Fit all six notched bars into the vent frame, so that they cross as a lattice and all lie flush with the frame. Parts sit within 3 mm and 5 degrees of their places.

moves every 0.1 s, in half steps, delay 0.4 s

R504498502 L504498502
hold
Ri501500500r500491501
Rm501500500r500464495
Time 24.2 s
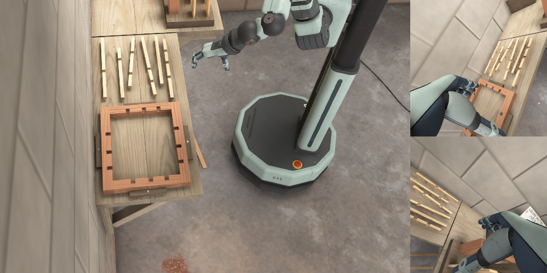C556 R512760592501600501402501521081t513490603i518589604m503590605r489590602e590704628 L524770499500600500597500478081t513510603i518411604m503410605r489410602e574699542

Ri502500500m502500500r502446473
Rr502456456
Rr502479460
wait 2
Rr500500497
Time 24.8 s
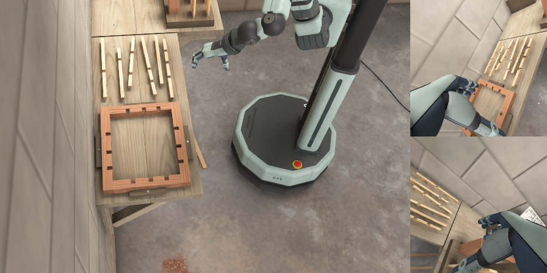C556 R512759592501600501402501521081t513490603i519589604m504590605r489555597e590704628 L524770499500600500597500478081t513510603i518411604m503410605r489410602e574699542

B501502503
B505508512
B510516524
B515523535
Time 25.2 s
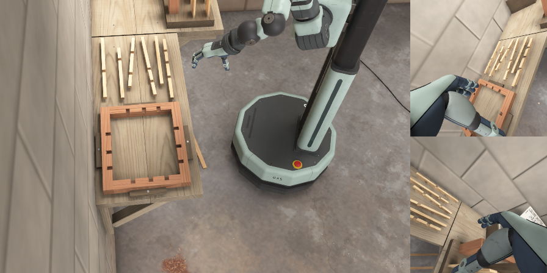C556 R512759592501600501402501521081t513489603i520589604m505590605r491534557e590704628 L524770499500600500597500478081t513510603i518411604m503410605r489410602e574699542

B519531546
B522537556
B524542563
B526546568
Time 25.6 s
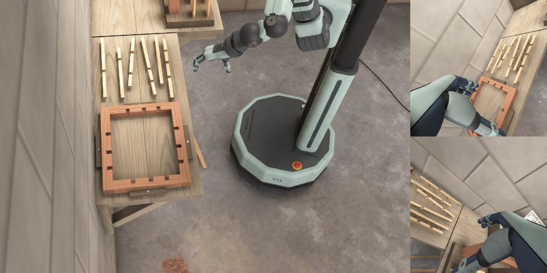C556 R510759585500600500402500518081t513489603i520589604m505590605r491534556e586704624 L525769493500600500598500481081t513510603i518411604m503410605r489410602e572699537

B528549573
B528551575
B528551576
B528551575
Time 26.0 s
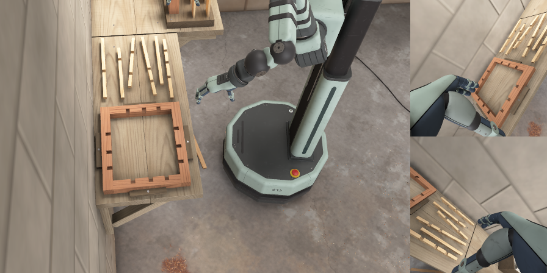C556 R498760550501600501400501501081t513489603i520589604m505590605r491534556e568704601 L528770462501600500600499498081t513510603i518411604m503410605r489410602e569699513

L504498502 B527547571
R504498506 B526544566
B523539558
B519533550
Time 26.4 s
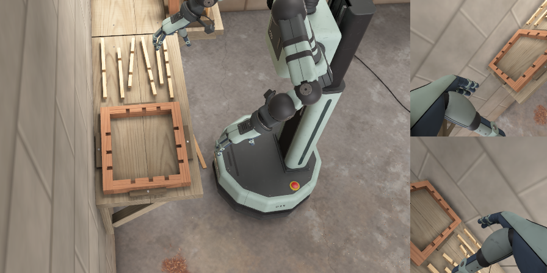C556 R493760499500600501402501478081t513489603i520589604m505590605r491534556e549703565 L543770420500600500598500521081t513510603i518411604m503410605r489410602e570699479

B516527541
B512519529
B508512518
hold
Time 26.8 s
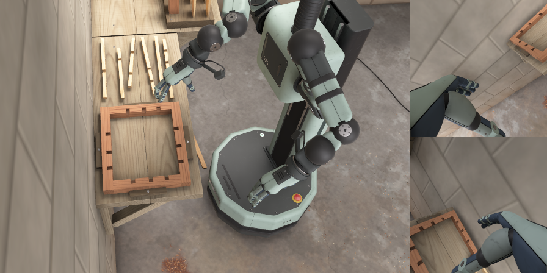C556 R499760454500600501409501459081t513489603i520589604m505590605r491534556e540703531 L563770386500600501592500540081t513510603i518411604m503410605r489410602e578699451

hold
hold
hold
hold
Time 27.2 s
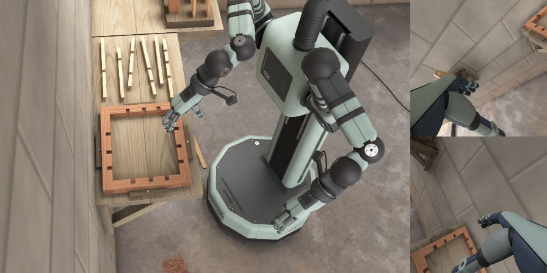C556 R505760433500600501413501450081t513489603i520589604m505590605r491534556e538703514 L575770372500600501587500549081t513510603i518411604m503410605r489410602e584699439

hold
hold
hold
hold
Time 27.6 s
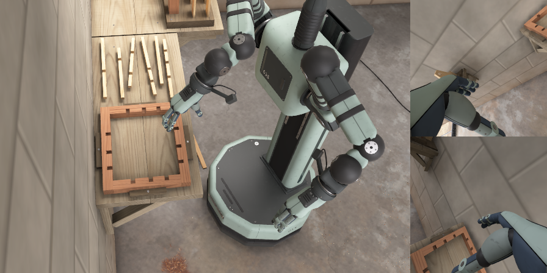C556 R505759435500600501413500450081t513489603i520589604m505590605r491534556e538703514 L575770374500600500587500549081t513510603i518411604m503410605r489410602e584699438

hold
R499508522500516500500t500502501i500495501m500498500
R496520542500534500500t500505501i500492501m500494500
R493526558500546500500t500508501i500489501m500491500
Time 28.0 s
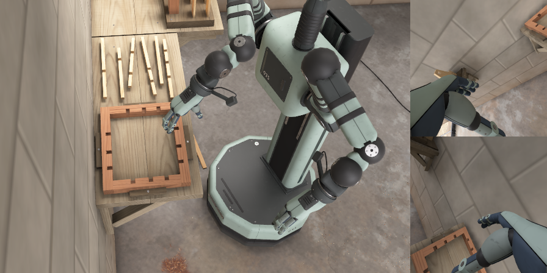C556 R505760434500600501413501450081t513489603i520589604m505590605r491534556e538704513 L575770373500600501587500549081t513510603i518411604m503410605r489410602e584699438

R491532571501556498500t500510501i500490500m500490500
R489534575501560498500t500511500i500490500m500489500e511498496
R489534575500562500500t500511500i500489500m500489500e520496496
R490534577500562500500t500511500i500489500m500489500e520496496
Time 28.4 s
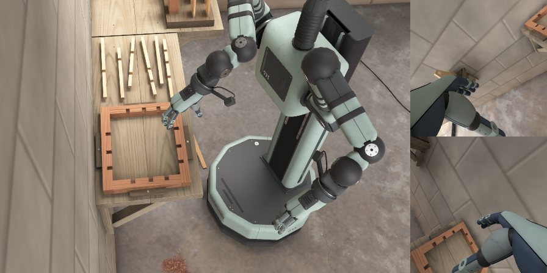C556 R504762438500600501408501462081t513491604i520584605m505587605r491534556e538703514 L575770373500600501587500549081t513510603i518411604m503410605r489410602e584699438

R490536577501562498500t500511500i500489500m500489500e516498494
R490536577501562498500t500511500i500489500m500489500e512500493
R489536576498562499500t500510500i500495500m500488500e501504494
R489534575498562499500t500510500i500494500m500495500e493506497
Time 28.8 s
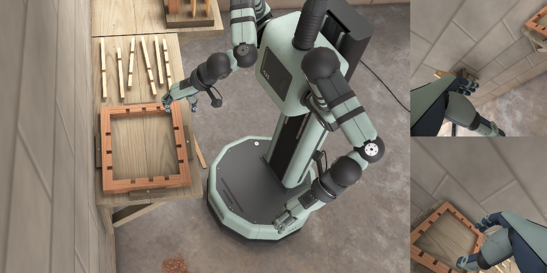C556 R502769454501600501400501505056t513504605i520571606m505574605r491534556e540702514 L575770373500600500587500549081t513510603i518411604m503410605r489410602e584699438

R491534575501562498500t500503500m500495500e484506497
R491536575501560498500t500504500m500497500e480506500
R489536576500560500500t500504499i500497499m500496499e476508504
R489534576500562500500t501514496i499493498m500493497r500500498e464510510
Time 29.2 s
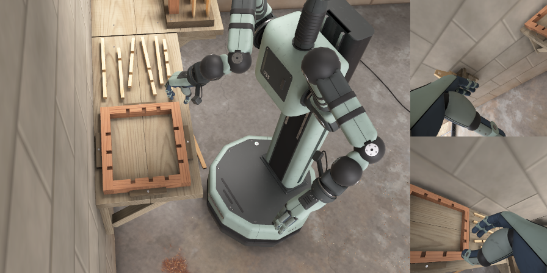C556 R499777470502600499414502550030t513517605i520559606m505561605r491534556e542702514 L575770373500600501587500549081t513510603i518411604m503410605r489410602e584699438

R491536575498562499500t500501500i500499500m500499500r501500500e460508514
R491536575498560499500i500502501m500501501e455510521
R491534575500560500500r500500501e453512525
R490534577500562500500e453512531
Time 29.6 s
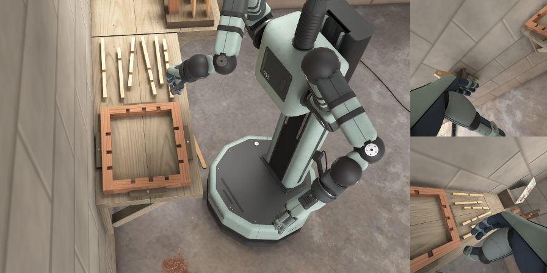C556 R497785486502600498446502584020t513522605i520555605m505555605r491534556e538703515 L575770373500600501587500549081t513510603i518411604m503410605r489410602e584699438

R491536575500562500500m500501500e446516541
R491536575500562500500
R489536576498560499500
R489536576498560499500
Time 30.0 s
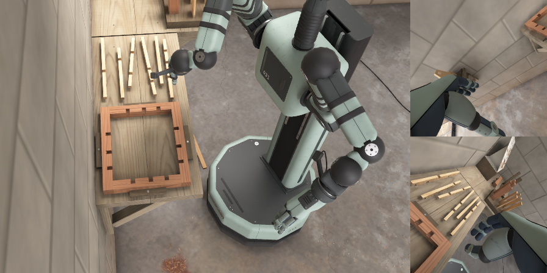C556 R495793502501600497490503599017t513524604i520554606m505554605r492534555e528705520 L575770373500600501587500549081t513510603i518411604m503410605r489410602e584699438

R491534575500560500500
R492534574499562502500
R493534572499560502500
R492536574500560500500
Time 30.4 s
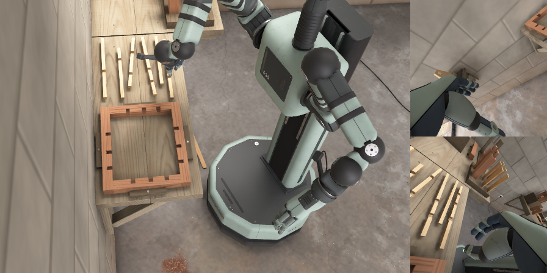C556 R492801519499600496537504593019t513524605i520555606m505555605r492534555e516709532 L575770373500600501587500549081t513510603i518411604m503410605r489410602e584699438

R492536574500562500500
R491536571500560500500
R493538567502556501500
R494540550502542501500
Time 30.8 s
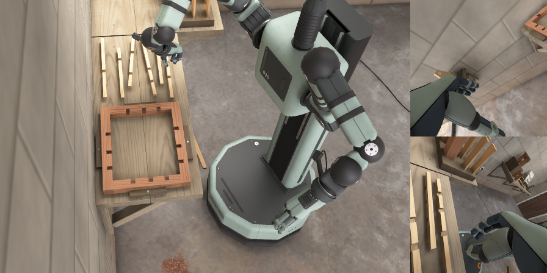C556 R490809535497600496575505566019t513524605i520555606m505555605r492534555e506716550 L575770373500600500587500549081t513510603i518411604m503410605r489410602e584699438

R497540530499524502500
R501536512
R502532501500502500500
R501524498
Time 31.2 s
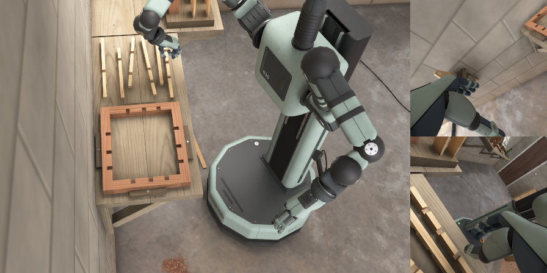C556 R488817551496600499597505525019t513524605i520555606m505555605r492534555e503725569 L575770373500600500587500549081t513510603i518411604m503410605r489410602e584699438

R502520501
hold
hold
R503498499
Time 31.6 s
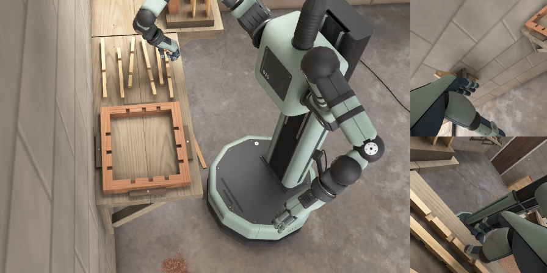C556 R487826555495600499599505514019t513524605i520555606m505555605r492534555e501731574 L575770373500600500587500549081t513510603i518411604m503410605r489410602e584699438

hold
hold
hold
hold
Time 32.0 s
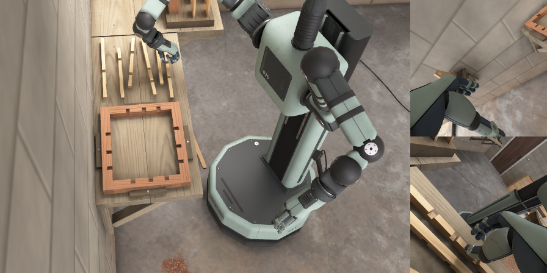C556 R487829555495600499599505515019t513524605i520555606m505555605r492534555e500732574 L575770373500600500587500549081t513510603i518411604m503410605r489410602e584699438

R504498500
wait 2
R502498501
hold
R501504498
R502516496
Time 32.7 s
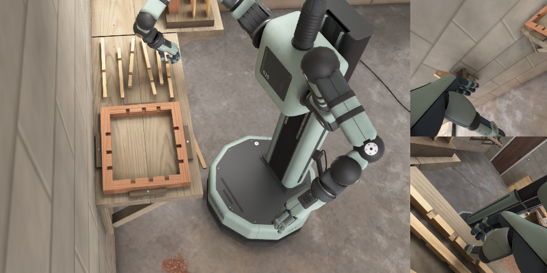C556 R487828555495600499599505515019t513524605i520555606m505555605r492534555e500732574 L575770373500600500587500549081t513510603i518411604m503410605r489410602e584699438

R502524496501498503500
R501526498
R503524499
R503522499
R502518501
R502512501
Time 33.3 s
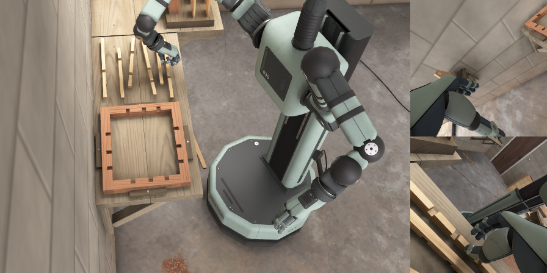C556 R487832554495600499599505515019t513524605i520555606m505555605r492534555e499734573 L575770373500600500587500549081t513510603i518411604m503410605r489410602e584699438

R502508501
hold
hold
Rt500502500i500497500m500498500
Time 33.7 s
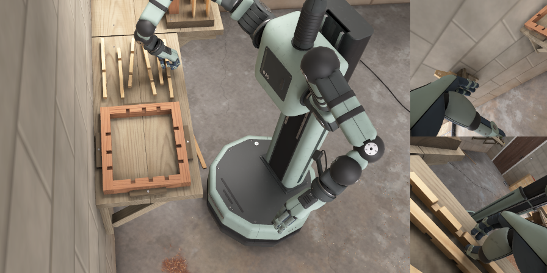C556 R487837554494600499599506516019t513524605i520555606m505555605r492534555e497737572 L575770373500600500587500549081t513510603i518411604m503410605r489410602e584699438

Rt500506500i500494500m500495500
Ri500494500
Rt500505500i500493500m500495500
Rt500501500i500498499m500495500
Rm500497500
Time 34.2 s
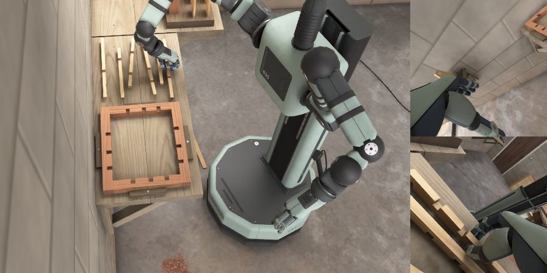C556 R487838554494600499599506516019t513524605i520555606m505555605r492534555e497738572 L575770373500600500587500549081t513510603i518411604m503410605r489410602e584699438

Rt500506498i500496498m500499499
Rt501512496i499494498m500498498r500500498
R503498499t501515495i499493498m500496497
R503492499t501513496r500500497
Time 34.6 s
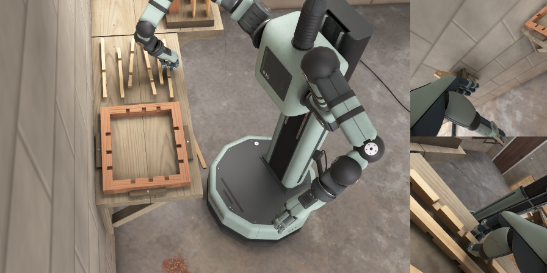C556 R487838554494600499599506516009t513527605i520549606m505550606r492534555e497738572 L575770373500600500587500549081t513510603i518411604m503410605r489410602e584699438

R502484501
R502474501m499495498r500500498
R502464501i498493498r500500498
R502456501
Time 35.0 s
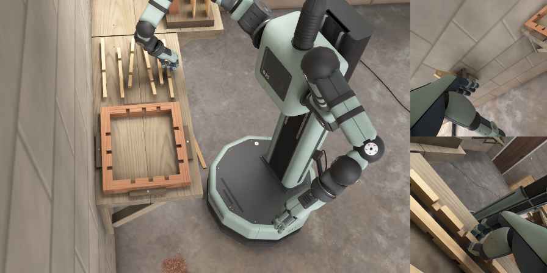C556 R487838554494600499599506516008t513529604i520549605m505550605r492534554e497738572 L575770373500600500587500549081t513510603i518411604m503410605r489410602e584699438

R503454499r500500498
R503458499
R502468501t502512496r500501498
R502482501
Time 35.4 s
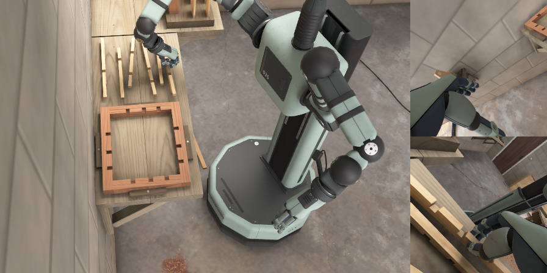C556 R487833554494600499599506515007t512529604i520549606m505550605r492534552e499735573 L575770373500600500587500549081t513510603i518411604m503410605r489410602e584699438

hold
Rr500501498
hold
R504498497500496500500
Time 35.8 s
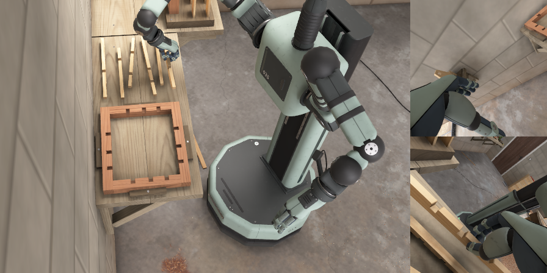C556 R487824554494600499599506515007t512529604i520549606m505550605r492534550e502730574 L575770373500600500587500549081t513510603i518411604m503410605r489410602e584699438

R500498485500484500500
R497498470500470500500
R495498454503454499500
R493498444503444499500
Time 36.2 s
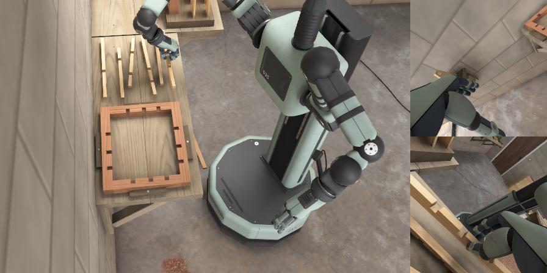C556 R487823554494600499599506516007t512529604i520549606m505550605r492535547e502729574 L575770373500600500587500549081t513510603i518411604m503410605r489410602e584699438

R493498439500440500500
R493498439500440500500
R494498442502438501500
R492498441502438501500
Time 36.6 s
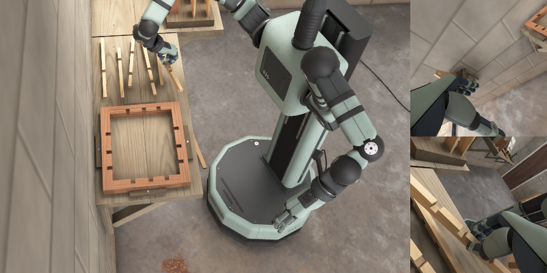C556 R486823546495600499590505542007t512529604i520549606m505550605r492535547e500727563 L575770373500600500587500549081t513510603i518411604m503410605r489410602e584699438

R492498441502440501500
R492498441501440503500
R492498441499440502500
R492498441500440500500
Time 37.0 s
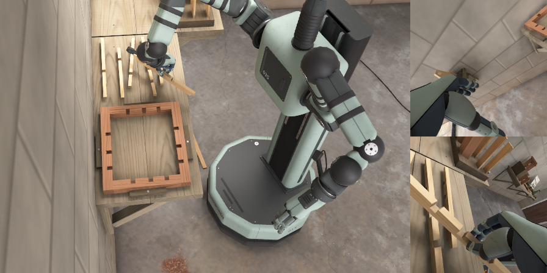C556 R484823532497600498561504579007t512529604i520549606m505550605r492535547e500724542 L575770373500600500587500549081t513510603i518411604m503410605r489410602e584699438

R491498443501440503500
R492498441501438503500
R492498441501438503500
R491498443501440503500
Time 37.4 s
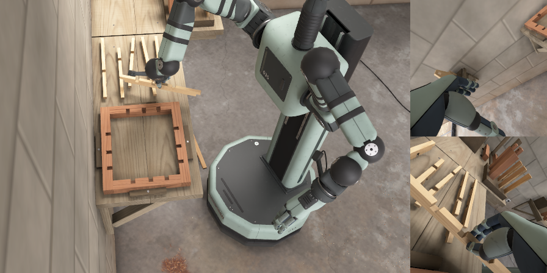C556 R482823519497600497520503598007t512529604i520549606m505550605r492535547e505722525 L575770373500600500587500549081t513510603i518411604m503410605r489410602e584699438

R491498443501442503500
R491498443499440502500
R492498441499440502500
R492498441499440502500
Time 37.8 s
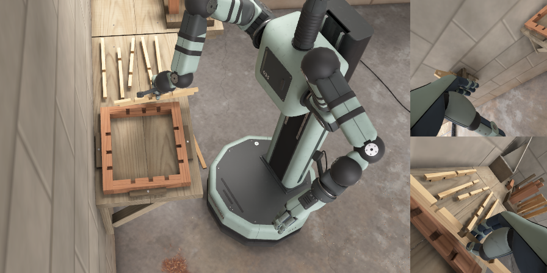C556 R480823505497600497472502596007t512529604i520549606m505550605r492535547e513721513 L575770373500600500587500549081t513510603i518411604m503410605r489410602e584699438

R491498443499440502500
R493498444499440502500t503511496i499492497m500494497r500501500
R493498444498440504500
R491498443498440504500
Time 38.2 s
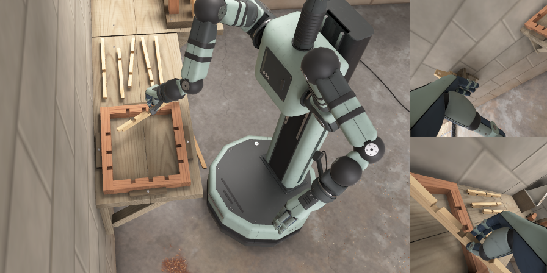C556 R478823492498600497432501574007t512529604i520549606m505550605r492535547e519720507 L575770373500600500587500549081t513510603i518411604m503410605r489410602e584699438

R491500443499440502500
R490500445499440502500e479504512
R493508455499448502500e465512519
R495516464497460501500e471518511
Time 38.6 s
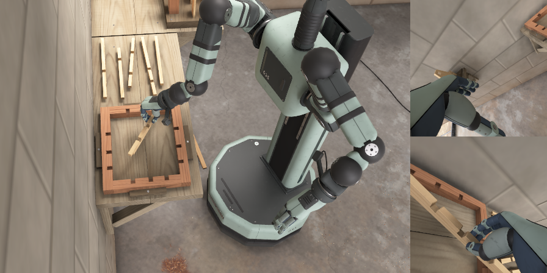C556 R476823479498600496406500535007t513529604i520548606m505549605r492536547e523719504 L575770373500600501587500549081t513510603i518411604m503410605r489410602e584699438

R498520481497478501500e482518500
R500516496
R502510501
hold
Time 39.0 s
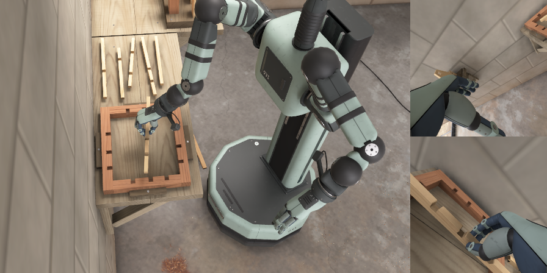C556 R474825467499600495400499494007t513528604i520548606m505549605r492536547e520720506 L575770373500600501587500549081t513510603i518411604m503410605r489410602e584699438

hold
hold
hold
hold
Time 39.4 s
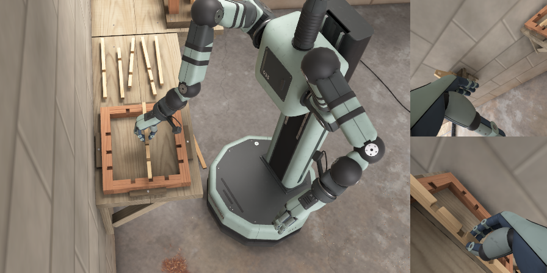C556 R474828465499600494401498488007t513528604i520548606m505549605r492536547e517723506 L575770373500600501587500549081t513510603i518411604m503410605r489410602e584699438

R500498504
hold
R500498504
Rm500496499
hold
R501502503501500498500
R503512504500498496500
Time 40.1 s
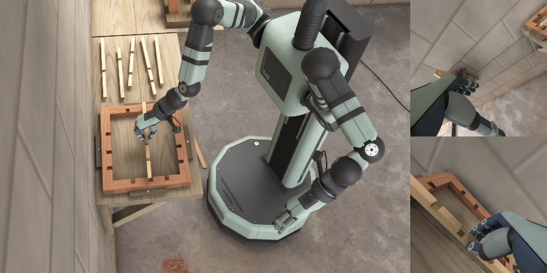C556 R474828465499600494401498488007t513528604i520548606m505549605r492536547e517723506 L575770373500600501587500549081t513510603i518411604m503410605r489410602e584699438

R502522505499496493500
R500522504499498493500
R499516502
R501512503
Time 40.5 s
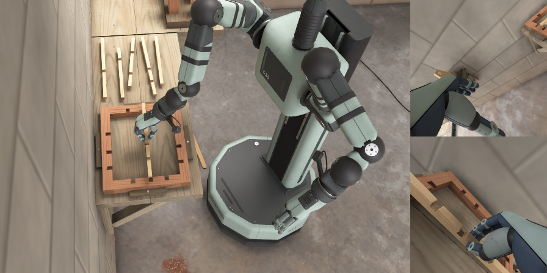C556 R474829465500600495401499488007t513529604i520548606m505549605r492536547e517723506 L575770373500600501587500549081t513510603i518411604m503410605r489410602e584699438

R503506504
R503504504
R500504504
R500504504502500501500
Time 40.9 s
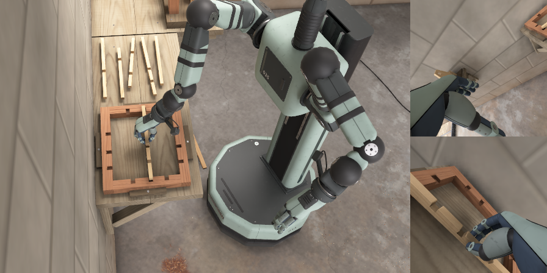C556 R474833466504600494401503487007t513529604i520548606m505549605r492536547e514726506 L575770373500600500587500549081t513510603i518411604m503410605r489410602e584699438

R501504503m499495497
R501502503502500501500
hold
hold
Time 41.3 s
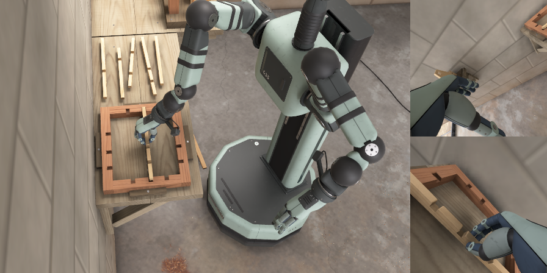C556 R474834466504600494401503487007t513529604i520548606m506549605r492536547e514727506 L575770373500600501587500549081t513510603i518411604m503410605r489410602e584699438

hold
R499500502501502498500
hold
R499500502502502501500
R501500503
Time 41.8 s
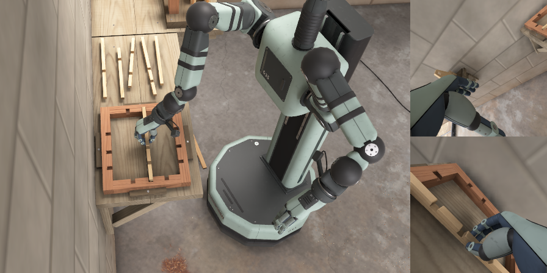C556 R474835466503600496401503487007t513528604i520548606m505549605r492536547e514727505 L575770373500600501587500549081t513510603i518411604m503410605r489410602e584699438

R503500504502498501500
hold
hold
R501502503501500503500
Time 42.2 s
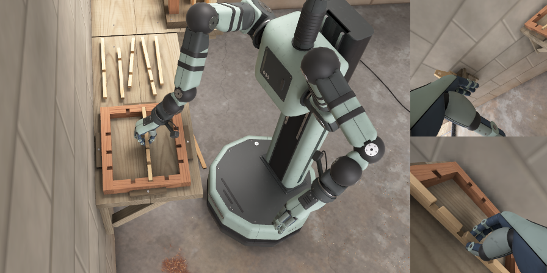C556 R474835466504600497401503488007t513528604i520548606m505549605r492536547e514728504 L575770373500600500587500549081t513510603i518411604m503410605r489410602e584699438

R502506501t501509498i499495499m500497499
R502508501501500503500t500503499i500498499m500499499
R501506503t500499500i500500499m500501500
Ri500501500
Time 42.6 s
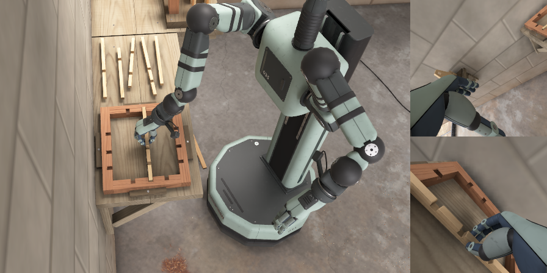C556 R474836466503600498401503487007t513528604i520548606m505549605r492536547e515728504 L575770373500600501587500549081t513510603i518411604m503410605r489410602e584699438

Rt500499500m500501500
Ri500501500m500501500
Rt500497500i500503500m500503500
Rm500503500
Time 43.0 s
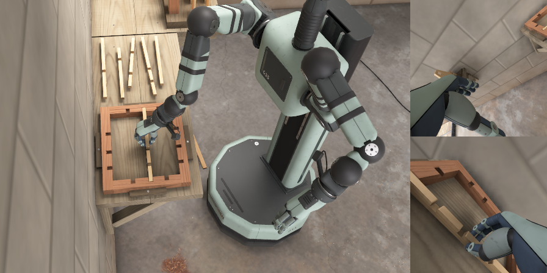C556 R474837466501600499401501487010t513527605i520549605m505550605r492536547e515730502 L575770373500600500587500549081t513510603i518411604m503410605r489410602e584699438

Ri500503500r500500501
Rt500501500r500499504
R501490503t500498500i500505500m500503501r500499504
R501480503m500503501r500499504
R501468503r500499504
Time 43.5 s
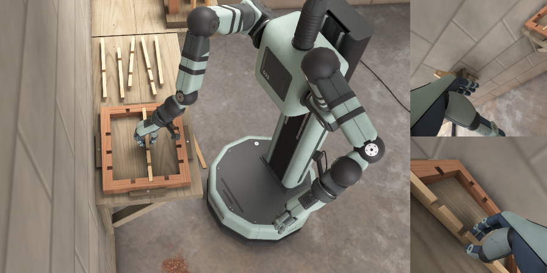C556 R474837466502600499401501487016t513524605i520552606m505553605r492536547e515730502 L575770373500600501587500549081t513510603i518411604m503410605r489410602e584699438

R501460503m500502500r500499504
R500454509t500499500r500499503
R498452519
R490466550
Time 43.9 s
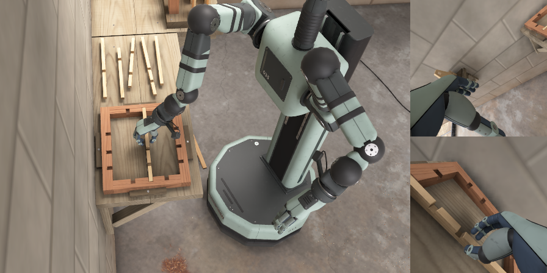C556 R474835466502600499401501487021t513523605i520557606m505556605r492535552e515728503 L575770373500600501587500549081t513510603i518411604m503410605r489410602e584699438

R481484588500502500500
R475496610
R473500613500504500500
R475500614
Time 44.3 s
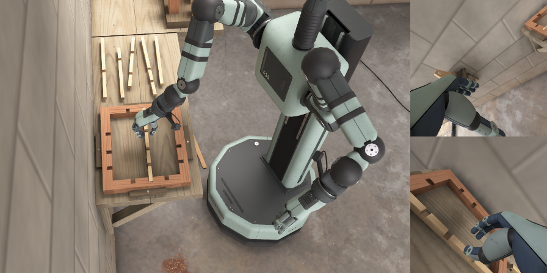C556 R474825468501600499401501487023t513522604i520557606m505557605r492534555e518721507 L575770373500600501587500549081t513510603i518411604m503410605r489410602e584699438

R477498611502502501500
R476498612502502501500
R473500613
R474500612501504498500
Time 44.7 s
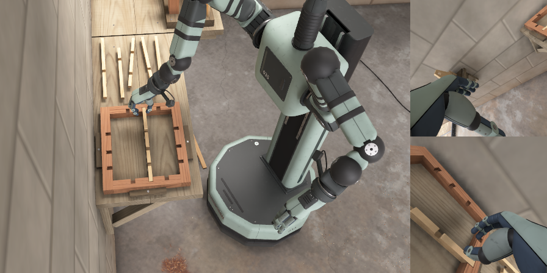C556 R468824492501600499401501489023t513522605i520557606m505557605r492534555e513715522 L575770373500600500587500549081t513510603i518411604m503410605r489410602e584699438

R476500612
R477498611502502501500
R474498612502502501500
R475498610500504500500
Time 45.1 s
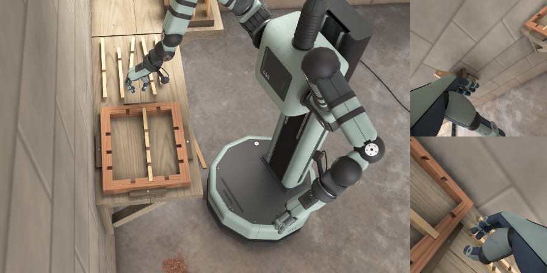C556 R462824517501600500400501491023t513522605i520557606m505557605r492534555e509713541 L575770373500600501587500549081t513510603i518411604m503410605r489410602e584699438

R475500610
R478506600502502501500
R483512585e505524555
R489520552e496526536
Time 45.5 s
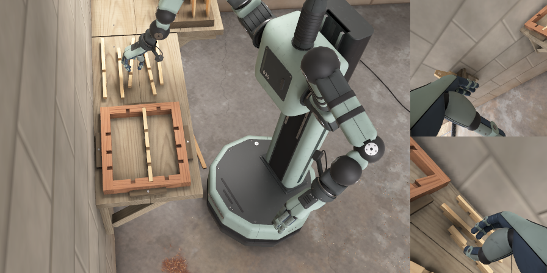C556 R456824542501600500400501493023t513522605i520557606m505557605r492534555e509714562 L575770373500600500587500549081t513510603i518411604m503410605r489410602e584699438

R497528521
R501526503
R503518499
R503510499
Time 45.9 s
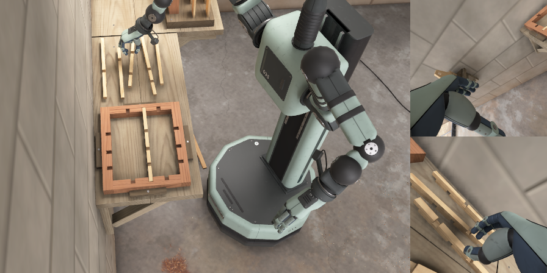C556 R452825560501600501400501495023t513522605i520557606m505557605r492534555e512718577 L575770373500600500587500549081t513510603i518411604m503410605r489410602e584699438

hold
hold
hold
hold
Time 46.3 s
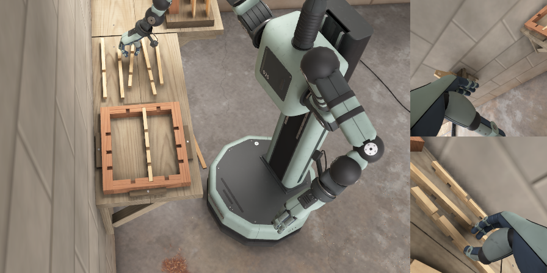C556 R451831563501600501400501495023t513522605i520557606m505557605r492534555e509722579 L575770373500600500587500549081t513510603i518411604m503410605r489410602e584699438

hold
R504498497
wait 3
R503506504499502502500
R505514504500504504500
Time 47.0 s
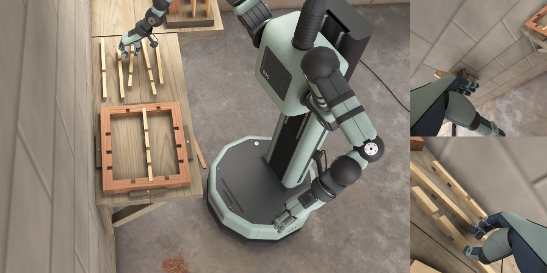C556 R451831563501600501400501495023t513522605i520557606m505557605r492534555e509722579 L575770373500600500587500549081t513510603i518411604m503410605r489410602e584699438

R505516504
R504516502
R502516501
R502514501
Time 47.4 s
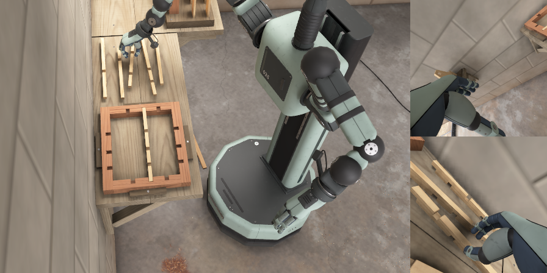C556 R451832563500600501400500496023t513522605i520557606m505557605r492534555e509723579 L575770373500600500587500549081t513510603i518411604m503410605r489410602e584699438

R502510501
R502508501
hold
hold
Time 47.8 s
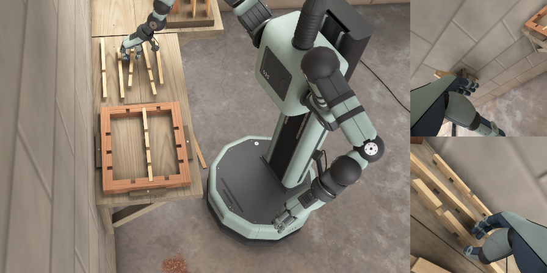C556 R451836564499600501400499496023t513522605i520557606m505557605r492534555e507726580 L575770373500600500587500549081t513510603i518411604m503410605r489410602e584699438

Rt500502500i499496500m500498500
Rt500505500i499493500m500495500
Rt500505500
Rt500505500i500493500m500495500
Rt500505500i500493500m500495500
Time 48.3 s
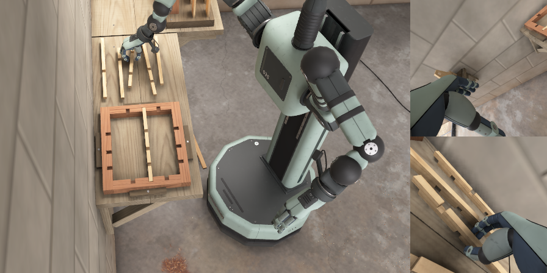C556 R451838564499600501400499496023t513522605i520557606m505557605r492534555e506727580 L575770373500600500587500549081t513510603i518411604m503410605r489410602e584699438

Rt500504500i500493499m500495500
Rt500499500i500498499m500495500
Rt500502499i500496498m500499499
Rt501508498i499494499m500498499
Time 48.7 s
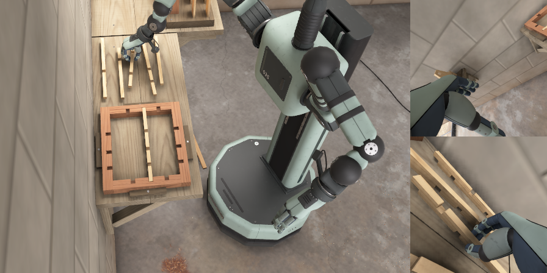C556 R451838564499600501400499496013t513526605i520551606m505552605r492534555e506727580 L575770373500600500587500549081t513510603i518411604m503410605r489410602e584699438

Rt501514496i499493498m500497498r500500498
Rt501515496i498492498m500496498
R503492499i498492497m500495498r500500498
R501484498r500500498
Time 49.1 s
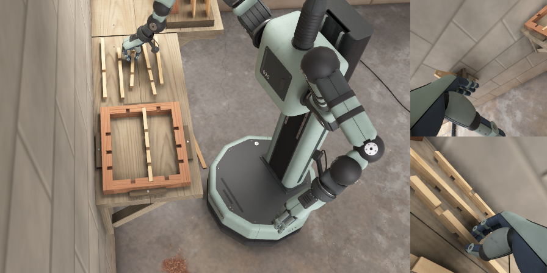C556 R451838564499600501400499496010t512525605i520547606m505548606r492534555e506727580 L575770373500600500587500549081t513510603i518411604m503410605r489410602e584699438

R501474498t502513496r500500498
R502464501m500495497r500500498
R504456502
R503452499t503513496r500500498
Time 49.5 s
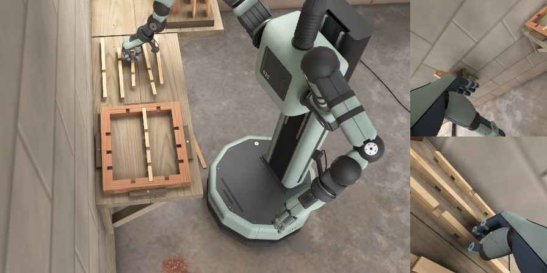C556 R452837564499600501400499496007t512528605i521547606m505549605r492534553e506727580 L575770373500600500587500549081t513510603i518411604m503410605r489410602e584699438

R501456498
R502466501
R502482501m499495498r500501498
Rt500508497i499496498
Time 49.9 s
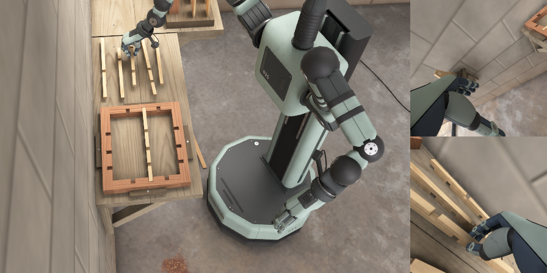C556 R451830564499600501400499496007t512528605i520547606m506549605r492534551e510722579 L575770373500600500587500549081t513510603i518411604m503410605r489410602e584699438

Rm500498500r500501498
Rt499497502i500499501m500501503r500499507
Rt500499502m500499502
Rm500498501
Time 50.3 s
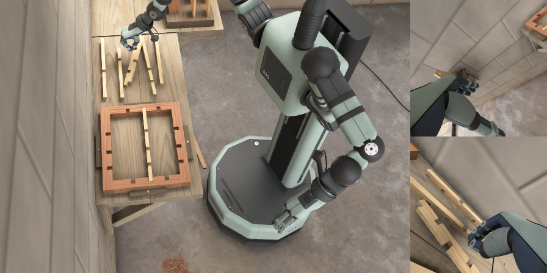C556 R451823564499600501400499496000t514535603i519542605m505545603r492534550e514717578 L575770373500600500587500549081t513510603i518411604m503410605r489410602e584699438

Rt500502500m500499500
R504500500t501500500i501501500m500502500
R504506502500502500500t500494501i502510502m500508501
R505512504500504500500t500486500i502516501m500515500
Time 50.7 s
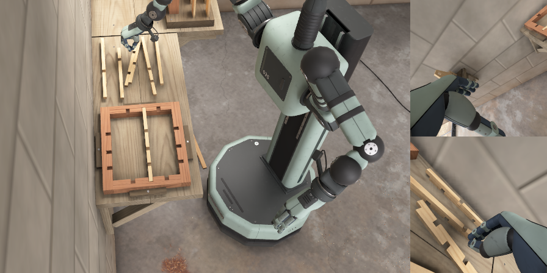C556 R451823564499600501400499496000t512534604i520543606m505545605r492534551e514717578 L575770373500600500587500549081t513510603i518411604m503410605r489410602e584699438

R504516506500506500500t500484500i501519501m500516500
R506518505499506502500i500514499e489516508
R506520505499506502500i499509499e489516508
R506520507500506500500i499504499e488516501
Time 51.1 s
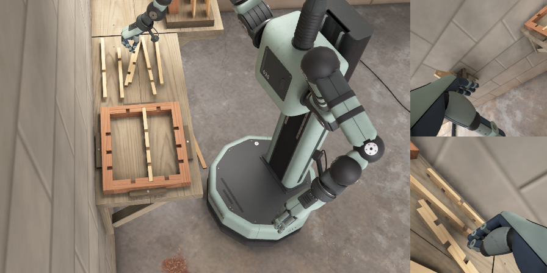C556 R452824564499600501400499497000t512532605i520542605m505546605r492534555e513717578 L575770373500600500587500549081t513510603i518411604m503410605r489410602e584699438

R506520507500508500500e487516499
R506518505502506501500e488514501
R505514504502504501500e489512499
R503508504500504500500
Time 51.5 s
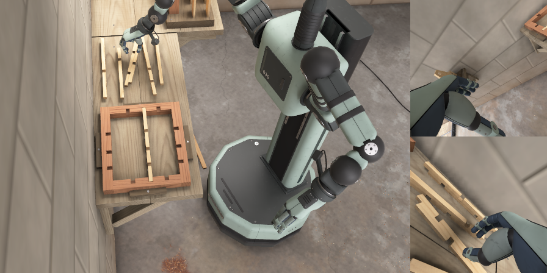C556 R452828565499600501400499501031t512518605i521560606m505561605r492534555e511720579 L575770373500600500587500549081t513510603i518411604m503410605r489410602e584699438

hold
hold
R503498499
hold
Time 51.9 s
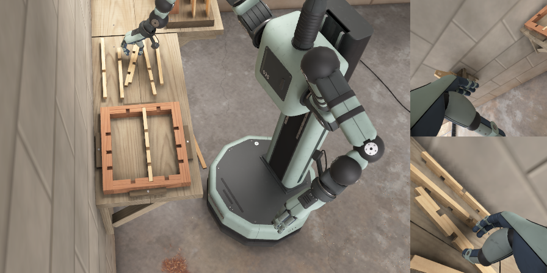C556 R453833566499600502400499506033t512517605i520562605m505562605r492534555e509723579 L575770373500600500587500549081t513510603i518411604m503410605r489410602e584699438

R502502501
R502510501
R500516500
R500518500
R503516499
R503514499
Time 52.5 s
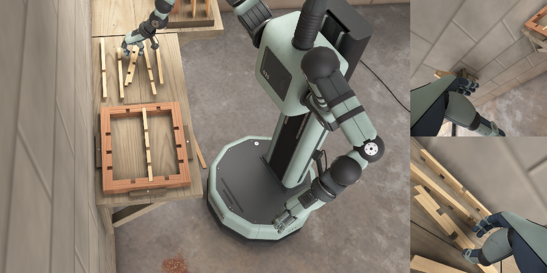C556 R453834566499600502400499507033t512517605i520562605m505562605r492534555e508723579 L575770373500600500587500549081t513510603i518411604m503410605r489410602e584699438

R502512501
R502510501
R502506501t500505500i500496500m500497500
Rt500507500i500495500m500495500
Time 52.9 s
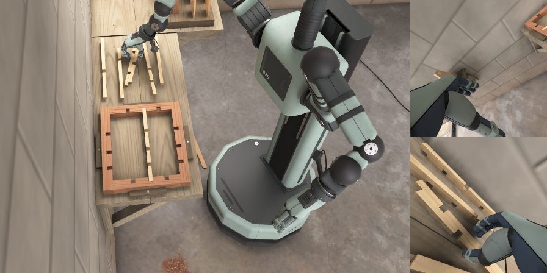C556 R453838566499600502400499507033t512517605i520562605m505562605r492534555e506727579 L575770373500600500587500549081t513510603i518411604m503410605r489410602e584699438

Rt500507500i500495500m500495500
Rt500506500i500494500m500495500
Rt500503500i500494500m500495500
Rt500503499i500499499m500499499
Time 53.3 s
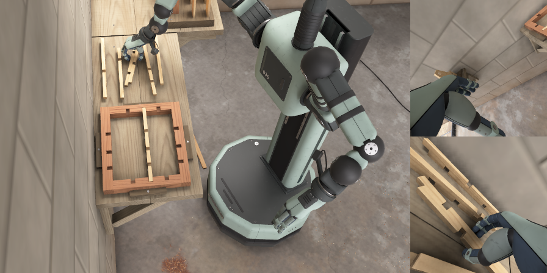C556 R453840566499600502400499507031t512517605i520561605m505561605r492534555e505729580 L575770373500600500587500549081t513510603i518411604m503410605r489410602e584699438

R503500499t501508498i499498499m500498499r500500499
Rt501513496i499497498m500497498r500500497
R502498501t501513496i499495499m500495498
R501494503500498500500i499494499m500494498
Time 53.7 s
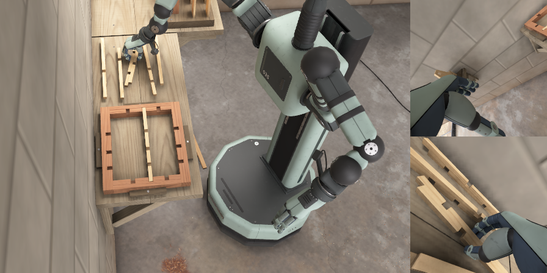C556 R453840566499600501400499507021t512522605i520556606m505556606r492534555e505729580 L575770373500600500587500549081t513510603i518411604m503410605r489410602e584699438

R500492509500496500500r500500498
R500494515500494500500t501511497i499493498r500500498
R497496525500490500500r500500498
R495496535499484502500
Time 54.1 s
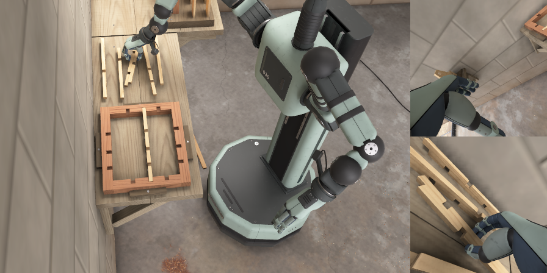C556 R453840566499600502400499507020t512525604i520557605m505557605r492534553e505729580 L575770373500600500587500549081t513510603i518411604m503410605r489410602e584699438

R492498540499482502500r500500498
R491500542500480500500
R489498541500484500500
R489498539r500501498
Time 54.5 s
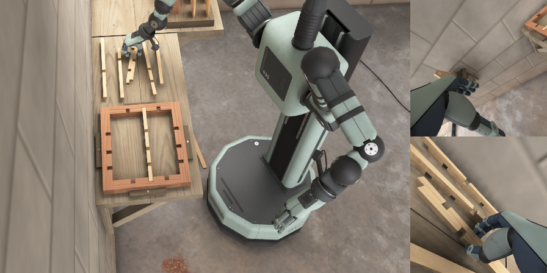C556 R452839571499600502400499500019t512524604i519556605m505556605r492534551e506728582 L575770373500600500587500549081t513510603i518411604m503410605r489410602e584699438

R486498535500498500500
R483500527
R486502520
R491504514i500494499r500501499
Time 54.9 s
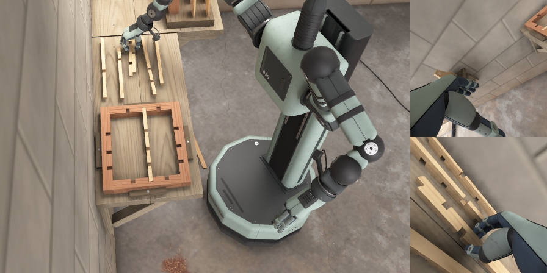C556 R449839580499600501401499488019t512524604i519556605m505556605r492534549e509730587 L575770373500600500587500549081t513510603i518411604m503410605r489410602e584699438

R495502506t501506498i500497499m500497499r500501500
R499500502t500501500i500499500m500499500r500500501
Rt500499500i499501500m500501500r500499501
Rr500499500
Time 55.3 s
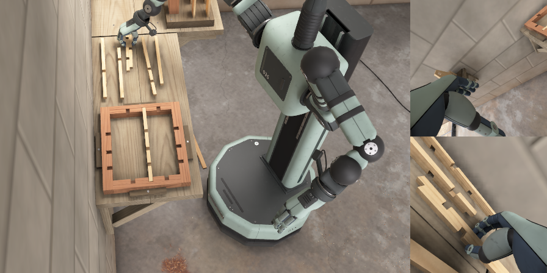C556 R446840586499600501401499487019t512524604i519556605m505556605r492535547e509733589 L575770373500600500587500549081t513510603i518411604m503410605r489410602e584699438

Ri500501500m500501500
Rt500499500i500502500m500502500
Rt500496500i500505500m500505500
Rt500493500r500499504
Rt500493500i500502500m500502500
Rt501494500r500499505
R503492499r500500505
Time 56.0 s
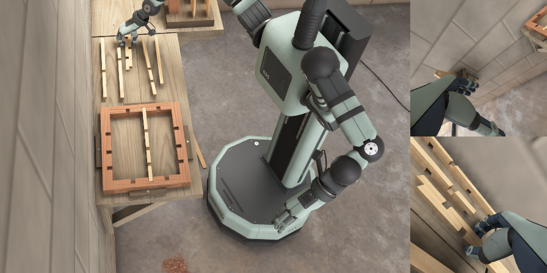C556 R445840586499600501401499487023t512522604i519558605m505558605r492535547e508734589 L575770373500600500587500549081t513510603i518411604m503410605r489410602e584699438

R503480499e508488502
R498472499500500491500t500504500i501497500m500497500
R489474499504500473500t500506500i501495500m500495500r500500501
R486480498504500467500m500495500
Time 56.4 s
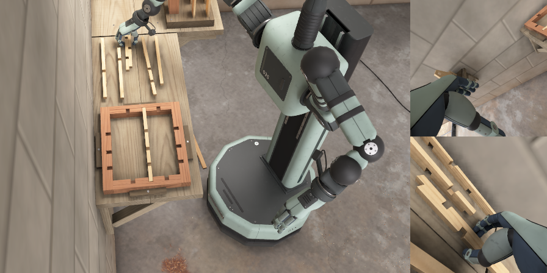C556 R445840586499600501401499487033t512516604i519562605m505562605r492534551e508734589 L575770373500600500587500549081t513510603i518411604m503410605r489410602e584699438

R490488498502500481500t500505500i500497500
Ri499498500
Rt500507499i499496499m500497499r500500499
Rt499501500i500499500m499500500r500500501
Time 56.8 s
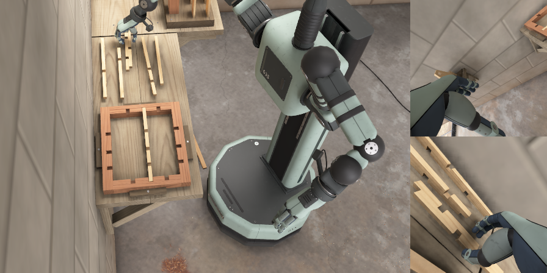C556 R444836586508600502401509487030t513517605i520559605m505559605r492534555e508731586 L575770374500600500587500549081t513510603i518411604m503410605r489410602e584699438

Ri500501500m500501500
Rm500501500r500500501
R504496497501500498500t500499500i500501500
R504496497501498498500t500501500i500499500m500499500
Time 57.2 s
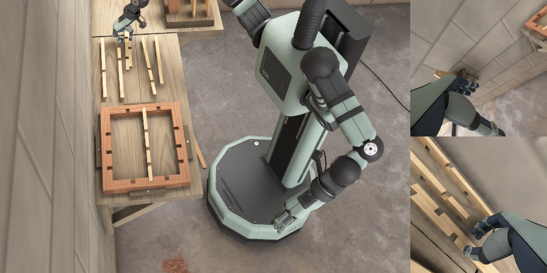C556 R443835586517598503402517488021t513522604i520555605m505556605r492534555e506730584 L575770373500600500587500549081t513510603i518411604m503410605r489410602e584699438

R505506498501498498500t501505499i500498500m500498500r500500499
R504520500501500498500t500501500i500499500m500499500
R504522500501500498500
R503518499501500498500
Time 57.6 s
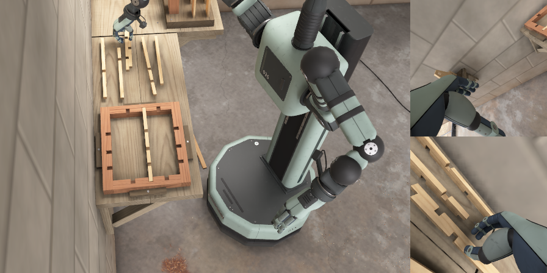C556 R443835586517598503402518488021t512522604i520556605m505556605r492533556e506730583 L575770373500600500587500549081t513510603i518411604m503410605r489410602e584699438

R502510501
hold
Rt500501500
hold
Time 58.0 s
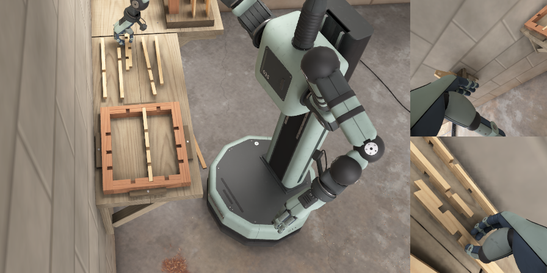C556 R444838586519598504403520487018t513524604i520555605m505555605r492533555e505732583 L575770373500600500587500549081t513510603i518411604m503410605r489410602e584699438

Rt500499500i500501500m500501500
R504506500502500492500
R504508500502500486500t500500501i501500500m500500501
R508508502501500487500i500499500
R512508503502500492500m500499500
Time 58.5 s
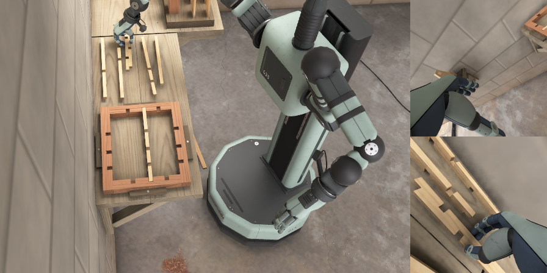C556 R444839586519598504403520487019t513524604i520555605m505555605r492533555e504733583 L575770373500600500587500549081t513510603i518411604m503410605r489410602e584699438

R514508504t501503499m500498499
R514508504t500503499i500499500m500497499
R514506504t500505499m500499500
R514504502499500502500t501508498i500498499m500498499r500500499
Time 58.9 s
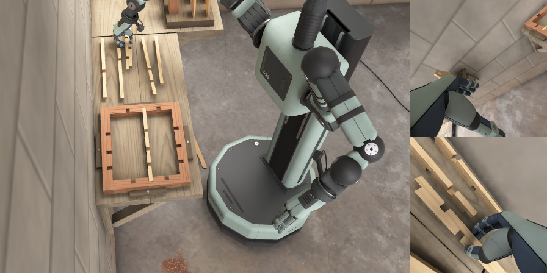C556 R444839585527596505405527487019t512523605i520555605m505555606r492533555e502734581 L575770373500600500587500549081t513510603i518411604m503410605r489410602e584699438

R514504502498500504500t501509498m500498499r500500498
R514502502497500505500i500499500r500500497
R514498502498500510500i500499500
R514496502500500515500t500504499i500498500m500497499r500500498
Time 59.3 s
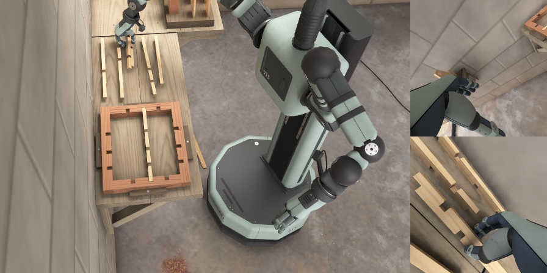C556 R446840586528596506405528487017t513524604i520553605m505553605r492533555e503734581 L575770373500600500587500549081t513510603i518411604m503410605r489410602e584699438

R513494500498500519500t500505499i499496499r500500498
R512492499497500521500t500507498m500496499r500500498
R509492500498500519500i499496499r500500498
R506494501498500514500t500506498i500497499
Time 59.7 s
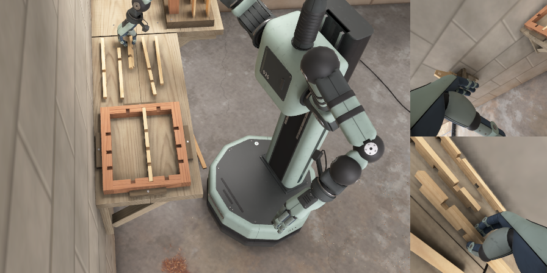C556 R448840586524597504404524487010t513529603i520552604m505552604r492534553e505732583 L575770373500600500587500549081t513510603i518411604m503410605r489410602e584699438

R506494501498500514500t500502500i500499500m500499500r500501500
R504496500499500513500t500499500i501500500m500501500r500500501
R503494499498500508500i500501500
R503494499t500499500i500501500m500501500
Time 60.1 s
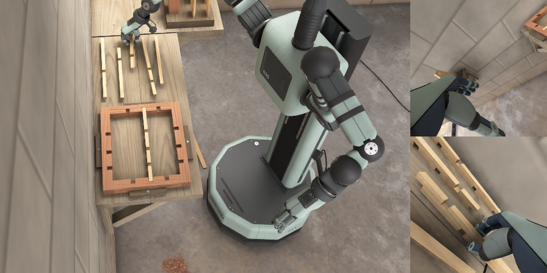C556 R450839586509600503401509486009t513530603i519551604m505551604r492534550e509731587 L575770373500600500587500549081t513510603i518411604m503410605r489410602e584699438

Ri500502500m500501500
Rt500498500i500503500m500503500
Rt500497500m500503500
Rt500496500m500503500r500500501
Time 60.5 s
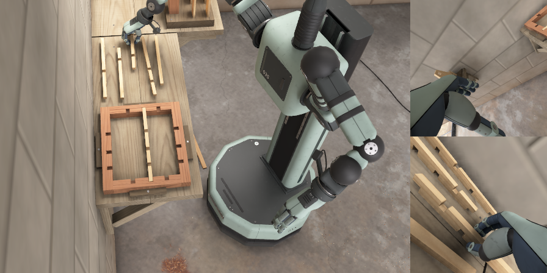C556 R450838586500600501401500486011t513528604i520552605m505552605r492534550e511731590 L575770373500600500587500549081t513510603i518411604m503410605r489410602e584699438

Rt500498501i500501501m500500501r500500505
R502496501500498500500t500501500i500502500m500500501
Rt500506499i500499500m500498500r500501502
R503496499502498501500t500502500i500498500m500498500r500500501
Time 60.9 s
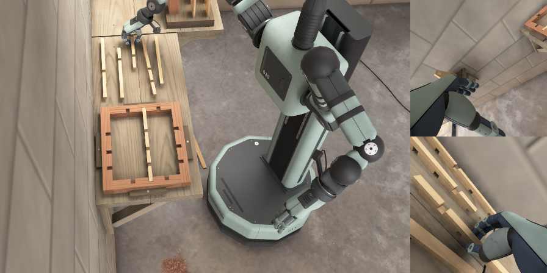C556 R450838586500600501401500486015t513527604i520554605m505555605r492534551e511730590 L575770373500600500587500549081t513510603i518411604m503410605r489410602e584699438

R503496499t500503501i500497501m500495500
Rt500502501i500497500m500495500r500500501
Rt500503500i500495500m500495500
Rt500502500i500494500m500499500
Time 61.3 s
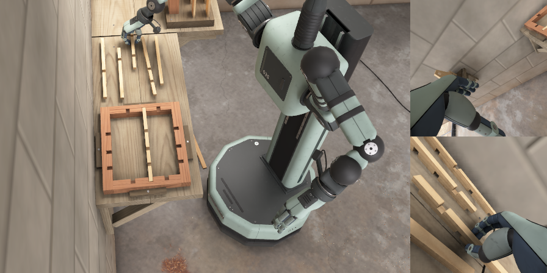C556 R450838587500600501401500486017t513525604i520556605m505555605r492533555e511730590 L575770373500600500587500549081t513510603i518411604m503410605r489410602e584699438

Rt500500499
Rt500503499i500500499m500497499
Rt501509497i499499498m500495498r500500499
Rt501513496i499497498m499494497r500500497
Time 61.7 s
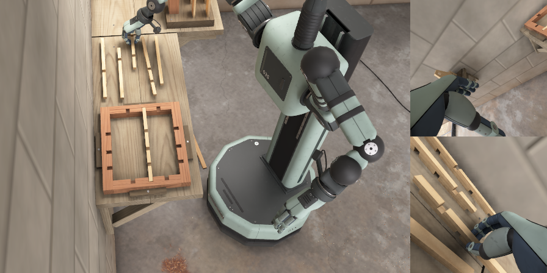C556 R450838587500600502401500485010t513529605i520552605m506551606r492534555e511730590 L575770373500600500587500549081t513510603i518411604m503410605r489410602e584699438

Rt501513496i499495499
R502492501
R502486501m500494498r500500498
R503474499i499494498r500500498e499480479
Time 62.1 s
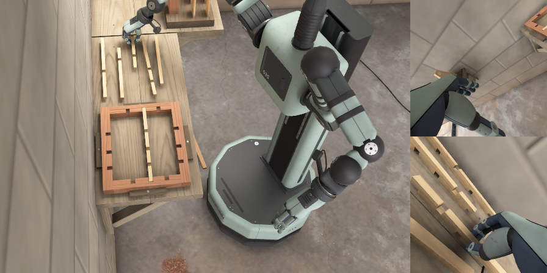C556 R450838587500600502401500485009t513528605i520550605m506550606r492534555e511730590 L575770373500600500587500549081t513510603i518411604m503410605r489410602e584699438

R504464500r500500498e499472473
R503456499e503466470
R503452499r500500498e504466467
R503456499e506472472
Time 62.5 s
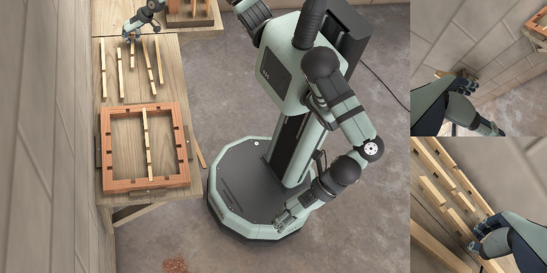C556 R450836587500600502401500485008t513530604i520551606m505550605r492534552e511729589 L575770373500600500587500549081t513510603i518411604m503410605r489410602e584699438

R502464501e503478475
R502480501r500501498e500488482
Re497498492
R503498499
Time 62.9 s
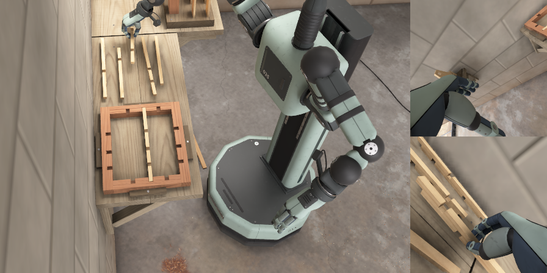C556 R450828587500600502401500485007t513530604i519550605m505550606r492534550e512722583 L575770373500600500587500549081t513510603i518411604m503410605r489410602e584699438

hold
R504498497500498500500t500511496r500501499
R506498472500488500500
R511498439499474502500
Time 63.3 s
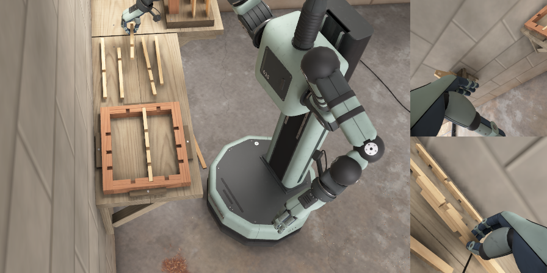C556 R450823587500600502401500485007t513530604i519550605m505550606r492535548e512719579 L575770373500600500587500549081t513510603i518411604m503410605r489410602e584699438

R515496407497462501500
R519496388498452499500
R522498378500448500500
R520498377500448500500
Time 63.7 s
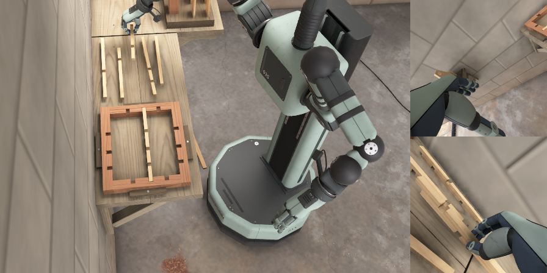C556 R450823584500600502402500481007t513530604i519550605m505550606r492536547e512718578 L575770373500600500587500549081t513510603i518411604m503410605r489410602e584699438

R519498379498448499500
R522498378498448499500
R521498380498448499500
R519498379498448499500
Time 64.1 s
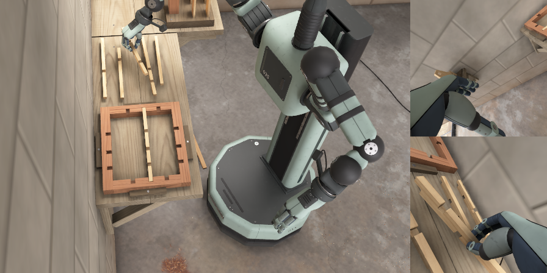C556 R454823561499600501414500449007t512530604i519550605m505550606r492536547e510717572 L575770373500600500587500549081t513510603i518411604m503410605r489410602e584699438

R518498381497448501500
R519498379498448499500
R519496379498450499500
R519498379498448499500
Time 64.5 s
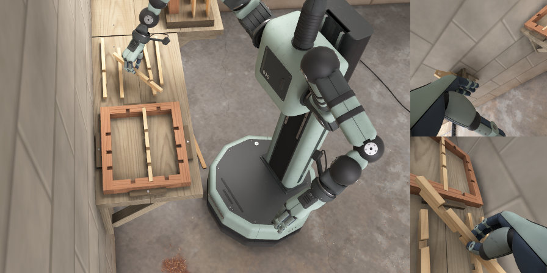C556 R458824534500600500441500420007t512530604i519550605m505550606r492536547e506717561 L575770373500600500587500549081t513510603i518411604m503410605r489410602e584699438

R519498379498448499500
R518500381498450499500
R517506402498458499500
R512514431498470499500
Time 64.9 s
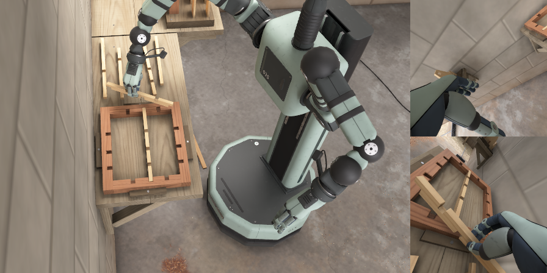C556 R462824507501600500476500403007t512530604i519550605m505550606r492536547e502720547 L575770373500600500587500549081t513510603i518411604m503410605r489410602e584699438

R507516461498484499500
R502516490499494502500
R501510503
hold
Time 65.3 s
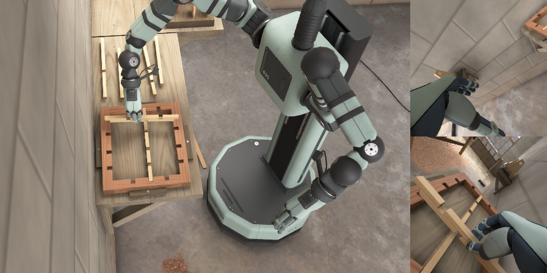C556 R465825481502600500513499401007t512530604i519550605m505550606r492536547e499728533 L575770373500600500587500549081t513510603i518411604m503410605r489410602e584699438

R501500503
hold
hold
hold
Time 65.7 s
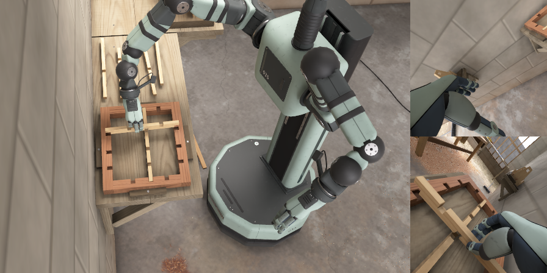C556 R466828476502600499521499402007t512530604i519550605m505550606r492536547e497733529 L575770373500600500587500549081t513510603i518411604m503410605r489410602e584699438

hold
R502498505
hold
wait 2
R500510500496504498500
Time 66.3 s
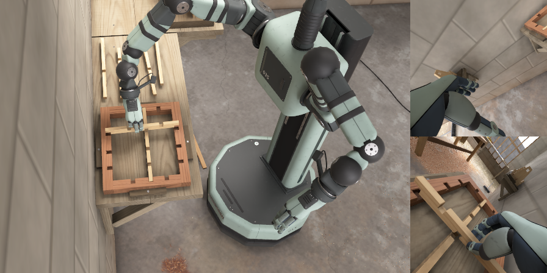C556 R466828476502600499521499402007t512530604i519550605m505550606r492536547e497733530 L575770373500600500587500549081t513510603i518411604m503410605r489410602e584699438

R499520502493506497500
R499520502
R501516503
R502512501
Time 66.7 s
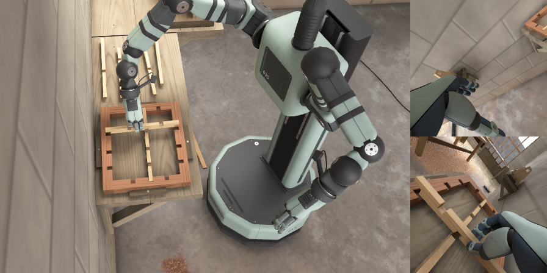C556 R466829476502600499521498402007t512530604i519550605m505550606r492536547e497733530 L575770373500600500587500549081t513510603i518411604m503410605r489410602e584699438

R502508501
R500504500500500500500
R499504502
R499504502499500502500
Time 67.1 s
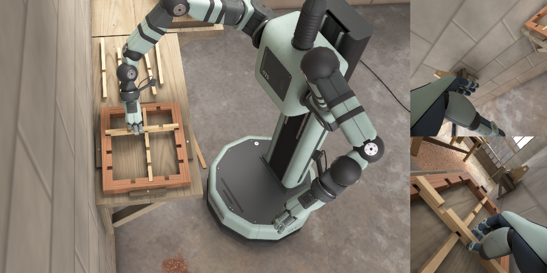C556 R466833477504600496518495402007t512530604i519550605m505550606r492536547e495737531 L575770373500600500587500549081t513510603i518411604m503410605r489410602e584699438

R502504501498500504500t501510497i500495498m499493497
hold
hold
hold
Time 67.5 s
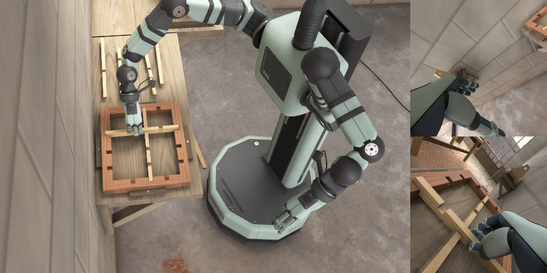C556 R466834476504600496519495402007t513530604i519550605m505550606r492536547e495738530 L575770373500600500587500549081t513510603i518411604m503410605r489410602e584699438

hold
R502502501502500501500
R503508499504500502500t500508498i499497499m500495498
R503510499t500503499i500499499m500498499
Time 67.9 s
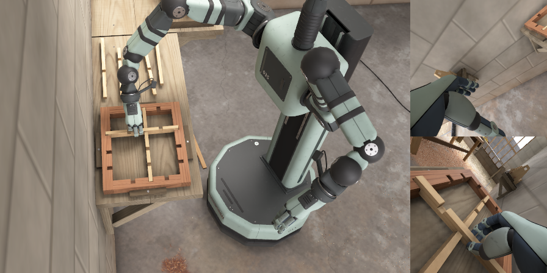C556 R466835476502600496519495402008t513529604i520550605m505549605r492536547e495738530 L575770373500600500587500549081t513510603i518411604m503410605r489410602e584699438

R502508501t500500499i500501500m500501500
Rt500499500
Ri500501500m500501500
Rt500499500i500501500m500501500
Rt500497500i500503500m500503500
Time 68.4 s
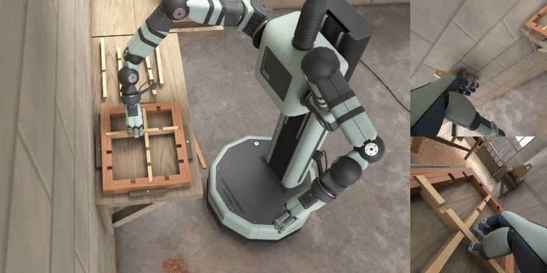C556 R466837476502600497519497402008t512529605i520550605m505549605r492536547e495739529 L575770373500600500587500549081t513510603i518411604m503410605r489410602e584699438

Ri500503500m500503500
Rt500499500i500501500m500502500r500499502
R502490501t500497500i500503500m500504500r500499504
R502480501t500497500i500503501r500498506
R502468501r500499505
R502462501i500502500r500499505
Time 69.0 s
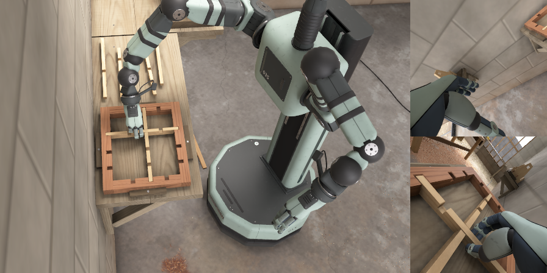C556 R466837476502600497519497402015t512525604i520553605m505553606r492536547e495739529 L575770373500600500587500549081t513510603i518411604m503410605r489410602e584699438

R502454505500502500500
R502452514500506500500
R503466546502524501500
R506482582502544501500
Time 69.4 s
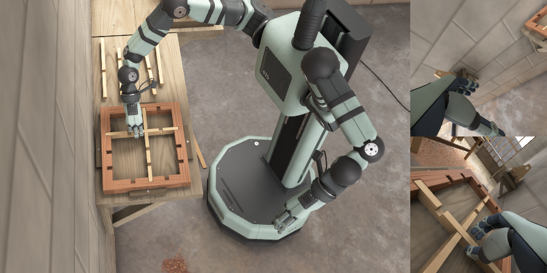C556 R466834476501600497519497402021t512523604i520556606m505557606r492534552e496736529 L575770373500600500587500549081t513510603i518411604m503410605r489410602e584699438

R505494602500554500500
R505498608500558500500
R505500608502558501500
R505500608503558499500
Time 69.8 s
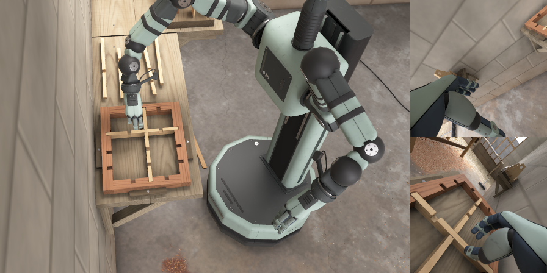C556 R466825481501600498510498401022t512522604i520557605m505557606r492533555e499727533 L575770373500600501587500549081t513510603i518411604m503410605r489410602e584699438

R506500606503556499500
R504500605502556501500
R504500605502556501500
R506500606501558498500
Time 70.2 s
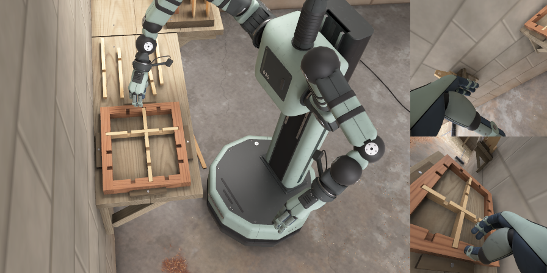C556 R466824504499600498467498406022t512522604i520557605m505557606r492533555e504718546 L575770373500600500587500549081t513510603i518411604m503410605r489410602e584699438

R506498606501556498500
R505500608503556499500
R505506597502552501500
R505512580500544500500
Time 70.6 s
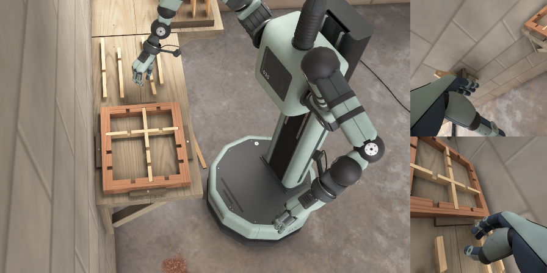C556 R467824528498600500430499429022t512522604i520557605m505557606r492533555e509713557 L575770373500600500587500549081t513510603i518411604m503410605r489410602e584699438

R502520552500528500500
R501528521502510501500
R500526504
R502520501
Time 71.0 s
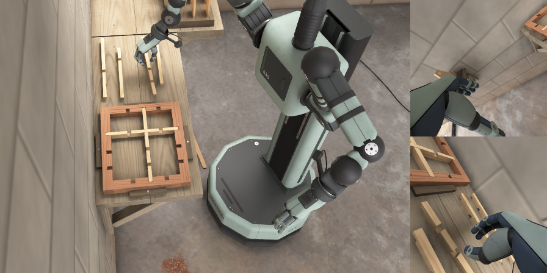C556 R468824551499600501407499464022t512522604i520557605m505557606r492533555e513711565 L575770373500600500587500549081t513510603i518411604m503410605r489410602e584699438

R503510499500500500500
hold
hold
hold
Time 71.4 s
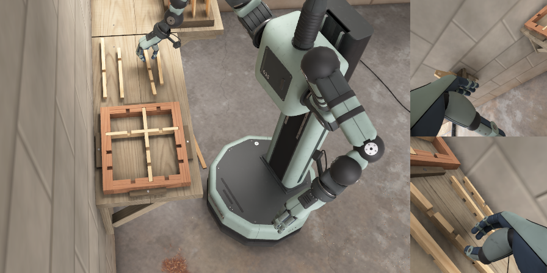C556 R468830558499600501403499476022t512522604i520557605m505557606r492533555e510715567 L575770373500600500587500549081t513510603i518411604m503410605r489410602e584699438

hold
hold
hold
R503500499
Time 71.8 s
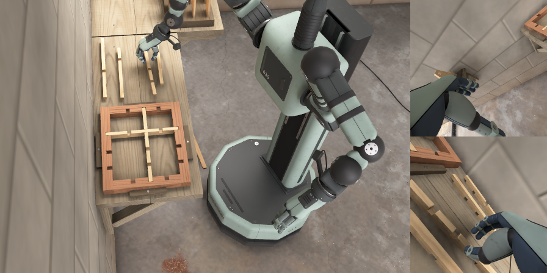C556 R468831557499600501403499476022t512522604i520557605m505557606r492533555e509716568 L575770373500600500587500549081t513510603i518411604m503410605r489410602e584699438

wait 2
R502506501
R502514501501500498500
R502518501
R502516501
R502514501
R502512501
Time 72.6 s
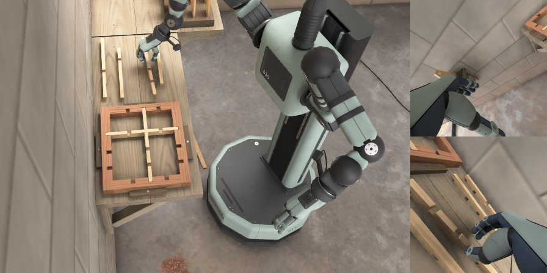C556 R468832557499600501403499476022t512522604i520557605m505557606r492533555e508717568 L575770373500600500587500549081t513510603i518411604m503410605r489410602e584699438

R502512501
R503510499
hold
R502500501
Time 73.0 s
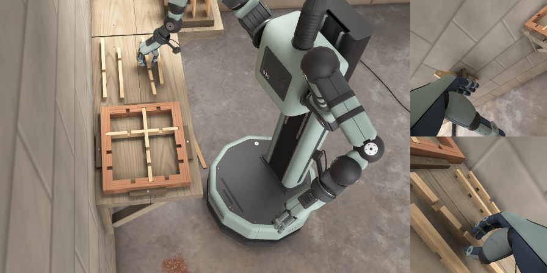C556 R468836557500600501403500476022t512522604i520557605m505557606r492533555e506720568 L575770373500600500587500549081t513510603i518411604m503410605r489410602e584699438

Rt500502500i500499500m500498499
R502498501t500505500i500496500m500494499
Rm500495500
Rt500505500i500496500m500496500
Rt500505500i500496500m500496500
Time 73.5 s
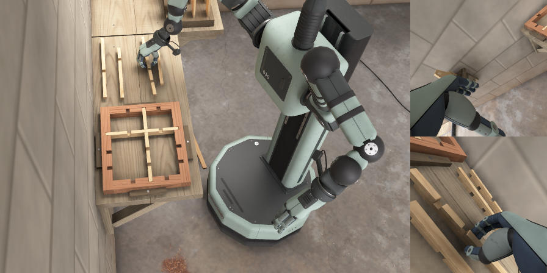C556 R468838557500600501403500476022t512522604i520557605m505557606r492533555e504722569 L575770373500600500587500549081t513510603i518411604m503410605r489410602e584699438

Ri500496500m500495500
Ri500496500m501500500
Rt500499500i500495500
Rt501504499i499499500m500498499
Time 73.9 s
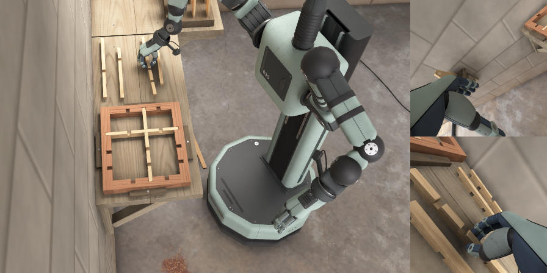C556 R468838557500600501403500476012t512527605i520553605m505552605r492533555e504722569 L575770373500600500587500549081t513510603i518411604m503410605r489410602e584699438

Rt501508498i499498499m499495499r500500499
Rt501513496i499497498m499493498r500500497
Rt501513496i499495498
Rt501513496m500493497
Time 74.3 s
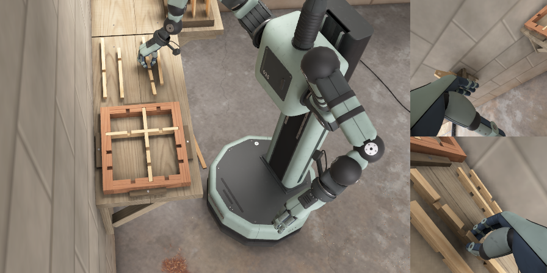C556 R468838557500600501403500476010t512528605i521550606m506551605r492533555e504722569 L575770373500600500587500549081t513510603i518411604m503410605r489410602e584699438

R502492501r500500498
R502486501r500500498
R503474499t501512496r500500498
R503464499
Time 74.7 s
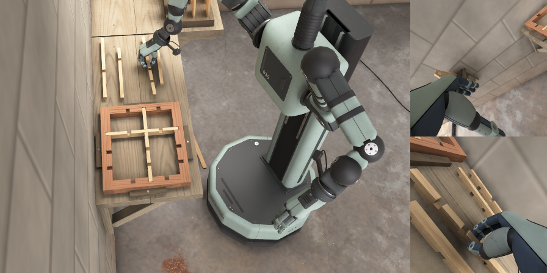C556 R468838557500600501403500476008t512530605i520550605m505550606r492534553e504722569 L575770373500600500587500549081t513510603i518411604m503410605r489410602e584699438

R502454501r500500498
R502452501
R503458499e529468494
R503468499r500501499
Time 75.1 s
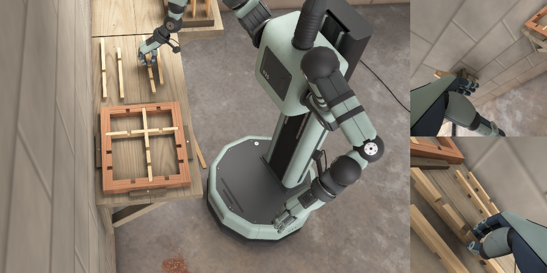C556 R468834557500600501403500476007t512530605i520550605m505550606r492534551e506720568 L575770373500600500587500549081t513510603i518411604m503410605r489410602e584699438

R502482501
hold
Rr500501499
hold
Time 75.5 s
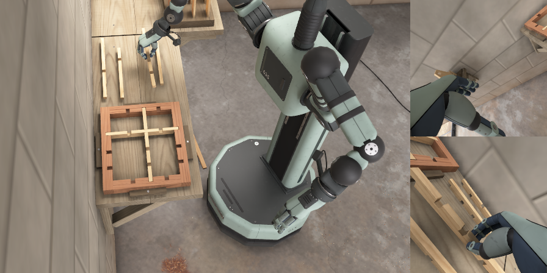C556 R468825557500600501403500476007t512530605i520550605m505550606r492534549e513712566 L575770373500600500587500549081t513510603i518411604m503410605r489410602e584699438

R500498496
R498498471
R497498439500502500500t500512496r499501499
R494498409
R492498390502502501500
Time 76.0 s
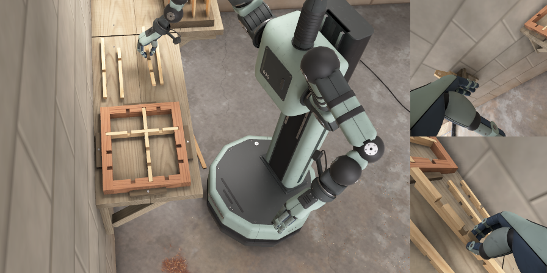C556 R468824557500600501403500476007t512530605i520550605m505550606r492535548e514710566 L575770373500600500587500549081t513510603i518411604m503410605r489410602e584699438

R491498381
R492498379500502500500
R491498381
R492498384499502502500
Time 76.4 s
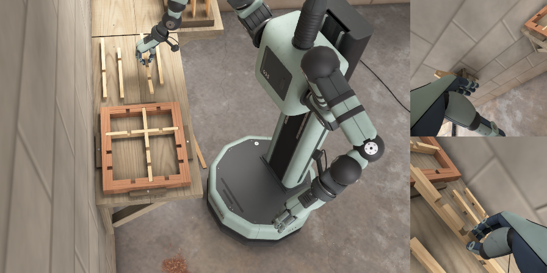C556 R467824545500600501403500477007t512530605i520550605m505550606r491536547e512709554 L575770373500600500587500549081t513510603i518411604m503410605r489410602e584699438

R491498383
R491498383500502500500
R491498381500502500500
R491498383e508530451
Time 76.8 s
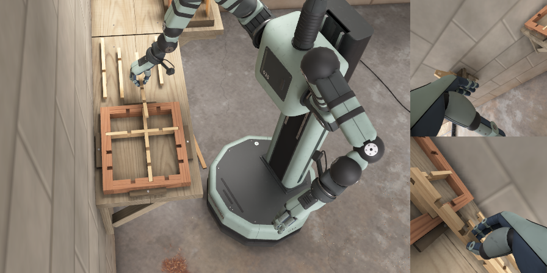C556 R464824518500600502402500478007t512530605i520550605m505550606r491536547e514711529 L575770373500600500587500549081t513510603i518411604m503410605r489410602e584699438

R491498383500502500500e490536469
R490500389500504500500e488540470
R491508410e482544472
R495516436e482542476
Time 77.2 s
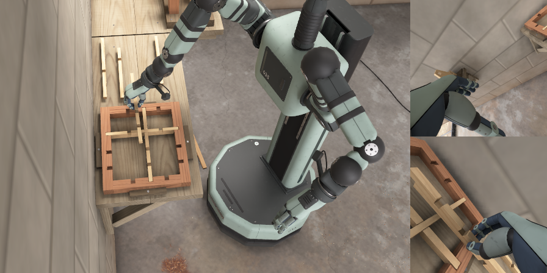C556 R462824492500600502402500479007t512530605i520550605m505550606r491536547e520715512 L575770373500600500587500549081t513510603i518411604m503410605r489410602e584699438

R498518471499500502500e487532485
R501516494
R500508504
hold
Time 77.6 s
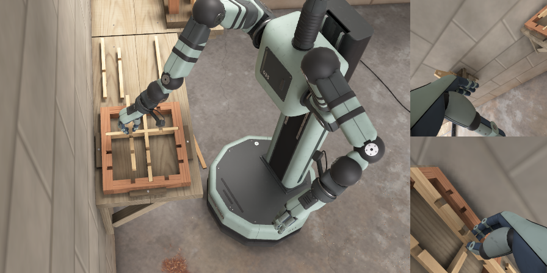C556 R460825467500600502402501481007t512530605i520550605m505550606r491536547e518723505 L575770373500600500587500549081t513510603i518411604m503410605r489410602e584699438

hold
hold
hold
hold
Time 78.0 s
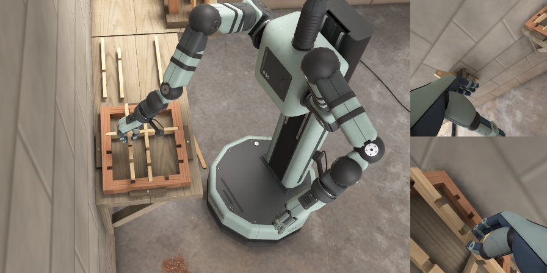C556 R460829463499600502402500481007t512530605i520550605m505550606r491536547e516728503 L575770373500600500587500549081t513510603i518411604m503410605r489410602e584699438

R500500504t500511496m499492496
hold
hold
R501498503
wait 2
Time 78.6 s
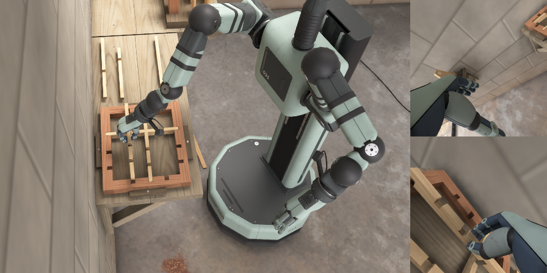C556 R460829463499600502402500481007t512530605i520550605m505549605r491536547e516728503 L575770373500600501587500549081t513510603i518411604m503410605r489410602e584699438

R501508503
R503518504499500497500
R504518502
R499514502
R501512503
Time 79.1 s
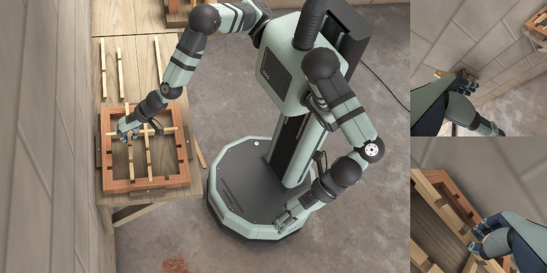C556 R460829463499600502402500481007t512529605i520550605m505549605r491536547e516728503 L575770373500600501587500549081t513510603i518411604m503410605r489410602e584699438

R502508501
R502506501
R502504501
R502504501498500499500
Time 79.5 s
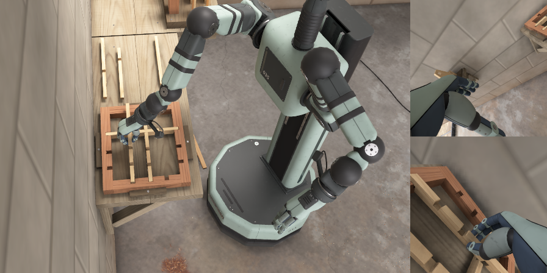C556 R460833463501600502402501481007t512529604i520550605m505549605r491536547e515730502 L575770373500600501587500549081t513510603i518411604m503410605r489410602e584699438

R501506503496500498500
hold
hold
hold
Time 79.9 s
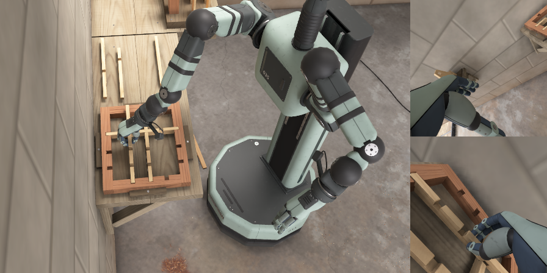C556 R460834463500600502402501481007t512529604i520550605m505549605r491536547e514732502 L575770373500600501587500549081t513510603i518411604m503410605r489410602e584699438

hold
R502500501498500499500
R501502503496500498500
R501504503496500500500
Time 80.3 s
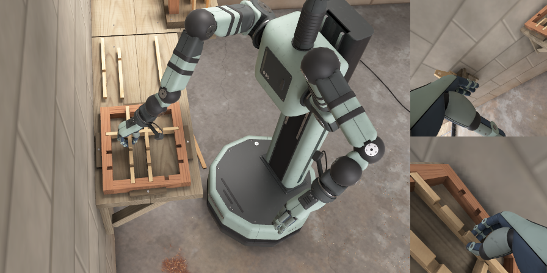C556 R460835463501600500402501481007t512529604i520550605m505549605r491536547e513732502 L575770373500600501587500549081t513510603i518411604m503410605r489410602e584699438

hold
R501500503498500499500
hold
hold
R501502503497500501500
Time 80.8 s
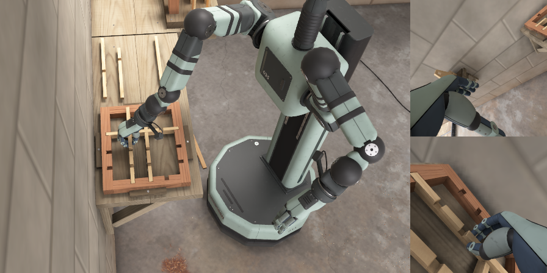C556 R460836463502600498402501481007t512529604i520550605m505549605r491536547e513732503 L575770373500600501587500549081t513510603i518411604m503410605r489410602e584699438

R500504504495500502500t500509498i500497499m500495498
R500506504495500502500t500503499i500499499m500498499
R501504503496500500500t500499500i500501500m500501500
R501502503
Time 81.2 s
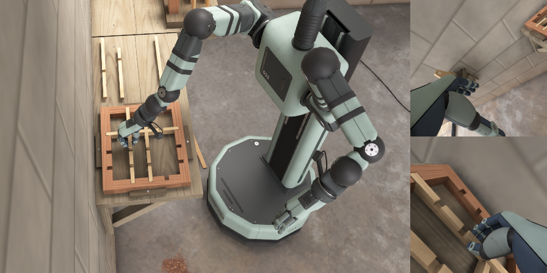C556 R460836463502600498402501481007t512529604i520550605m505549605r491536547e512732503 L575770373500600500587500549081t513510603i518411604m503410605r489410602e584699438

Ri500501500m500501500
Rt500499500i500501500m500501500
Rt500497500i500503500m500503500
Rt500496500i500504500m500504500
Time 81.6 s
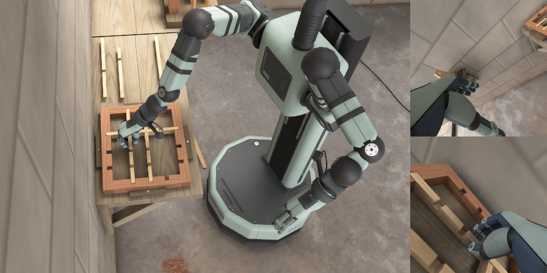C556 R460837463501600494402500481009t512528605i520550605m505550605r491536547e511733504 L575770373500600501587500549081t513510603i518411604m503410605r489410602e584699438

Ri500502500m500503500r500499502
Rt501500500i500499500m501500500r500498505
R501490503t501498500i500502500m500503500r501498506
R501478503t501497500i500503500m500503500r501499505
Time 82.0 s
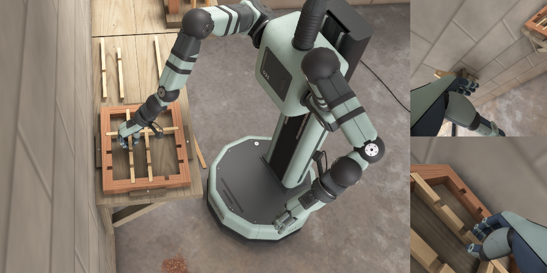C556 R460837463501600494402500481014t511526605i520553605m505552605r491536547e511733504 L575770373500600501587500549081t513510603i518411604m503410605r489410602e584699438

R502468501r500500504
R502460501r500500503
R501452507500494500500
R503450517500484500500
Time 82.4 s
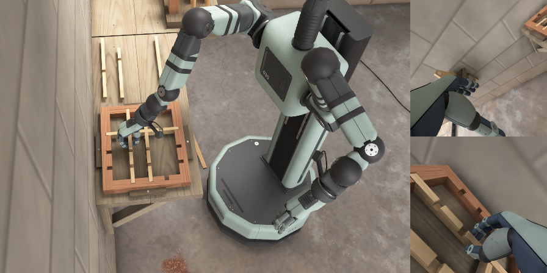C556 R460836463501600494402500481018t512523605i520554605m505555605r491534552e511732504 L575770373500600501587500549081t513510603i518411604m503410605r489410602e584699438

R503464532501468498500
R504484548502450496500
R502496556502440496500
R503500559501438498500
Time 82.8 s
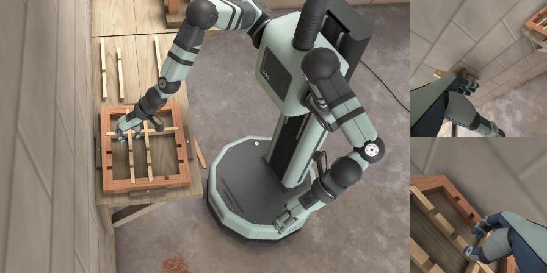C556 R460827464501600495403500477023t512521605i520557605m505557605r492534555e514726507 L575770373500600501587500549081t513510603i518411604m503410605r489410602e584699438

R504500557503438499500
R502498556504438497500
R502498556504438497500
R502498558503438499500
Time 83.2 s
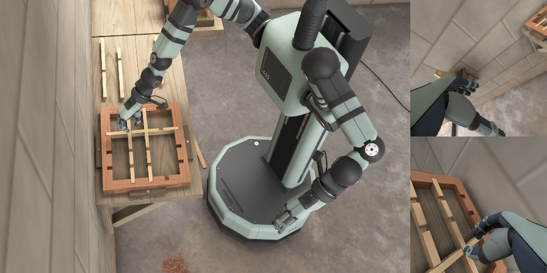C556 R461824474505600497418502443023t512521605i520557605m505557605r492534555e510719520 L575770373500600501587500549081t513510603i518411604m503410605r489410602e584699438

R498500556502438501500
R498500556504438502500
R496500556504438500500
R494498555504438502500
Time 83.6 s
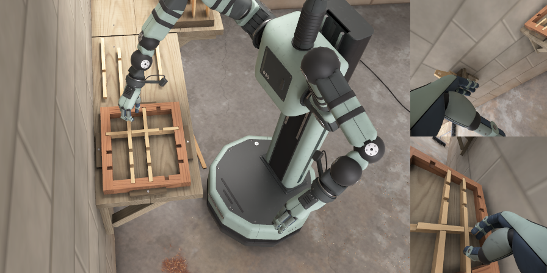C556 R461824486507600502453505412023t512521605i520557605m505557605r492534555e504720534 L575770373500600500587500549081t513510603i518411604m503410605r489410602e584699438

R492498554504438502500
R492498554504438502500
R490500555504438502500
R488500554502440501500
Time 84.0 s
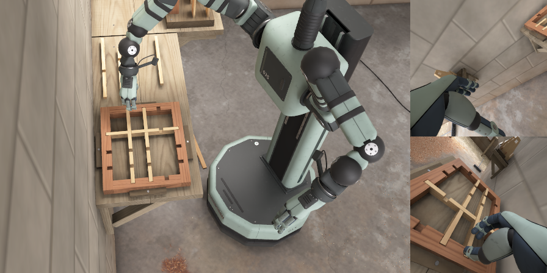C556 R460824499504600507498507400023t512521605i520557605m505557605r492534555e500724541 L575770373500600500587500549081t513510603i518411604m503410605r489410602e584699438

R487500556501440503500
R485498555503438504500
R484498552503440504500
R483500551503440504500
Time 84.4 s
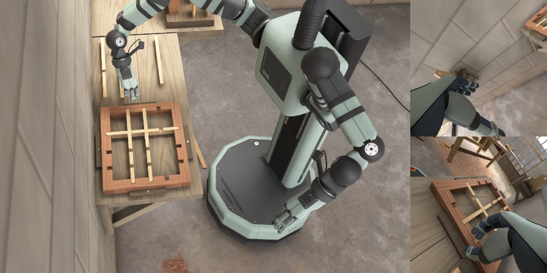C556 R457823511498599510544510411023t512521605i520557605m505557605r492534555e496730544 L575770373500600500587500549081t513510603i518411604m503410605r489410602e584699438

R482500553501440503500
R480498552501438503500
R479498554500438504500
R477498553500438504500
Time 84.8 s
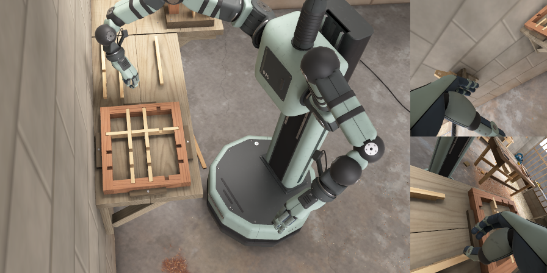C556 R453823522491599509580512441023t512521605i520557605m505557605r492534555e492738546 L575770373500600500587500549081t513510603i518411604m503410605r489410602e584699438

R479504550500444504500
R481514544499450502500
R488524530499464502500
R496530514499484502500
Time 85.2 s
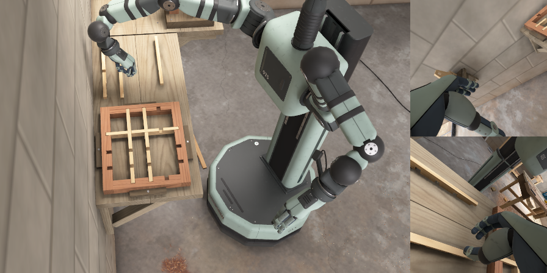C556 R448823534486599503598514484023t512521605i520557605m505557605r492534555e490747548 L575770373500600500587500549081t513510603i518411604m503410605r489410602e584699438

R501526503
R504522500502500501500
R504512500
hold
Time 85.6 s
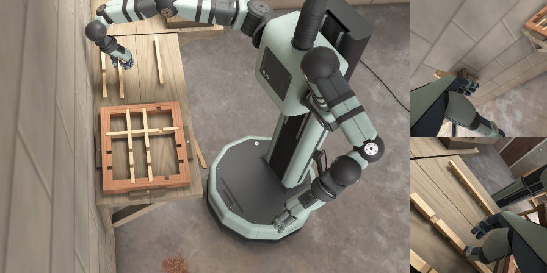C556 R444827542485599498598516515023t512521605i520557605m505557605r492534555e488755550 L575770373500600500587500549081t513510603i518411604m503410605r489410602e584699438

hold
hold
hold
R504498497
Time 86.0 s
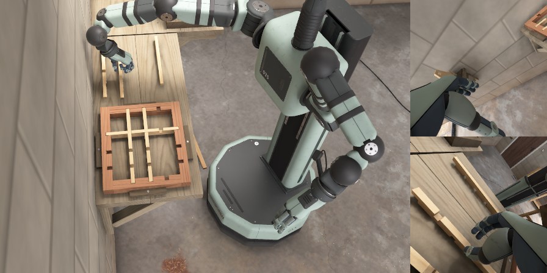C556 R444832542484599498597516517023t512521605i520557605m505557605r492534555e488759549 L575770373500600500587500549081t513510603i518411604m503410605r489410602e584699438

hold
R505498498
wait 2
R499506497
R495514496498500499500
R498518499
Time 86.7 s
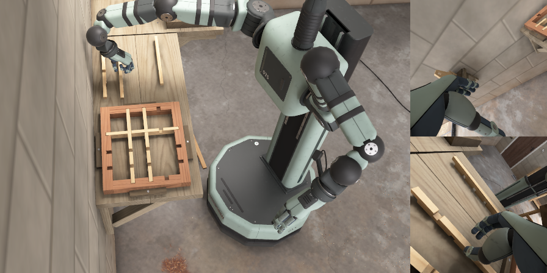C556 R444832542484599498597516517023t512521605i520557605m505557605r492534555e488758549 L575770373500600500587500549081t513510603i518411604m503410605r489410602e584699438

R500518500
R503516499
R503516499
R503512499
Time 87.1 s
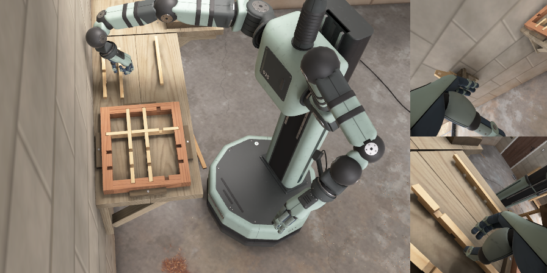C556 R443833541485599497597516517023t512521605i520557605m505557605r492534555e488760549 L575770373500600500587500549081t513510603i518411604m503410605r489410602e584699438

R504508500
R504504502
hold
hold
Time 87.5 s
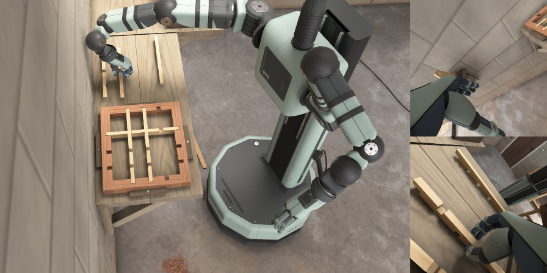C556 R443837541485599497597516517023t512521605i520557605m505557605r492534555e487764549 L575770373500600500587500549081t513510603i518411604m503410605r489410602e584699438

Rt500503500i500499500m500499500
Rt500507500i500496500m500495500
hold
Rt500506500i500496500m500495500
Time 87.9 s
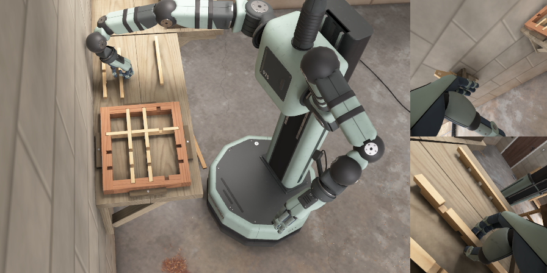C556 R443839541485599497597516517023t512521605i520557605m505557605r492534555e487765549 L575770373500600500587500549081t513510603i518411604m503410605r489410602e584699438

Rt500506500i500496500m500495500
Rt500505500i500496500m500495500
Rt500501499i500496500m500500499
Rt500505499i500499500m500498499
Rt501509497i499498499m500496498r500500499
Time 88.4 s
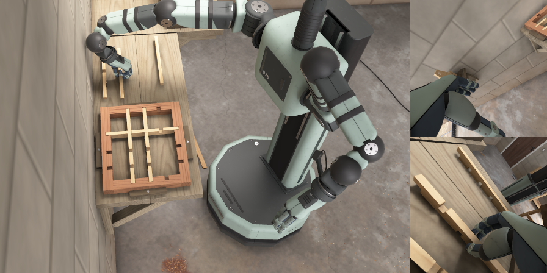C556 R443839541485599497597516517013t513527605i520553605m505552605r492534555e487765549 L575770373500600500587500549081t513510603i518411604m503410605r489410602e584699438

Rt501514496i499496498m500494498r500500497
Rt501513495i499495498
R503492499m500494497
R503484499t501512496r500500498
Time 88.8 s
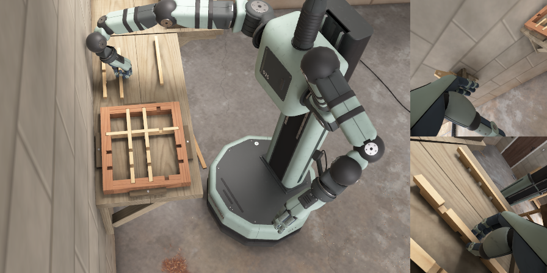C556 R443839541485599497597516517010t512528605i520550606m505551605r492534555e487765549 L575770373500600500587500549081t513510603i518411604m503410605r489410602e584699438

R504474500r500500498
R504464500r500500498
R504454500
R504452502r500500498
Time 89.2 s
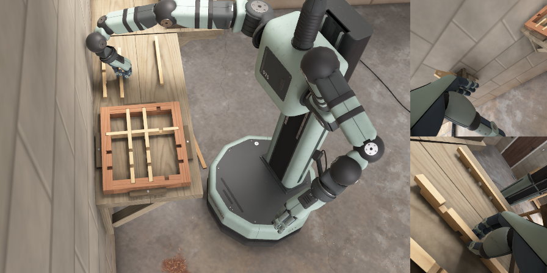C556 R443838541485599497597516517007t513531604i520551605m505551605r492534552e487764549 L575770373500600500587500549081t513510603i518411604m503410605r489410602e584699438

R504458502
R504468500
R504482500r500501498
hold
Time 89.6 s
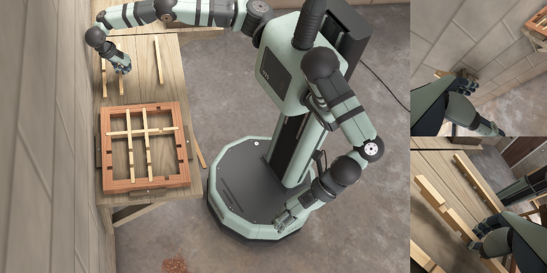C556 R443833541485599497597516517008t513531604i520551605m506551605r492534551e488759549 L575770373500600500587500549081t513510603i518411604m503410605r489410602e584699438

R502498501
hold
Rr500501499
R506498496500502500500
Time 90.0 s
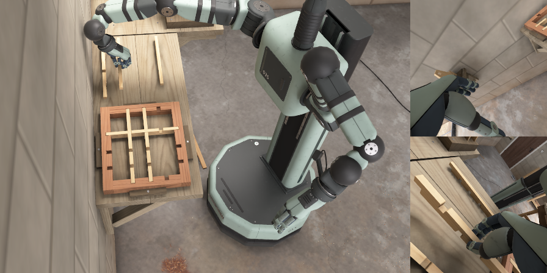C556 R443824541484599497597516517008t513531604i520551605m506551605r492534549e488754550 L575770373500600500587500549081t513510603i518411604m503410605r489410602e584699438

R514496471500514500500
R521494441501526498500
R528494412501538498500
R532496394501548498500
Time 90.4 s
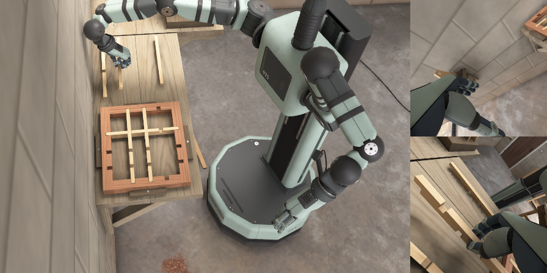C556 R443824541485599497597516517008t513531604i520551605m506551605r492535547e488754550 L575770373500600500587500549081t513510603i518411604m503410605r489410602e584699438

R535498388500552496500
R535498386499552497500
R536498389499552497500
R536496391499550497500
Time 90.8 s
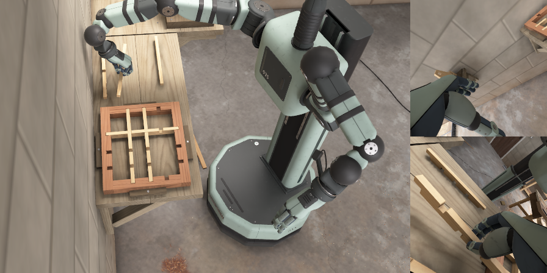C556 R447824529485599501599515498007t513531604i520551605m506551605r492536546e489750545 L575770373500600500587500549081t513510603i518411604m503410605r489410602e584699438

R534498390497550496500
R535498388496552498500
R535500388496552498500
R534498390496550498500
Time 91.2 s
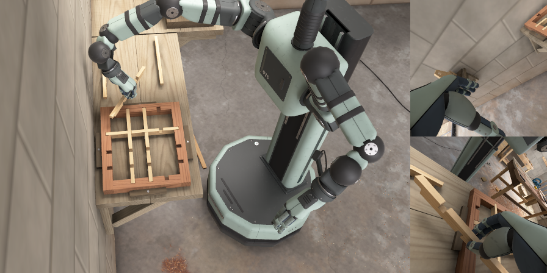C556 R454824504489599506591513460007t513531604i520551605m506551605r492536546e491745537 L575770373500600500587500549081t513510603i518411604m503410605r489410602e584699438

R534498390496550498500
R534498390498552499500
R534498390498552499500
R530500397496548500500
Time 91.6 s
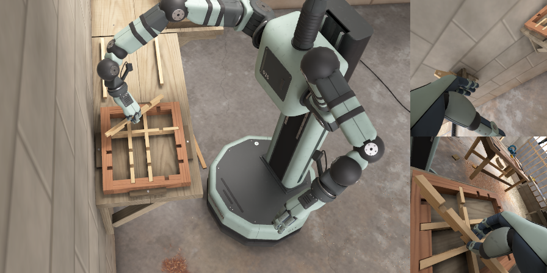C556 R461824479494599508569510428007t513531604i520551605m506551605r492536546e494740528 L575770373500600500587500549081t513510603i518411604m503410605r489410602e584699438

R522510424496536500500
R513520458498522499500
R506522483
R504518497
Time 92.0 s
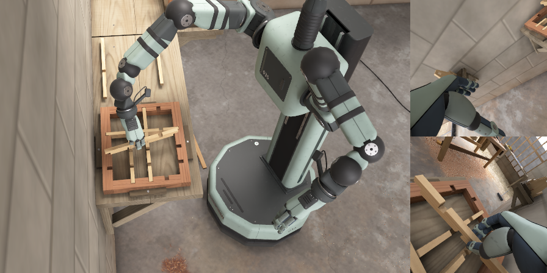C556 R469824455498600509536509407007t513531604i520551605m506551605r492536546e499738518 L575770373500600500587500549081t513510603i518411604m503410605r489410602e584699438

R501510503499500502500
hold
hold
hold
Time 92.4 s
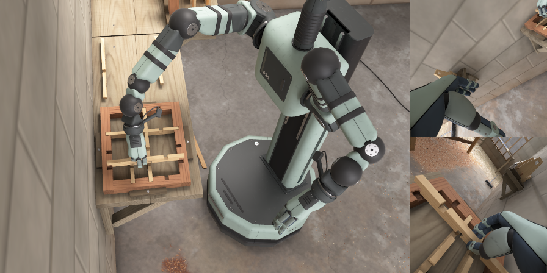C556 R472828443501600508517508402007t513531604i520551605m506551605r492536546e502741511 L575770373500600501587500549081t513510603i518411604m503410605r489410602e584699438

hold
hold
R500498504
R497498505
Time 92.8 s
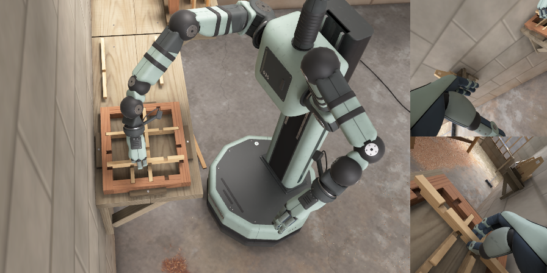C556 R472830443500600508517508402007t513531604i520551605m506551605r492536546e502741511 L575770373500600500587500549081t513510603i518411604m503410605r489410602e584699438

Rt502511496i499494498
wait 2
R501508503497500501500
R501516503496500503500
R501518503
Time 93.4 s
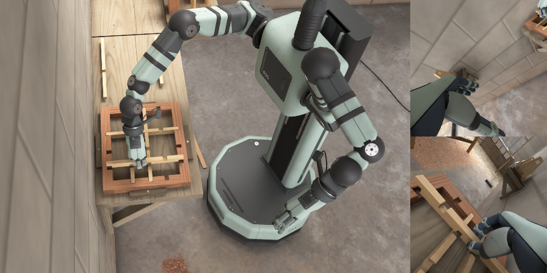C556 R471830443500600508517507402007t513531604i520551605m506551605r492536546e502742511 L575770373500600500587500549081t513510603i518411604m503410605r489410602e584699438

R501514503499500502500
R501510503
R501508503
R503506504
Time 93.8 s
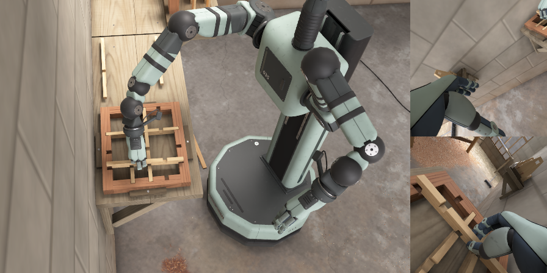C556 R471832443499600506517506402007t513530604i520551605m506550605r492536546e501743511 L575770373500600500587500549081t513510603i518411604m503410605r489410602e584699438

R505504504
R503504504501500498500
R501506503502500496500
hold
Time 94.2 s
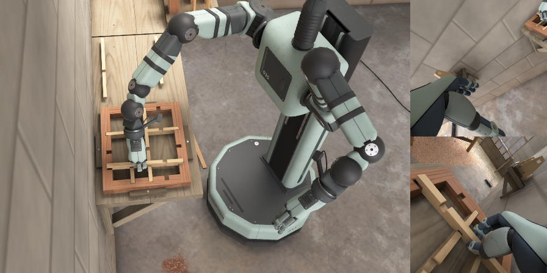C556 R471835443498600506517506402007t513530604i520551605m506550605r492536546e501744511 L575770373500600500587500549081t513510603i518411604m503410605r489410602e584699438

hold
R501498503
R503492504498500499500
R501490503498498499500
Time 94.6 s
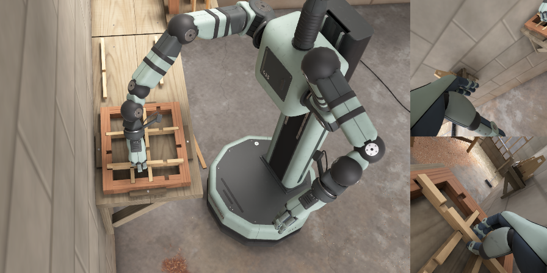C556 R472835443500600506517506402007t513530604i520551605m506550605r492536546e501745511 L575770373500600500587500549081t513510603i518411604m503410605r489410602e584699438

R502490501498496499500
R502494501500496500500
hold
hold
R499498502497500501500
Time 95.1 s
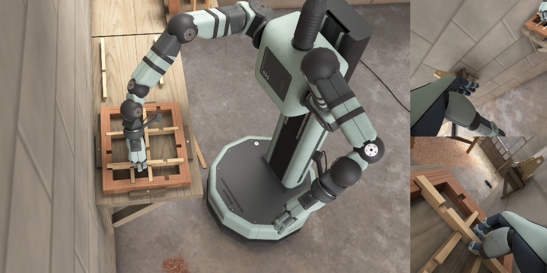C556 R472834443500600506518506402007t513530604i520551605m506550605r492536546e501745511 L575770373500600501587500549081t513510603i518411604m503410605r489410602e584699438

R499498502t500511497m499495499
R499502502
R502506501500498500500
R504506502
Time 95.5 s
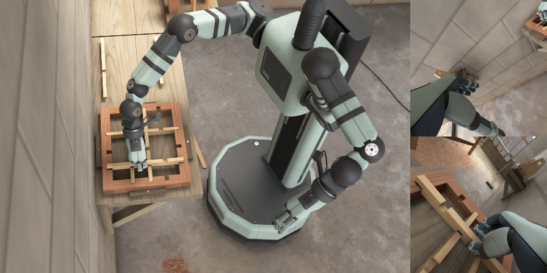C556 R472834443500600506520506402007t513530604i520551605m506550605r492536546e501745511 L575770373500600500587500549081t513510603i518411604m503410605r489410602e584699438

R505504503
R503504504499500497500
R501504503500500496500
R501504503
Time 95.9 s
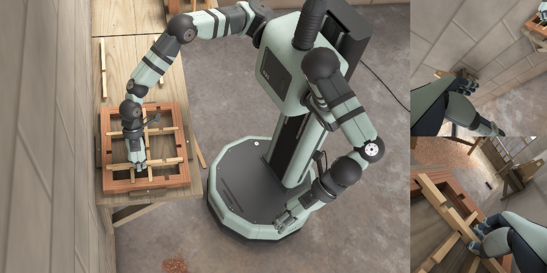C556 R471834443500600505520505402008t513530605i520551605m505550605r492536546e500746511 L575770373500600500587500549081t513510603i518411604m503410605r489410602e584699438

hold
hold
hold
R501502503499500502500
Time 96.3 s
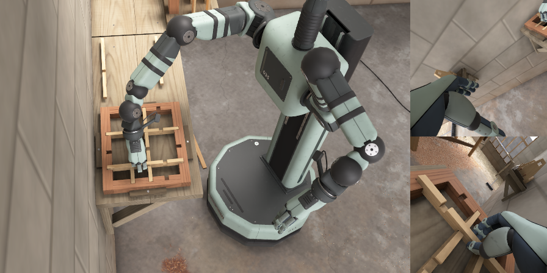C556 R472836443502600505521505402008t513530605i520551605m505550605r492536546e500748511 L575770373500600500587500549081t513510603i518411604m503410605r489410602e584699438

R501508503498500504500t500509497i500496498m500496498
R501510503498500504500t500503499i500499499m500499499
R501506503498500504500t500499500i500501500m500501500
hold
Rt500499500i500501500m500501500
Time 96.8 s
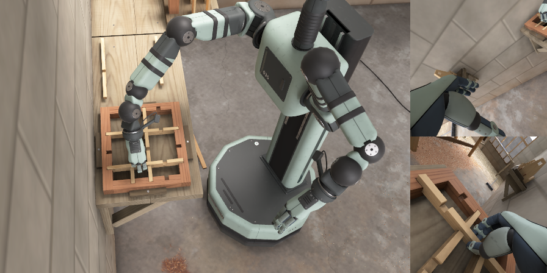C556 R472836443501600505521505402008t513530605i520551605m505550606r492536546e500748511 L575770373500600500587500549081t513510603i518411604m503410605r489410602e584699438

R501502503t500499500i500501500m500501500
Rt500497500i500503500m500503500
Rt500496500i500504500m500504500
Rt500496500i500503500m500503500r500499502
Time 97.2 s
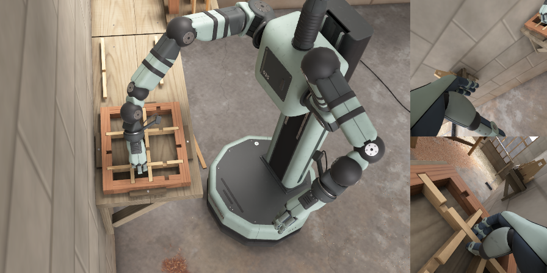C556 R472838443499600504520504402010t513528605i520552605m505551605r492536546e500748511 L575770373500600500587500549081t513510603i518411604m503410605r489410602e584699438

R503496504t500499500i500500501m500499500r500498505
R504488502t500497500i500502501m500502500r500498505
R502478501i500501501r500499505
R502466501i500501500r500500504
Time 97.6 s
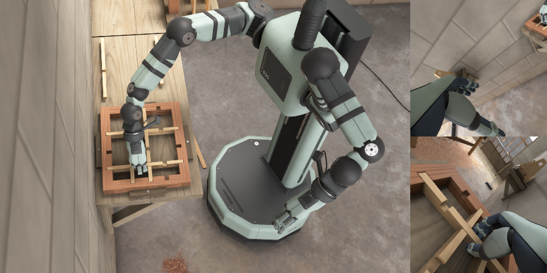C556 R471838443499600504520504402015t513526605i520554605m505554605r492536546e500748511 L575770373500600501587500549081t513510603i518411604m503410605r489410602e584699438

R501458503r500500504
R498452508500502500500
R497450516500506500500
R482464549498520499500e496458542
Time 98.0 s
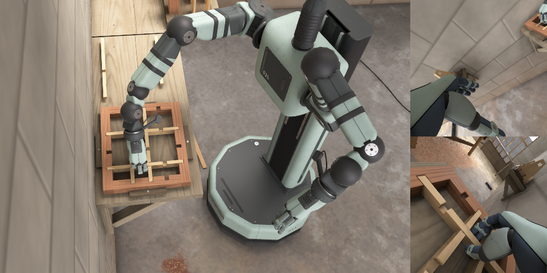C556 R472836443499600504520504402021t513523605i520556606m505556605r492534552e500747511 L575770373500600501587500549081t513510603i518411604m503410605r489410602e584699438

R466482588497536501500e487454565
R458492608497544501500
R457496615497546501500
R457498615497548501500
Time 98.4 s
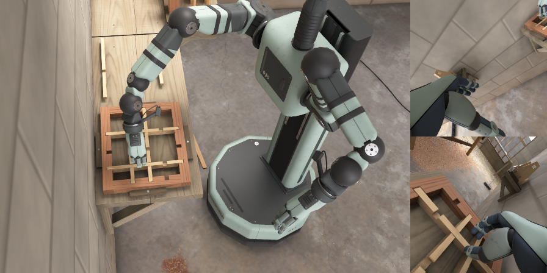C556 R471826444499600504518504402022t512522605i520557606m505557605r492534555e502739513 L575770373500600501587500549081t513510603i518411604m503410605r489410602e584699438

R457500610497546501500
R456500612497546501500
R458500613497548501500
R458498613497548501500
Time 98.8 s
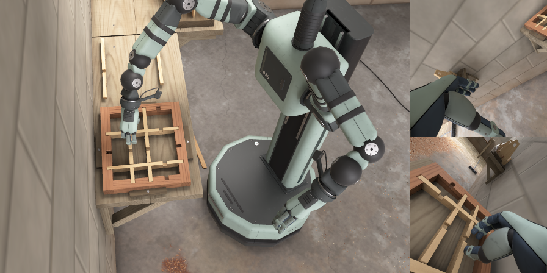C556 R462824465499600502487502401022t512522605i520557606m505557605r492534556e500729529 L575770373500600500587500549081t513510603i518411604m503410605r489410602e584699438

R458498613499546502500
R458498613499546502500
R457498610499548502500
R457500610498548504500
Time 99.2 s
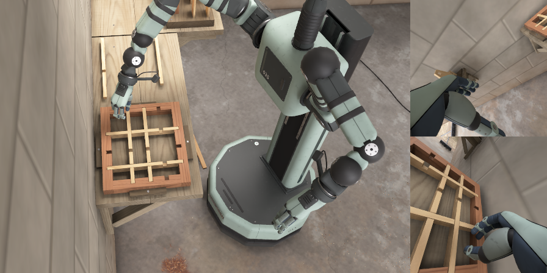C556 R452824490499600500453500412022t512522605i520557606m505557605r492534556e500724544 L575770373500600501587500549081t513510603i518411604m503410605r489410602e584699438

R459500611498546504500
R459498611498546504500
R459498611499548502500
R463502602501544503500e499516530
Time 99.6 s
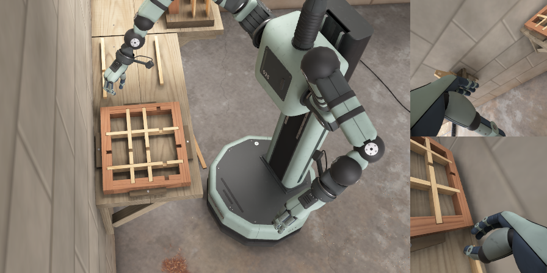C556 R444824512498600500427498431022t512522605i520557606m505557605r492534556e501722557 L575770373500600500587500549081t513510603i518411604m503410605r489410602e584699438

R469512585501536503500
R482520553501522503500
R493528523
R500526504500502500500
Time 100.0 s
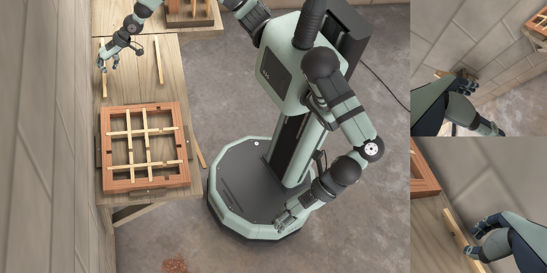C556 R433824540495600499406495466022t512522605i520557606m505557605r492534556e502724566 L575770373500600500587500549081t513510603i518411604m503410605r489410602e584699438

R503520499
R503512499
hold
hold
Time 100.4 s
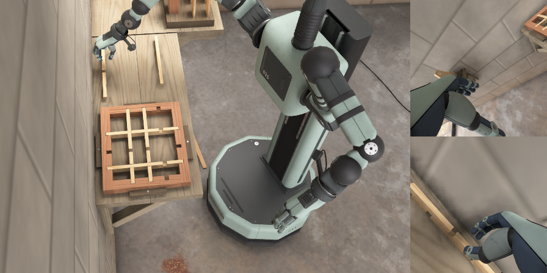C556 R428828552494600501402494483022t512522605i520557606m505557605r492534556e501728570 L575770373500600500587500549081t513510603i518411604m503410605r489410602e584699438

hold
hold
R503498499
R504498497
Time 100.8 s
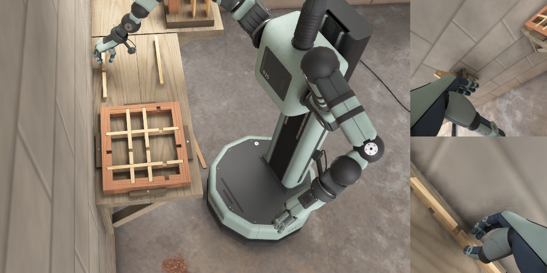C556 R428831552494600500402494483022t512522605i520557606m505557605r492534556e499730570 L575770373500600500587500549081t513510603i518411604m503410605r489410602e584699438

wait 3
R496504498501500503500
R488512497500500504500
R490516498
R496516498499500502500
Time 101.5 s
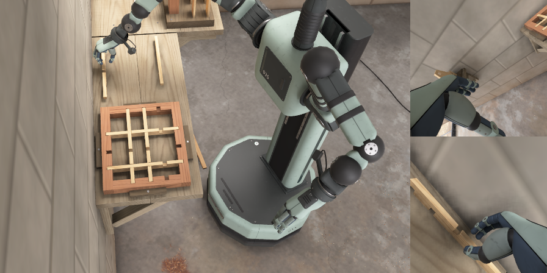C556 R428831552494600501402494483022t512522605i520557606m505557605r492534556e499730569 L575770373500600500587500549081t513510603i518411604m503410605r489410602e584699438

R501514498
R502514501
R502512501
R503510499
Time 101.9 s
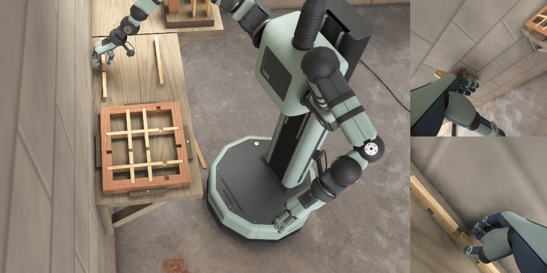C556 R426834552492600501402493483022t512522605i520557606m505557605r492534556e498733568 L575770373500600500587500549081t513510603i518411604m503410605r489410602e584699438

hold
hold
Rt500504500i500497500m500498500
R502498501t500507500i500494500m500495500
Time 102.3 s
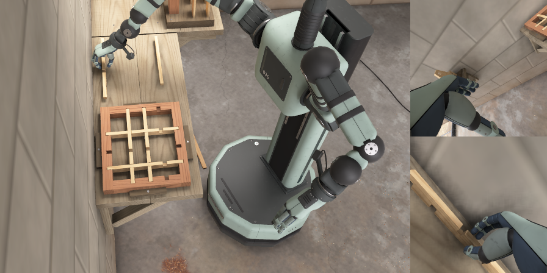C556 R426837551492600500402492483022t512522605i520557606m505557605r492534556e496736568 L575770373500600500587500549081t513510603i518411604m503410605r489410602e584699438

Ri500494500m500495500
Rt500507500i500493500m500494500
Rt500506500i500493500m500494500
Rt500502499i500498499m500494499
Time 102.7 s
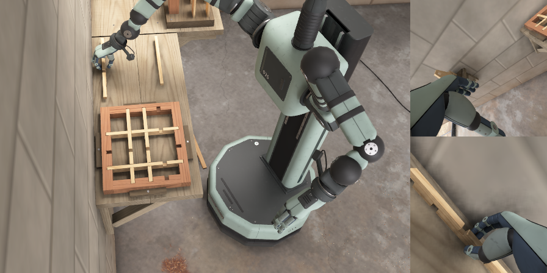C556 R426838551492600500402492483020t513523605i520555606m505556605r492534556e496736568 L575770373500600500587500549081t513510603i518411604m503410605r489410602e584699438

Rt500505498i499496498m500498499
Rt501511496i498495498m500498498r500500498
Rt502516495i498493498m500497498
Rm500495498r500500497
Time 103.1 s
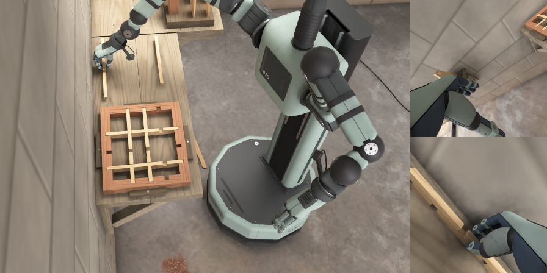C556 R426838551492600500402492483009t512528606i521550607m505550606r492534556e496736568 L575770373500600500587500549081t513510603i518411604m503410605r489410602e584699438

Rt502513495m500494497
R503492499t501512496i499492497r500500498
R503484499r500500498
R503472499
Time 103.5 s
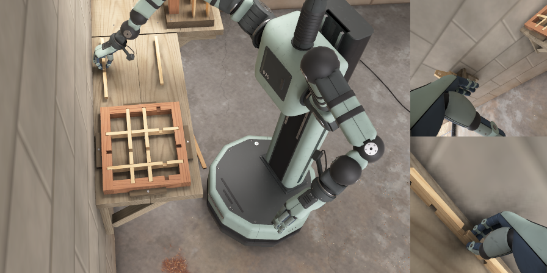C556 R426838551492600500402492483007t512530605i520550606m505550606r492534554e496736568 L575770373500600500587500549081t513510603i518411604m503410605r489410602e584699438

R502462501t502513496r500500498
R502454501
R503452499m499495498r500500498
R503458499
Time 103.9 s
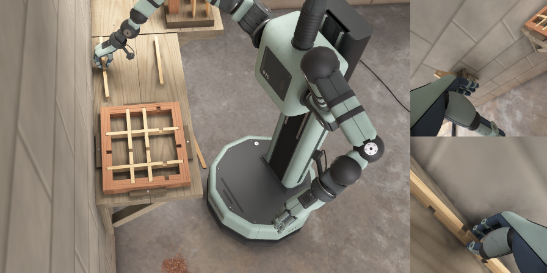C556 R426837551492600500402492483007t512530605i520549606m505550605r492534552e497735568 L575770373500600500587500549081t513510603i518411604m503410605r489410602e584699438

R502466501
R502480501r500501498
hold
hold
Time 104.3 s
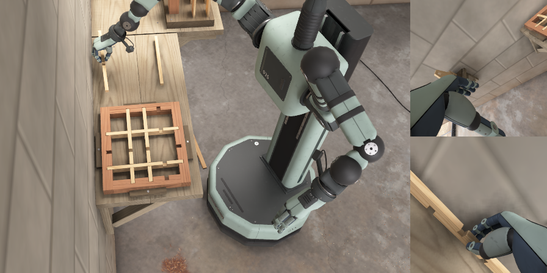C556 R426827551492600500402492483007t512529605i520549606m505550605r492534549e500729569 L575770373500600500587500549081t513510603i518411604m503410605r489410602e584699438

R518500475
R540500448r500501500
R555496424498502499500
R566498411499502497500
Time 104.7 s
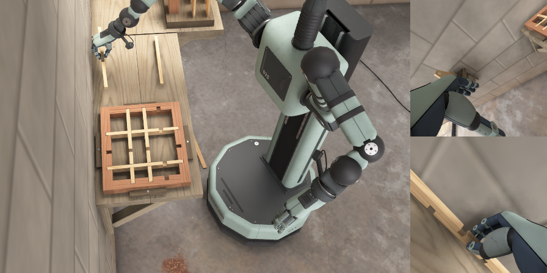C556 R426824551492600501402492483007t512529605i520549606m505550605r492535547e502726569 L575770373500600500587500549081t513510603i518411604m503410605r489410602e584699438

R570500407
R573500406501502498500e505482438
R572498408e506484430
R570498407499502497500
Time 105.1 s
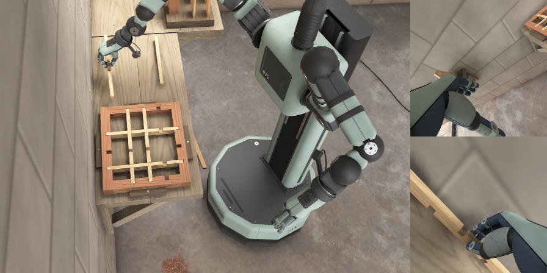C556 R435824539492600500402492484007t512529605i520549606m505550605r492536547e503723564 L575770373500600500587500549081t513510603i518411604m503410605r489410602e584699438

R571500405
R570500407501502498500
R570498407
R569498409499502497500
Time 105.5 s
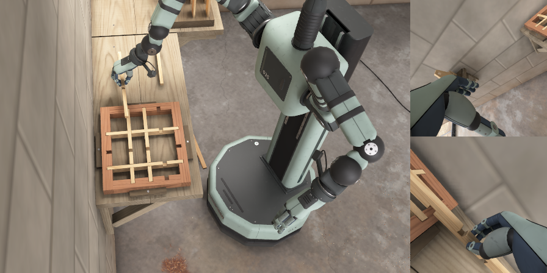C556 R450824518494600500401494486007t512529605i520549606m505550605r492536547e504718550 L575770373500600500587500549081t513510603i518411604m503410605r489410602e584699438

R569498409
R569498409499502497500
R569498409
R566498411
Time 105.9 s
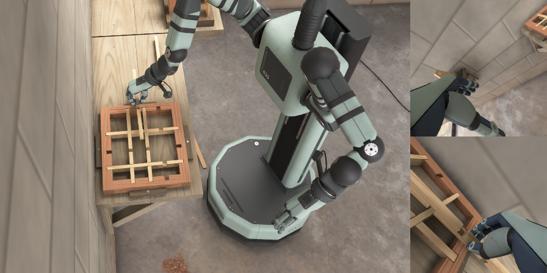C556 R465824497495600500401495487007t512529605i520549606m505550605r492536547e509716530 L575770373500600500587500549081t513510603i518411604m503410605r489410602e584699438

R552508432499500497500
R536518457e504528469
R516520481e484528486
R504518497e480524495
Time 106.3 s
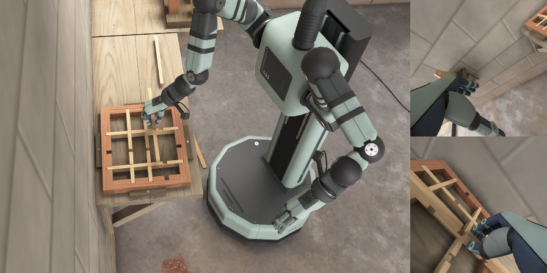C556 R481824476496600500401496488007t512529605i520549606m505550605r492536547e518717512 L575770373500600500587500549081t513510603i518411604m503410605r489410602e584699438

Re487514499
R501502503
hold
hold
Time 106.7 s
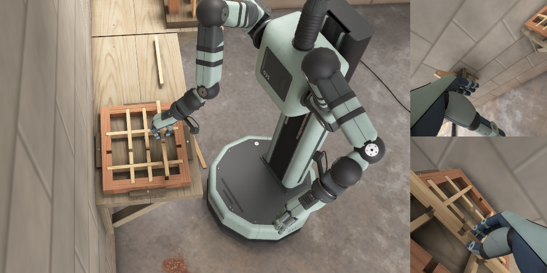C556 R487828467498600500401498488007t512529605i520549606m505550605r492536547e521721504 L575770373500600500587500549081t513510603i518411604m503410605r489410602e584699438

hold
hold
R500498504
R499498506
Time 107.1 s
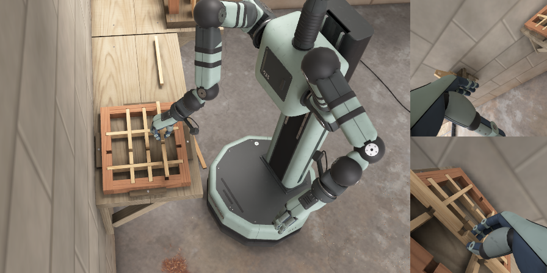C556 R487829467498600500401497488007t512529605i520549606m505550605r492536547e519723504 L575770373500600501587500549081t513510603i518411604m503410605r489410602e584699438

hold
R501500503500502500500
hold
hold
R502508501
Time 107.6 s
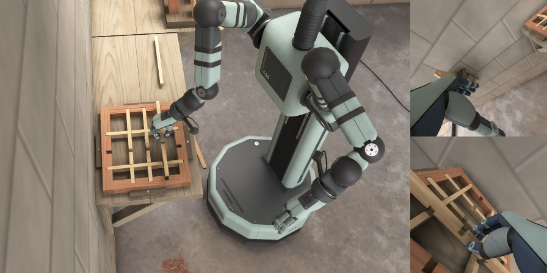C556 R487829468498600500401498488007t512529605i520549606m505550605r492536547e519723504 L575770373500600501587500549081t513510603i518411604m503410605r489410602e584699438

R502518501498500499500t503514496
R502520501
R500514500
R501510503
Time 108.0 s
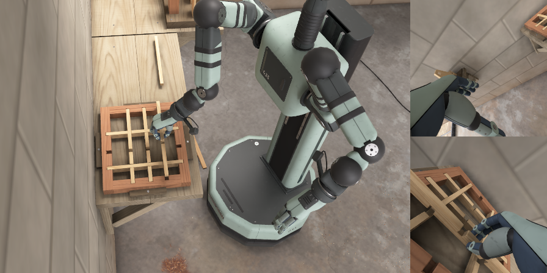C556 R487829468498600500401498489007t512529605i520549606m505550605r492536547e519723504 L575770373500600501587500549081t513510603i518411604m503410605r489410602e584699438

R501508503
R501506503
R500506504
R500506504502502501500
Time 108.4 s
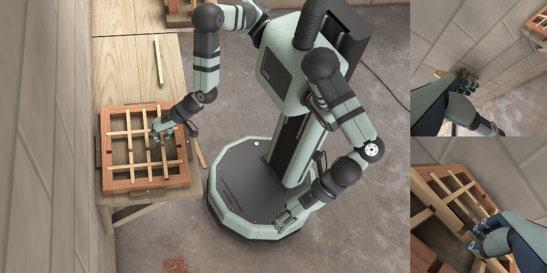C556 R487833468498600499401498489007t512530605i520549606m505550605r492536547e518726502 L575770373500600500587500549081t513510603i518411604m503410605r489410602e584699438

R501504503
R501500503502500501500
R501500503
hold
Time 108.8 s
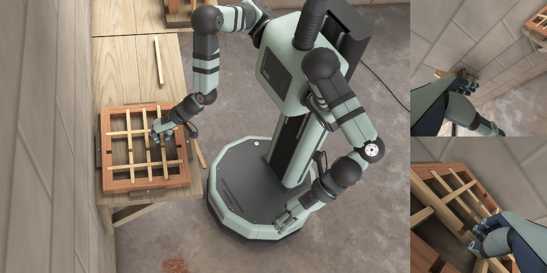C556 R487835468498600499401498489007t512530605i520549606m505550605r492536547e518727502 L575770373500600501587500549081t513510603i518411604m503410605r489410602e584699438

R501498503
hold
hold
hold
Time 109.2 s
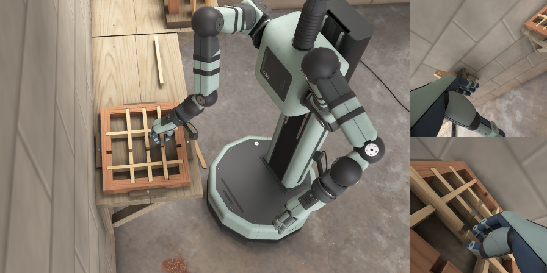C556 R487836468498600500401498489007t513530605i520549606m505550605r492536547e518728501 L575770373500600501587500549081t513510603i518411604m503410605r489410602e584699438

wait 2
R504498502
R505498503500498500500
R504500502502496501500e495506502
R504502502e489510504
R501502503502500501500e488512503
R499502502502502501500e488512503
hold
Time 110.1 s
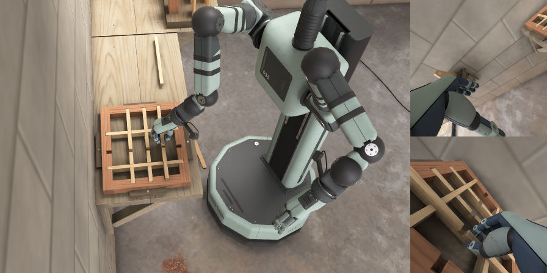C556 R488835468497600501401497488007t513530605i521549606m505550605r492536547e518728501 L575770373500600501587500549081t513510603i518411604m503410605r489410602e584699438

hold
hold
R502500501503500499500
R502504501505500498500t502510497i499494498m500496498
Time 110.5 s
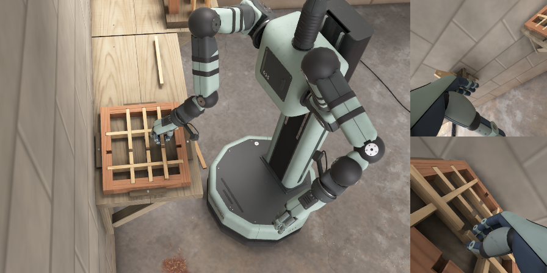C556 R487836468497600502401497488007t513530605i521549606m505551605r492536547e516730501 L575770373500600500587500549081t513510603i518411604m503410605r489410602e584699438

R502506501t501503499i499498499m500498499
R501506503503500499500t500499500i500501500m500501500
hold
Rt500499500i500501500m500501500
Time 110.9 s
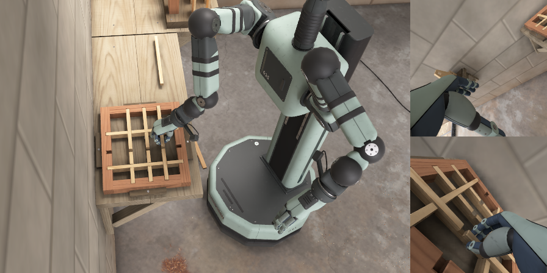C556 R487836468497600504401498488007t513530605i521550606m505551605r492536547e516730501 L575770373500600500587500549081t513510603i518411604m503410605r489410602e584699438

Rt500499500i500501500m500501500
R501500503t500497500i500503500m500503500
Rt500494500i500505500m500505500r500499502
Rt500496500i500503500m500504500r500499504
Rm500501500r500498505
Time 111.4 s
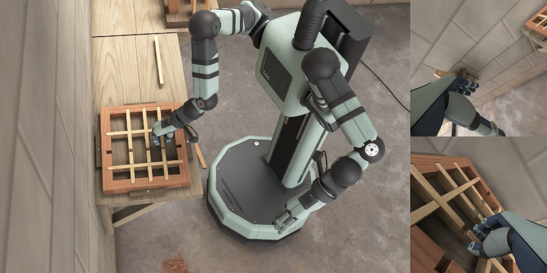C556 R488837468498600506401499488011t512528605i521551606m505552606r492536547e516731500 L575770373500600501587500549081t513510603i518411604m503410605r489410602e584699438

R501496503t500500499r500499505
R501486503t500498499i499502499m500501499r500499504
R502472501m500501500r500500503
R502462501
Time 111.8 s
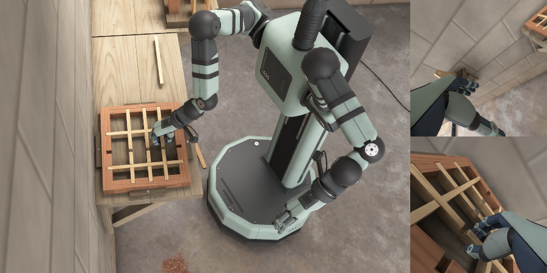C556 R488838468498600506401499488020t512524605i521555606m505557606r492535550e516731500 L575770373500600501587500549081t513510603i518411604m503410605r489410602e584699438

R500456504500496500500i500501500
R500450513500490500500
R500454524498478499500
R496474542498458499500
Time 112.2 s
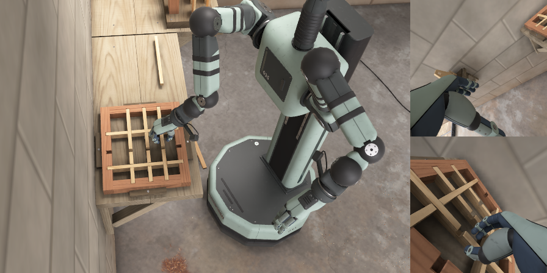C556 R488834468498600506401499488022t512522604i520557605m505557605r492534555e517729501 L575770373500600501587500549081t513510603i518411604m503410605r489410602e584699438

R494492559498444499500
R496498566498438499500
R496500566499438497500
R496500566501438498500
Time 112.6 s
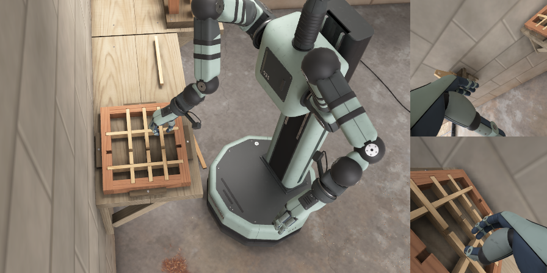C556 R487824471497600505403499475023t512522604i520557605m505557606r492534555e517720509 L575770373500600501587500549081t513510603i518411604m503410605r489410602e584699438

R495498564500438500500
R495498564498438499500e481540654
R497498563498436499500e495542639
R496498565498434499500e508536610
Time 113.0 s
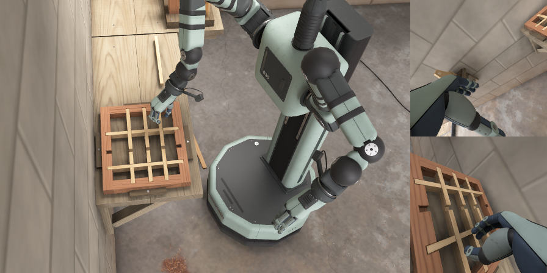C556 R486824485497600503424500434023t512522604i520557605m505557606r492534555e507716535 L575770373500600501587500549081t513510603i518411604m503410605r489410602e584699438

R495500564500434500500e515528582
R495500562500436500500
R495498562501438498500
R495498564503438499500
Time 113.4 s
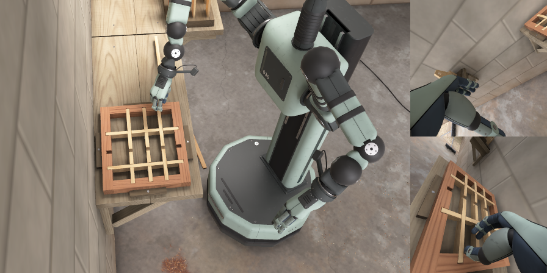C556 R485823499497600500463499407023t512522604i520557605m505557606r492534555e503723568 L575770373500600500587500549081t513510603i518411604m503410605r489410602e584699438

R495500564502438501500
R495500562500438500500
R495500562501438498500
R495500562503436499500
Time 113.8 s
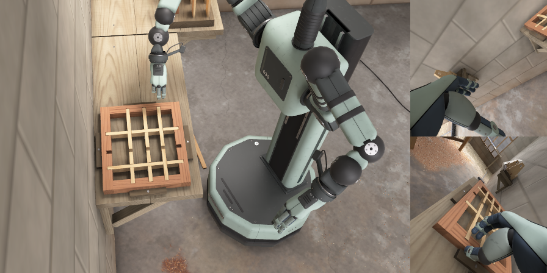C556 R483823513498600499511499401023t512522604i520557605m505557606r492534555e507728582 L575770373500600500587500549081t513510603i518411604m503410605r489410602e584699438

R495500562503436499500
R495498562503438499500
R496498565502438501500
R496500565500438500500
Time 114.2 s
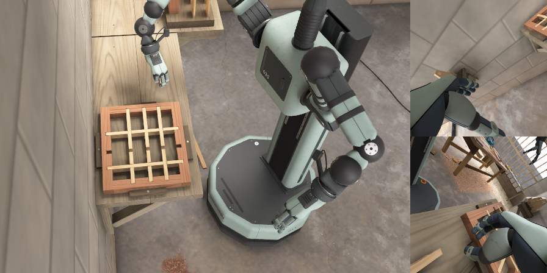C556 R481824527499600498555499417023t512522604i520557605m505557606r492534555e506726580 L575770373500600500587500549081t513510603i518411604m503410605r489410602e584699438

R495500562500438500500
R495500562502438501500e486498407
R495500562502440501500e488506397
R495506562502440501500e486522394
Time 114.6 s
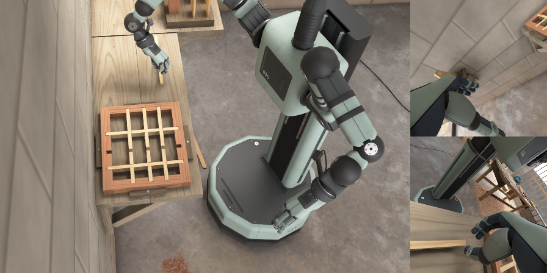C556 R480823541500600499587500451023t512522604i520557605m505557606r492534555e503723568 L575770373500600500587500549081t513510603i518411604m503410605r489410602e584699438

R498514552502448501500e484540402
R499524530502468501500e484544435
R499528511500488500500e484538473
R500526504e486528491
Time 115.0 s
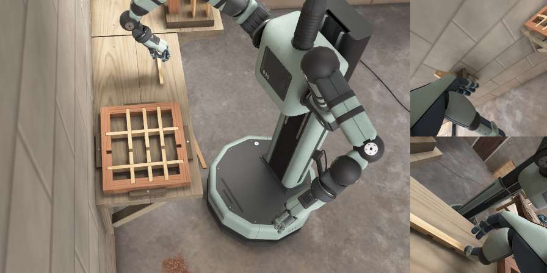C556 R478824555500600500600500497023t512522604i520557605m505557606r492534555e501722549 L575770373500600500587500549081t513510603i518411604m503410605r489410602e584699438

R501520503e491518500
Re496510500
hold
hold
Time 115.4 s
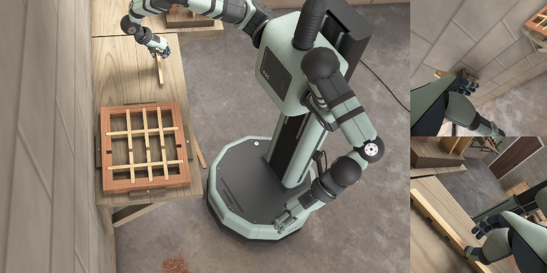C556 R478829560501600500598499518023t512522604i520557605m505557606r492534555e497731534 L575770373500600500587500549081t513510603i518411604m503410605r489410602e584699438

hold
hold
hold
R503500499
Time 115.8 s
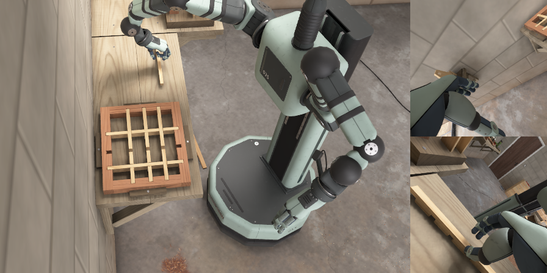C556 R478831560501600500598499517023t512522604i520557605m505557606r492534555e496733534 L575770373500600500587500549081t513510603i518411604m503410605r489410602e584699438

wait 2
R502508501
R504516502499502502500
R501518503e493518497
R501516503e493522492
R502514501e493520492
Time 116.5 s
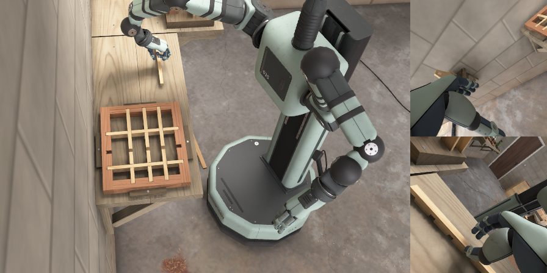C556 R478831560501600500599499517023t512522604i520557605m505557606r492534555e496733534 L575770373500600500587500549081t513510603i518411604m503410605r489410602e584699438

R502514501
R502512501
R502510501
hold
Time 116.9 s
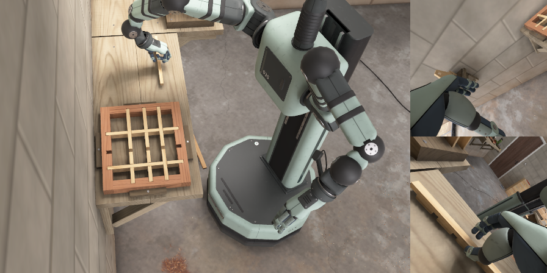C556 R478835560500600500599500516023t512522604i520557605m505557606r492534555e495737533 L575770373500600500587500549081t513510603i518411604m503410605r489410602e584699438

hold
Rt500501500i500499500m500498499
Rt500504500i500496500m500494499
Rm500495500
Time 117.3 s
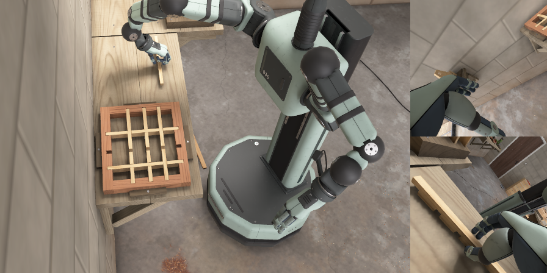C556 R478838560500600500599500516023t512522604i520557605m505557606r492534555e493739533 L575770373500600500587500549081t513510603i518411604m503410605r489410602e584699438

Rt500504500i500496500m500496500
Rt500503500i500496500m500496500
Rt500503500i500496500m500495500
Rt500503500i500496500
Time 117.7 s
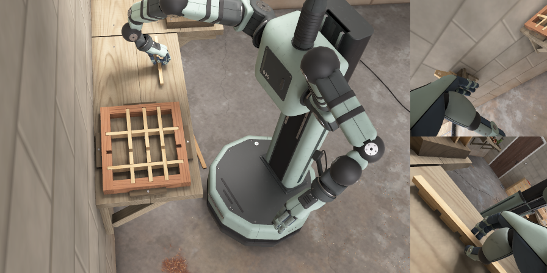C556 R478838560500600500599500516018t512524604i520555605m505554605r492534555e493740533 L575770373500600500587500549081t513510603i518411604m503410605r489410602e584699438

Rt500500501i500495500m501500500
Rt500499500i500495500
Rt500503499i500499500m500498499
Rt501509498i499499499m499496499r500500499
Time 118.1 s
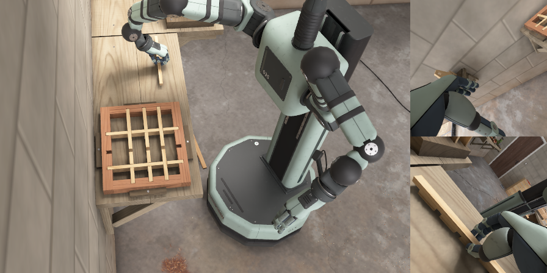C556 R478838560500600500599500516011t512527604i520551605m505550605r492534555e493740533 L575770373500600500587500549081t513510603i518411604m503410605r489410602e584699438

Rt501513496i499498498m499494498r500500497
Rt501513496i499496498m500494498e499508493
R502494501i499494498m500493497
R502486501r500500498
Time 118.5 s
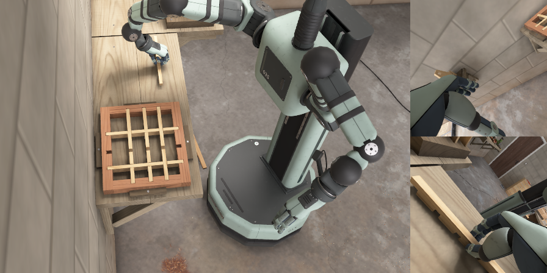C556 R478838560500600500599500516010t512526605i520548606m505549605r492534555e493739533 L575770373500600500587500549081t513510603i518411604m503410605r489410602e584699438

R504474500r500500498e506492492
R504464500r500500498
R502456501
R502452501r500500498
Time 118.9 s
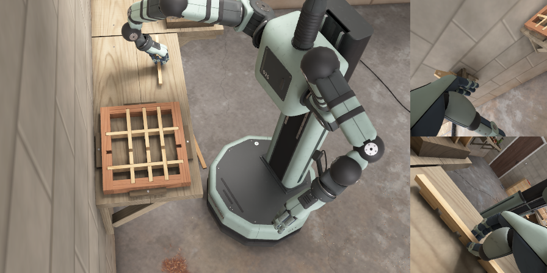C556 R478837560500600500599500516007t513529604i520549605m505549605r492534552e493740532 L575770373500600500587500549081t513510603i518411604m503410605r489410602e584699438

R502458501
R502468501
R502482501r500501498
hold
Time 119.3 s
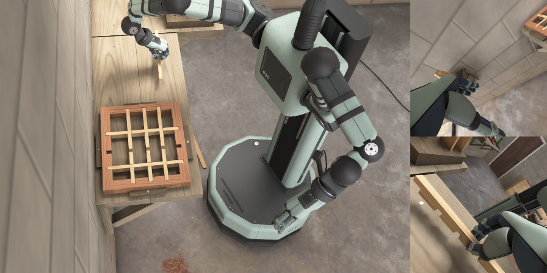C556 R478831560500600500599500516007t513529604i520549605m505548605r492534550e495736531 L575770373500600500587500549081t513510603i518411604m503410605r489410602e584699438

hold
hold
R500498471500512500500r500501500
R497498437501526498500
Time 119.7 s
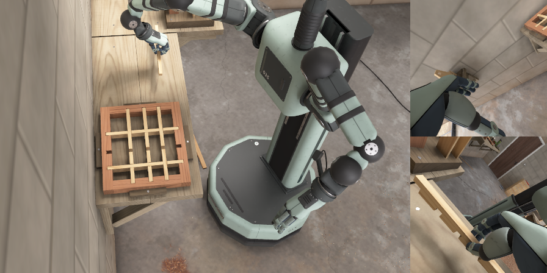C556 R478824560500600500599500516007t513529604i520549605m505548605r492534548e498732531 L575770373500600500587500549081t513510603i518411604m503410605r489410602e584699438

R493498411501538498500
R492498395500546500500
R490498385500550500500
R492498386498550499500
R491498388498550499500
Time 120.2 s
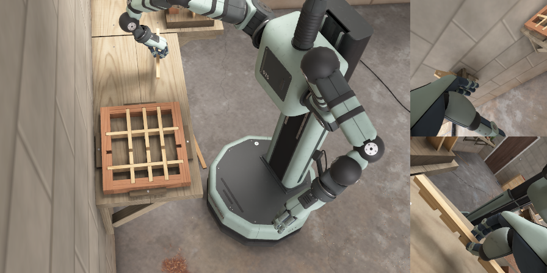C556 R477824553500600500600500507007t513529604i520549605m505548605r492535547e498730534 L575770373500600500587500549081t513510603i518411604m503410605r489410602e584699438

R490498385498550499500
R492498386498550499500
R492498386498550499500
R493500387498550499500
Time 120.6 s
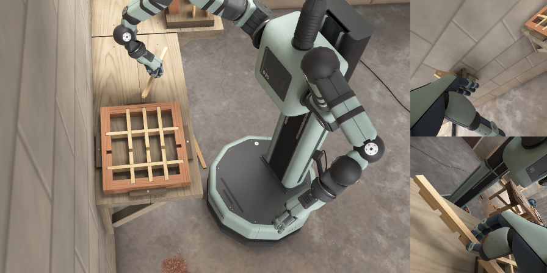C556 R475824529501600500596499471007t513529604i520549605m505548605r492536547e497728542 L575770373500600500587500549081t513510603i518411604m503410605r489410602e584699438

R492500386497550501500
R491500388499550502500
R493500388499550502500
R493500387497550501500
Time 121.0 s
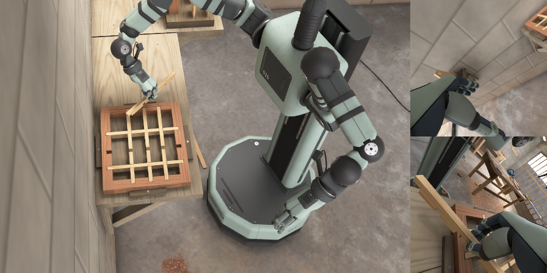C556 R473823504502600499578498438007t513529604i520549605m505548605r492536547e496731543 L575770373500600500587500549081t513510603i518411604m503410605r489410602e584699438

R493502388497550501500
R494512413499540502500
R497520441499526502500
R498522471499514502500
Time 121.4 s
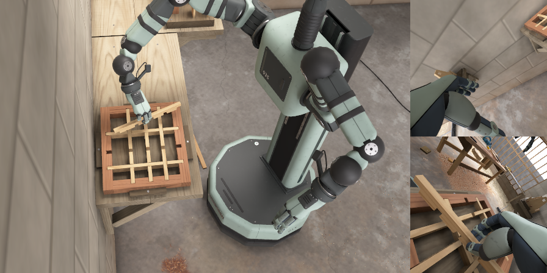C556 R471824478501600498549498413007t513529604i520549605m505548605r492536547e496732536 L575770373500600500587500549081t513510603i518411604m503410605r489410602e584699438

R501518494
R501510503
hold
hold
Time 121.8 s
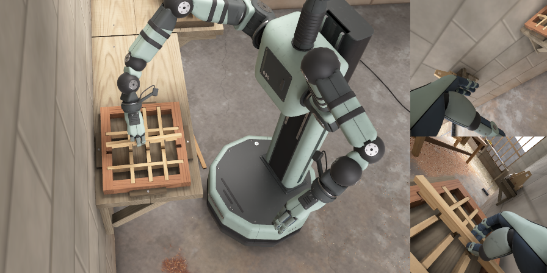C556 R469826458501600497522497402007t513529604i520549605m505548605r492536547e497735527 L575770373500600500587500549081t513510603i518411604m503410605r489410602e584699438

hold
R502512505498500499500
R501522507497502496500
R500522504
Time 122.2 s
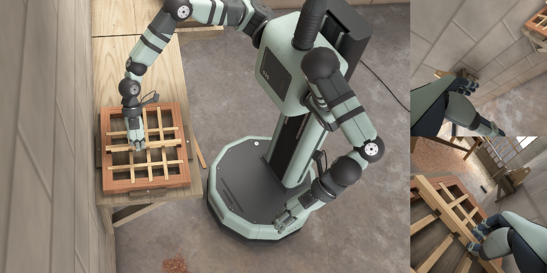C556 R469828457500600497520497402007t513529604i520549605m505548605r492536547e497737526 L575770373500600500587500549081t513510603i518411604m503410605r489410602e584699438

R501516503
R502510501
R502508501
R499506502t500510497m499492497
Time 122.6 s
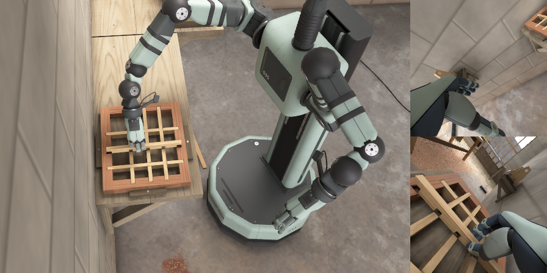C556 R469832458501600496519496402007t513529604i520549605m505548605r492536547e496739526 L575770373500600500587500549081t513510603i518411604m503410605r489410602e584699438

R499504502
R499504502499500502500
R501504503500500504500
hold
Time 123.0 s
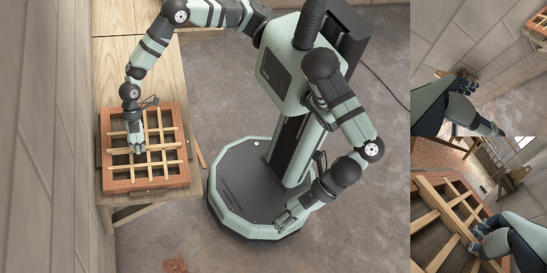C556 R469834458501600496519496402007t513529604i520549605m505548605r492536547e495741526 L575770373500600500587500549081t513510603i518411604m503410605r489410602e584699438

hold
hold
R501500503
R502500501500502500500
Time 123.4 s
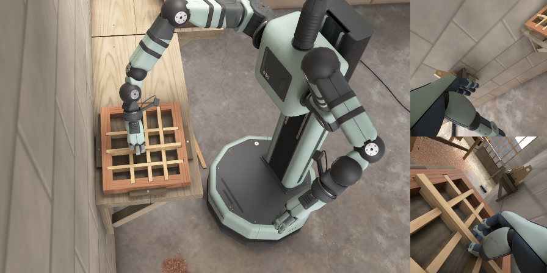C556 R469835458500600496519496402007t512528604i520548605m505548606r492536547e495742525 L575770373500600500587500549081t513510603i518411604m503410605r489410602e584699438

R502500501499502502500
R502500501
R504500502498500504500
R503500504
R501498503499498502500
R501498503
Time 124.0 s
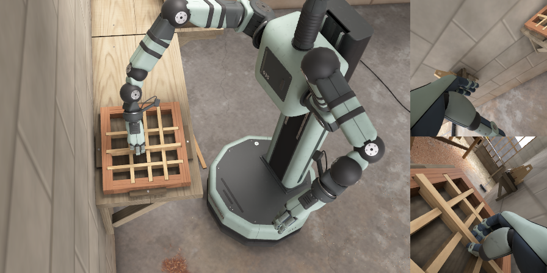C556 R469836458499600496518496402007t512528604i520548605m505548606r492536547e495742525 L575770373500600500587500549081t513510603i518411604m503410605r489410602e584699438

hold
hold
hold
hold
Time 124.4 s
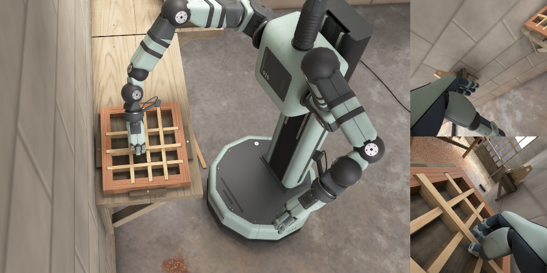C556 R469836458497600495519496402007t512528604i520548605m505548606r492536547e495741525 L575770373500600500587500549081t513510603i518411604m503410605r489410602e584699438

hold
R502498505
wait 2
R503502504502500501500
R503506504t500508498i499497499m500494497
R502506505t500503499i500499500m500498499
R502506505t500499500i500501500m500501500
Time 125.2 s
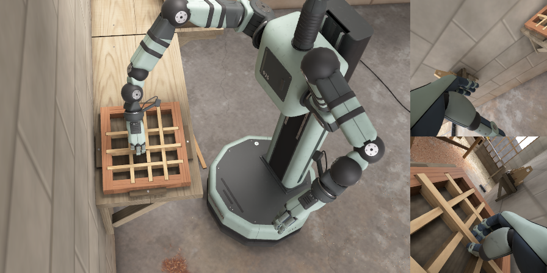C556 R469836458497600495519496402007t512528604i520548605m505548606r492536547e495741525 L575770373500600501587500549081t513510603i518411604m503410605r489410602e584699438

hold
R501502503t500499500
Rt500498500i500501500m500500499
R501500503499500502500t500497500i500503500m500502500
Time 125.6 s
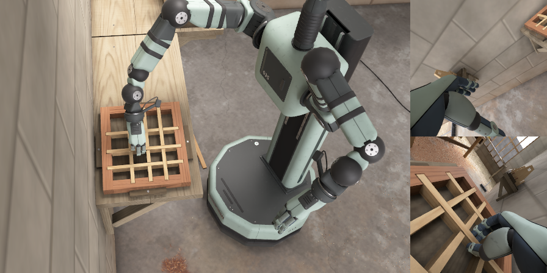C556 R469837458497600496519496402008t512528604i520549605m505548606r492536547e495741524 L575770373500600500587500549081t513510603i518411604m503410605r489410602e584699438

Rt500496500i500504500m500504500
Rt500498500m499504500
R502496501500500500500t501500500i500500499m500502500r500500501
R502486501t501498500i500503500m500504500r500499504
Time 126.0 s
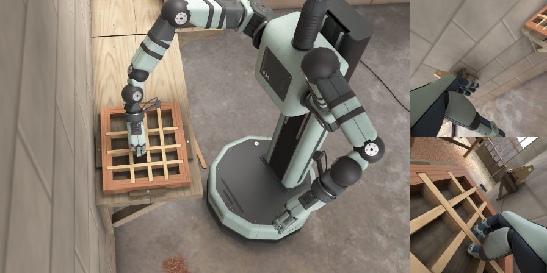C556 R469837458497600496519496402011t512527604i520551605m505550606r492536547e495742524 L575770373500600500587500549081t513510603i518411604m503410605r489410602e584699438

R502476501m501503499r500498505e500488509
R504464502r500498505
R505456503i500501500r500499504
R512450503t500496500i500504500m500504500r500500503
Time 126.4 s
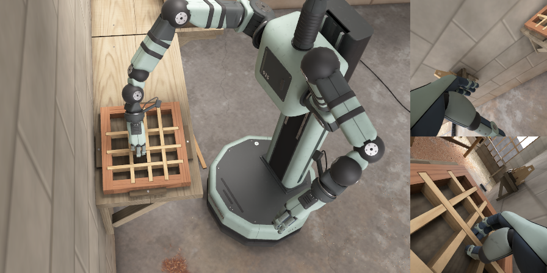C556 R469837458496600496519497402017t512524604i520554605m504554606r492536548e495742524 L575770373500600500587500549081t513510603i518411604m503410605r489410602e584699438

R524446505t500493500i500507500m500507500
R547442509t500492500i500508500m500508500
R567442512t500494500r500500501
R578442512
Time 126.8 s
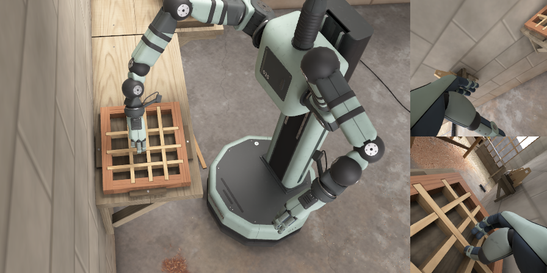C556 R470829458496600496519497402023t513522604i520557605m505557605r492533554e496736526 L575770373500600500587500549081t513510603i518411604m503410605r489410602e584699438

R576444511
R566454511
R551466508
R529480505
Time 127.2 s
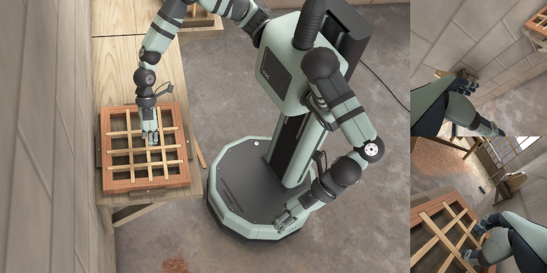C556 R481817460496600496519497402038t512514604i520565605m505565605r492534555e503724530 L575770373500600500587500549081t513510603i518411604m503410605r489410602e584699438

hold
hold
hold
hold
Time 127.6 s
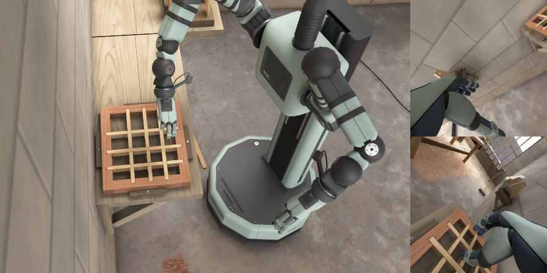C556 R494807462496600496519497402039t512513604i520565605m505566605r492534556e511712533 L575770373500600500587500549081t513510603i518411604m503410605r489410602e584699438

hold
hold
hold
hold
hold
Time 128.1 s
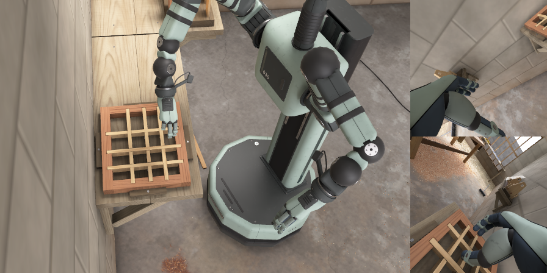C556 R494807462496600496519497402039t512513604i520565605m505566605r492534556e512711533 L575770373500600500587500549081t513510603i518411604m503410605r489410602e584699438

hold
hold
hold
hold
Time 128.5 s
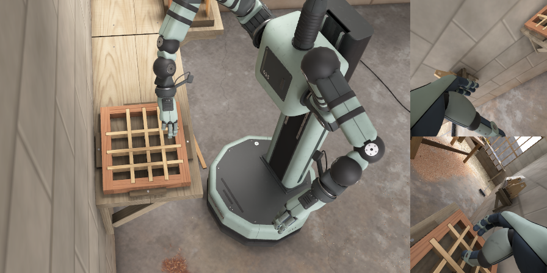C556 R494807462496600496519497402039t512513604i520565605m505566605r492534556e512711533 L575770373500600500587500549081t513510603i518411604m503410605r489410602e584699438

hold
hold
hold
hold
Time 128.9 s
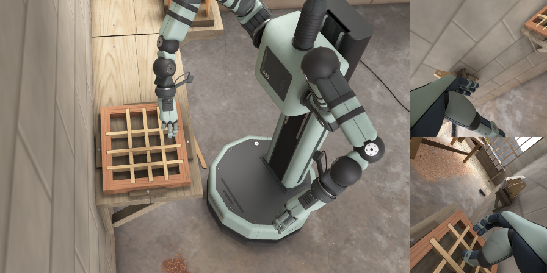C556 R494807462496600496519497402039t512513604i520565605m505566605r492534556e512711533 L575770373500600500587500549081t513510603i518411604m503410605r489410602e584699438

done
